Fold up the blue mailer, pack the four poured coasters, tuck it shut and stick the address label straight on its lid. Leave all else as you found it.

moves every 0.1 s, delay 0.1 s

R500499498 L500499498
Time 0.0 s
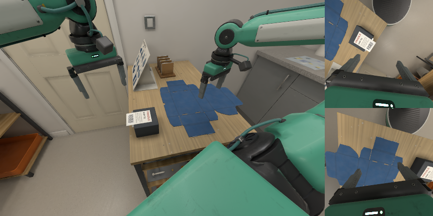C544 R551579355500600500420499440110e626507301 L454558331499600501420500440110e391516264 E463543

E490501
E466504
E433507
E399511
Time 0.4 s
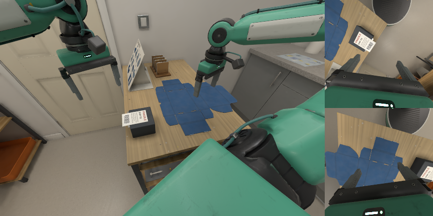C544 R542578359500600500424499434110e621507310 L447558327499600500425500434110e388516256 E459544

E376514
E368515
E377513
E401511
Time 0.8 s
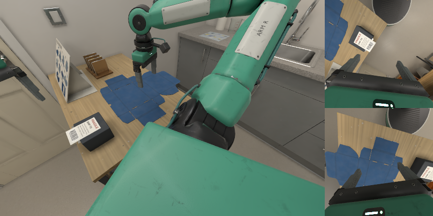C547 R474577363500600499466499406110e566506358 L405557289499600500466500406110e389515199 E430547

E437507
hold
hold
hold
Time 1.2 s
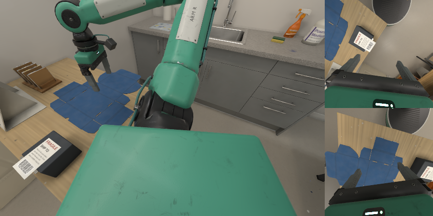C549 R438577351500600499493499400110e528505372 L392556261499600500493500400110e402514170 E414549

hold
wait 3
R501496499e498497501 L501496499e500498501
R501490499e498491501 L501490499e500492501
R501483499e498484501 L501483499e500485501
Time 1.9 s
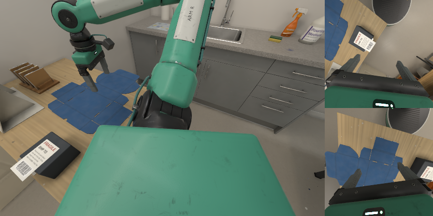C549 R437577351500600499494499400110e527505372 L392556260499600500494500400110e402514169 E414549

R501477499e498480501 L501477498e500480501
R501472499e499478500 L501473498e501477502
R501474499e499479500 L501474499e500478502
R501477499e498480501 L501478499e500480502
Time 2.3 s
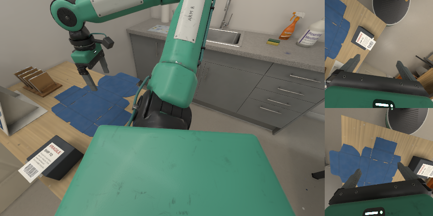C549 R437575351500600499493499400110e527505372 L392555260499600500494500400110e402514169 E414549

R501479499e498480502 L501479499e499481501
R501477499e498479501 L501477499e500479501
R501477498e498479501 L501477499e500479501
R501478498e498479501 L502478499e500480501
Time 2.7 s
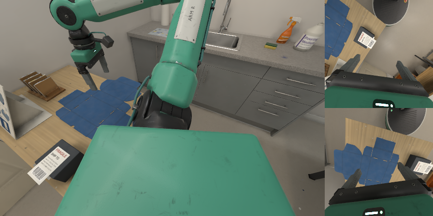C549 R437575351500600499494499400110e527505372 L392554260499600500494500400110e402514169 E414549

R501480498e497480501 L502480498e499481501
R501480499e498480501 L501480498e499481501
R501478499e498480501 L500479499e499480501
R501478499e498480501 L501478499e500480502
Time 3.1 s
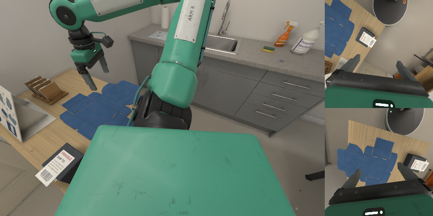C549 R437575351500600499494499400110e527505372 L392554260499600500494500400110e402514169 E414549

R501481499e498481501 L502481499e499481501
R501486499e497483502 L502487499e498485501
L501494498
hold
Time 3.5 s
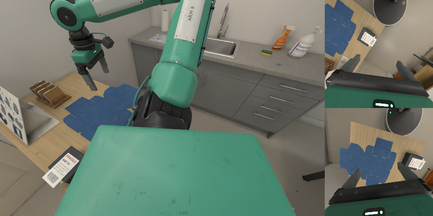C549 R437576351500600499493499400110e527505372 L392555261499600500494500400110e402514169 E414549

hold
L501498499
hold
hold
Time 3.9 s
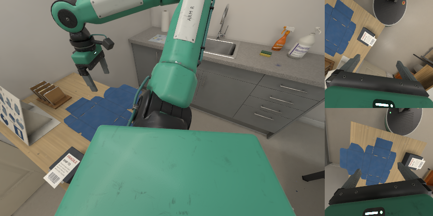C549 R437576351500600499494499400110e527505372 L392556260499600500494500400110e402514169 E414549

B497497501
B492491504
B487485507
B482479510
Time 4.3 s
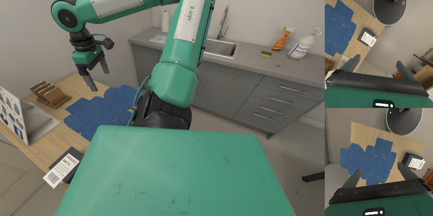C549 R437576351500600500493500400110e528505373 L392556261500600500494500400110e403514170 E414549

B476473512
B471467515
B468462517
B464457519
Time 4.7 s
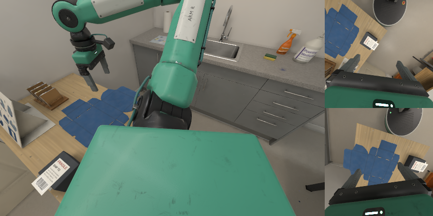C549 R438576351500600499493499400110e528505372 L393556261499600500494500400110e403514170 E414549

B461454520
B457451522
B455448524
B454446524
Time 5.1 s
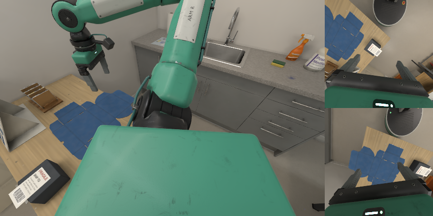C549 R437576351500600499493499400110e528505372 L392556261499600500494500400110e403514169 E414549

B454445524
B453445525
B453446525
B454446524
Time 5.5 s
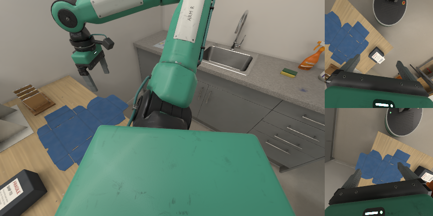C549 R437576351500600499494499400110e527505372 L392556261499600500494500400110e402514169 E414549

B456448523
R502499499 B458451522
B460454521
B465459519
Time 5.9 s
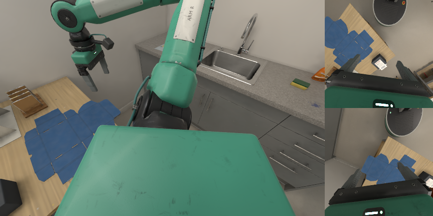C549 R437576351500600499494499400110e526505372 L392556260499600500494500400110e402514169 E414549

B469464516
B473469514
B477474512
B482480509
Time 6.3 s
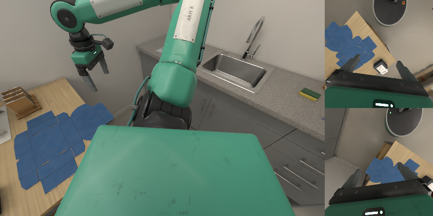C549 R437576350500600499494499400110e526505371 L392556260499600500494500400110e401515168 E414549

B488486506
B494493503
B498496502
B498493503
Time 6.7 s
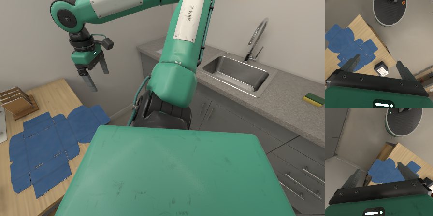C549 R437576350500600499494499400110e526505371 L392556260499600500494500400110e401515168 E414549

B496485506
B494477509
B492469512
B491461514
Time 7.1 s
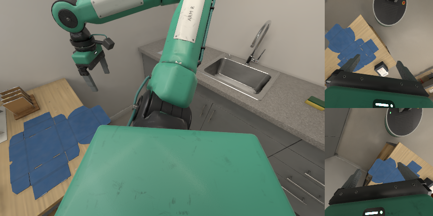C549 R437576351500600500493500400110e528505373 L392556261500600500494500400110e403514171 E414549

B489455517
B488449520
B487444522
B486440523
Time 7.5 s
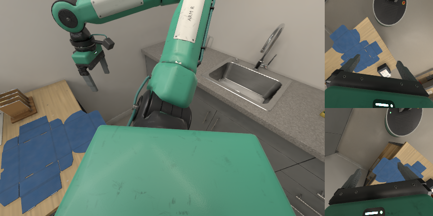C549 R437576351500600499493499400110e527505372 L392556261499600500494500400110e402514170 E414549

B484436524
B484434525
B484432526
B484432526
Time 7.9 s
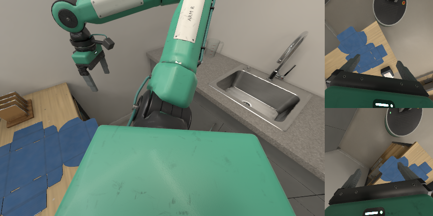C549 R437576351500600499493499400110e527505376 L392556261499600500494500400110e403514172 E414549

B484433526
B485435525
B485437524
B486441523
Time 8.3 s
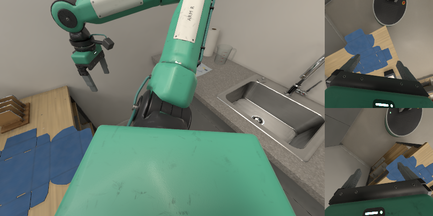C549 R437576350500600499494499400110e527505372 L392556260499600500494500400110e402514169 E414549

B487447521
B488451519
B490458516
B492465514
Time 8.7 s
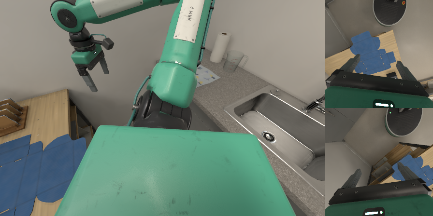C549 R437576350500600499494499400110e526505373 L392556260499600500494500400110e403514169 E414549

B493472511
B494479508
B497488504
hold
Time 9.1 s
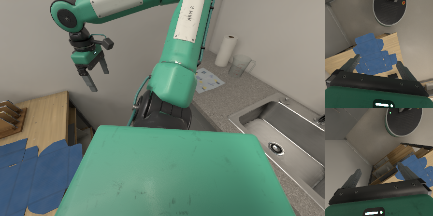C549 R437576350500600499494499400110e527505371 L392556260499600500494500400110e402514168 E414549

hold
hold
E510499
E531498
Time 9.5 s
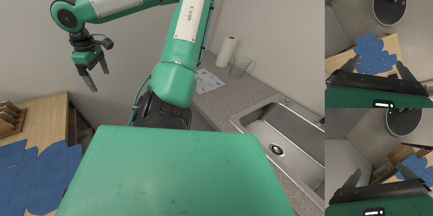C549 R437576351500600500493500400110e527505372 L392556260499600500494500400110e402514169 E414549

E562497
E594495
E622494
E643493
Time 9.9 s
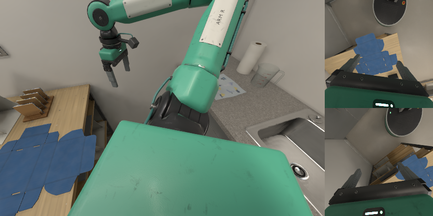C549 R464577361500600499473499404110e556505363 L401556282499600500473500404110e392515190 E426548

E656493
E658492
E649493
E631494
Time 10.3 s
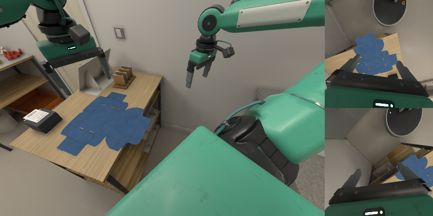C547 R549577357500600500421499438110e625506304 L452557330499600500421500438110e390515262 E462546

E605495
E572496
hold
hold
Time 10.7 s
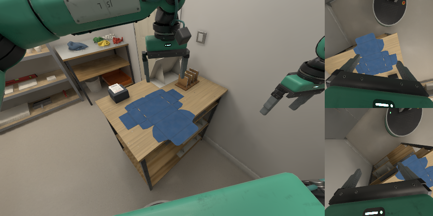C545 R604578318499600500401499483110e645506235 L506557341500600501401500483110e419516310 E491545

hold
hold
hold
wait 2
R496509507503493500500 L496503498499497493500
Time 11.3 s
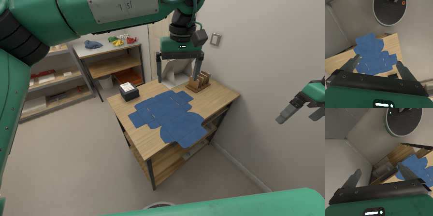C545 R609578312499600500401499489110e645506227 L512557341500600501401500489110e424516315 E494545

R494520516506485500500 L493508499497494486500
R491525522508482500500 L490511501497492483500
R490524523509482500500 L489511502497492483500
R490523523509483500500 L489510502496492483500
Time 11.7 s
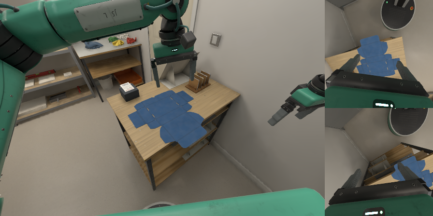C545 R607585318499600507404501472110e649512232 L510560341515599498403515482110e414522316 E494545

R490522522510483499500 L489510503496493483500
R489521523511483499500 L487511505496493484500
R488521524511483499497 L485512506496493484493
R487520525511484499500 L484513507497493483500
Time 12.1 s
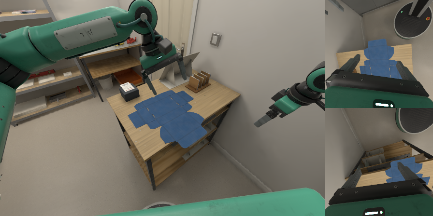C545 R603595328496598520414507449110e655522240 L506565343539592496412536470110e398534314 E494545

R486519525512485499495 L483514508497493483493e465533488
R485518524513485499500 L481514508496493483500e467534486
R484518524513485498495 L479515507495493483492e467535483
R484517523513486498500 L477517507495493483500e467539480
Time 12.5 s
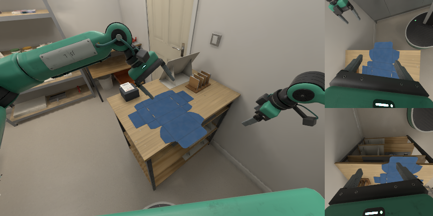C545 R597604339491593535428518433102e658535247 L499572346561579497427555459096e383548309 E494545

R484517522514486498496 L475518507496493483491
R483516521514486498500 L472519506496493484500
R482515520515487498494 L468521504495492484490
R483514518515488498500 L464522501494492484500
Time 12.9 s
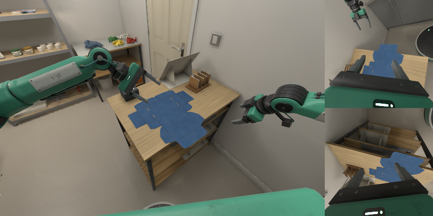C545 R591612349484585549444534424093e661551253 L489580350578562500447567449079e370564299 E494545

R482514516515488497495 L460524497494492485490
R482513514516488497500 L457525493494492487500
R482512512516488497494 L457525490494492489489e474522455
R482512509516489497500 L457523486493492491500e475513454
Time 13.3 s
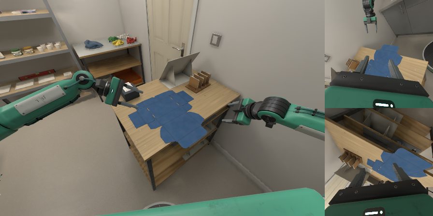C545 R583618357477573564459552425082e660566255 L473590349590544505469572437059e357579282 E494545

R482511507516490497494 L457521483493492493490e477506454
R482511504517490497500 L456520481493492496500
R482511501517490496494e494535493 L455520479492492498496
R483510497517491496500 L455517478491491500500
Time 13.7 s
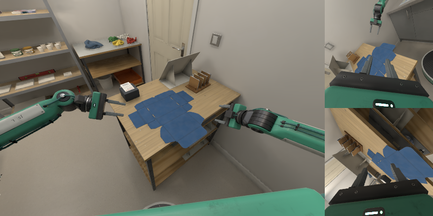C545 R576623361469558575474571434070e659578255 L454600343593535513484567428038e347582262 E494545

R484509495517492496493 L455515479490490502500
R484509491517493495500 L455511482488489504500
R484509487518493494493 L455508485488488505500
R485509483518494494500 L458505491488488506500
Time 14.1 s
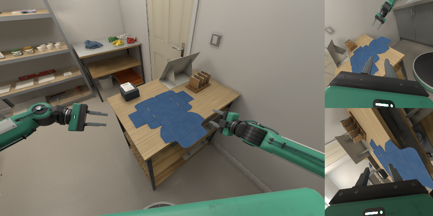C545 R569628359462541583486586451057e656594249 L435606335589540521495555417034e340575242 E494545

R486509479517495493492 L462502497488489507500
R488509476517496492500 L465498504487489508500
R489508473517497491500 L469497508488489508500
R491508470517499489500 L482497506493493505500
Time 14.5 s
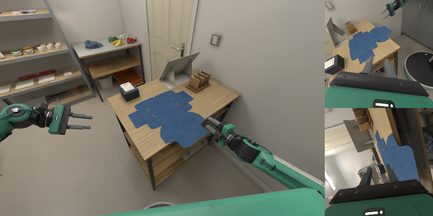C545 R563632351459523588499597474042e648611234 L418607333581552528506540408034e338568233 E494545

R492508469516500488500 L494498502
R494507471515501488500
R495507473514503487497
R497506478512505486497
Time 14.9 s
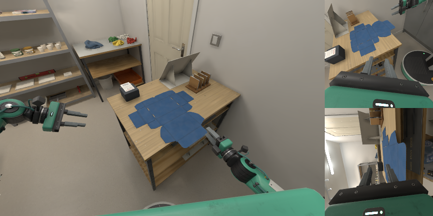C545 R559636339461509592516599497042e632626211 L413607335577557529510534407034e338567233 E494545

R499505483511507485500
R500504490509508485500
R501503496508508486500
R501502499505505491500
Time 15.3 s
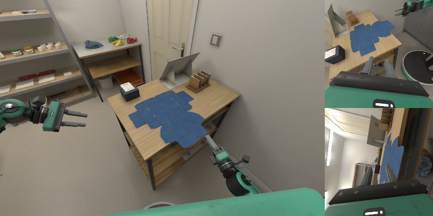C545 R558638332471502596538592510039e611634194 L413607335577557529510534407034e339567233 E494545

L501499499
hold
hold
hold
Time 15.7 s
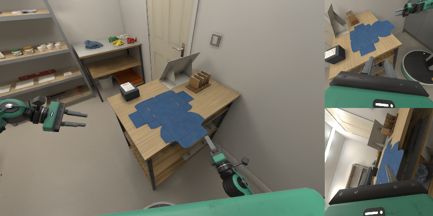C545 R558639331475500597546588512039e603637191 L413607335577557529510534407034e339567233 E494545

R501499499
R502498499 L502498498
L503498498
hold
hold
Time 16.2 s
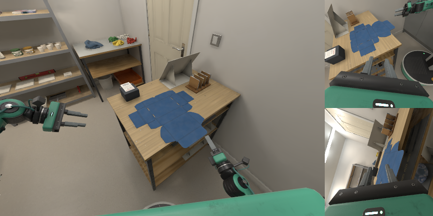C545 R559639331475500597546588512039e604637191 L414607335577557529510534407034e339567233 E494545

hold
R502512499498500508503
R502523499496500515500
R502528499495500518500
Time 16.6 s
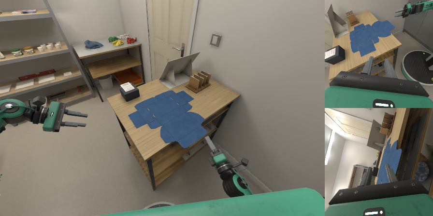C545 R559642331475500597539592510042e601637190 L414607335577557529510534407034e338567233 E494545

R502528500495500519500
R502529501495500519500 L501499499
R501528505496500518500
R498523518497500514500
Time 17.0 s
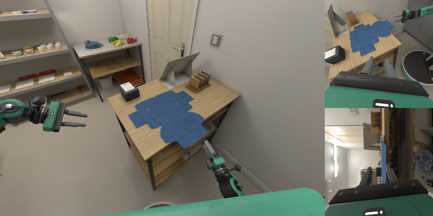C545 R559654332475500597513599503042e586642187 L414607335577557529510534407034e339567233 E494545

R493515532497500510493
R491507539
R492503538499500501492
R492500537
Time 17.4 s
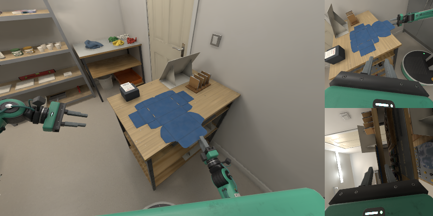C545 R556660345475500597500600500030e584649199 L414607335577557529510534407034e339567233 E494545

R492499534
R495499521
hold
hold
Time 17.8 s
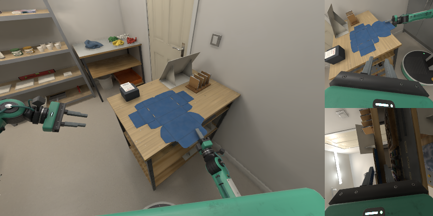C545 R553660357475500597500600500030e587653213 L414607335577557529510534407034e339567232 E494545

R501499498500500501470
hold
R501499500500500500500
hold
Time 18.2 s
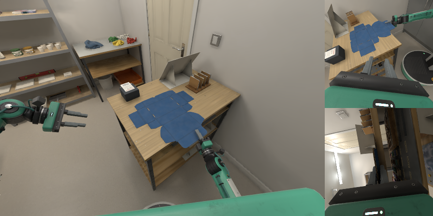C545 R553660357475500597500600500003e587653213 L414607335577557529510534407034e339567233 E494545

R503499500500499500500
R516498504500495500500
R530496508500490500500
R537496511500487500500
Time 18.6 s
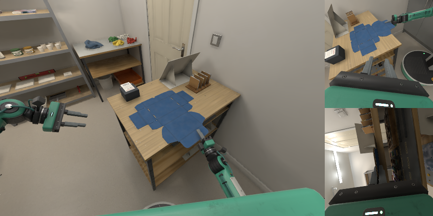C545 R557659358470500595500600500002e592652215 L414607335577557529510534407034e339567233 E494545

R537497512500487500500
R536497513500487500500
R536497515500487500500
R535498517500487500500
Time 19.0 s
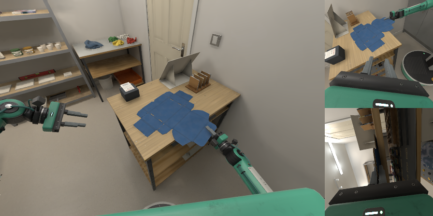C545 R572659364451500587500600500002e615643225 L414607335577557529510534407034e338567232 E494545

R534499517500487500500
R534499519500486500500
R532499520500486499500
R531499522500485499500
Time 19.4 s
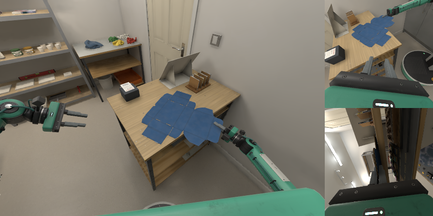C545 R586658372433500574500600500002e627636239 L413607335577557529510534407034e338567232 E494545

R529499523500484500500
R528499525500484500500
R525499523500485499511
R516500514500491499500
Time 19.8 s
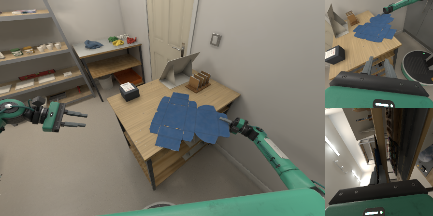C545 R598658382417500555500600500002e630630261 L413607335577557529510534407034e338567232 E494545

R505502505
hold
R500500498
R501500499500500500500
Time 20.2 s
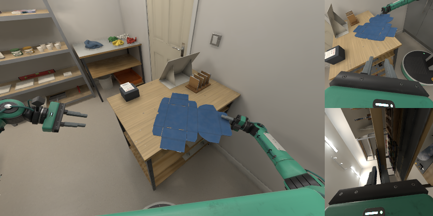C545 R600659384414500551500600500013e629627271 L413607334577557529510534407034e338567232 E494545

hold
hold
hold
hold
hold
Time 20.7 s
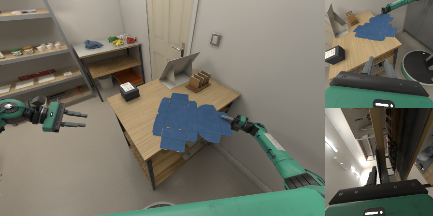C545 R601659384414500550500600500013e628627271 L414607335577557529510534407034e338567232 E494545

hold
R499499499
hold
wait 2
R500501499500500500513
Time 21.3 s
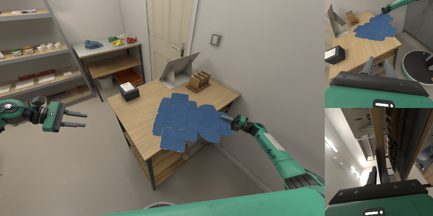C545 R600659384414500550500600500013e628627271 L413607335577557529510534407034e338567232 E494545

R503502497500500500518
R517502488
R534500479501500500505
R543499474
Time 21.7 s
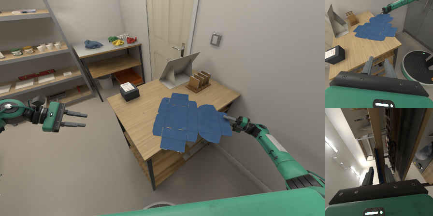C545 R605660381414500550500600500036e629627270 L414607335577557529510534407034e338567232 E494545

R542497474501501500500
R535491474504505498500
R523483475507509497500
R501474478509512496500
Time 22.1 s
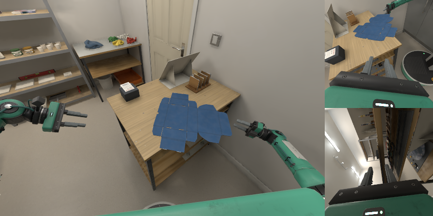C545 R621658370416500555502600504036e636623262 L413607335577557529510534407034e338567232 E494545

R479469481509513496500
R465468483508513496500
R460471484507512497500
R458475484506511497500
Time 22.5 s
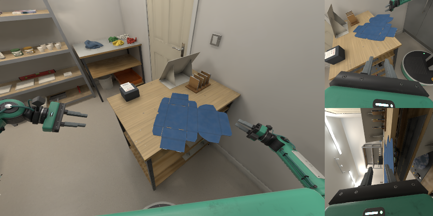C545 R611645363430497571511598515036e640623234 L413607335577557529510534407034e338567232 E494545

R458478484505510497500
R457480482505510497500
R456482481504511497500
R456485480503511497500
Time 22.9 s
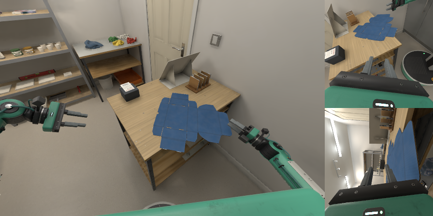C545 R595637356440496580518596519036e636625223 L413607335577557529510534407034e338567232 E494545

R456487480503510497500
R456489479502511496500
R457492478501511496500
R458494477499512495500
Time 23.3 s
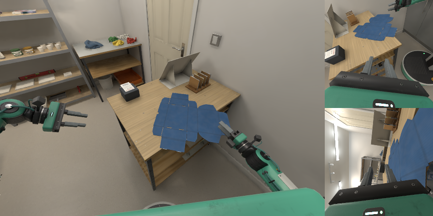C545 R576632348454497588527595518036e630628212 L414607335577557529510534407034e338567233 E494545

R458497476498513495500
R462500478496514495500
R468504482494514494500
R478507489492514494500
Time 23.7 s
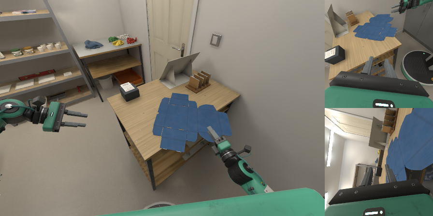C545 R559631339472503596537593507036e625631208 L414607335577557529510534407034e338567233 E494545

R487508495491513495500
R495506498493508497500
hold
hold
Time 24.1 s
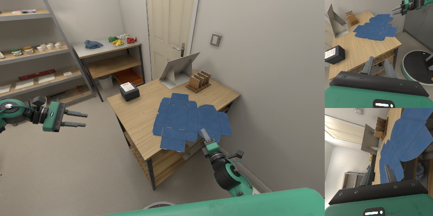C545 R554634337487515598543590492036e621636213 L414607335577557529510534407034e339567233 E494545

hold
hold
hold
R502500500
hold
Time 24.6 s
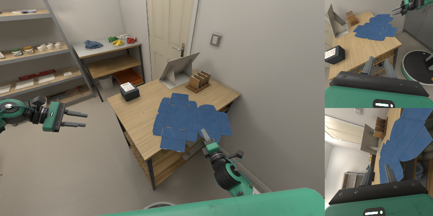C545 R554634337487515598543590492036e621636213 L414607335577557529510534407034e338567233 E494545

hold
hold
R499522501
R499543503
R500547503502501506500
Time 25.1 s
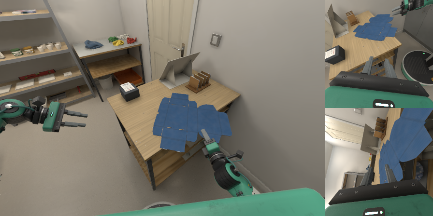C545 R554637338487515598543590492036e619637212 L414607335577557529510534407034e338567233 E494545

R502537502503501513500
R502527501503500517500
R503517503504500518500
R503513509504500519500
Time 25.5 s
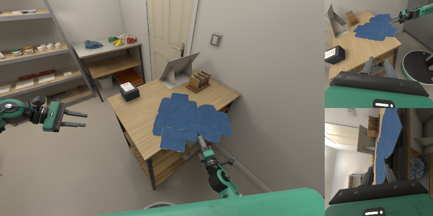C545 R554654339486510598528596495036e599644200 L414607335577557529510534407034e339567233 E494545

R501512516503500518494
R498509526502500513500
R497505533501500507494
R497501536501500503500
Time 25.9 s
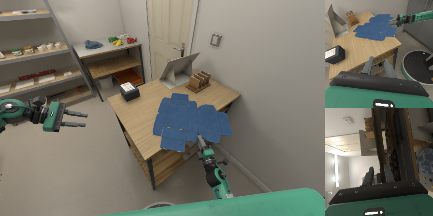C545 R554659346484501599504600499030e575651200 L414607335577557529510534407034e339567233 E494545

R497500534
R497499520
R499499506
hold
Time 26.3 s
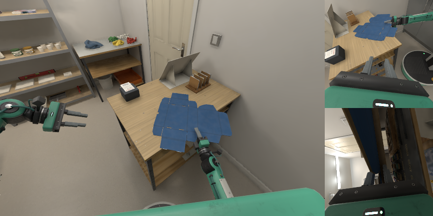C545 R552660359484500599502600500024e577655213 L414607335577557529510534407034e339567232 E494545

hold
R501500499500500500476
hold
hold
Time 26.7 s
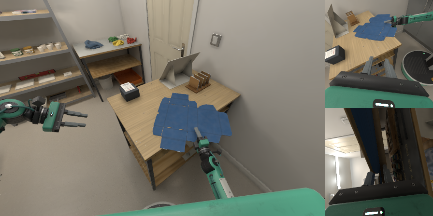C545 R552660359484500599502600500020e577655214 L414607335577557529510534407034e339567233 E494545

hold
R501497500500499500500
R498487500502493498500
R494477501504486495500
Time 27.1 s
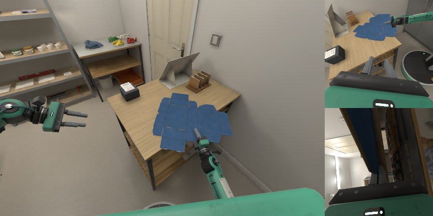C545 R552660359484501599502600500002e579655214 L414607335577557529510534407034e339567233 E494545

R490473502505483494500
R488473503505483494500
R484474505505482494500
R483476506505482494500
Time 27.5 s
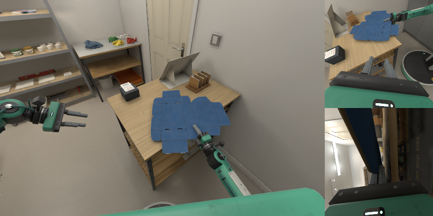C545 R547650360463497593509599507002e603650223 L414607335577557529510534407034e338567232 E494545

R482477507505483495500
R481477507505483495500
R479478508505483495500
R479479509505482495500
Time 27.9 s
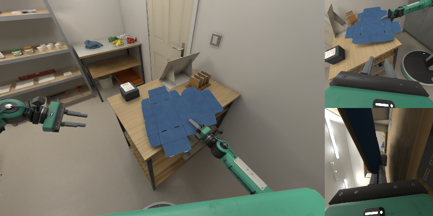C545 R539640364440495580514598516002e620641240 L414607335577557529510534407034e338567232 E494545

R478479510505482495500
R478479510505483495500e504490540
R478480509505483496500e498492539
R478481509505483496500e496491540
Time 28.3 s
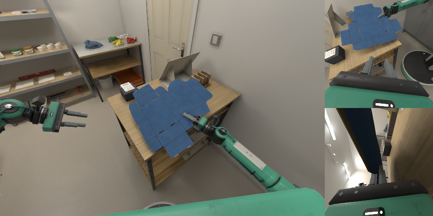C545 R529631368419496558516595528002e625634261 L414607335577557529510534407034e338567232 E494545

R479481509505483495500e494490540
R480482509505483495500e491491540
R481482509505483496500
R481483508505483496500
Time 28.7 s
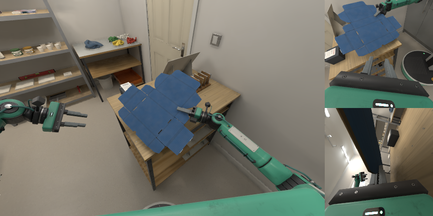C545 R520624372408498538514592538002e624631274 L414607335577557529510534407034e338567232 E494545

R482484507505483495500
R484485507505484495500
R486487506505484495500
R488489505505483495500
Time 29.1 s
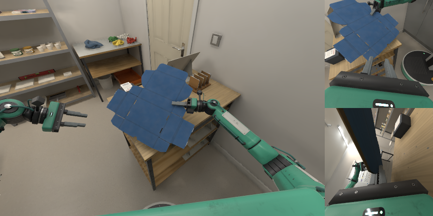C545 R512618375401504513509588547002e617626290 L414606334577557529510534407034e338567232 E494545

R490490504505483495500
R491492504505483495500
R493495502505484495500
R495497500505484495500
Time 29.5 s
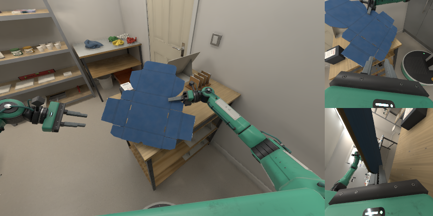C545 R507614378401512488503583555002e609619304 L414606334577557529510534407034e338567232 E494545

R497501499505484495500
R499506498506485496500
R500522500510490498500
R501537502514497500500 L503502499
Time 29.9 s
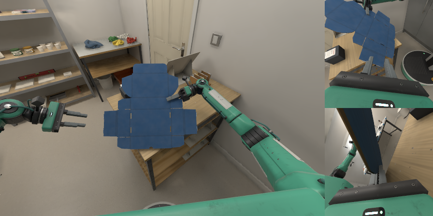C545 R506615378408521466495579561002e601613314 L414606334577557529510534407034e339567231 E494545

R502543501517500501500 L511516499499499501500
R502541501518500501500 L520532499498499501508
R501536501519500501500 L524539498499499500500
R501530500519500501500 L523541498502499499508e503512514
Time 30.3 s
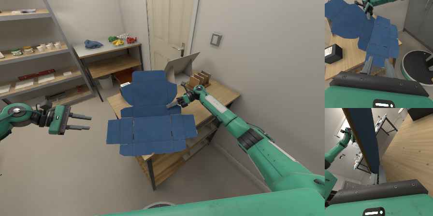C545 R506632379409526468492564577002e598618312 L417614334576558529511533406042e339569234 E494545

R501523497519500501500 L522540497505499497500e503513511
R501518496519500501500 L522540494508500495510
R502514495519500502500 L521540491510502494500
R502510494518500502500 L518538489511503493506
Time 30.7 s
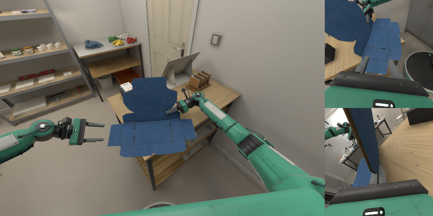C545 R506643378408532476491541591002e599622308 L427632333578553533513538408060e340575238 E494545

R502508493518499501500 L516538485512505492500
R501506493518499502500 L514538482512507491500
R501504492518500502500 L511538479511508491500
R501503492517500502500 L508534478508508492500
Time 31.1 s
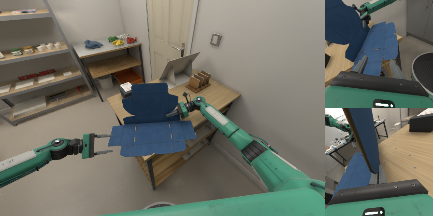C545 R506647376407534484489516598002e602626303 L434649328586538534511551415066e343589237 E494545

R502502495511500501500 L505521484505506496500
L503508494
hold
L501499500500500500500
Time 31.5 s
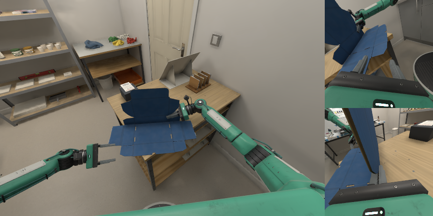C545 R506647374407535490490500599002e605628299 L436658322591528529508557419066e346598235 E494545

hold
R501502499501500500500
hold
hold
hold
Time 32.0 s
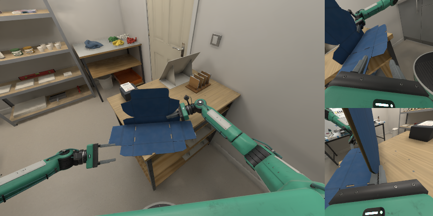C545 R506647374407534490489500599002e605628299 L436658322591528529508557419066e346598235 E494545

R501504500 L522503504505500500500
R501505500 L542506508508501501500
L548504507506501500500
L542501505503500500500e512517519
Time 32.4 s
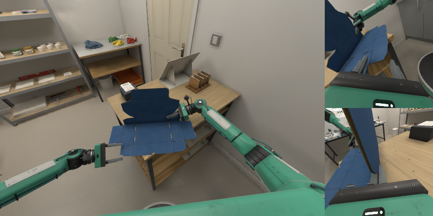C545 R506647375407534490489500599002e605628300 L447660325591527530507563423066e349604238 E494545

L539500503
L535497503500500501471
L525490502
L512482501500500500460
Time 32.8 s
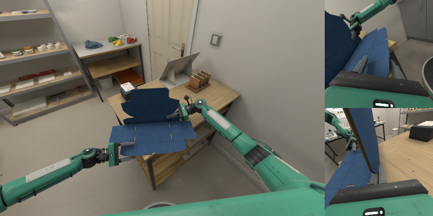C545 R506647375407534490489500599002e604628300 L463660326591526531507564424054e354610246 E494545

L505477500500499500465
L506478500500500500490
L505486499499500500494
L503494500499500500483
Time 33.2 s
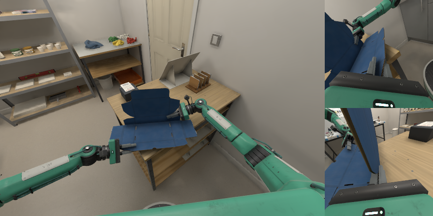C545 R507647375407535490489499599002e605628299 L465651326591526531507565424017e352606248 E494545

hold
hold
hold
L501499498498501499500
L500498501492501499500
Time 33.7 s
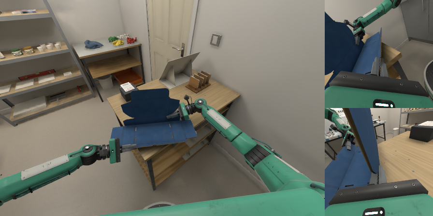C545 R507647375407535489488500599002e604628300 L465651326591526532508565424002e352605248 E494545

L500497503485502498500
L500496505481502498500
L501496506480501498500
L501496506481501498500
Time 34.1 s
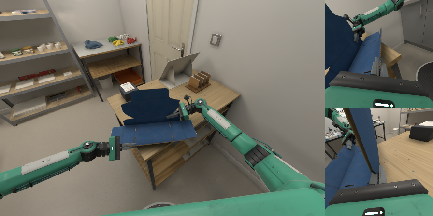C545 R506647375407535489488500599002e604628300 L465650328592530527509551414002e351601253 E494545

L501497506481501498500e502487521
L501498507481501498500
L501498508481500498500
L502498508481500498500
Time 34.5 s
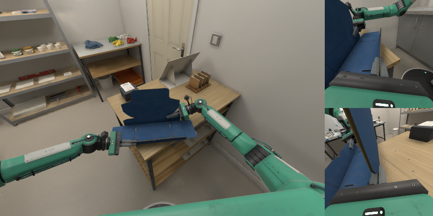C545 R507647375407534490489500599002e604628299 L464648331593533518510525404002e351596261 E494545

L502499508481500499500
L502499508481501499500
L502500509482500499500
L503500510482500499500
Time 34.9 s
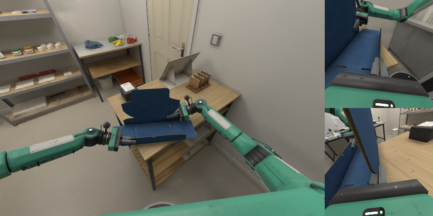C545 R507647375406534490489499599002e605628299 L464648334594534509510498400002e353593267 E494545

L503500513483500501529
L504498520490501505500
L504497525499502509521e512484529
L504497525504502512500e511478529
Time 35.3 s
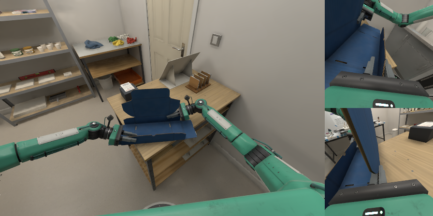C545 R507647375406534490489499599002e605628299 L464648339593536500509476403032e357591275 E494545

L503500522506502515497e510476526
L502503519507502517500
L500507516508501517500
R498505495 L500512514507501514500
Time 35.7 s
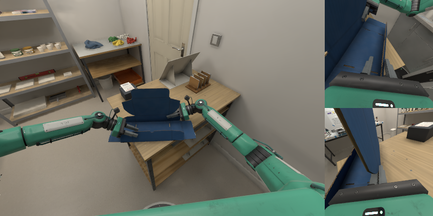C545 R507647375406535493492498600002e605628298 L464649347584554499509484402034e360582285 E494545

L499516512505500511500
L499513507
L498511505502499503496
hold
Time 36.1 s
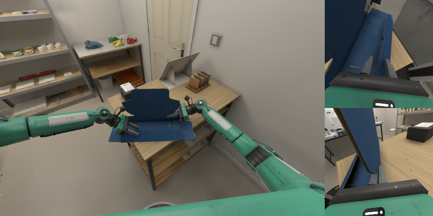C545 R506647376406535494492497600003e605628299 L464651351576565501509491401035e363576291 E494545

hold
hold
hold
L499495493505498496503
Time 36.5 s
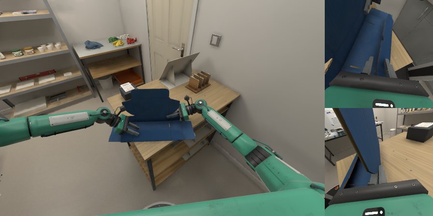C545 R506647376406535494492497600003e605628299 L464651351576565500508490401034e363576292 E494545

L500482481508498489507
L501479473511499486500
L498482473513499488503
L485482477513500491500
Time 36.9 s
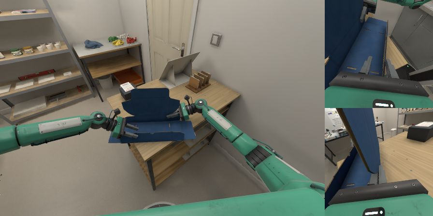C545 R507647375406534492491499600002e605628298 L464646344583555506509497400041e357580281 E494545

L469480482510500493503e477500457
L458479484508500494500
L456481484507501496503
L462492478507501497500
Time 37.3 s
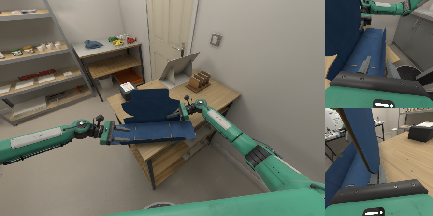C545 R507647375407534491490499599002e605628299 L453638335589544514510512401047e347581262 E494545

L471507470507500498503
L482521464506500499500
L491529462505500500503
L496533461505500500500
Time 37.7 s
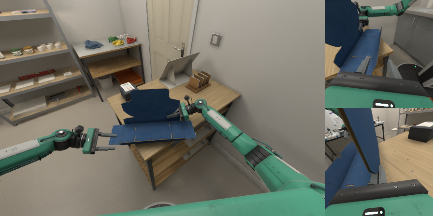C545 R507647375407534491490499599002e605628299 L440642322590540518510522403056e342580243 E494545

L496532463505500501500
L498520476
L499507491
L501500499500501500500
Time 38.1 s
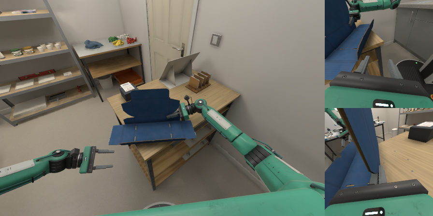C545 R507647375407534491490499599002e605628299 L438652310590539521510527404056e341581237 E494545

hold
hold
hold
hold
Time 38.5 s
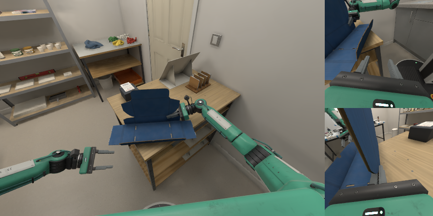C545 R507647375407534491490499599002e605628299 L438652310590539520509527404056e341581237 E494545

L500500500
hold
hold
L501500500
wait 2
L518502505504500499500e504510512
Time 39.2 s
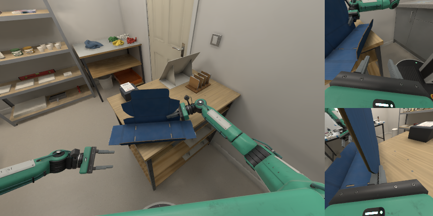C545 R507647375407534491490499599002e605628299 L438653310590539520509527404056e341582237 E494545

L535504513507500498500e509521524
L536500523506501497500
L524493532504501496500
L515489536503501496500
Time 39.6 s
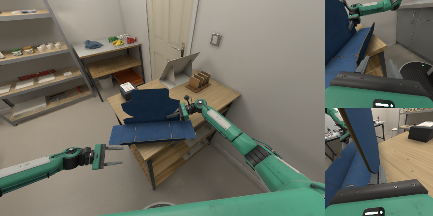C545 R506647375407534491490499599002e605628299 L450653317591535522509534407056e344588245 E494545

L512489535502502496500
L517491529501501496500
L525494521500501497497
L530500509500501498500
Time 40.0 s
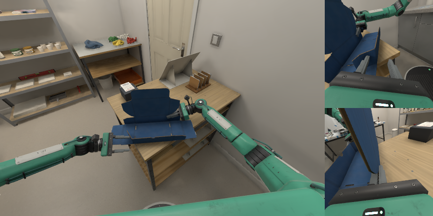C545 R507647375406534491490499599002e605628299 L456649331594529521510536407055e349594255 E494545

L530503501501500499481
L521504497e508506512
L510502497500500500500e503500507
Le501500503
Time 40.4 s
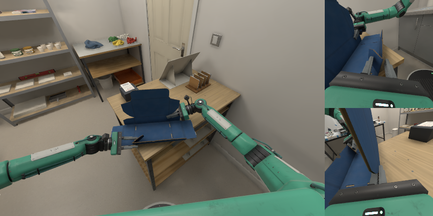C545 R506647375407534490489499599002e605628299 L466651332594527520510536407033e353599261 E494545

hold
hold
L500500499500500500480
hold
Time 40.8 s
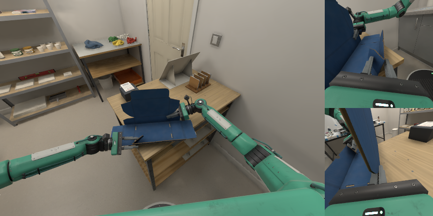C545 R506647375407534490489499599002e605628299 L466650332594527520510536407033e353599262 E494545

hold
hold
L501499500500500500493
hold
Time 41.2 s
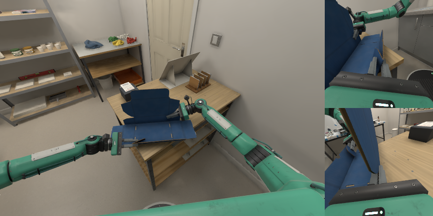C545 R506647375407534491489499599002e605628299 L466651332594527520510536407006e353599262 E494545

hold
hold
L494497498500500501522
L485495496500500501524
L469491493
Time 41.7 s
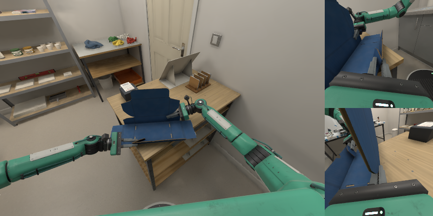C545 R506647375406534491490499599002e604628299 L464650331594528521510536407025e353598261 E494545

L458488491
L452486494499501500500
L453486502498501500507
L465490521495500501500e497487504
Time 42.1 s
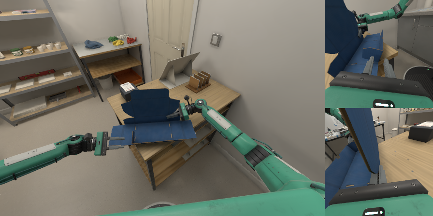C545 R507647375407534491490499599002e605628299 L447645329594528520509535407037e346591251 E494545

L480495540492499502506e506495526
L489498551491499503500e512500537
L492499552491499503506e516502541
L492499551491499503500
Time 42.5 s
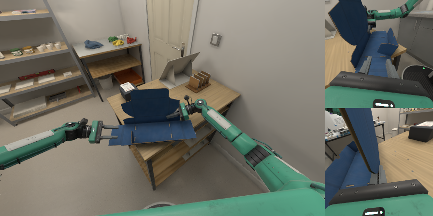C545 R506647375407534490490499599002e605628299 L437643346593533517509525404049e347588258 E494545

L492498552490499503507
L492499551491499504500
L493500551492499503500
L496505551495499502500e533504545
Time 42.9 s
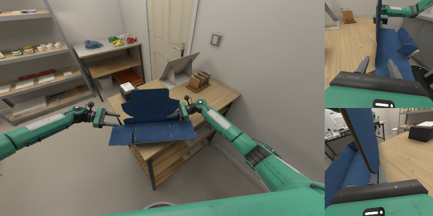C545 R506647375407534491490499599002e605628299 L433643368591539513510511401056e356588275 E494545

L502509547497500501500
L518509530499500500500
L534508508501499498500
L534506485501499496500
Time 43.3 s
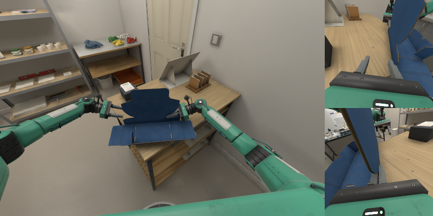C545 R506647374407534490490499599002e605628298 L437646384591539511509507401056e369591291 E494545

L526504471501500496500
L519504466501500495500
L519504467501500495500e490508484
L524504475500501494500
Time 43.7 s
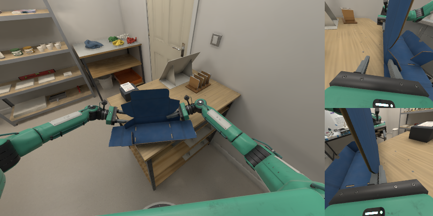C545 R507647374407535490489499599002e605628299 L448648373594533512510508401056e367595286 E494545

L528504485500501494496
L528504497
L526502506501500498481
L518500507
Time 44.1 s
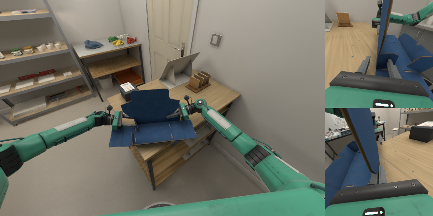C545 R506647374407534490489499599002e605628299 L459650369596527512510507401042e367599285 E494545

L507500504
L501500501
hold
L501499499500500500481
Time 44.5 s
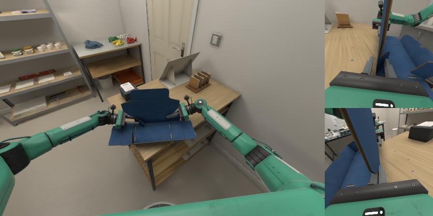C545 R506647374407534491490499599002e605628299 L462650370596526512510508401033e370601287 E494545

hold
hold
L500500500
L500500500500500500493
hold
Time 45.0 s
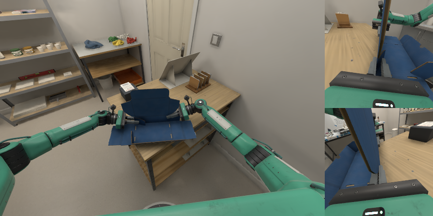C545 R506647374407534491490499599002e605628299 L462650370596526512510508401014e370601287 E494545

hold
hold
L493497499500499500523
L484495498
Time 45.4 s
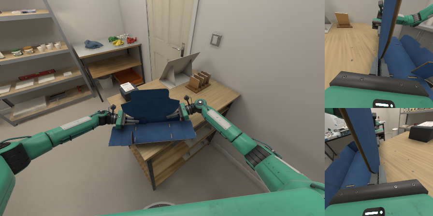C545 R506647374407535490489499599002e605628299 L462650370596526511509507401007e371601287 E494545

L467490495501500500500
L458487493503501502500e481485487
L463486490507503506500
L478486487511505510504
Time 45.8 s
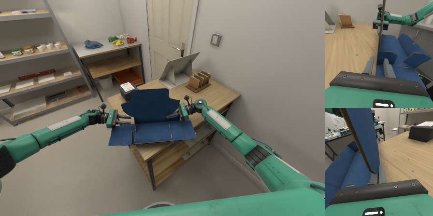C545 R506647374407534490489499599002e605628299 L448646368595528512509510401030e365597282 E494545

L490489486512506512500
L497490487513505513500
L500491487513505513500
L501491487513506513504
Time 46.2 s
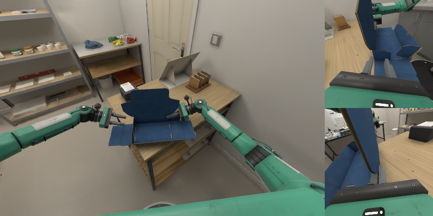C545 R506647374407534490489499599002e605628299 L444642362590542511498529404034e357589278 E494545

L502491488513506513500
L502492488513506513500
L502492488513506513500
L502493489513506513504
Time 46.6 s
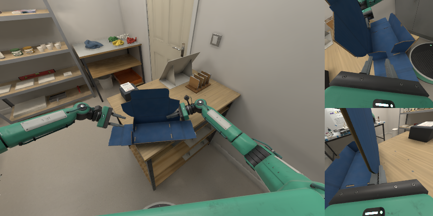C545 R506647375407534490489499599002e605628299 L444638358581557513483545412038e353581275 E494545

L503493489512506513500e496480500
L503493489512507513500e497480501
L503495490511506514500
L504496491511506514500
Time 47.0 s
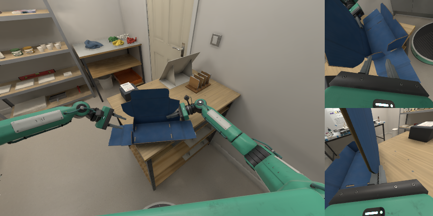C545 R506647375407534490489499599002e605628299 L445636353571569518466555424042e351573274 E494545

L505497492511507514500
L505497492511507514503
L506498492510506515500
L506499492510506515500
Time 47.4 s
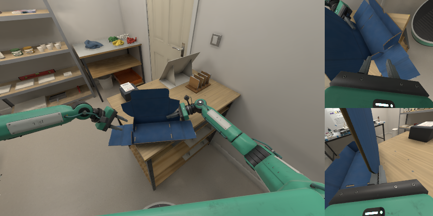C545 R506647375407534490489499599002e605628299 L447635350557579524447557437045e351566275 E494545

L506500493510507515500
L507500493510507515500
L508500493509507515500
L507501493509506516500
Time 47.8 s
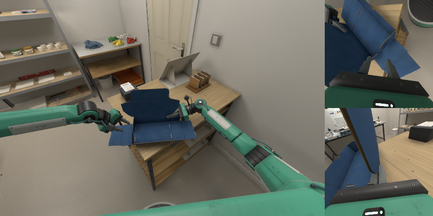C545 R506647375407534490489499599002e605628299 L449635347541586531430552451045e353562279 E494545

L507501494509506516500e512492518
L508501495509507515500
L508501495509507516500
L508501494509506516500
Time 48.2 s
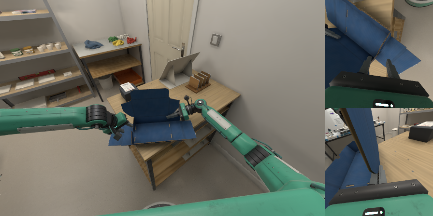C545 R506647375407534490489499599002e604628299 L452636345525589539415539465045e358559286 E494545

L507501494509506515500
L508501494509507515500
L508501495509507516500
L508502496509506516500
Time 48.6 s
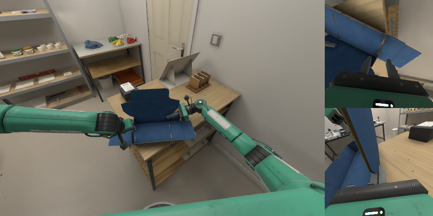C545 R506647375407534490489499599002e604628299 L456636343509586549405522478045e365558294 E494545

L507506497509506516500
L507511500509506515497
L504524507506504510500e524511518
L501536515503502505490
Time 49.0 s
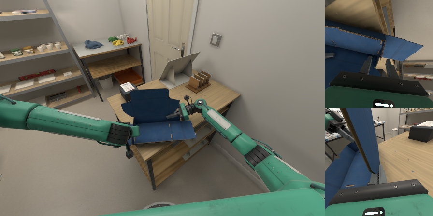C545 R506647375407534490489499599002e604628299 L459640343495580560401503488042e375559304 E494545

L499537517501501502500
L499532516500501500489
L498523517500500500500
L498515520500500500491
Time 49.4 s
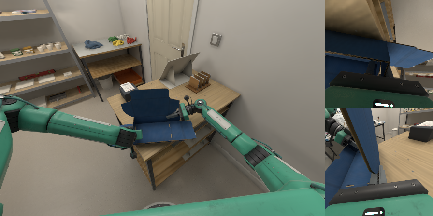C545 R506647374407534490489499599002e604628299 L458655350493579561401500489021e381567308 E494545

L498511521
L496513525501500500488
L496512522
hold
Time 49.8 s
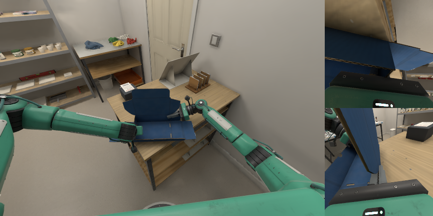C545 R507648377406535494493498600003e604628300 L457656358495581558400501491006e381567310 E494545

hold
hold
L498511510504497502500
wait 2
L498504503504497502516
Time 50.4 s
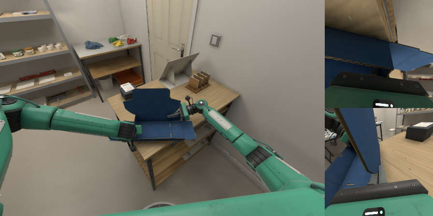C545 R508647377406535494493498600003e605628300 L457656358496581558400502492005e380567309 E494545

L499496496504497502535
L501485487
L501477481
L501482485
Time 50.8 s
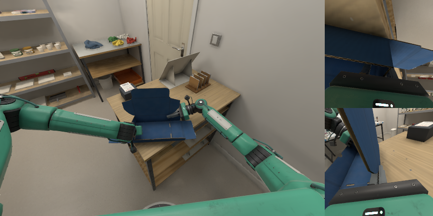C545 R507647375407534491491499600002e605628298 L458654354495580560400501490040e380566307 E494545

L500492493
hold
hold
L498504499500500500520
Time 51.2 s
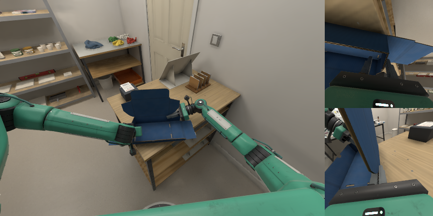C545 R506647375407534491490499599002e604628299 L458649351494579561401500489040e379565307 E494545

L497508499
L496515504
L497520511500500500489e506510503
L498518516e508506505
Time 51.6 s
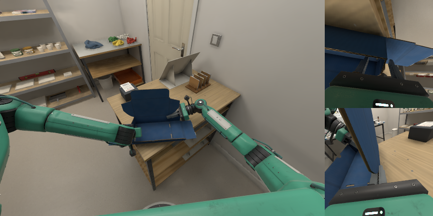C545 R507647375407534491490499599002e604628299 L457653352494579561401500489060e379567307 E494545

L500512518500500500465
L500512514
L501510508502500500472
hold
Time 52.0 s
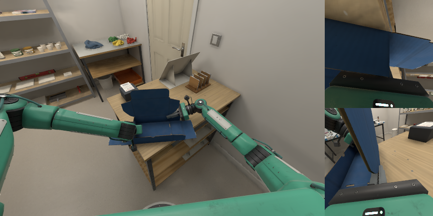C545 R506647375407534491490499599002e604628299 L456657359494580560401500489017e382567309 E494545

hold
L501508501502499500500
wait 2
R498505497498499500528
hold
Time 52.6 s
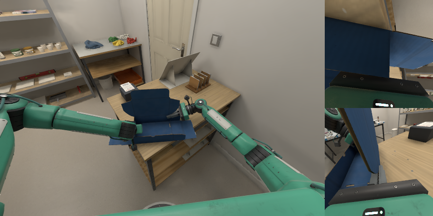C545 R507647375407534491490499599002e604628299 L457657360494580560401500490002e382567309 E494545

hold
R499499500500500500500
R503498500500500500507
R521492502
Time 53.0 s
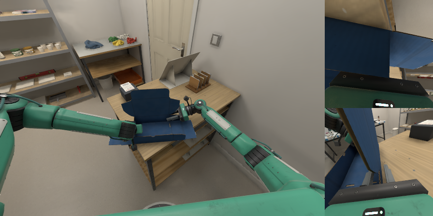C545 R506648374407535490489500599037e604628299 L457657359494580560401500490002e382567309 E494545

R540485504500500500508
R550481505500501500500
R550483506500501500507
R543490515500500499500
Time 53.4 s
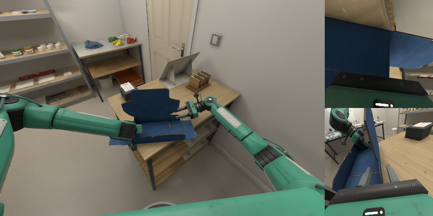C545 R523642376407535491490500600052e612624297 L457657359494580560401500490002e382567309 E494545

R532500527500500497504
R515512538500500496500
R497520540500500496500
R478518524
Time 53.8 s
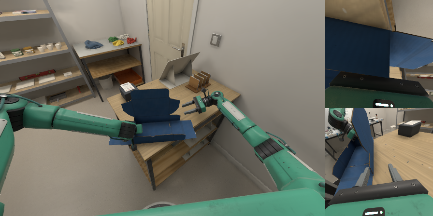C545 R533644388408538491490500600056e612619302 L457657359494580560401500490002e382567309 E494545

R466512503500500500500
R469507480500501503500
R478504467500501504500
R486503463500500505500
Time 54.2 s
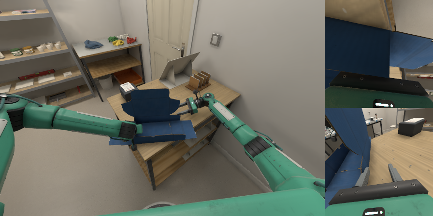C545 R522649387408537491490500600056e604621306 L457657359494580560401500489002e382567309 E494545

R487502465500500505500
R481503471499500506500
R476504480499500506496
R473504492499499505500
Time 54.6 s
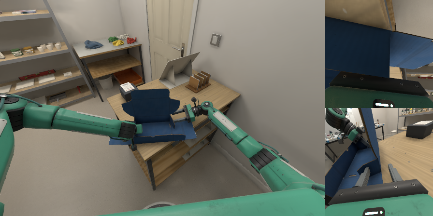C545 R515650374405530491491500600056e608628296 L457657359494580560400500490002e382567309 E494545

R474503501500499503477
R482502504500500501500
R492500503
R498500501
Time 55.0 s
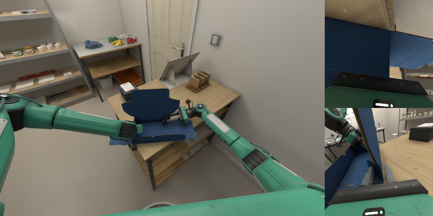C545 R506651374404526491490500600033e602631296 L457657359494580560401500489002e382567309 E494545

hold
R500500500500500500481
hold
hold
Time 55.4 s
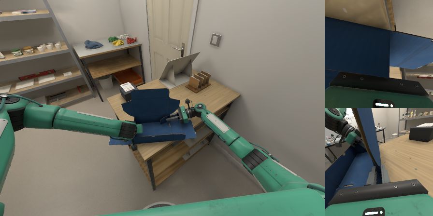C545 R506651374404526491490500600014e602631297 L457657359494580560401500489002e382567309 E494545

hold
hold
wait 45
R500500500500500500493
hold
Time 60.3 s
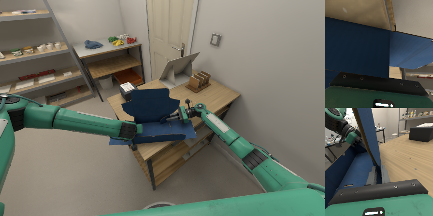C545 R506651374404526491490500600014e602631297 L457657359494580560401500489002e382567309 E494545

R499500498500500500497
hold
hold
R498500499499500500508
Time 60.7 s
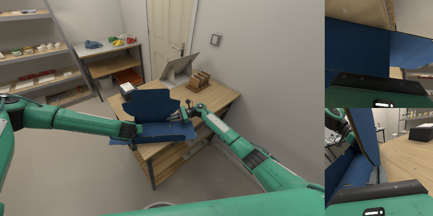C545 R506651374404526491490499599005e602631296 L457657359494580560400500490002e382567309 E494545

hold
hold
hold
hold
R506498500500500500524
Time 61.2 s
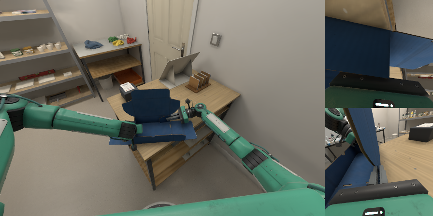C545 R506651374404526491490500600006e602631297 L457657359494580560400500490002e382567309 E494545

R516495501
R534490503
R547486503
R551486497500500499500
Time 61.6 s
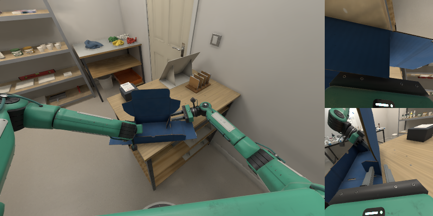C545 R516648375404526491490500600030e606630296 L457657359494580560400500490002e382567309 E494545

R547487487500500498510
R533492469500500496500
R519497453500500495507
R510500445499499495500
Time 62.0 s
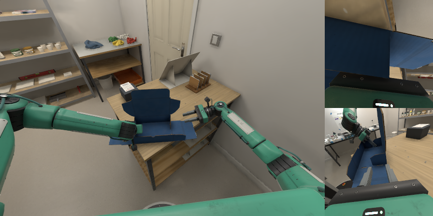C545 R533644366405530491491500600047e621625288 L457657359494580560400500490002e382567309 E494545

R508500444499499494508
R508500444500499494500
R508501444500500495500e529483462
R507505445499500496500
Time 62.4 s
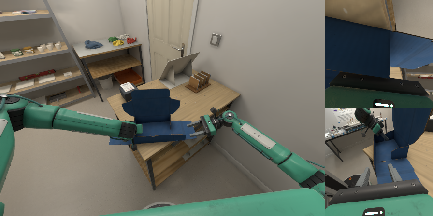C545 R537644343408538491491501600055e636619271 L457657360494580560400500490002e382567309 E494545

R503508448
R486509464500499501500
R470509483500499503500
R466507506499499504500
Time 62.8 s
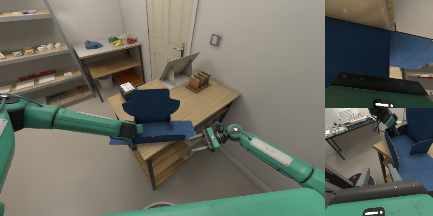C545 R535647325409540491491501600055e644614258 L457657360494580560400500490002e382567310 E494545

R471504524499500504500
R477502534500500504500
R481502535500500504500
R478503528499500504500
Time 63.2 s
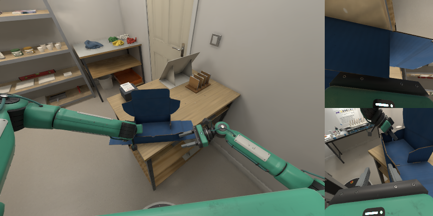C545 R524649335407534490490501599054e634624266 L457657360494580560401500490002e382567309 E494545

R473503518499501503500
R470503504500501502500
R471504494500500501479
R479503492
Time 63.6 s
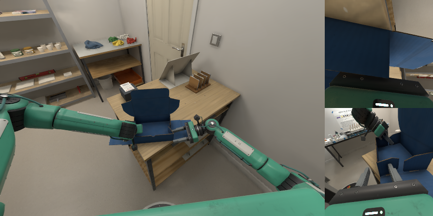C545 R512651340405530490490502600055e624631273 L457657360493580560401500489002e382567309 E494545

R491501495 L500507500502500500500
R498500498
hold
R500499499500500500480
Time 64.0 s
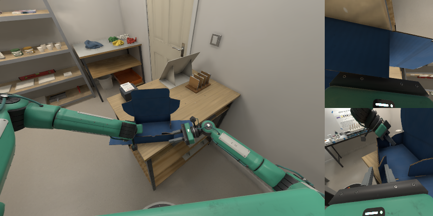C545 R509651338405530490490502600034e621633273 L457657360494580560401500489002e382567309 E494545

hold
hold
hold
R500499499500500500493
L499507500
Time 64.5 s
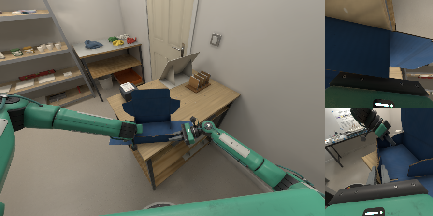C545 R509651338405530490490502600014e621633273 L457657360494580560400500490002e382567309 E494545

hold
hold
R506498499501499500521
R515495500501499500523
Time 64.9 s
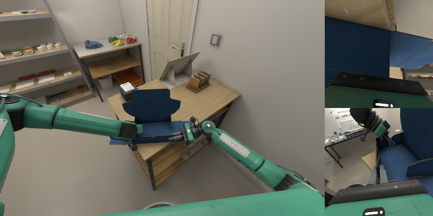C545 R509651338405530491491502600007e622633273 L457657359495580560400500491002e382567309 E494545

R530490502
R540487504
R545487508502499500500
R546489512505498499494
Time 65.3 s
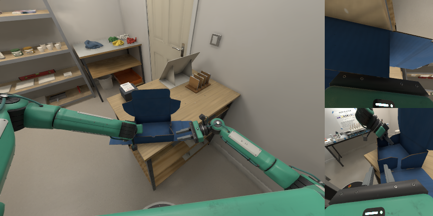C545 R522647340405530491491501600030e628628270 L457657360494580560400500490002e382567309 E494545

R543494516509496497500
R538498520512495496495
R535500523514495496500 L498507500502499497500
R535501525515495495495 L498507500503499493500
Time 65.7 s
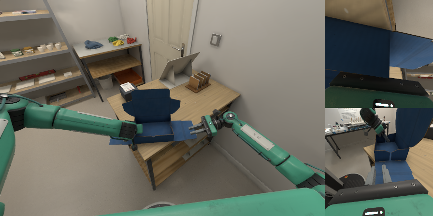C545 R540645347407535490485487598019e634622270 L457657360494580560400500490002e382567309 E494545

R534503524515495495500 L498507500503499491500
R532505525514495495500 L498507500503499491500
R524516523510497496500 L498507500503499491500
R514525520505499498500 L498507500503498492500
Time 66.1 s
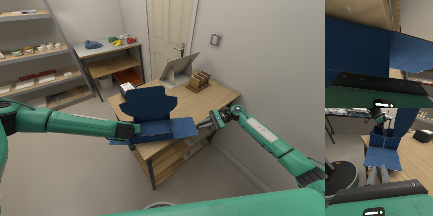C545 R555647358410543492477469592014e635619274 L457657360504579561401512490002e377568306 E494545

R505520512 L498507500502498494500
hold
hold
hold
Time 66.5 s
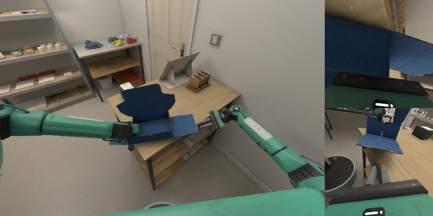C545 R557653362410544493476467591014e632621277 L457657359509579561402519490002e374570303 E494545

L499507500502499500500
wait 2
R498500500
hold
R498499500
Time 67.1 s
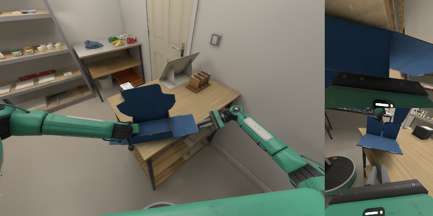C545 R557654362411544493476467591014e632621277 L457657359509579561402518490002e374570303 E494545

hold
hold
R481500498504498499500
R463500497508496498500
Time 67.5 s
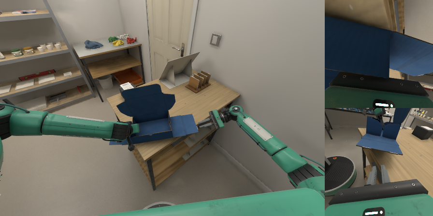C545 R556653362411544493476466591014e631621277 L457657359509579561402518490002e374570303 E494545

R460496497512494497500 L499507500502499503500
R468491499515493497500 L499507500501499506500
R478488499516492497500 L499507500501499508500
R479487497516491497506 L500507500501499508500
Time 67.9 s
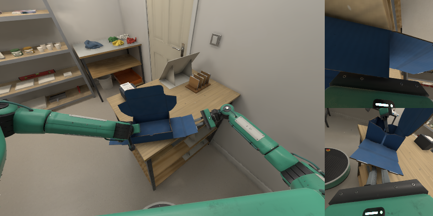C545 R542651362413549494467451581014e628623280 L456657359503580561401511490002e376569304 E494545

R479487497517491497500 L500507500501499507500
R479489496517491497511 L500507500502499505500
R484489498517492497500 L500507500502500503500
R487490499516491496508
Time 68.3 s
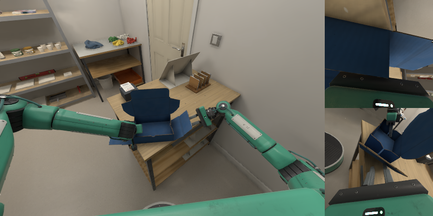C545 R536646361416554496456435562025e627623282 L457657359494580560401501490002e381567308 E494545

R487491499516491496500 L499507500502499501500
R487492500516491496509
R487494499516491496500
R487495500516491496508
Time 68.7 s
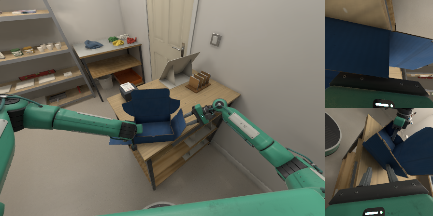C545 R530643361420559499445426538042e626622285 L457657360494580560400500490002e382567309 E494545

R487497501516492496500
R487498502516492495508
R487499502516492494500
R487499503516492494504
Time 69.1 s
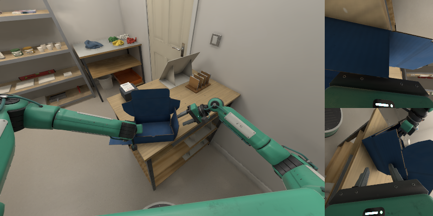C545 R525641362424564504437424513058e624622287 L457657360494580560401500490002e382567309 E494545

R486500503516492494500
R486500504516492494500
R485501504516493493500
R484503504516495492500
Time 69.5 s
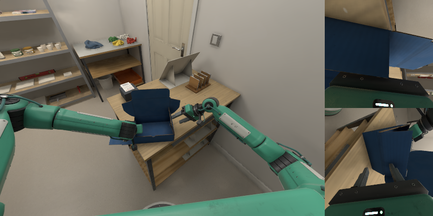C545 R519641364429569512430430488062e622622291 L457657360494580560401500490002e382567309 E494545

R483505503516497490500
R484507503515500489493
R486509502513503488500 L500507500
R490511501511506486492
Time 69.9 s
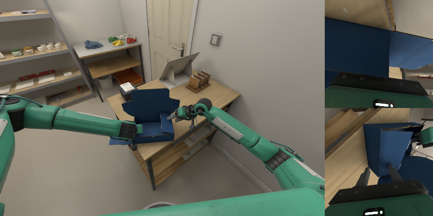C545 R513643365439574526421445471055e618622294 L457657360494580560401500490002e382567309 E494545

R493511500509507485500
R496513500508508485493
R496518500508509484500e479511506
R498517501507510484493e478511506
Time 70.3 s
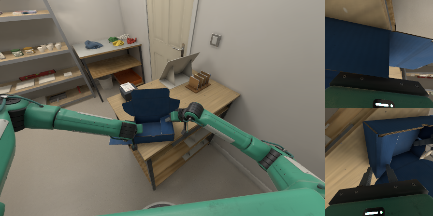C545 R511646366458580543410466473041e613624297 L457657360494580560401500490002e382567310 E494545

R500515501507510484500e478509507
R502514500507510484500e479508507
R502514500507511485500e480505509
R501514500506510487489e490481527
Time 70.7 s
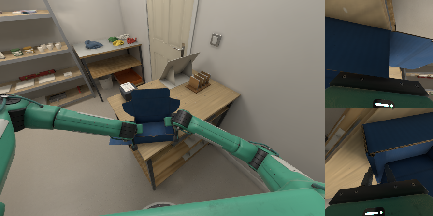C545 R511651365482581556402489484034e605628299 L457657360494580560401500490002e382567309 E494545

R503508501504507491500e501470529
R503504500501503497490e503481516
R504501500500501500490
R502499499500500500494
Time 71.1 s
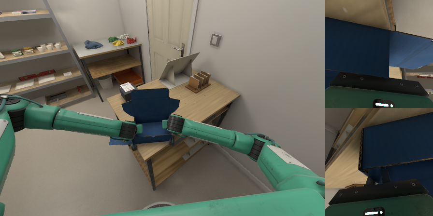C545 R512653366495579562400500492015e604620307 L457657360493580560401500489002e382567309 E494545

R502498499
R500498499499501500494
R500499499499501500495
hold
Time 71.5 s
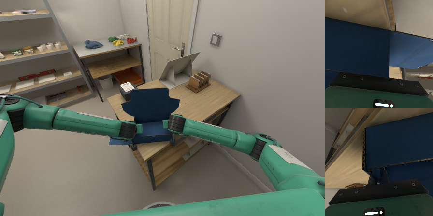C545 R513653366495578562400501491008e605619307 L457657360494580560401500490002e382567309 E494545

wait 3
R499507499
R499514499
R499520499e499501500
R500526499e500498502
R500527499
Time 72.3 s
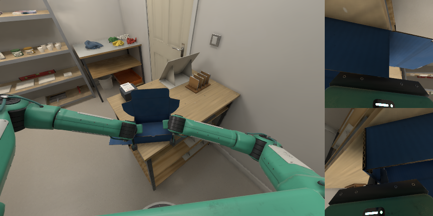C545 R513654367494578562400500491009e605619308 L457657360493580560401500489002e382568310 E494545

R500523499497501500510
R500522499498502500504
hold
hold
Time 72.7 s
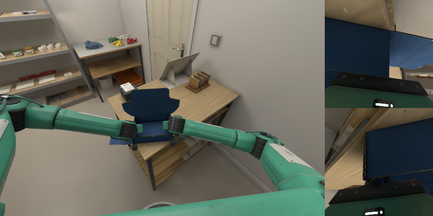C545 R513656367494579560400499490016e606618309 L457657361493580560401500489002e382568310 E494545

hold
hold
R502511501503502498497
R501507501503502498493
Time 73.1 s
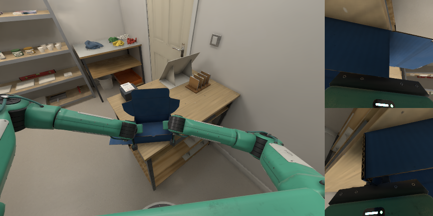C545 R512656366493580559400499490014e606617309 L457657360493580560401500489002e382568310 E494545

R501506501503502498493
R500506501503501499494 L500508500502500500528
R500506501503501499495
R500506501503501499495
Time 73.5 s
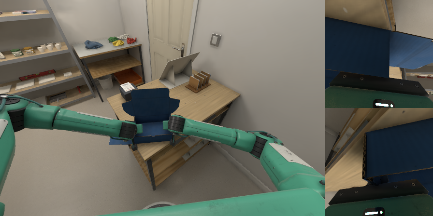C545 R513656366494580559400500491009e606617309 L457657360494580560401500490015e382567309 E494545

L499507500
L499504499502499500504
L500488491501500499500
L501469482499500497500
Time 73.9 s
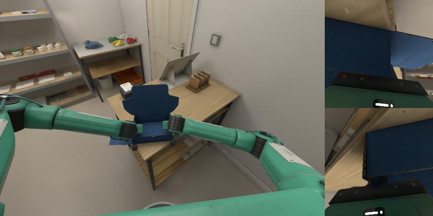C545 R513656365495581559400500491008e605617309 L457656359494580560401501490034e382567309 E494545

L498457480498500492500e478473485
Re498503498 L494457484495499489495e471473478
L489466491493498486500e469479473
L486474496492496484497e469487470
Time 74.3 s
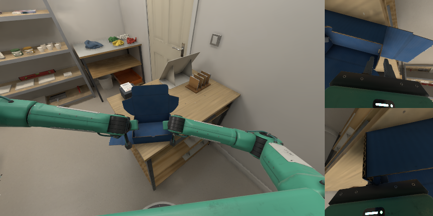C545 R513656365495581559400500491008e606617309 L456640352504583555401512489029e373558303 E494545

L484480499491495484500e471490470
L484484499491496485497e474493471
L483487499491495485500
L482491499490494485500
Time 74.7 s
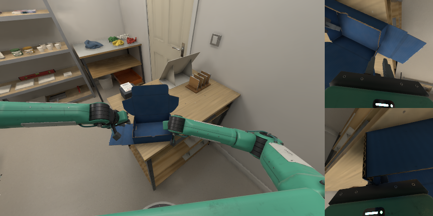C545 R513656365495581559400500490008e606617309 L449632351521587545408532480023e361553290 E494545

L482493500490494485500
L482495500490495486496
L482498499489494486500
L481499499489494486500
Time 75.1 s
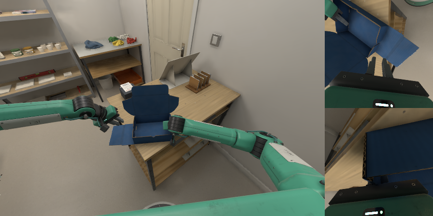C545 R513656365495581559400500490008e606617309 L442630351536587534419547466019e353553279 E494545

L481500499489494487500
L481499500489494487497
L481500500489493486500
L482501500489493486500
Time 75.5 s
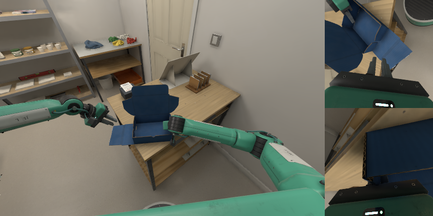C545 R513656365495581559400500490008e606617309 L433630351550583524433555451016e348557271 E494545

L482502500489494487500
L483502500488494487500
L484504500488494487500
L485505500488494487497e499509497
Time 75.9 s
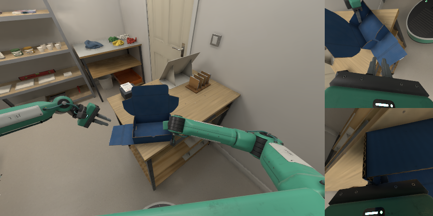C545 R513656365495581559400500490008e606617309 L426631351564575517450557435016e346562265 E494545

L485506500489493487500
L486508500488493488500
L487510499487494488500
R500506500503502501500 L488511500488494488500
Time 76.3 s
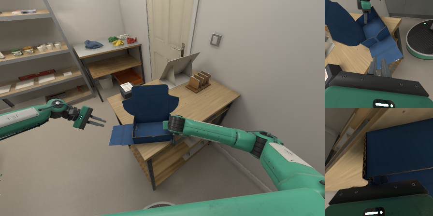C545 R513656365495581559400500490008e606617309 L419634351577563510469551420013e346568264 E494545

R501506501503502504500 L488513500488494488500
R501506501503502507500 L489514500487494488500
R502505500503501509500 L490517500487494488500
R502505500503501510500 L493523501488494489500
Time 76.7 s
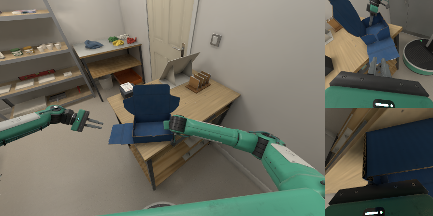C545 R513656365491580559401495491008e608617308 L414639351586551508483541411013e347572264 E494545

R501506500503502510500 L501531501492496493500e509518512
R501506500503501509500 L508535500497498497500e511519516
R501506500503501507500 L508524500
hold
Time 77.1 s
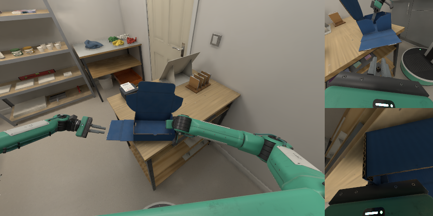C545 R514656365481579558402483491008e612617304 L415652351590544507491534406013e350580269 E494545

hold
hold
L519500501503502502500
L536499503507504504500
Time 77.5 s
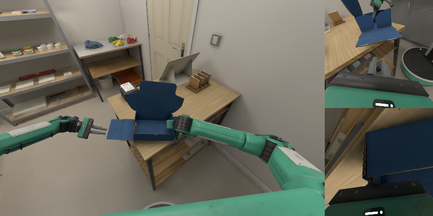C545 R514656365480579558402482491008e613617304 L415653351589544508491534406013e350581269 E494545

R500506500504501498500 L539495503512506505500
R500506500504501494500 L530490502515507505503
R499506500504501492500 L521487502516507505500
R499506500504501492500 L516485502516508505504e501492506
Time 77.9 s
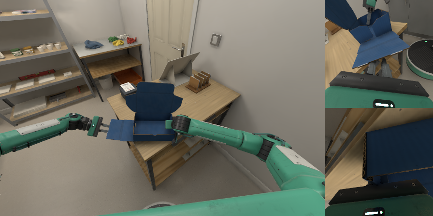C545 R513656365485580558401488491008e611617305 L430651353587549508480549415016e352581272 E494545

R500506501504501492500 L514485502516508505500
R500506501504501492500 L514486501516508505505
R501506501504502495500 L513488501516508506500
L513489501516508506508
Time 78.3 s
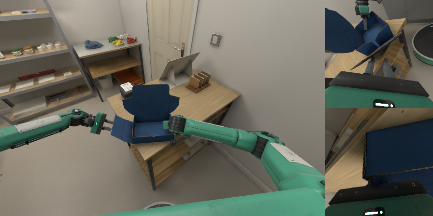C545 R513656365493581559400499490008e607617308 L435645354584554510466565432025e351578273 E494545

L513491501516509506500
L513492501515509506509
L513494502515508507500
L513496503515508507508e504494509
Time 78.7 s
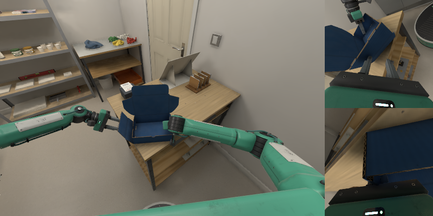C545 R513656365494581559400500491008e606617309 L440642355580559512452575453042e352576274 E494545

L513497503515509507500e504494509
L513498503515509507508e505494510
L513499503515508508500e505496509
L513499505515508508504e505496509
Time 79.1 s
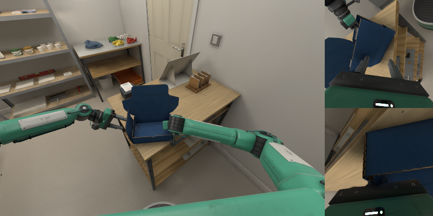C545 R513656365495581559400500491008e606617309 L446641356575564516440577477058e353573277 E494545

L514499506515508508500
L515500506515507509500
L515502506515506510500
L515502506514505511500
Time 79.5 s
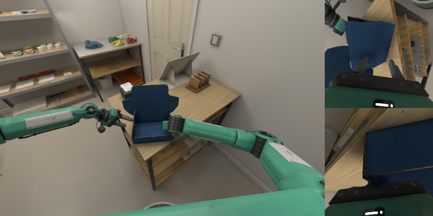C545 R513656365495581559400500491008e606617309 L451641359569569524429571501062e355571281 E494545

L516505505513503512500
L516507504513500513493
L514508502511498514500e519472525
L510509501508496514491e517485521
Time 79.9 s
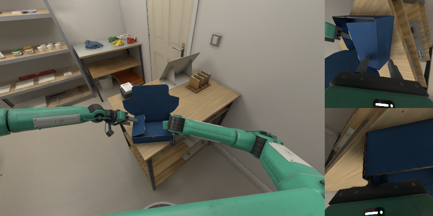C545 R513656366495581559400500491008e606617309 L457643362557574536418555516055e360563289 E494545

Re500503497 L507509500506494515500e513503515
L504510500506492516493e512515512
L501511500506491516500e513515513
L500511501506490516493e517514516
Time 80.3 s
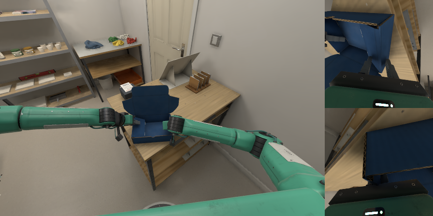C545 R513657365495581559400500491008e606617309 L459646362536580548407535512041e365562295 E494545

L499512500505490516500
L499513500504490516500
L499514500505489516500
L499515500505489516490
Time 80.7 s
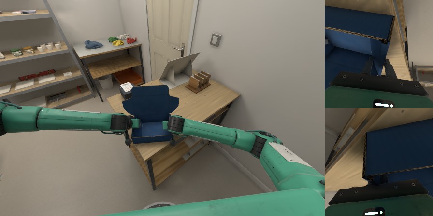C545 R513656365495581559400500491008e606617309 L459650362511581558401513501034e373566302 E494545

L498510499503492511489
L499505498501497505490
L497502498499499501490
L495501498499500500490
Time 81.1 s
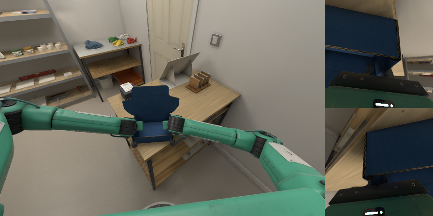C545 R513656365495581559400500492008e606617309 L458652362496578562400501492022e380569307 E494545

L496500498499500501490
L497501498499500502490
L499502499499500502491
L499502499499500502492
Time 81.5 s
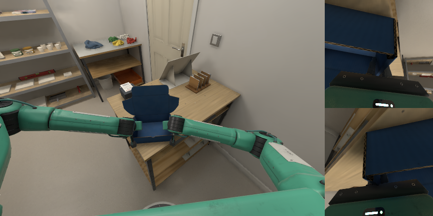C545 R513656365495581559400500491008e606617309 L457652362496578562400502492016e379569306 E494545

L499502499499500502492
L500502499499500502493
L502502499499501501495
L502503499499501500504
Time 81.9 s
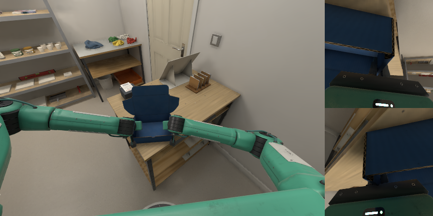C545 R513656365495581559400500491008e606617309 L457652362495578562400500491009e379569307 E494545

L502504499
L501506500499500500494
L500504499
L500501499500500500493
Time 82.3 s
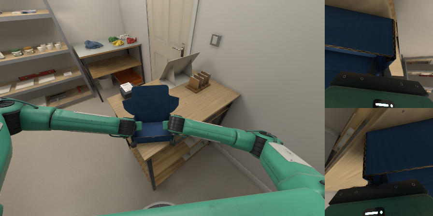C545 R513656366495581559400501491008e606617309 L457652362494579562400500491010e379569307 E494545

L502499499500501499495
L502496499499501499495
hold
hold
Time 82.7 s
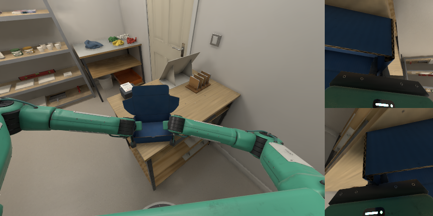C545 R513656365495581559400500491008e606617309 L456652362494578562400499491009e379569307 E494545

L502498499
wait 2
L502506499
L502514499
L502520498
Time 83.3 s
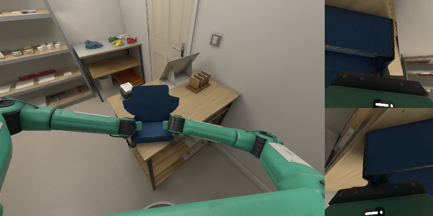C545 R513656365496581559400501492008e606617309 L457652362494578562400499491009e380569307 E494545

L502528498
L502529498
L502526498499501499510
L502522498498501498503
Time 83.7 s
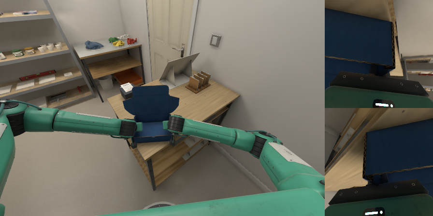C545 R513657366496581559400501492008e605617310 L457655363494578562400499491011e380571308 E494545

hold
L499516501502499500500
hold
L500515502
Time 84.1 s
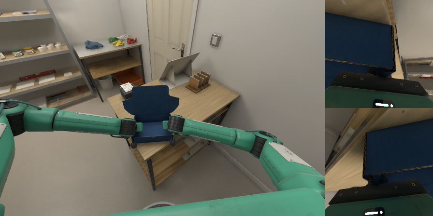C545 R513656366495581559400500492008e605617310 L457656362495581559400500492014e380571308 E494545

hold
hold
R499506501504500500510 L500512502504500500506
R499506501504500500517 L500509502504500500512
L500507502
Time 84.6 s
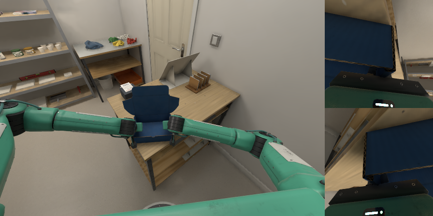C545 R513656366495581559400501491018e605617310 L457656362495581558400500492015e380571308 E494545

R501503498502501501500 L499502500503499500500
R501490487497503505500 L500491491499496496500
R502474474492506510500 L500477480494493491500
R503461469490507512500e511497495 L500467474491492488500e480481486
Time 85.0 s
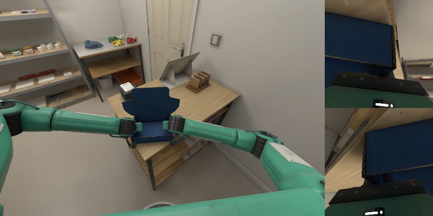C545 R513655363494582557400497493025e607616308 L457655359497582557400503491025e379570305 E494545

R504459470489507512503e509497496 L498465473490492487500
R505461475488508512500 L496467477489492487500
R505464480488509512500 L494468482488492487504
R506466484488509511503 L491469486488491487500
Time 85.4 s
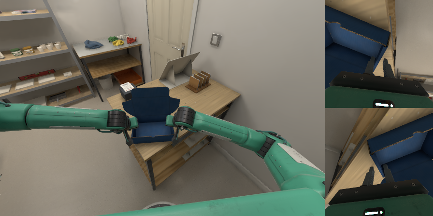C545 R514639352484588545402480505028e611615307 L457641350507589545404518478025e369562299 E494545

R507467486488509511505 L489470489488491487507
R507469489488510511500 L487472493489491487500
R507472493488510511503 L484473497489490488504
R506475497488510510500e501499500 L481476503489489488500
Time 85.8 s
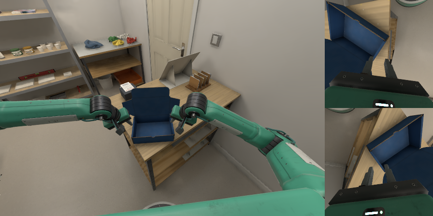C545 R517625346475591532409466523033e614612307 L452628345520593531413531462034e360557289 E494545

R507477500488511510503e499500500 L480479508489489488505
R506480503488511509500 L479484512490488489500
R506482506488511509503 L479487516490488489504
R506484508489511509500 L479491519490488489500
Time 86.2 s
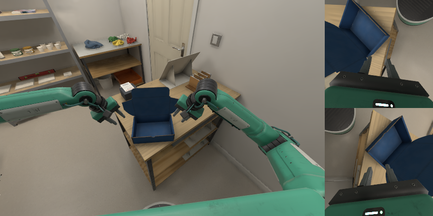C545 R520615346465592521419460543039e614611307 L444619348532593521427538443043e354556280 E494545

R506486510489512509503 L481495522490487490505
R505488512488512508500e499500501 L483498523490487490500e502503504
R504490513488512508500e493502503 L486500524490488490503
R503491515488511508500 L489503524490488490500
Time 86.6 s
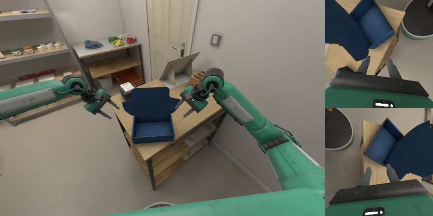C545 R522609351457589511434460563045e614611307 L436617357543589514446538425052e353558278 E494545

R502493516488511508504 L492504523490488490500
R501493517489512508500 L495504522490488490500
R500494516489512508500 L497505521490488489500
R499494516488512507500 L499505521490489489500
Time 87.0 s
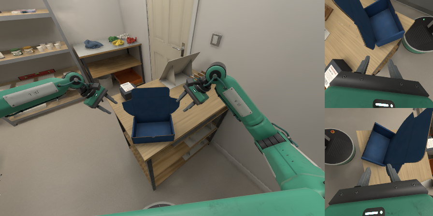C545 R523605358448585504451466580049e612612308 L431618367554583509466532412055e355561282 E494545

R498493518488512507500 L500505520490489489500
R496493518488511508500 L502505520489489489500
R495493517488511508500 L503505519489489488500
R494492517488511508500 L505504518490490488500
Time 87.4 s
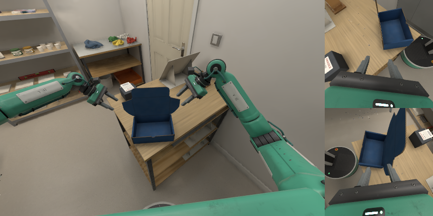C545 R522603365439579498468477592049e608612310 L431621376566575506486521403055e360567287 E494545

R492491516488511508500 L505505517490490488500
R491490515487511508500 L506504517490490488500
R491489514488510508500e483503507 L505503516490491488500
R494493508493507505500 L504501510494494493500
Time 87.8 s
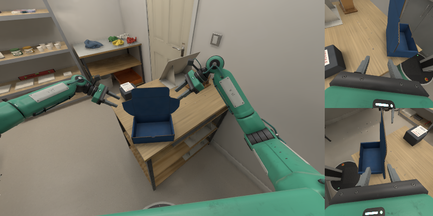C545 R518600373430571495486493599049e603613313 L433623384578562506503507400055e365573292 E494545

R498497502 L502500503
hold
L500499498500500500500
hold
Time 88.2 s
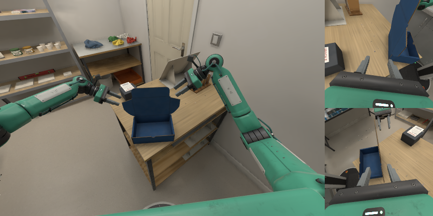C545 R517598375426567495492499600049e600613314 L434623387581558507508501400055e367576294 E494545

hold
L501499499
hold
R501499497 L501498498
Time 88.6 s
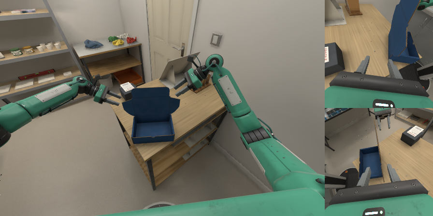C545 R517598375426567495492499600049e600613314 L434624387582557507508501400055e367576294 E494545

R502499497 L501498497
hold
hold
hold
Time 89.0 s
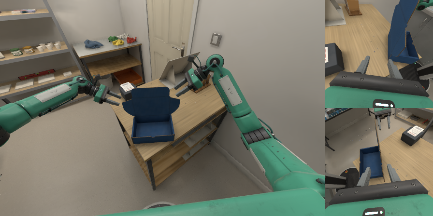C545 R517598375426567495492499600049e600613314 L434623387582558507508501400055e367576294 E494545

R491508504497499500496
R482516507495499500488
R478519505
R479518499499500500492
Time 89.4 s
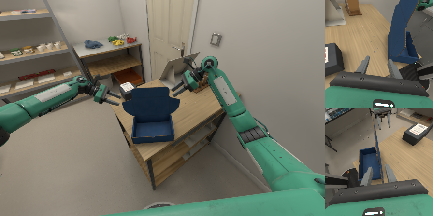C545 R512602377426567491491504600037e597614315 L434623387582558507508501400055e367576294 E494545

R480518496
R482516496500500501485 L504498498
R489510497 L519502497498499500500e507499507
R496503498500500500485 L535505494496499499500e510499510
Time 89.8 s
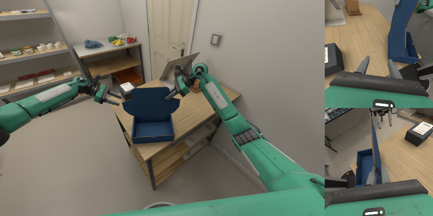C545 R504610376426567490491504599014e593617315 L435623387582557507508500400055e367576294 E494545

L537503481e502502502
R502499499 L528501468498500500500e490501489
L520499462e485498484
L520499465
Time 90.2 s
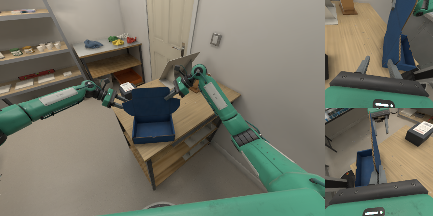C545 R504610376426567490490504599002e592618314 L448625378582557506510496401054e366575292 E494545

L528500475
L532502487
L534504498
L531504506500500500479
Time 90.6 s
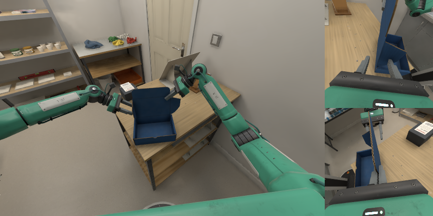C545 R504610376427567489489504599002e592617315 L459626370582557505509496400055e363575290 E494545

L521502507
L510500503
L503500500
hold
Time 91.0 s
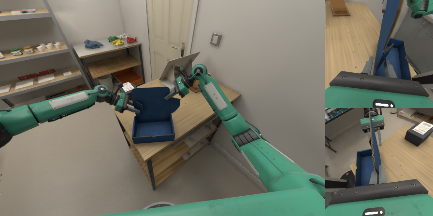C545 R504610376426567491491504600002e592618314 L466627372582557505509496400034e368576295 E494545

L501499500500500500480
L501499500
hold
hold
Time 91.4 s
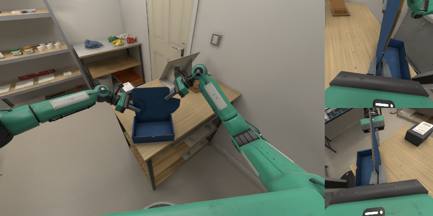C545 R504610376426567491491504600002e592618314 L466627372582557505509496400014e368576295 E494545

L500499499501500500486
hold
hold
hold
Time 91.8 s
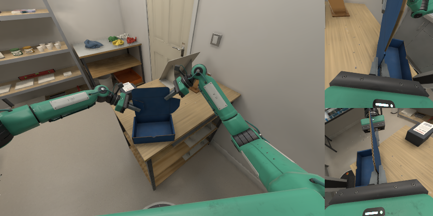C545 R504610376426567490491504599002e592618314 L466627372582557505508497400007e368576295 E494545

hold
hold
L500499500
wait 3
R500499499500500500528
hold
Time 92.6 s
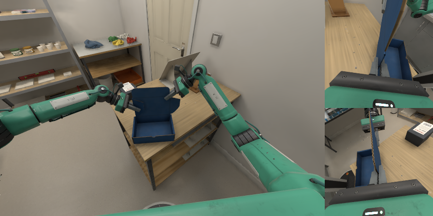C545 R504610376426567491491504599002e592618314 L466627372582557504508497400006e369576295 E494545

hold
hold
R500487499500500497508
R498466500501500493500
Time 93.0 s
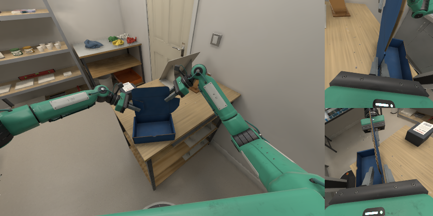C545 R503610376426567490491504599038e592618314 L466627372582557505509497400006e368576295 E494545

R493452503501500489511e484463529
R488449506501499487500e477454534
R481457512501499486507e476446533
R473467520502500485500e474436532
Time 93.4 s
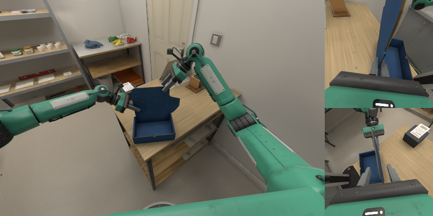C545 R500591378438578491490504599056e586604325 L466627372582557505509497400006e368576295 E494545

R467484526502500485500e464443526
R465503526502500486500
R466519515501500488500
R470530498501500491500
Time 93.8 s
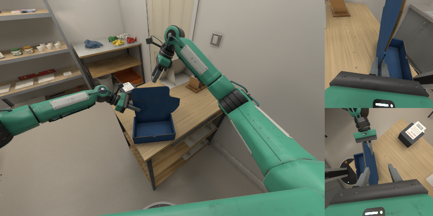C545 R486587389457590492491505599056e573582336 L466627372582557505509497400006e369576295 E494545

R479529480501500495500
R488518468
R496511464501500500500
R499514464 L501499500499499500500
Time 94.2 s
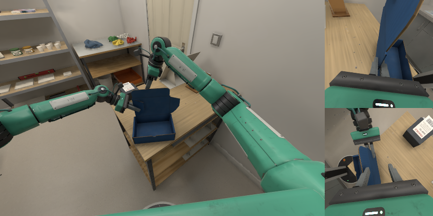C545 R478597380463593493491504600055e567584335 L466627372582557505508497400007e369576295 E494545

R499523470499500500503e508526491
R499530481
R499532490499500501496
R499534497
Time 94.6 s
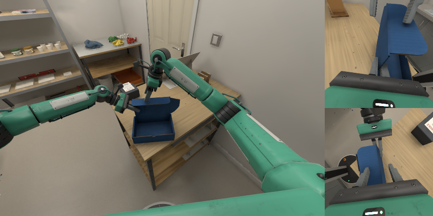C545 R478606371463593493491504600058e571593333 L466627372582557504507498400007e368576295 E494545

R499528501500500500482
R500517502500500500500
R501507502500500500484
R501504501
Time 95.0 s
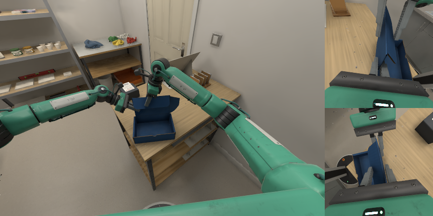C545 R477615371463593493491504599028e572598330 L466627373582557505509496400006e369576295 E494545

hold
R501502499500500501497
hold
R501502499500500500490
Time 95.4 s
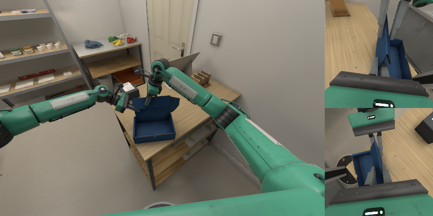C545 R477615372463593493491504599020e572598330 L466627372582557505509497400006e369576295 E494545

hold
hold
hold
hold
R501499499500500500500 L501499499500500500500
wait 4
R501501499
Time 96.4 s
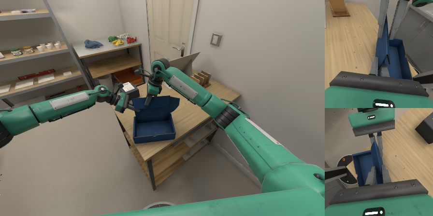C545 R477615372463593492490505599018e572598330 L466627372582557505508497400006e368576295 E494545

R501502499501501500500
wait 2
R501502500
hold
R501501499501501500534
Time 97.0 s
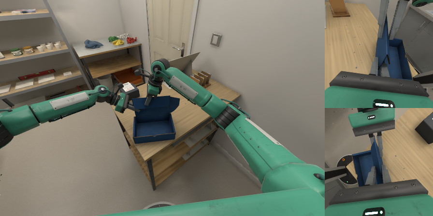C545 R477615372463593493491504599018e572598330 L466627372582557505508498400006e368576295 E494545

R502494497
R503484496501500501532
R508472500500500504500
R515465506500500507497
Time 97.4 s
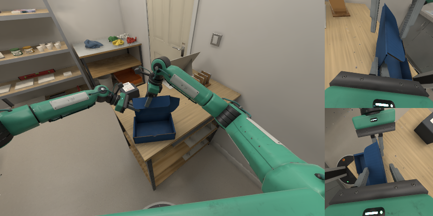C545 R478611371462592493491504600063e573597331 L466627372582557505509497400006e369576295 E494545

R526465513500501509500
R536470517499501511495
R544480519499500513500e529506492
R548489519499500513500
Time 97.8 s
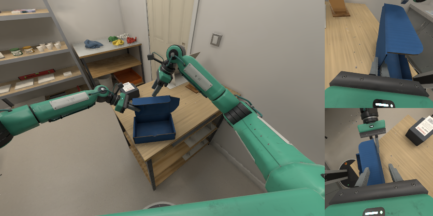C545 R490598377449586493491503600057e581594331 L466627372582557505508497400006e369576295 E494545

R548496520499500513500
R547500521499500512500
R544508524499501512500
R538517526499501512500
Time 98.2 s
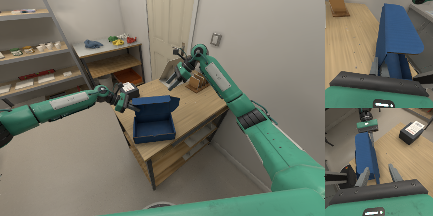C545 R510597386434575491491503600057e594598325 L466627372582557505508497400006e368576295 E494545

R529528524499500511500
R521536521499500510500
R510541510499501508500
R501542500500501506500e494524488
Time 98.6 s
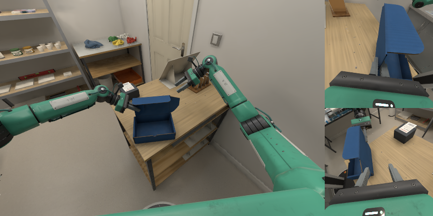C545 R521610396423563490491504599057e598604321 L466627372582557505508497400006e368576295 E494545

R495539490500500505500
R493533481500500504500
R495519468
R497506459500500501500
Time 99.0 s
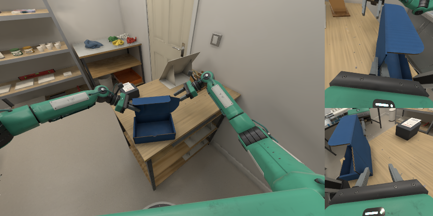C545 R519626391419558490491504600057e598615314 L466627372582557505508497400006e368576295 E494545

R494499459
R487500464
R477502474
R472503484500500500496
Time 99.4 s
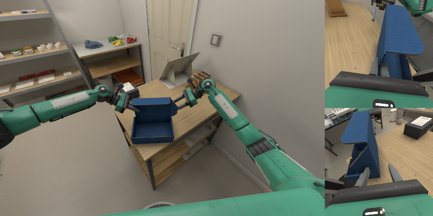C545 R516626376418557491492503600057e605621304 L466627372582557502505497400007e369576296 E494545

R469503494e479507507
R470502502500500500481
R479501503
R490500502500500500500
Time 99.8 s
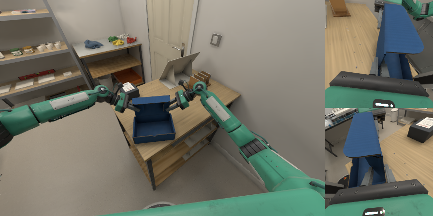C545 R504627374418557491491503600034e600624305 L466627373582557506509497400006e368576295 E494545

hold
hold
R500499499500500500480
hold
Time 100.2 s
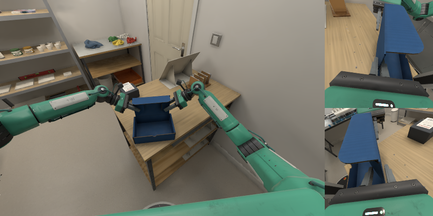C545 R502628375418557491491504600024e598624306 L466627372582557506509497400006e368576295 E494545

hold
hold
R500499499500500500493
hold
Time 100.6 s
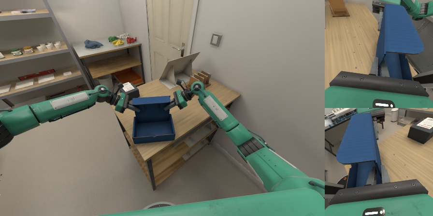C545 R502628375419557490491504600008e598624306 L466627372582557504508497400006e368576295 E494545

hold
hold
R500499499501501500497
hold
hold
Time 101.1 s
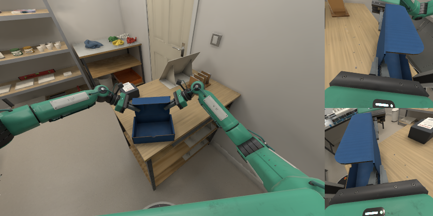C545 R502628375419557490490504599007e598624306 L466627372582557504507497400006e368576295 E494545

L496495499499498500519
L490491498499498500524
L479483497
L470477497
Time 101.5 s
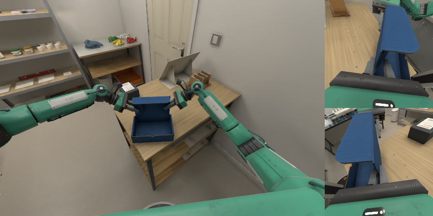C545 R502628375418557490491503600007e598624306 L464626372582557505508496400030e367575294 E494545

L463473497
R501499500500501500500 L462473497499500500500
R508495509500507500500 L462472497
R517491517500514501500 L463472497e488488486
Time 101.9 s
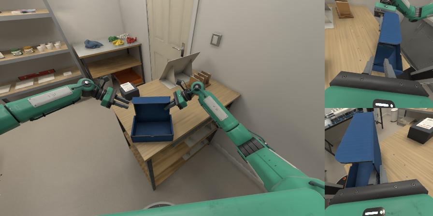C545 R503628375419557491492503600007e598624306 L450616371582557505509496401030e360571287 E494545

R522492522500518501500 L462472497e489486487
R524496524500519501500 L465474497
R524497525500519501500 L478484498
R524499525500519500500 L493494499
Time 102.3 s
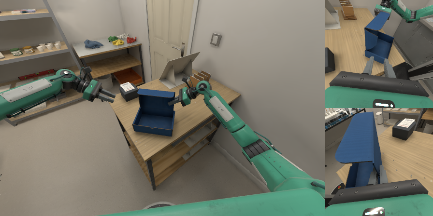C545 R510625384419557511515503599007e603624304 L434604370582557505509496401030e355565281 E494545

R524499524500519500500
R525499524500519501500 L502499499
R525498524500520501500
R524498523500519500500
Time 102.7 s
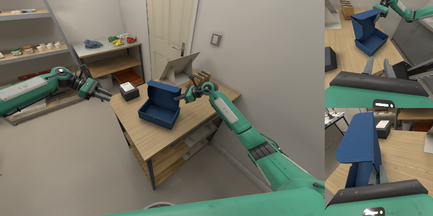C545 R521625395425557533542503591006e608624301 L432603370582557505509495401030e354565280 E494545

R525498523500519500500e499502498 L500499499
R526499524500519501500
R525499523500519501500
R524499522500519500500
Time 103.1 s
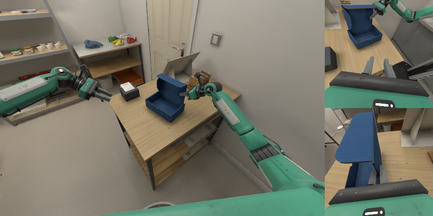C545 R531625406437557553566504575006e609624299 L432603370582557505509496401030e354565280 E494545

R518503516500514500500
R511507509500508500500
R505506503500504500500
hold
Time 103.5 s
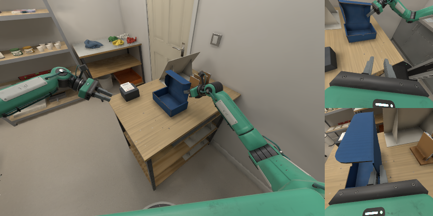C545 R539628413450558565580504559006e608625299 L432603370582557505509495401030e354565280 E494545

hold
hold
R501499499501500501500
R502497497501500501519
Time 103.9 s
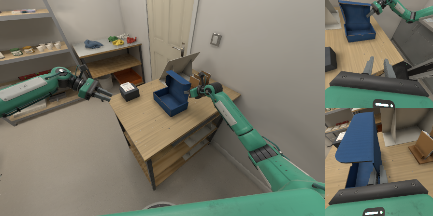C545 R539628413450557565581504559006e607625299 L432603370582557505509495401030e354565280 E494545

R505493493
R510487486500500500517
R517480477
R522475471
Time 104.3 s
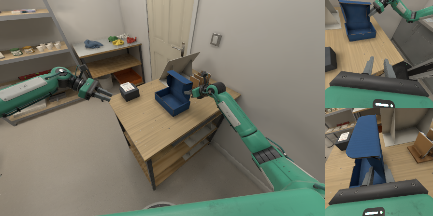C545 R542624410450557565581504559030e610625297 L432603370582557505509495401030e354565280 E494545

R523473468
R524473468
R523472469
R523473468e524489482
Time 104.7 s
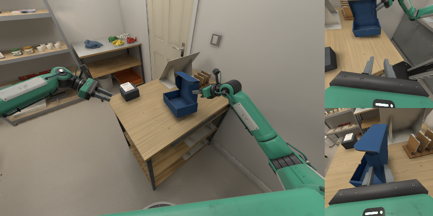C545 R552613397450557566581504558030e622622290 L432603370582557505509495401030e354565280 E494545

R523473468e523488482
R521478474499496497500
R516487483497491491500
R513496492496488488508
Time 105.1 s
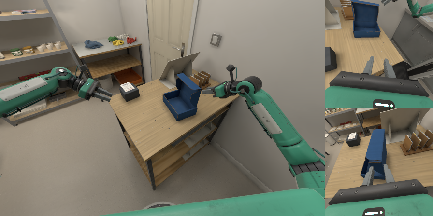C545 R561603386450559563579502561030e633616282 L432603370582557505509496401030e354565281 E494545

R514501498495487487500
R516504501495487486516
R518505502495487486500
R521506503495487487514
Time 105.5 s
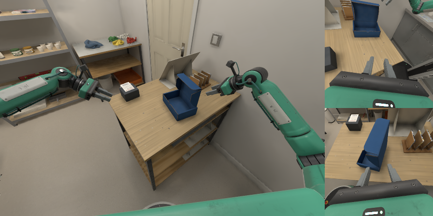C545 R567604385452573549565492575052e636607286 L432603370582557505509495401030e354565280 E494545

R522507505495486487500
R522509506495486487514
R522509507495487487500
R523508507495487487514
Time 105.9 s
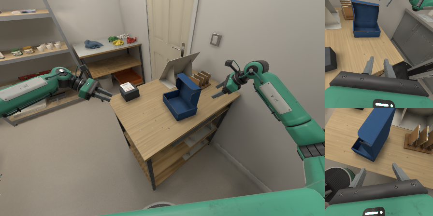C545 R576608388458584534546487588080e636601292 L432603370582557505509495401030e354565280 E494545

R523507506495486487500
R523507506495486488513
R523507506495487488500
R522506507495487487503
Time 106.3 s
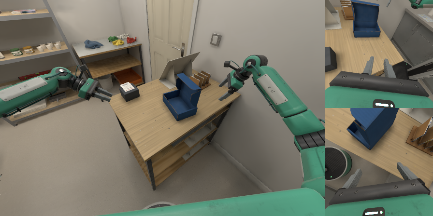C545 R586612391469593520525488596107e634595298 L432603370582557505509495401030e354565280 E494545

R521505507495487487500
R520505508495487487500
R519505509496487487500
R518505511496486487500
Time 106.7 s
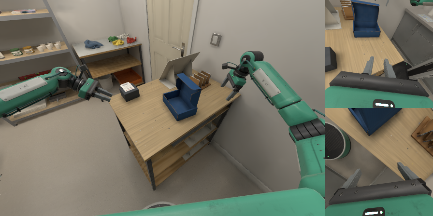C545 R595615395484598508503493600110e631590305 L432603370582557505509495401030e354565280 E494545

R517504513495486487500
R513502510496490489500
R506501504
hold
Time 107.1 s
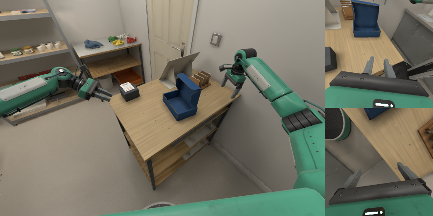C545 R601617399500600500485500599110e626585311 L432603370582557505509495401030e354565280 E494545

hold
R500498499
hold
R499499500500499500500
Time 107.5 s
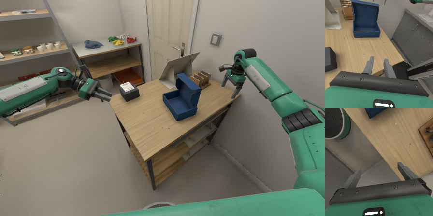C545 R601617400500600500486500599110e625585312 L432603370582557505509496401030e354565280 E494545

R498499500 L499500499
hold
R499499499 L499499499
hold
hold
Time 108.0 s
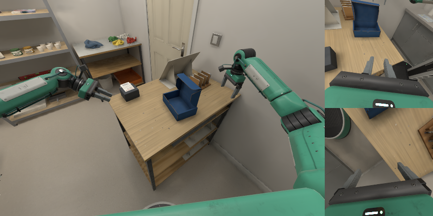C545 R601617400500600500485500599110e625585312 L431603370582557505509495401030e354565280 E494545

hold
B501495504
B503486513
B506475523
B508465531
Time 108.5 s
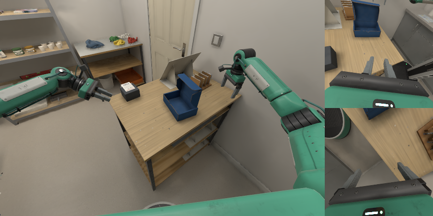C545 R601616400500600500485500599110e626585313 L432603370582557505509496401030e355565281 E494545

B510455540
B513448548
B515442553
B516438557
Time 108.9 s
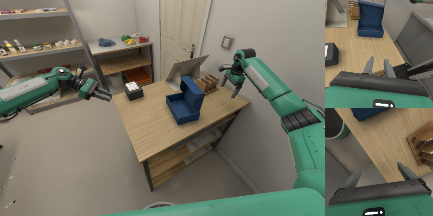C545 R601617400500600500485500599110e625585313 L432603371582557505509496401030e355565281 E494545

B517434560
B517433561
B517434560
B516439556
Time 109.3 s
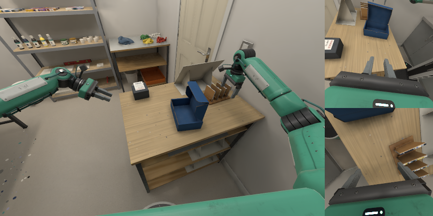C545 R601617400500600500485500599110e625585312 L431603370582557505509495401030e354565280 E494545

B515443552
B512450546
B510457539
B508467530
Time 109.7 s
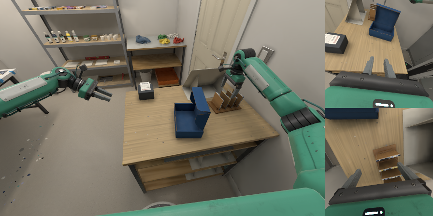C545 R601617400500600500485500599110e624585312 L431603370582557505509495401030e354565280 E494545

B506477521
B503488511
hold
hold
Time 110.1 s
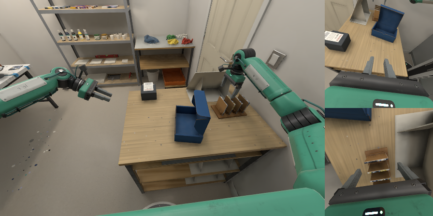C545 R600617400500600500485500599110e624585312 L431603370582557505509495401030e353565279 E494545

hold
hold
hold
hold
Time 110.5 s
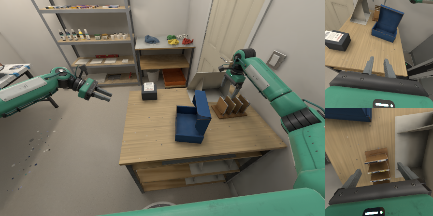C545 R601616400500600500485500599110e625585312 L431603370582557505509496401030e354565280 E494545

hold
hold
R502514495
R504530492
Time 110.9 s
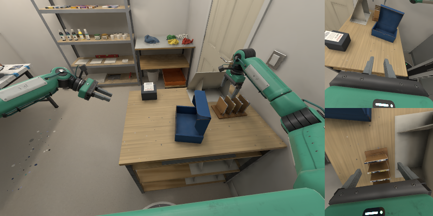C545 R601617400500600500485500599110e625585312 L431603370582557505509495401030e354565280 E494545

R505535491
R504531493
R501527496
R500522498
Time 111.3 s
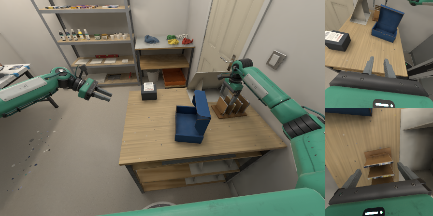C545 R602630397500600500485500599110e627590308 L431603370582557505509495401030e354565280 E494545

R499512499
hold
hold
R500498498500500500488
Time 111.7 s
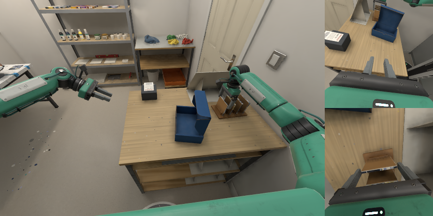C545 R602636397500600500485500599110e627592307 L431603370582557505509495401030e354565280 E494545

hold
hold
R500499499
R500496499
R500483499
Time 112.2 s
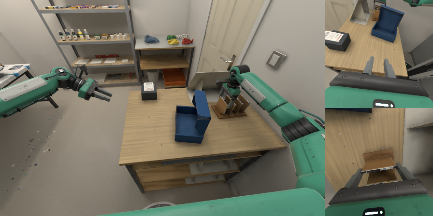C545 R602636397500600500485500599100e627592307 L431603370582557505509495401030e354565280 E494545

R500466498501500499500
R497453497502502497500
R494447494503504495500
R488447490502504494500e501477507
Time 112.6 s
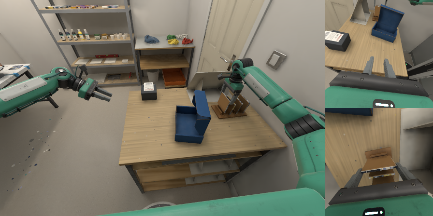C545 R602624397502600501486499599100e628588308 L431603370582557505509495401030e354565280 E494545

R482451486501504495500e504468506
R476454483500505496500e504463506
R473457480499505497500e502463506
R469460478498504498500e498463508
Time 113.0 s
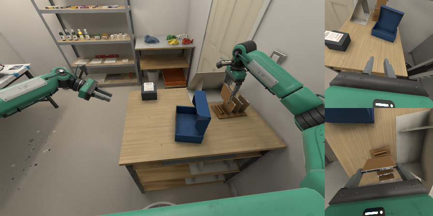C545 R595604392510599503492498600100e631575310 L431603370582557505509495401030e354565280 E494545

R466463476498504498500e496461508
R464466475497504499500e494463508 Le502501503
R461468473496504499500e490462509
R459472473495503500500e487462509
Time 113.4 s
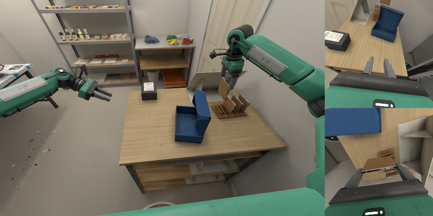C545 R581588382513599500498500600100e630560312 L431603370582557505509495401030e354565280 E494545

R457476473495503500500e486463508
R456480472495504500500e483463508
R454481472495504501500e480460508
R453486471494503501500e477461507
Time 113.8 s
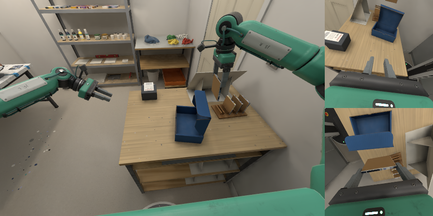C545 R564578371514599493503507600100e625544315 L431603370582557505509495401030e354565280 E494545

R452490472494503501500e473460507
R451495473493503501500e470464508
R450500474493504501500e468476512
R451507476494504501500e468492516
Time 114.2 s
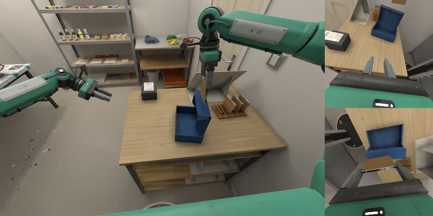C545 R544574360513598483508516598100e615527317 L431603370582557505509495401030e354565280 E494545

R452514478494503501500e467501519
R455522481494502500500e466507520
R459529486496502499500e466511520
R467538493497501498500e468516519
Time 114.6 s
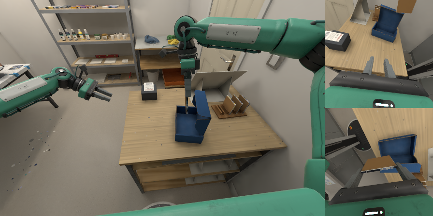C545 R524580351512596474512524596100e602525324 L431603370582557505509495401030e355565280 E494545

R476544500499501496500e470518517
R489548508502500494500e473519515
R500548515506498492500e478518512
R513545522509497491500e485513508
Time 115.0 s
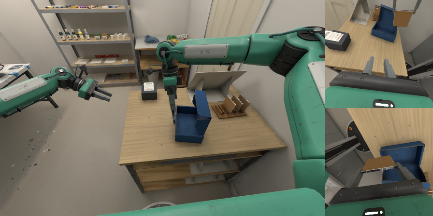C545 R513598351518594473515525596100e590532331 L432603370582557505509495401030e355565280 E494545

R523538527511496489500e490510505
R529528529513496488500e493506503
R530519526513495488500e495503502
R520508516508497492500e497500501
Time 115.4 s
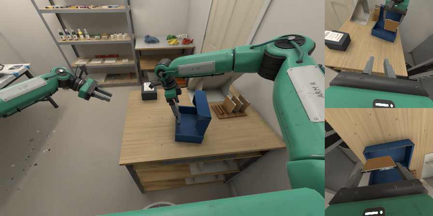C545 R521615361534593488513508599100e585536333 L432603370582557505509495401030e355565280 E494545

R509501505e497500501
hold
R501498499
hold
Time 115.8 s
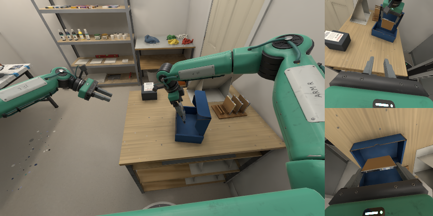C545 R526618366541591495511500599100e585536333 L431603370582557505509495401030e355565280 E494545

hold
R502499499
R503499498
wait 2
R501499499
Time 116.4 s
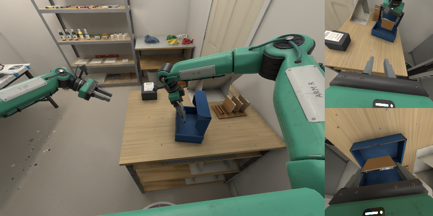C545 R526618366541591496510500599100e586536333 L431603370582557505509495401030e355565280 E494545

hold
R506508499
R515523498500500499500
R523535498500500498500
R525538498500500498500
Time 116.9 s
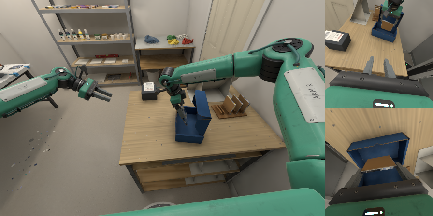C545 R530624366542591496510500599100e587538333 L432603370582557505509496401030e355565280 E494545

R519535498
R509530498
R497527499501500502500
R485524501501499505500
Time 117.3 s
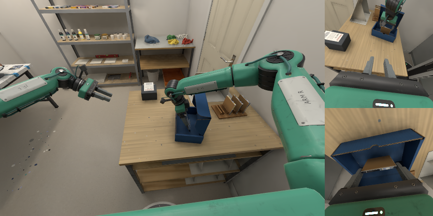C545 R536639365542590495510500599100e590546334 L431603370582557505509495401030e354565280 E494545

R483527501501500506500e488517505
R490531501501500506497
R500531500501500505500
R508529498
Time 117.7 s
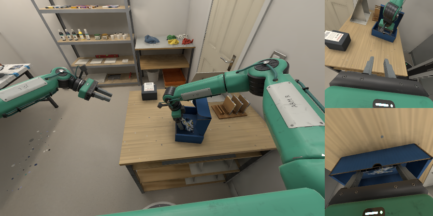C545 R530651366536593497510500600100e587553336 L432603370582557505509495401030e355565280 E494545

R509521498500500502510
hold
R501501499
hold
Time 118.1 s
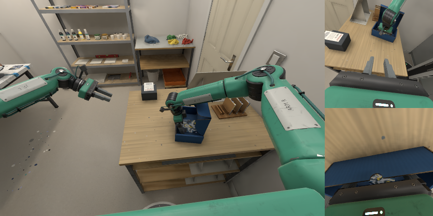C545 R533658366534594496510500600110e588558335 L431603370582557505509495401030e354565280 E494545

R497488500
R491468501499502502500
R488452503498502503500
R490447504497502504500
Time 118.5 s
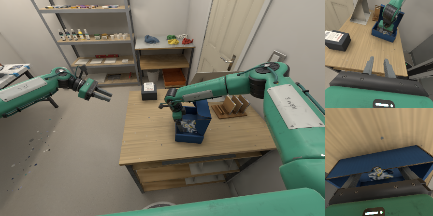C545 R530650366532595495512501599110e588555335 L431603370582557505509495401030e355565280 E494545

R494447506497501504500
R498448508497501505500e506476495
R504449510497501505500
R510451512498500505500
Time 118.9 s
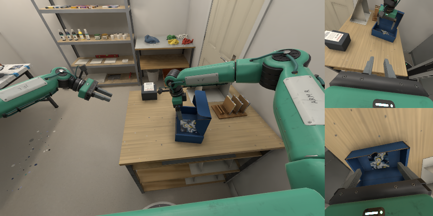C545 R527628370526596491513506599110e592545333 L431603370582557505509495401030e355565280 E494545

R518453515498500506500
R525457516499499507500
R532463517499499507500
R538470517499498506500
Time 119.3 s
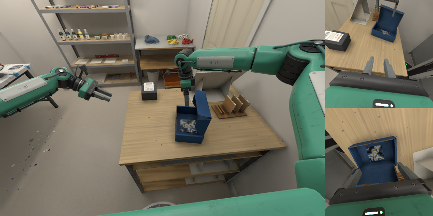C545 R535609376517598489511509599110e600538329 L431603370582557505509495401030e355565280 E494545

R544478517500498506500
R547486516500498505500e525502487
R549492516500497505500e523503487
R549498515501497504500e521505488
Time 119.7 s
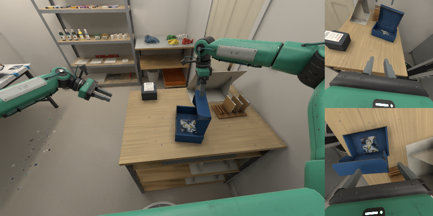C545 R554600384509599488507511599110e612537323 L431603370582557505509495401030e354565280 E494545

R550502514501497504500
R550506512501497504500
R550510511502497503500
R550513511502496503500
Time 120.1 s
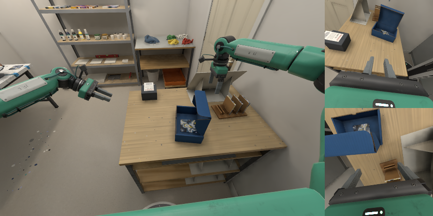C545 R575602390503599490502510599110e622540317 L431603370582557505509495401030e354565280 E494545

R549515510502496503500
R547517510502496502500
R547520509503496501500e508510495
R546522509503495501500
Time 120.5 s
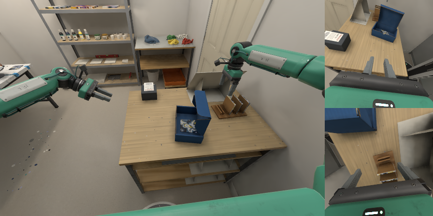C545 R595609395499600492496508600110e629546312 L431603370582557505509495401030e354565280 E494545

R544525507504494500500
R540528506506492499500
R529522505506493499500
R514510502
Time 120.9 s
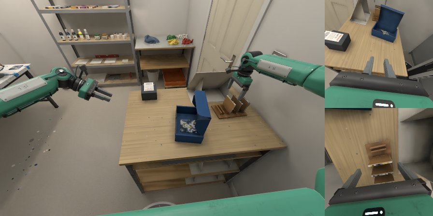C545 R613621399500600498486501599110e633551309 L431603370582557505509495401030e354565280 E494545

R502501500
hold
hold
hold
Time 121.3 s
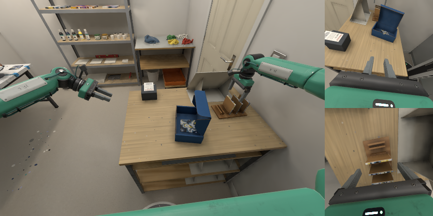C545 R615622400500600500484500599110e634552308 L431603370582557505509495401030e354565280 E494545

hold
R498498498
hold
hold
R500499499
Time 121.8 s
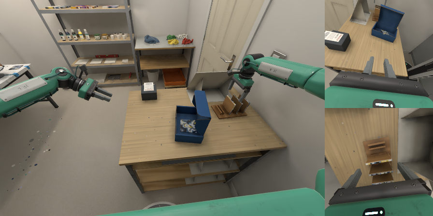C545 R615622399500600500484500599110e634552308 L431603370582557505509495401030e354565280 E494545

hold
R500502499
R500516498
R500530498500499500500
R500533499
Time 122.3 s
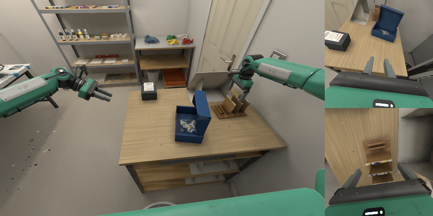C545 R615625399500600500484500599110e634553308 L431603370582557505509496401030e354565280 E494545

R500526500
R500514499
R500504498
hold
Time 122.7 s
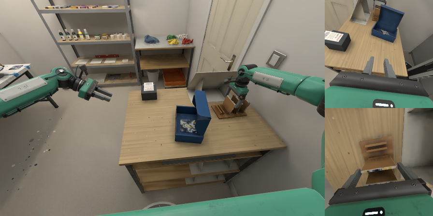C545 R615636399500600500483500599110e633558309 L431603370582557505509495401030e354565280 E494545

R499498498500500500487
hold
hold
R500499499
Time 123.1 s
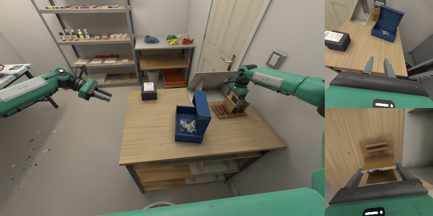C545 R615636399500600500483500599099e633558309 L431603370582557505509495401030e354565280 E494545

R500496499
R500483499
R498466499501500499500e500485499
R491455497504499498500e504478494
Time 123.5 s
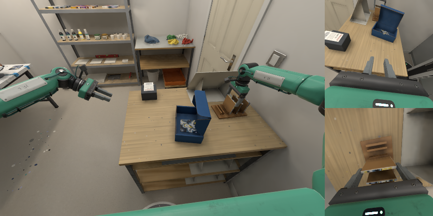C545 R615632399500600500483500599100e633557309 L431603370582557505509495401030e354565280 E494545

R482451494507497496500
R474453492506498496500
R469456492504499496500
R466459492503501497500
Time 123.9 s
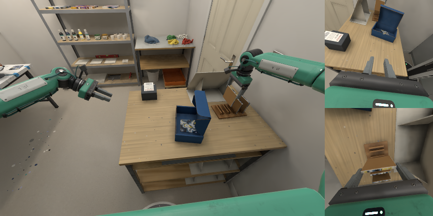C545 R607613398505600508481493598100e636548305 L431603370582557505509496401030e354565280 E494545

R464460491502502497500
R462462489501502497500
R460464489501502497500e485480510
R459466489500503497500e481478512
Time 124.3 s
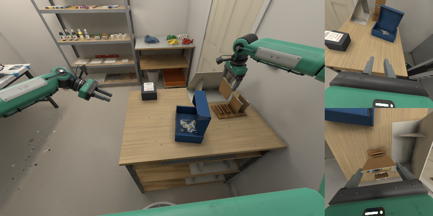C545 R591597394510599511483491598100e634541306 L431603370582557505509495401030e354565280 E494545

R457467488500503497500
R456470488499504497500
R455472488499505497500
R453476488499505497500
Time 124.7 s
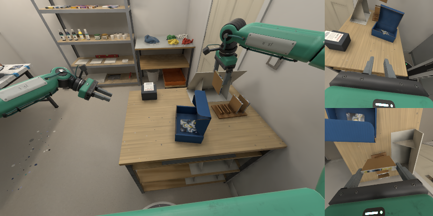C545 R573583389515598510488492599100e626532310 L431603370582557505509495401030e354565280 E494545

R452479487499505497500
R451485487498505496500
R450490487498506496500e460485519
R450499485498507496500
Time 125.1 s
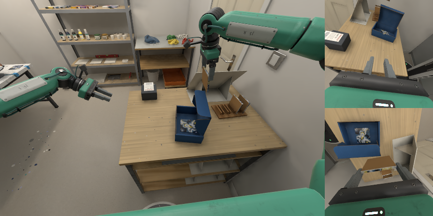C545 R552576384522597506495495600100e614526318 L431603370582557505509495401030e354565280 E494545

R453507484498507495500
R457520484498506495500
R463530484498506495500
R473539484498505495500
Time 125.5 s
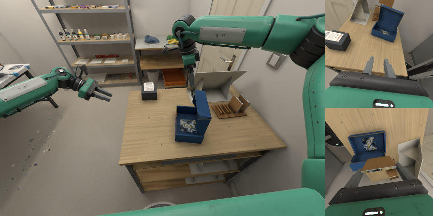C545 R533582378529596501505497600100e598523325 L431603370582557505509495401030e355565280 E494545

R482544484498504495500
R491548483498503495500e482519512
R497550482499502496500e487519510
R503550482499500496500
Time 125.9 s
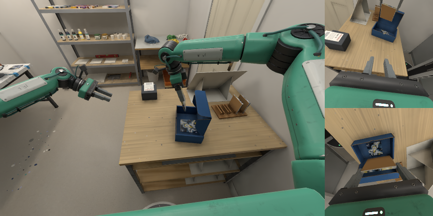C545 R526601371537593496511500599100e588529330 L432603370582557505509495401030e355565280 E494545

R508545482499499496500
R507528488
hold
R501499499
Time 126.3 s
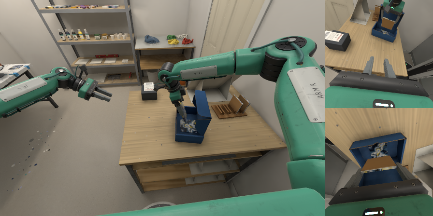C545 R527617366541591496510500600100e587537333 L431603370582557505509495401030e354565280 E494545

hold
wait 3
R502499499
hold
hold
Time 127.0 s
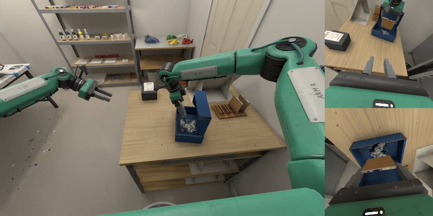C545 R528617366540591496510500600100e588537333 L431603370582557505509495401030e355565280 E494545

hold
R510515499500500499500
R520531498500501497500
R524538498500501497500
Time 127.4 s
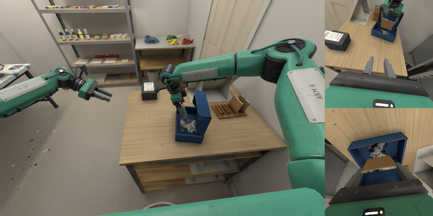C545 R530621366541591496510500600100e589538333 L432603370582557505509496401030e355565280 E494545

R521534499
R510530498
R498526498501500502500
R487524500501500504500
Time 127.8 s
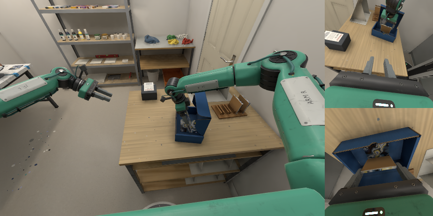C545 R536636365543590496511500599100e591546333 L431603370582557505509495401030e354565280 E494545

R483525502501500506500e488516505
R489529501501500506500
R498531500501500505500
R506530499
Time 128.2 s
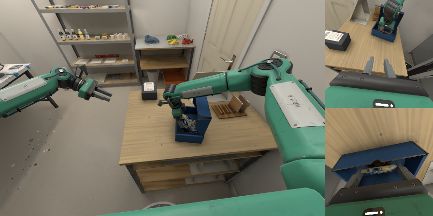C545 R531649366536593496511500599100e588554335 L432603370582557505509495401030e355565280 E494545

R509525498501500502510
R506514498
R502504499
hold
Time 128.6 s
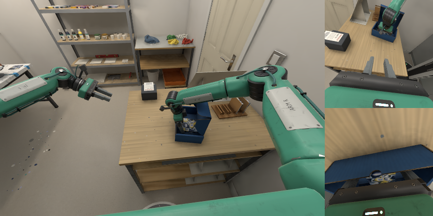C545 R533656366535594497511499599110e589558335 L431603370582557505509495401030e354565280 E494545

R500496499500500501500
R494479500498500502500
R489460502496500504500
R488449505495500505500
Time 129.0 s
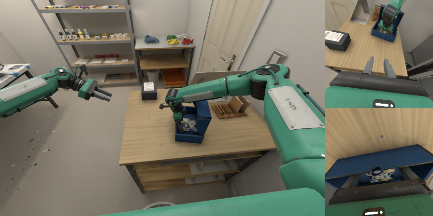C545 R531650366533594495511502599110e589557335 L431603370582557505509495401030e354565280 E494545

R491449506495500505500
R496449509496500505500e503478497
R501449512496499506500
R508451515496499506500
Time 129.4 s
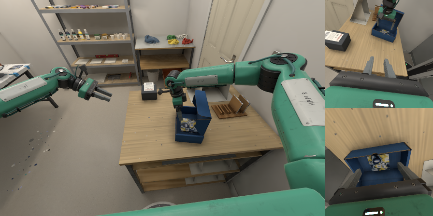C545 R528629370526596489510509599110e592548334 L431603370582557505509495401030e355565280 E494545

R515454516497499505500
R522457518497498505500
R529462518498498505500
R536470518498498505500
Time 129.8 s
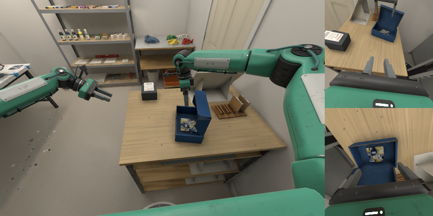C545 R534610378518597484507515599110e598541330 L431603370582557505509495401030e355565280 E494545

R542476518499497505500
R546483517499497504500e520496489
R548488516500498503500
R549493515501498503500
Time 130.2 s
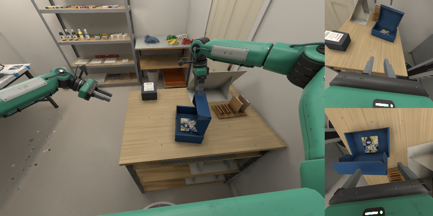C545 R552601386512598483502517599110e607538326 L431603370582557505509495401030e354565280 E494545

R550497513501497503500
R551501512501497503500
R551504511501498503500
R551507510501498503500
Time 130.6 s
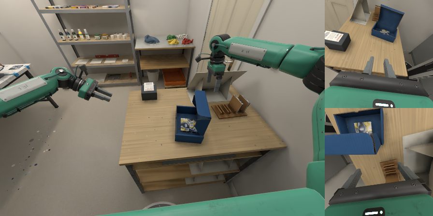C545 R573601392508599485497516599110e617540320 L431603370582557505509496401030e354565280 E494545

R550509509502497502500
R549511508503497502500e513508492
R549513508503498502500e510507494
R549515507503498502500
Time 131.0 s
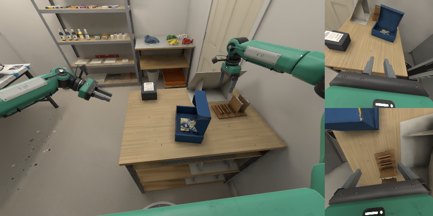C545 R594605396504599487493513599110e624544315 L431603370582557505509495401030e354565280 E494545

R548517506503497501500
R547518506504497501500
R547521505505497501500
R543524504506496502500
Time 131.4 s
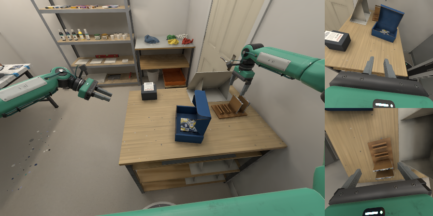C545 R615613400502600492489508599110e629548312 L431603370582557505509495401030e354565280 E494545

R538526504508496502500
R523517502
R508505500503499500500
hold
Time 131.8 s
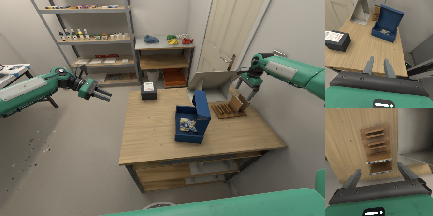C545 R627622401500600500484500599110e634554308 L431603370582557505509496401030e354565280 E494545

hold
hold
hold
R499499498
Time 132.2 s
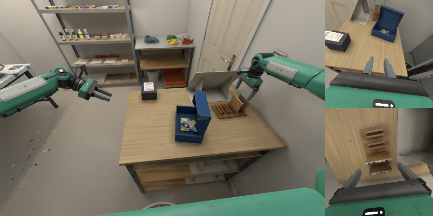C545 R628622401500600501484499599110e634554308 L431603370582557505509495401030e354565280 E494545

R498498498
hold
hold
hold
R499516498
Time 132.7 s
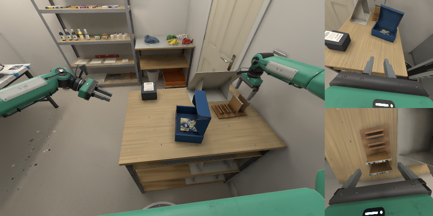C545 R627621401500600501484499599110e634554307 L431603370582557505509495401030e354565280 E494545

R499532498499500500500
R499536498
R499527499
R499515498
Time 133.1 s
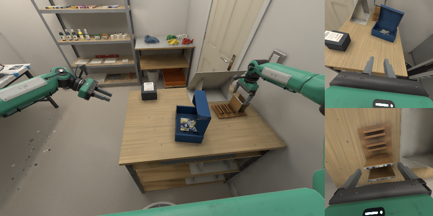C545 R627632401500600499484501599110e633558309 L431603370582557505509495401030e354565280 E494545

hold
hold
R500498499500500500487
hold
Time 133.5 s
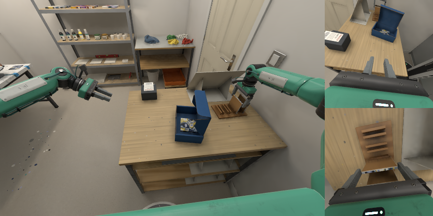C545 R627636401500600500484500599110e633560309 L431603370582557505509496401030e354565280 E494545

hold
hold
R500496498
R500483499e498491502 Le502502503
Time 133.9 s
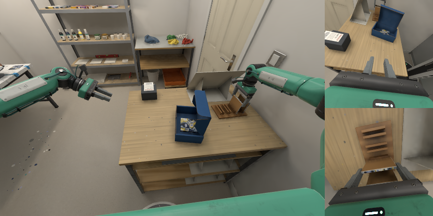C545 R627636401500600499484501599100e633560309 L431603370582557505509495401030e354565280 E494545

R498466499501500500500
R493453498504497500500
R487449497507494501500
R479450495507493501500
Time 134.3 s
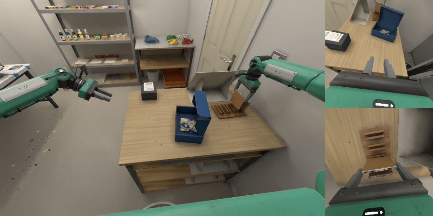C545 R625622401500600503481497598100e635554307 L431603370582557505509495401030e354566280 E494545

R471453493506495501500
R466458492504497500500
R463461491503498500500
R459464490e494483504
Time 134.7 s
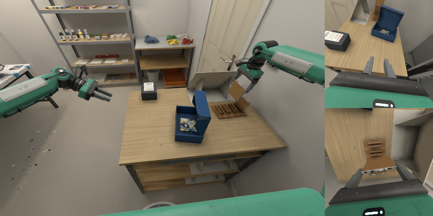C545 R613603398499599511475489596100e639548301 L431603370582557505509495401030e354566280 E494545

R458467488500500499500
R456469488500501499500
R455472488500502499500
R453474487499502499500
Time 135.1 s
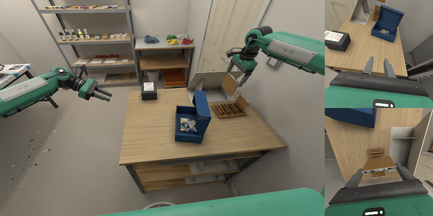C545 R595590394500599512475488596100e637541302 L431603370582557505509495401030e354566280 E494545

R452476487498503499500
R452478486498503498500e479483516
R452481486498504498500e476482517
R451483485497505498500
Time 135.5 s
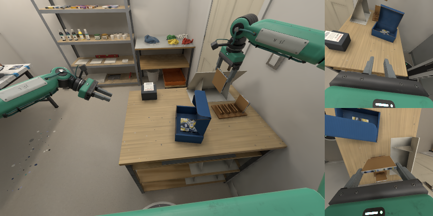C545 R573579388504599510480491598100e628533309 L431603370582557505509495401030e354566280 E494545

R451486485496506497500
R450490485496506496500
R450494484496507496500
R450501483496508495500e462489521
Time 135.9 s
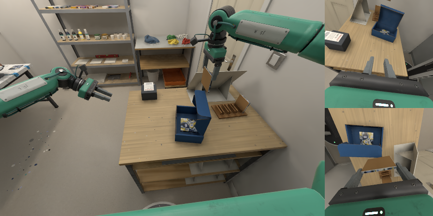C545 R554576383509600504488497599100e619528315 L431603370582557505509495401030e354565280 E494545

R453508483496509494500e460491521
R458518482495509493500
R464529482496509492500
R473539484497508491500
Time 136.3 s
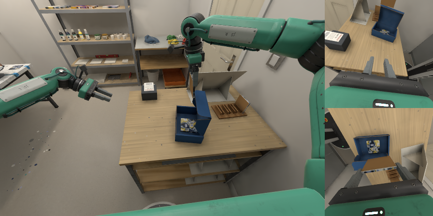C545 R535582376519598496501504600100e604525323 L431603370582557505509496401030e355566280 E494545

R482544485498507491500
R491548486500505491500
R496550487502503491500e481516511
R499549487503500491500
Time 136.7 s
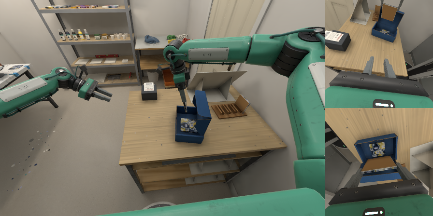C545 R528601370532594492511505599100e593531330 L431603370582557505509495401030e355566280 E494545

R500545488503499492500
R500529492502499495500
hold
R501499499
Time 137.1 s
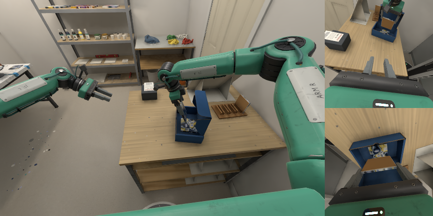C545 R527617366541591496510500599100e587537333 L431603370582557505509495401030e355565280 E494545

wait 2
R501499499
hold
R502499499
hold
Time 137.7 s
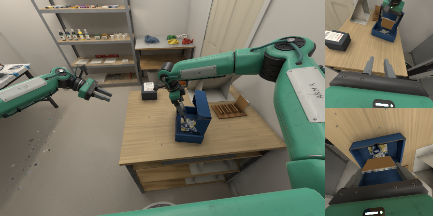C545 R527617366541591496510500599100e587537333 L431603370582557505509495401030e355566280 E494545

R502499499
hold
hold
R511514498500500499500
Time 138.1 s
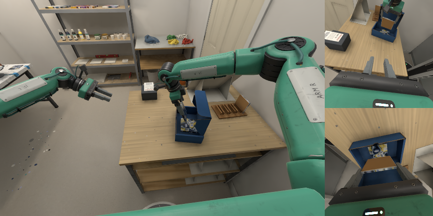C545 R527617366541591496510500599100e587537333 L431603370582557505509495401030e355566280 E494545

R522528497500500498500
R526534496499501498500
R521530497500501498500
R508528497500500500500
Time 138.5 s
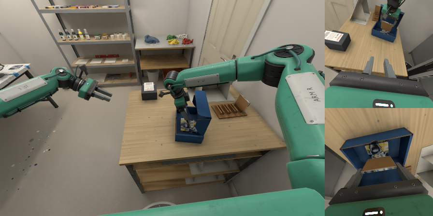C545 R536630365543590495511500599100e591543333 L431603370582557505509495401030e354566280 E494545

R495524499500499503500e494514504
R486524501501500505500e489513505
R483525501501500505500e489517505
R490529500501500505500e493520504
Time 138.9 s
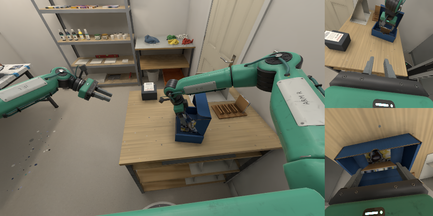C545 R533639366539592496511500599100e590547334 L431603370582557505509496401030e355566280 E494545

R499530500501500505500
R506528499
R509525498500500502510
R506514498
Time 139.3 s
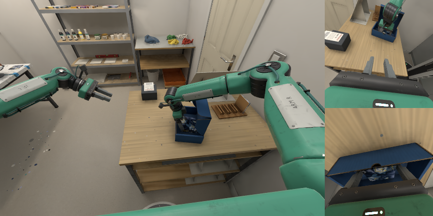C545 R532652366535594496511500599100e589555335 L432603370582557505509495401030e355566280 E494545

hold
R501499499
R500495499500500501500
R494478500499500503500
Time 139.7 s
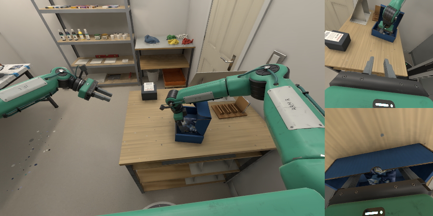C545 R533654366534594496511500599110e590557335 L431603370582557505509495401030e355566280 E494545

R488459502498499504500
R487450504498499505500
R489448506498499505500
R495448509497499505500
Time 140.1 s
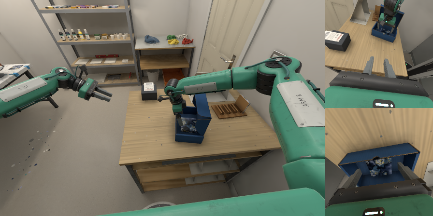C545 R528635368528596494509504599110e592548334 L431603370582557505509495401030e355566280 E494545

R501449512497498505500
R508451515498498506500e511481493
R515453518498498506500e512482492
R524459520498499506500
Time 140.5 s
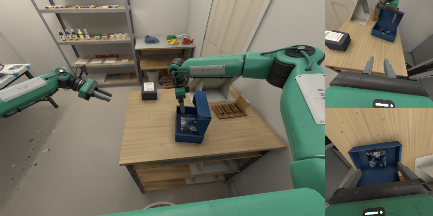C545 R529616373521597491506508600110e595542331 L431603370582557505509495401030e355566280 E494545

R531464521499498505500
R538472521500498505500
R542478520500498504500
R546485519500499504500
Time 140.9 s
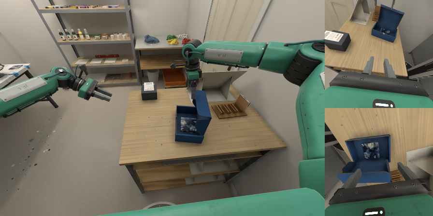C545 R542602383513599490503510599110e604537327 L431603370582557505509495401030e355565280 E494545

R548490518500499503500
R549494516501498503500e519502490
R550497515501498503500
R551500514501498502500
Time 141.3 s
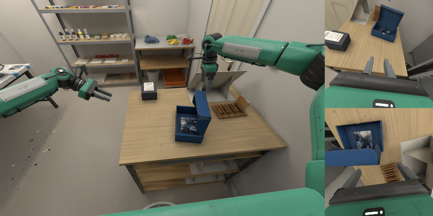C545 R562599391508599491500509600110e614538321 L431603370582557505509495401030e354566280 E494545

R552503513501498502500
R551505512502498502500
R551507510502499502500
R551508508502499501500
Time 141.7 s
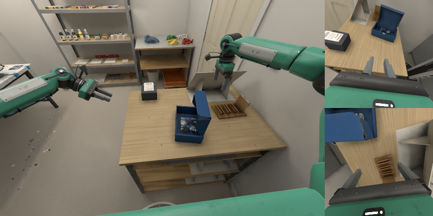C545 R584601397505600492497508600110e622541317 L431603370582557505509495401030e354566280 E494545

R551510508502498501500e509507494
R549512507502498501500
R550513506502498501500
R550515504502498501500
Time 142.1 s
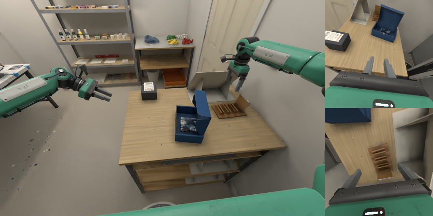C545 R606605400503600495494506600110e628544313 L431603370582557505509495401030e354565280 E494545

R549516504502497501500
R548518503502497501500
R547520502502497501500
R545525500503496501500
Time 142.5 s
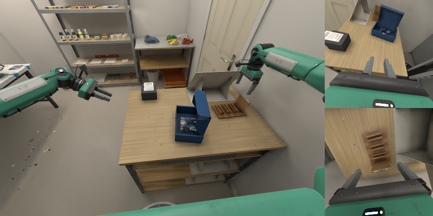C545 R627613402501600497490503599110e631549310 L431603370582557505509496401030e354565280 E494545

R539527499503495501500
R524518499502496500500
hold
hold
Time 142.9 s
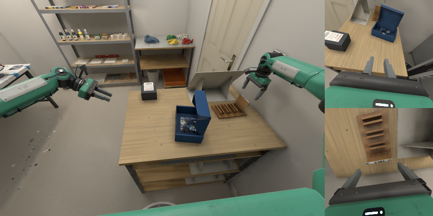C545 R640622403500600500484500599110e632555310 L431603370582557505509495401030e354565280 E494545

hold
hold
R500499498
R499508498
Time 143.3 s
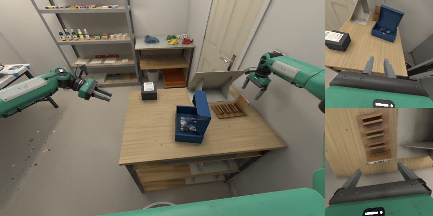C545 R640622403500600500484500599110e632555310 L431603370582557505509495401030e354565280 E494545

R498523498
R498532498e495513506
R499531498e493512507
R499520498501500500500
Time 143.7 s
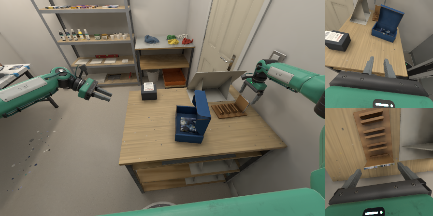C545 R640632403500600500484500599110e632559310 L431603370582557505509495401030e354566280 E494545

R499508498
hold
hold
R499498499500500500487
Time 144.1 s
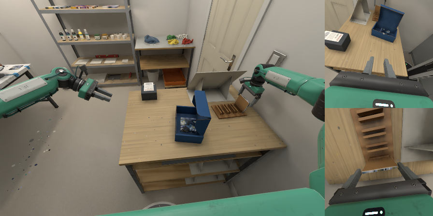C545 R639636402500600500484500599110e632561310 L431603370582557505509495401030e354566280 E494545

hold
hold
hold
R500490498
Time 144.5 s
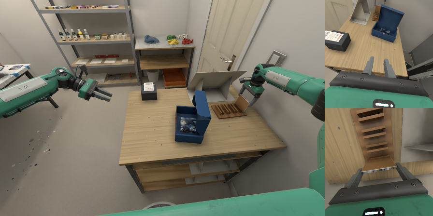C545 R639636403500600500484500599100e631561311 L431603370582557505509495401030e354566280 E494545

R500475498
R496459498502500500500
R490450498506501499500
R482449496507503497500
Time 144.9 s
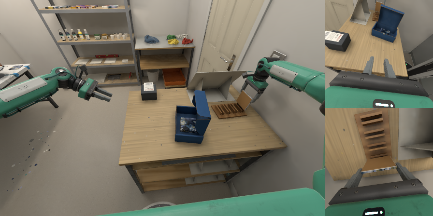C545 R638625402500600502484498599100e633557308 L431603370582557505509495401030e354566280 E494545

R473453494507503497500
R465458493505503498500
R461462492503503499500
R459465491502503499500e498483498
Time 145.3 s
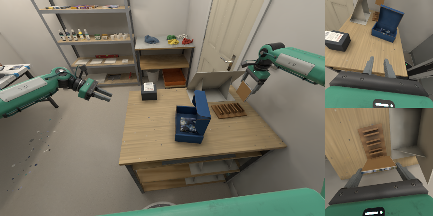C545 R627606400505599511489489599100e639549302 L431603370582557505509495401030e354566280 E494545

R457468490502503498500
R455470489502503498500
R454473488501503499500
R454474488500503499500
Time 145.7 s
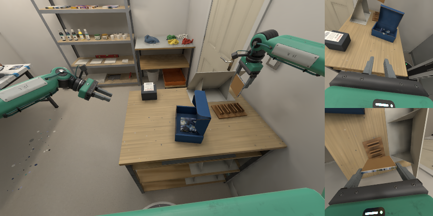C545 R608593396508599514493486599100e639542301 L431603370582557505509495401030e354566280 E494545

R454476488500503499500
R452477487500503499500e484484513
R452480486499503499500e481484515
R451481486499503499500e479484516
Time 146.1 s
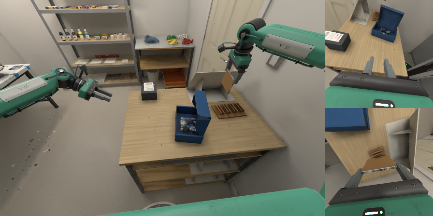C545 R589584392510598514497486599100e634537304 L431603370582557505509495401030e354566280 E494545

R450482486499503499500
R450484485498503498500
R450487485498503498500
R450490484498503498500
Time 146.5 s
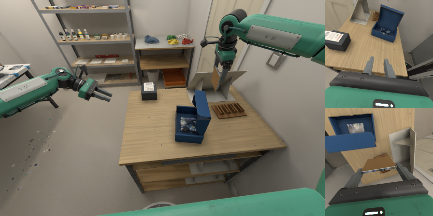C545 R568577386514598511502489599100e626530310 L431603370582557505509495401030e354566280 E494545

R450492483497504498500e467487519
R450498482497504497500e464489520
R452504482496504496500e462492520
R455513481496503495500
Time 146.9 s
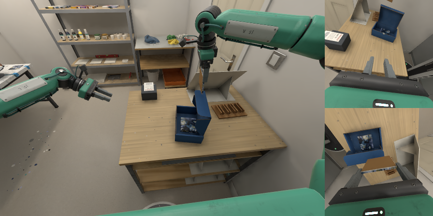C545 R546575379518598506507493599100e613525318 L431603370582557505509495401030e354566280 E494545

R460523481496503494500
R468533482496503494500
R478542484496502493500
R487547486497501493500
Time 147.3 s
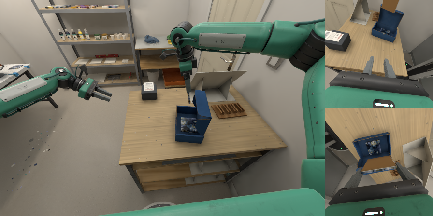C545 R530587372527596499511498599100e599525325 L431603370582557505509495401030e355565280 E494545

R493550489498500493500e481519513
R497551490499500494500e482520512
R500551491499499494500e483524512
R501539493499499495500e487520509
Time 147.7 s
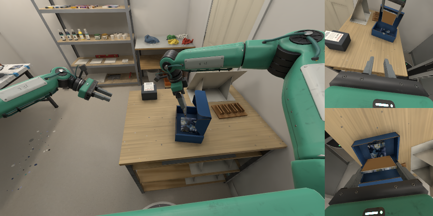C545 R527609367537593496511499599100e591533331 L431603370582557505509495401030e355565280 E494545

R502519497e492510505
hold
hold
hold
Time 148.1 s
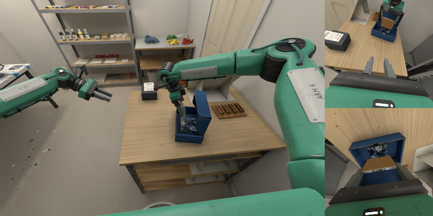C545 R527617366540591496511500599100e588538333 L431603370582557505509495401030e355566280 E494545

hold
R512512498500500499500
R523526496500500497500
R526531495499500497500
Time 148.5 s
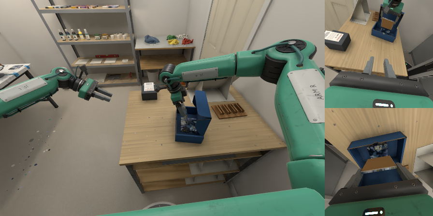C545 R531621366542591496511500599100e589539333 L432603370582557505509495401030e355566280 E494545

R520527497
R505525498500500501500
R492523500501500503500
R484523501501500505500
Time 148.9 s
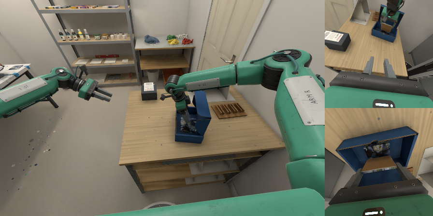C545 R535633365542591495511500599100e592545333 L431603370582557505509495401030e354566280 E494545

R484525501501500506500
R492529500500500505500
R500529499500500504500
R506527498
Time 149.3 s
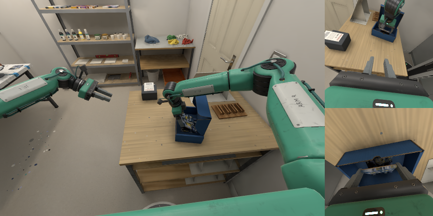C545 R530644366536593496510500599100e590552335 L431603370582557505509495401030e355566280 E494545

R509523498501500502510 L502499499499500500500
R507514498 L500502500493497499500
R502502499e498500501 L499505502486495499500e505502505
R494483500500500499500 L498507504483494499500e509500512
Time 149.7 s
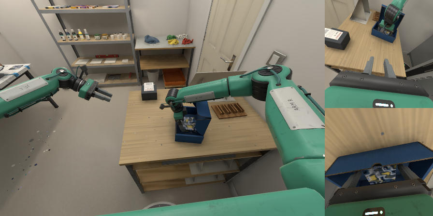C545 R533652365534594497510500599110e591557334 L431604371582557503512488401030e355566281 E494545

R488466501499500496500 L498507504483494498500e510501514
R485459501499500495500 L498507503483494498500e510501514
R487459503500501497500 L498507503483494498497
R495459513501503502500 L498506503483494497500
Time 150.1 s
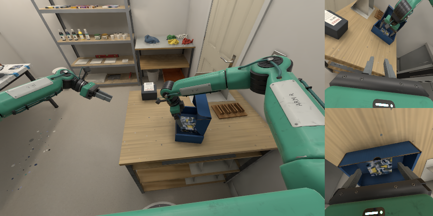C545 R528638366539592496510500599110e587550335 L430607373584554496519464409030e358565285 E494545

R505459526502504507497 L498507502483494497500
R514462535503505509500 L499508502483494497500
R519464539503506508500 L499507502483494496500
R521466538502506507500 L498507500483494496500
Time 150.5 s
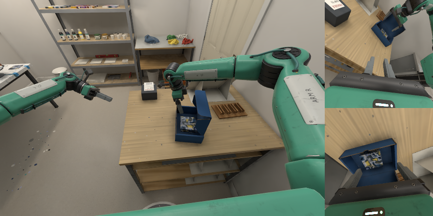C545 R530622378530595497517498599107e590544333 L429610374587548491525441423027e361568288 E494545

R521466538502506506495 L497508498483494496497
R522465538502506507500 L497507497483494496500
R523466537502506507500 L498505496483495495500
R524466536502506507500 L499505496483495495500
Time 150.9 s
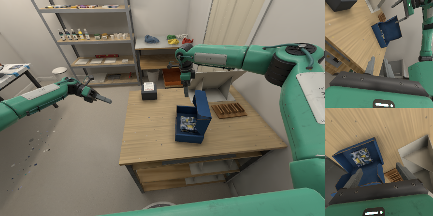C545 R539607395520598496526498597102e594540331 L427614374591539488526422443024e363571290 E494545

R524466536503505507500 L499505495483495495500
R524466536503504508500 L498505494483496495500
R525467536502503508497 L498504493483496494500e505507504
R527469537502502508500 L498503493483496494500
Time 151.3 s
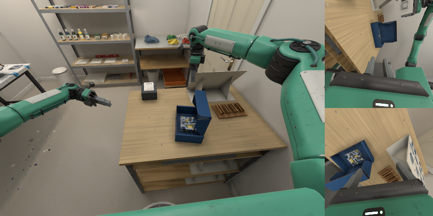C545 R549593411508600498533499594102e594538331 L426616372595528485522408467024e364575290 E494545

R525473535503501507500 L498503492483496495500
R516483521 L498503492483496495500
R506493506501500501500 L498502493484496495500
L499501495490498496500
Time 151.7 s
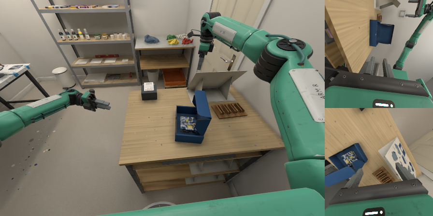C545 R557584423500600500534500594099e586538333 L425618369598517486516402492024e363577289 E494545

hold
L501498499500500500500
hold
hold
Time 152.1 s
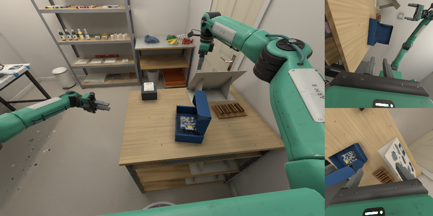C545 R557584423500600500534500594099e585538333 L425619369598514486513401498024e363579289 E494545

hold
L501499498
R500499497 L502498498
hold
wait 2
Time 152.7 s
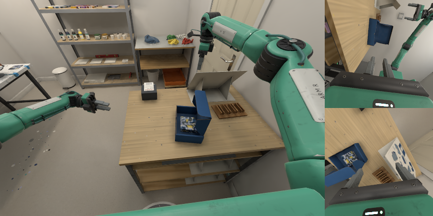C545 R557584423500600500534500594099e586538333 L425618368598514486513401498024e363579288 E494545

B500502499
B499507495
B498514490
R499499497 B498522485
B497531480
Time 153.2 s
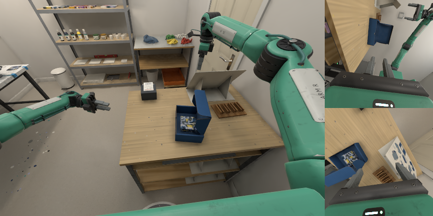C545 R556585423500600500534500594099e585538333 L425618368598514486514401498024e362579288 E494545

B496538475
B496544471
B496550467
R500499498 B495556463
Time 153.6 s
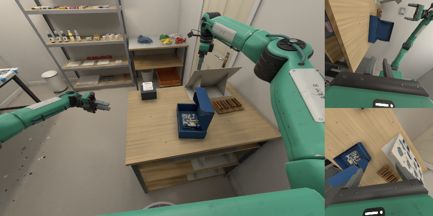C545 R556584423500600500534500594099e586538333 L425618368598514486514401498024e363579288 E494545

B494561459
B494565456
B495569454
B495571454
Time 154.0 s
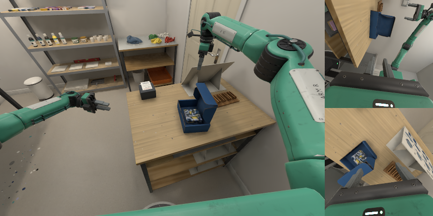C545 R556584423500600500535500594099e585538333 L425618368598514486514401498024e363579288 E494545

B494573452
B494572452
B495572452
B495572452
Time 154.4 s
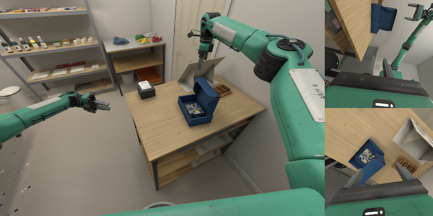C545 R557584423500600500534500594099e586538333 L425619369598514486513401498024e363579289 E494545

B495570453
B494567455
B495562459
B495559461
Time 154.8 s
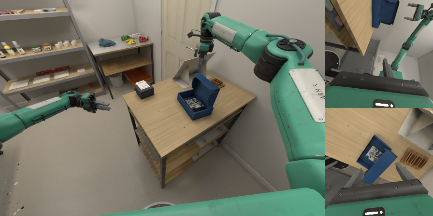C545 R557584423500600500534500594099e586538333 L425619369598513486513401498024e364579289 E494545

B495554464
B495547469
B496541473
B497534477
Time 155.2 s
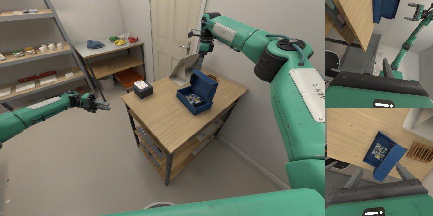C545 R557584423500600500534500594099e587538333 L425619369598513486513401498024e364579289 E494545

B498526482
B498519488
B498511493
B500505496
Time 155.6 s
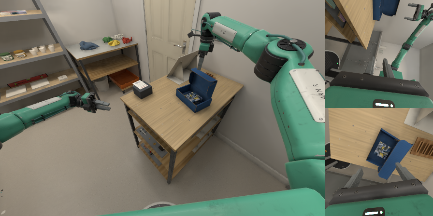C545 R557584423500600500534500594099e587538333 L425619369598514486513401498024e364579289 E494545

B503505496
L502499499 B506511492
B510518486
B514525481
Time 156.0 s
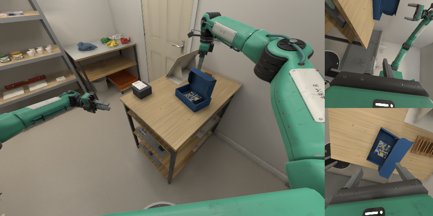C545 R556584423500600500534500594099e585538334 L425618369598514486514401498024e362579289 E494545

B518531477
B521537473
B524543468
B527547464
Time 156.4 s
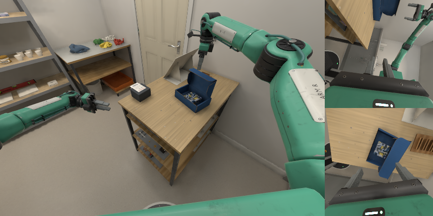C545 R556584423500600500534500594099e585538334 L425618369598514486514401498024e363579289 E494545

B529551461
B532555458
B534558456
B535560454
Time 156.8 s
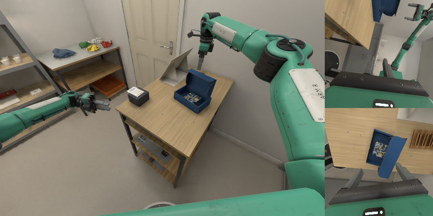C545 R556584423500600500534500594099e585538334 L425618369598514486514401498024e363579289 E494545

B536562453
B537564451
B537563452
B537563452
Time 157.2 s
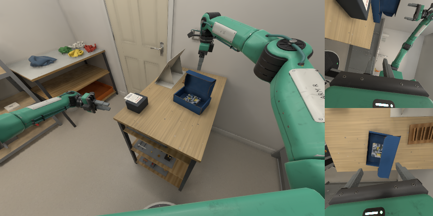C545 R557584423500600500534500594099e586538334 L425618368598514486513401498024e363579289 E494545

B536561454
B534559455
B532556457
B531554459
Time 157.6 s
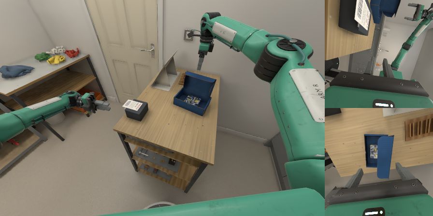C545 R557584423500600500534500594099e586538333 L425619368598513486513401498024e364579288 E494545

B528549463
B526545466
B522539471
B519533475
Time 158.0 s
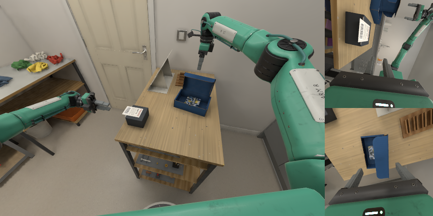C545 R557584423500600500534500594099e587538333 L425619368598513486513401498024e364579288 E494545

B515527479
B511521484
B508514489
B504508494
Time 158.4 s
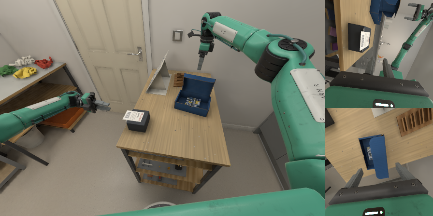C545 R557584422500600500535500594099e587538333 L425619368598514486513401498024e363579288 E494545

hold
hold
hold
hold
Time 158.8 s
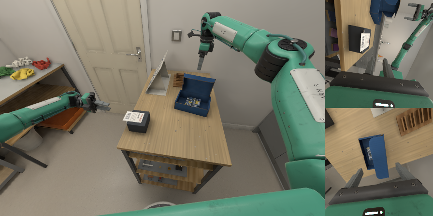C545 R557584422500600500534500594099e586538333 L425618368598514486513401498024e363579288 E494545

hold
R504514501501501500500 L502515504501503502500
R508528502502501500500 L504531507502504503500
R510537503 L509537510501502501500
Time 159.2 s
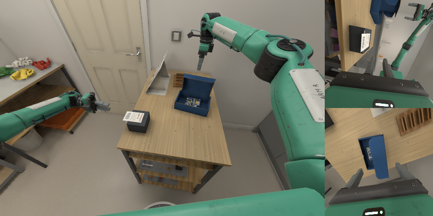C545 R557586423500600500535500594099e587539334 L425621369598515485514401497024e365580290 E494545

R508534502499500500500 L511532510499498498500
R504520500 L508519505
hold
L500498498500499500500
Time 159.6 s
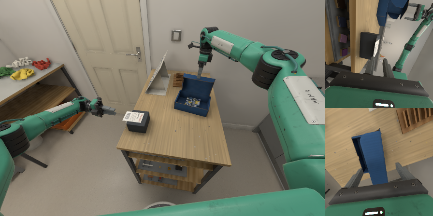C545 R560600424500600500535500594099e588545334 L428634373598514484514401498024e373588295 E494545

hold
R501503497
R500519494
R499534488
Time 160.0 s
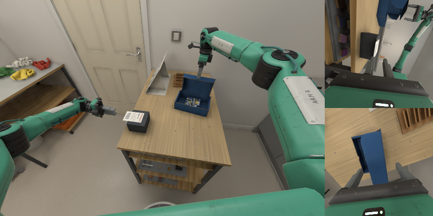C545 R560600424500600500535500594099e588546334 L428634373598514485513401498024e373588296 E494545

R496536478
R491527470500500500496
R488519464
R486516461501500500495
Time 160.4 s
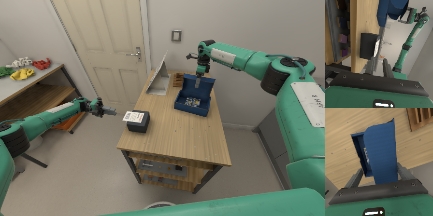C545 R558614416501600500535499594095e598550331 L428634373598514485514401498024e373588295 E494545

R488519465502500500500
R490522471502500500500
R494516483
hold
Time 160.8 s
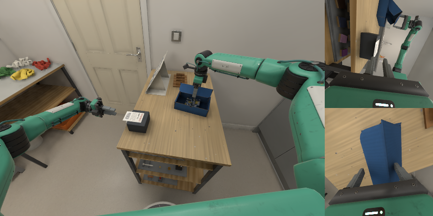C545 R553622403501600504535496593090e609551327 L428634373598514485514401498024e373588296 E494545

hold
R500500499500499500469
hold
hold
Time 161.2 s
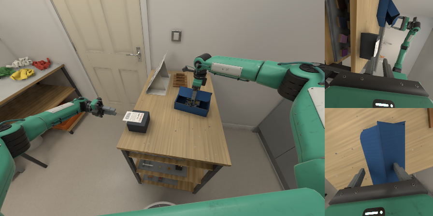C545 R552623402501600504535496594075e609552326 L428634373598514485514401498024e373588296 E494545

hold
R501499498500501500496
R501502499507501497500e501496499
R501506500514500495495
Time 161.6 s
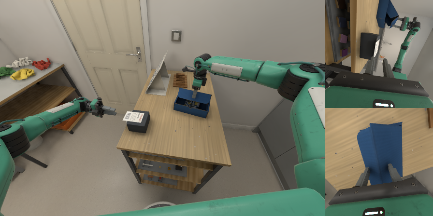C545 R552623401502600504535495594055e609552326 L428634373598514485514401498024e373588296 E494545

R501507500517500494500
R501507499517500493496
R501507500517500493500
R501508501517500494496
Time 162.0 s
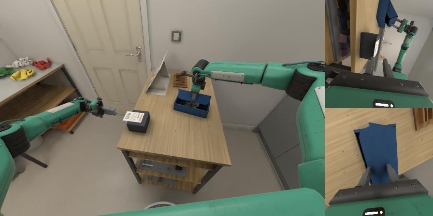C545 R552626402510596527534472590047e613549325 L428634373598514485514401498024e373588296 E494545

R502510501517500494500
R502511500517500493495
R501512499518500493500e494504504
R500513498518500493500e493508505
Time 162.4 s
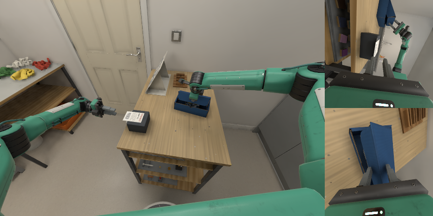C545 R553631403520583552529444578040e614550324 L428634373598514485514401498024e373588296 E494545

R499516496517500494497
R499518495515500494500
R500512497509500496500
R500505498504500499500
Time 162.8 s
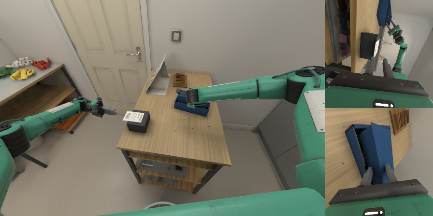C545 R552636401526568569524427564039e612555326 L428634373598514485514401498024e373588296 E494545

hold
hold
R500500497492500503504
R499501496486500505507
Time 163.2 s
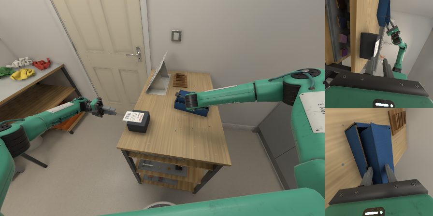C545 R552638401526565571523424561037e611556326 L428634373598514485514401498024e373588296 E494545

R499502494483500506500
R498503493482500507504
R498503492482500507500
R499503493482500507504e498497501
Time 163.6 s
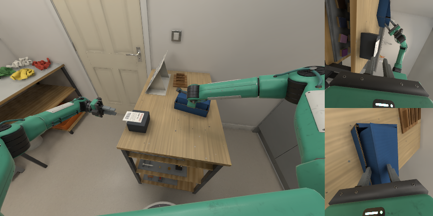C545 R551638400521581555528441576047e613553325 L428634373598514485514401498024e373588296 E494545

R499503494482500507500
R498505494482500507504
R498504493482500507500
R499503495483500507500
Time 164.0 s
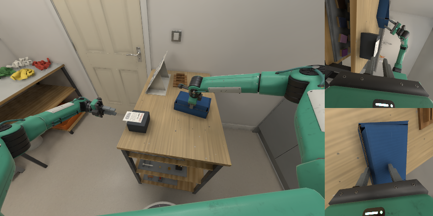C545 R550640397513594533533465588055e612553325 L428634373598514485514401498024e373588296 E494545

R499504495483500507500
R499505495483500507500
R498509494483500507500
R497514492485499506503
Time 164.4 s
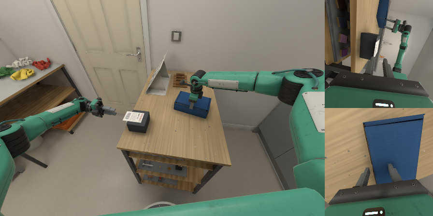C545 R550641396503600508535491593055e610557326 L428634373598514485514401498024e373588296 E494545

R498510494491499503500
hold
R499510495497500501500
hold
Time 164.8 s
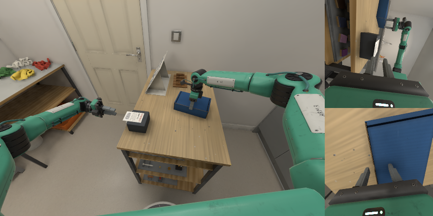C545 R549643395498600496535505594056e608560328 L428634373598514485514401498024e373589296 E494545

hold
hold
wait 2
R502489498498500501500 L515508497500501500500
R507471502499500502481 L530516495
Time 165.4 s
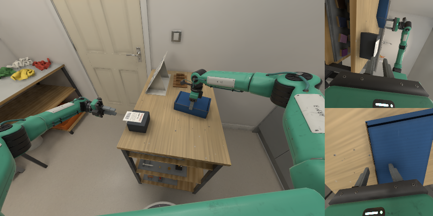C545 R549643395498600496535505594059e608560328 L428634374598514485514401498024e374589297 E494545

R520467515501500505500 L534514493
R533478524504500506472 L528507492500500501500e505502503
R539486530505501507500 L526503493
R540490533506501508485e504503498 L523502495500500500476
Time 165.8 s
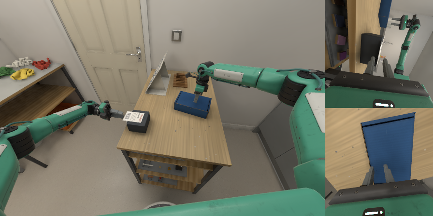C545 R557633400493600498535505594024e613557325 L440640371598514484514401498024e375591296 E494545

R539491534506500508500e500504500 L514502497
R537491531506500506500e498508501 L505499498
R523494518504500504500 L501493499
R508498506502500501500 L502488499
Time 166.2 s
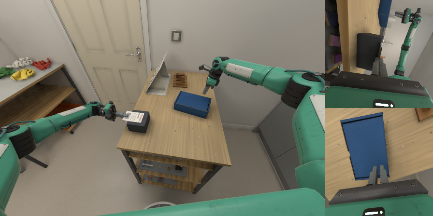C545 R573629415481598505535501594009e614558324 L446640370598514484513401498000e375591297 E494545

L503480498
R500498498 L504478498
L504475498
L507473499500499500500
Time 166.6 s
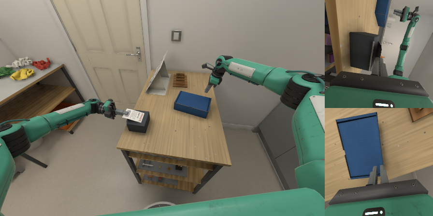C545 R575628416480598507535500594009e615559324 L448633370598514484514401498000e373588296 E494545

L518473503500493500500
L531474507500486500500e491489495
L541481509500483501500e495491498
L546488511500482502500
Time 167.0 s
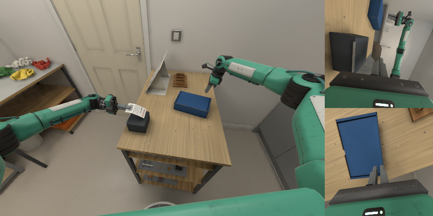C545 R575628416481598507535500594009e615559324 L456623372599514494514401499000e369583293 E494545

L550493513500481503500
L550496514500482503500
R500499499 L550498514500482503500
L550499513500482504500
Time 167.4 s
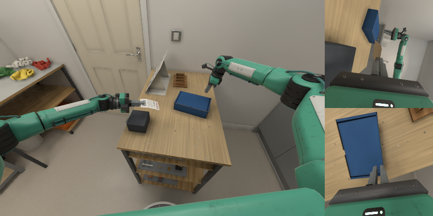C545 R575629416481598507535500594009e614559324 L476619378597518519517402503000e370582295 E494545

L550500513500482504500
L550500514500482503500
L549502514500482502500
L549502514501482502500
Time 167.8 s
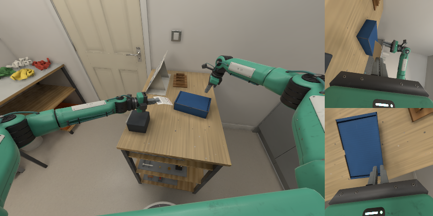C545 R575629416481598507535500594009e614559324 L499619385586522546520403509000e383584305 E494545

L549503514501482503500
L549503514501482502500
L547504514501483501500
L547505514501482501500
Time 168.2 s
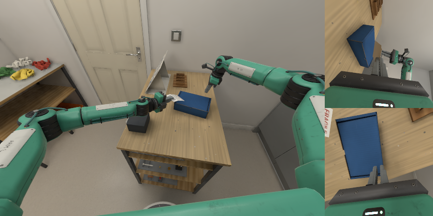C545 R575629416481598507535500594009e614559324 L517620391573524564521403512000e397587312 E494545

L547506515502482500500
L547507514503482499500
L543510513503482497500
L539511512505482496500
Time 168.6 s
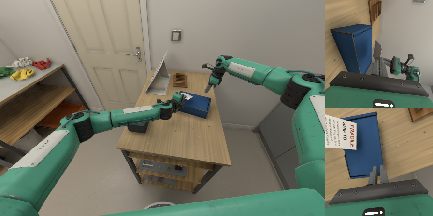C545 R575629416480598507535500594009e614559324 L537623398555522580517403515000e422598316 E494545

L530515510507484493500
L520517506508487491500
L509513502505492494500
hold
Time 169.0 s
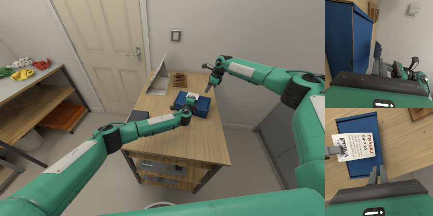C545 R575629416480598507535500594009e614559324 L550628402537510592505400509000e447611310 E494545

hold
hold
hold
L500499499
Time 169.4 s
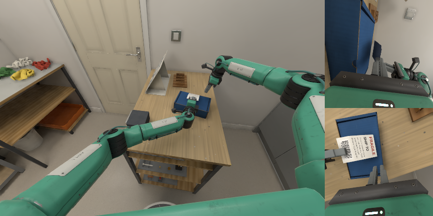C545 R575629416481598507535500594009e614559324 L551630403535508593503400507000e450613309 E494545

R499498499
L498499499
R498498499 L498499499
hold
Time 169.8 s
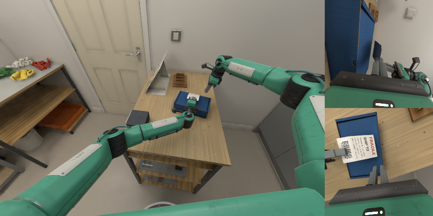C545 R575629416480598507535500594009e614559324 L551630403535508593503400507000e450613309 E494545

hold
hold
R479508501500502500500 L498505498501501500500
R461517504501503500500 L497511497501502500500
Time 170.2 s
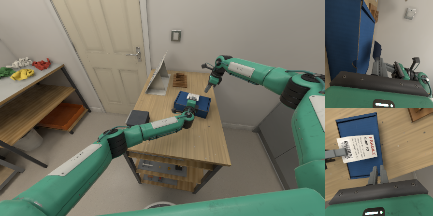C545 R574629417480598507535500594009e613559324 L551630403535508593503400507000e449613309 E494545

R456522504500503500500 L496515497500503499500e499503498
R468521503 L497513497500503499500
R483521501501501500500 L499507497
R494521499501501500500
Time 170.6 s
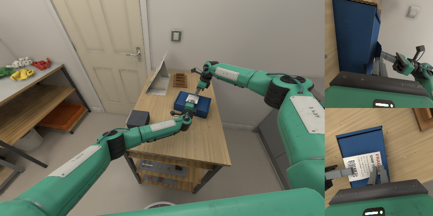C545 R559638419481598508538500592009e605563328 L550637402539507592502400506000e449615308 E494545

R499513498
L499498499501500500510
L499498499
hold
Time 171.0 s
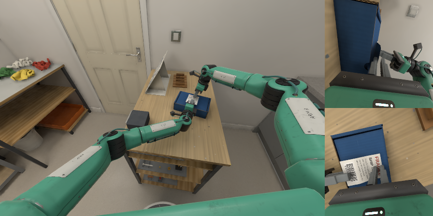C545 R558642419481598509539500592009e603566330 L550637402539506592503400506010e449615308 E494545

hold
L498498497
L492496482
L485493466500500500521
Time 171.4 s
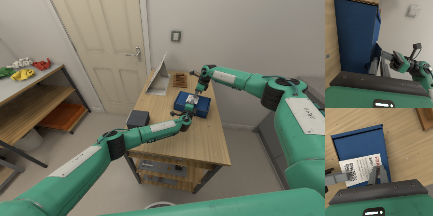C545 R558642419481598509539500592008e603566330 L550636401539506592503400506010e448615308 E494545

L481488460
R498503497 L482483461500500500532e469504498
R495497489 L483479462e471501499
R491492480 L484479464e475501498
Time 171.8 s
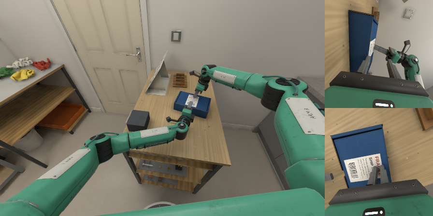C545 R558642419481598509539499592009e603566330 L543631385539507592503400506050e435619306 E494545

R490498475 L490486476
R491506477 L496493489
R494509485
R496504492
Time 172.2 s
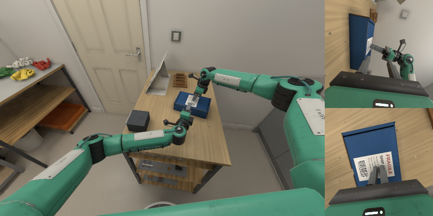C545 R555642410481598509539499592009e610564327 L540627377539507592503400506050e428619306 E494545

R494497488
R491492480
R490498477
R491507478
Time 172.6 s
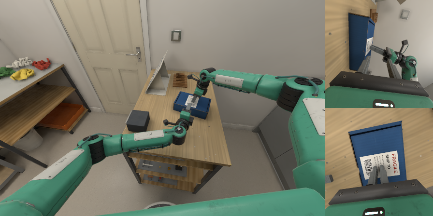C545 R552641404481598509539499592009e613562324 L540627377539507592503400506050e428619305 E494545

R494509486
R497501494
R500483496e501490500
R505462496499499500514
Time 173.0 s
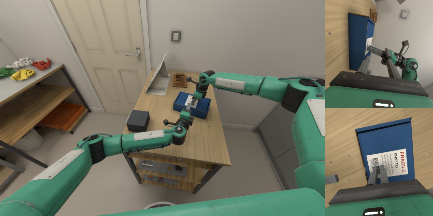C545 R551642400481598509539499592009e615562323 L540627377539507592503400506050e428619305 E494545

R518451493
R531457487500500500520
R538462486
R539464486499500500513
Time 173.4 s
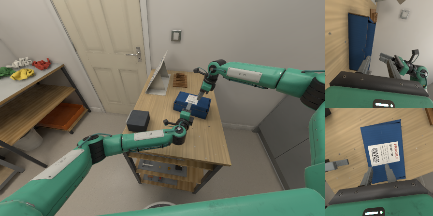C545 R560624397481598509539499592037e623554318 L540626377539506592503400506050e428619305 E494545

R538466486499500500500
R536468487
R522479491
R507491496
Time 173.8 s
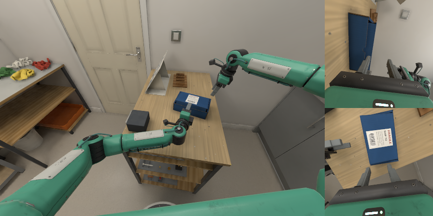C545 R576610392480598509539500592050e634550307 L539626377539507592503400506050e428619305 E494545

hold
hold
hold
hold
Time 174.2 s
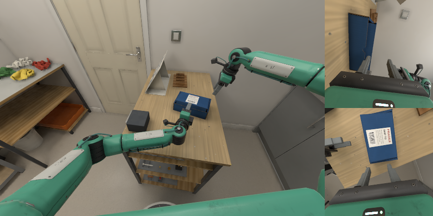C545 R577610392481598508539500592050e635549306 L539627377539507592503400506050e428619305 E494545

hold
L499498498
hold
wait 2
R486518497500500498478e491501510
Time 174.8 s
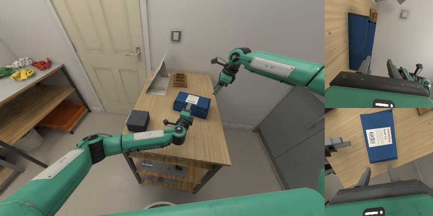C545 R577610392481598508539500592050e635549306 L539626377539507592503400506050e428619305 E494545

R474537496499500496460
R469544496498500495460
R473540497498501496500
R481537497
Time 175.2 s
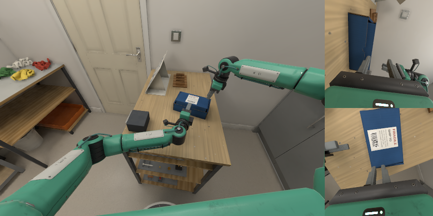C545 R568622391485599506539500592007e630552311 L539627377539507592503400506050e428619305 E494545

R490533499
R496527499
R498522499
R499520499
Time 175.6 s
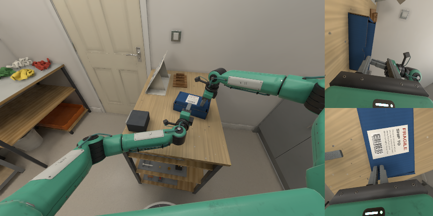C545 R563638390487599505540500592007e625559316 L539627377539507592503400506050e428619305 E494545

R499519499500500499500
R499512500
R499507499
R499503499
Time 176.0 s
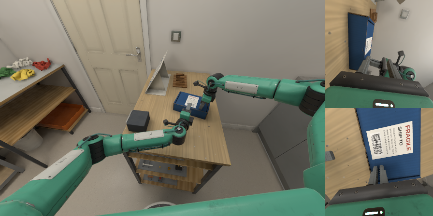C545 R563643391488599506540499592007e625560317 L539626377539506592503400506050e428619306 E494545

R499500499
R499496499e500497501
R499490499e500495500
R499479499e501492499
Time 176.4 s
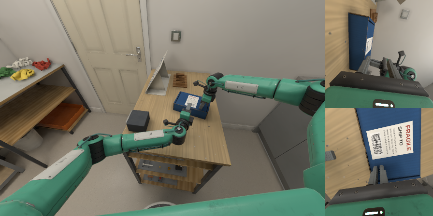C545 R563643391488599505540500592007e624560317 L540627377539507592503400506050e428619305 E494545

R500470498501500500507e503488497
R503466497501500501500
R508464497500500502518
R515461498501500502500
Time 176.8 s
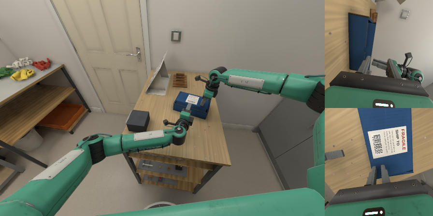C545 R564632390487599506540499592014e627555315 L540626376539507592503400506050e428619305 E494545

R521459497501500503518
R523458496501500503500
R522460496502500503500
R513474497501500502500
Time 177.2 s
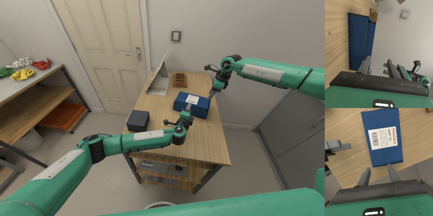C545 R572615390483598508540500592050e633550308 L539626377539507592503400506050e428619305 E494545

hold
hold
hold
hold
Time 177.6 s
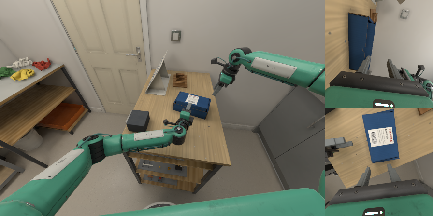C545 R576609390481598509540500592050e636549305 L539626377539507592503400506050e428619305 E494545

hold
R488517499499500497479e489500512
R477536500497500493460
R472544500496500492464
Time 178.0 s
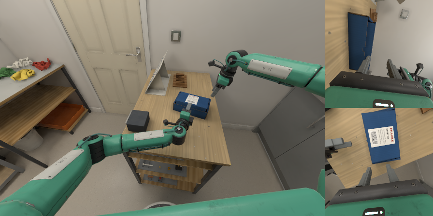C545 R572614390484598507540500592034e634549307 L539626377539506592503400506050e427619306 E494545

R474541501497500493500
R481538500498500495500
R488534500499500497500
R494530499
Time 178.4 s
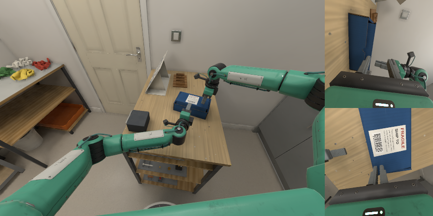C545 R564632390493600503540500592007e625554316 L540627376539507592503400506050e428619305 E494545

R497527498
R497524497
R497519495e497506503
R498511495
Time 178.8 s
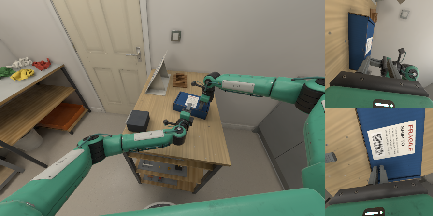C545 R562643390494600503540500592007e622559319 L540627377539507592503400506050e428619305 E494545

hold
hold
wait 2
R498506496
R498502497
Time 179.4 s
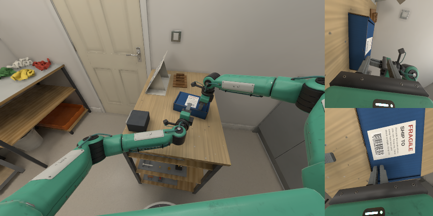C545 R562643390494600504540499592007e622558319 L540627377539506592503400506050e428619306 E494545

R499498497
R499493498
R499484498
R499474498500500500505
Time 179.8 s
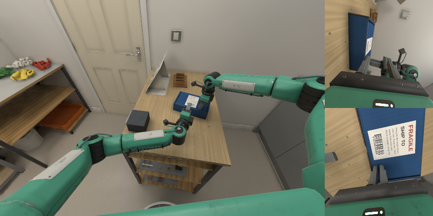C545 R562642389494600503540500592007e622558318 L539627376539507592503400506050e428619305 E494545

R502467499501500501500
R506463499501500502519
R515459499502500504500
R523455498502500506519
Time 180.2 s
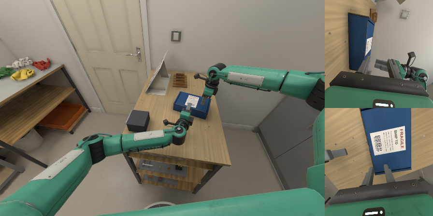C545 R564628390492600504540500592031e625553316 L540626377539507592503400506050e428619305 E494545

R527453497503500508500e522488478
R525457497503500508500
R515472498
hold
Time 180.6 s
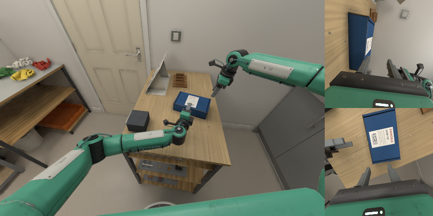C545 R575610389481598508540500592050e635549306 L539626377539506592503400506050e427619306 E494545

hold
hold
R500499498
hold
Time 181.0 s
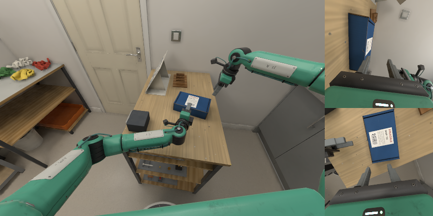C545 R576609389481598508540500592050e636548305 L539627377539507592503400506050e428619305 E494545

R500498498
hold
hold
hold
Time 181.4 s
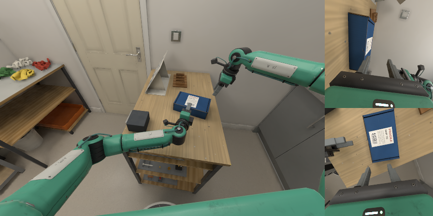C545 R576609389481598508540500592050e636548305 L539626377539507592503400506050e428619305 E494545

hold
hold
hold
hold
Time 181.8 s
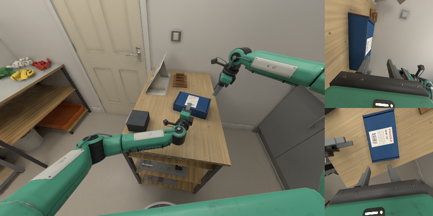C545 R576609389481598508540500592050e636548305 L539627377539507592503400506050e428619305 E494545

hold
hold
hold
hold
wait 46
done
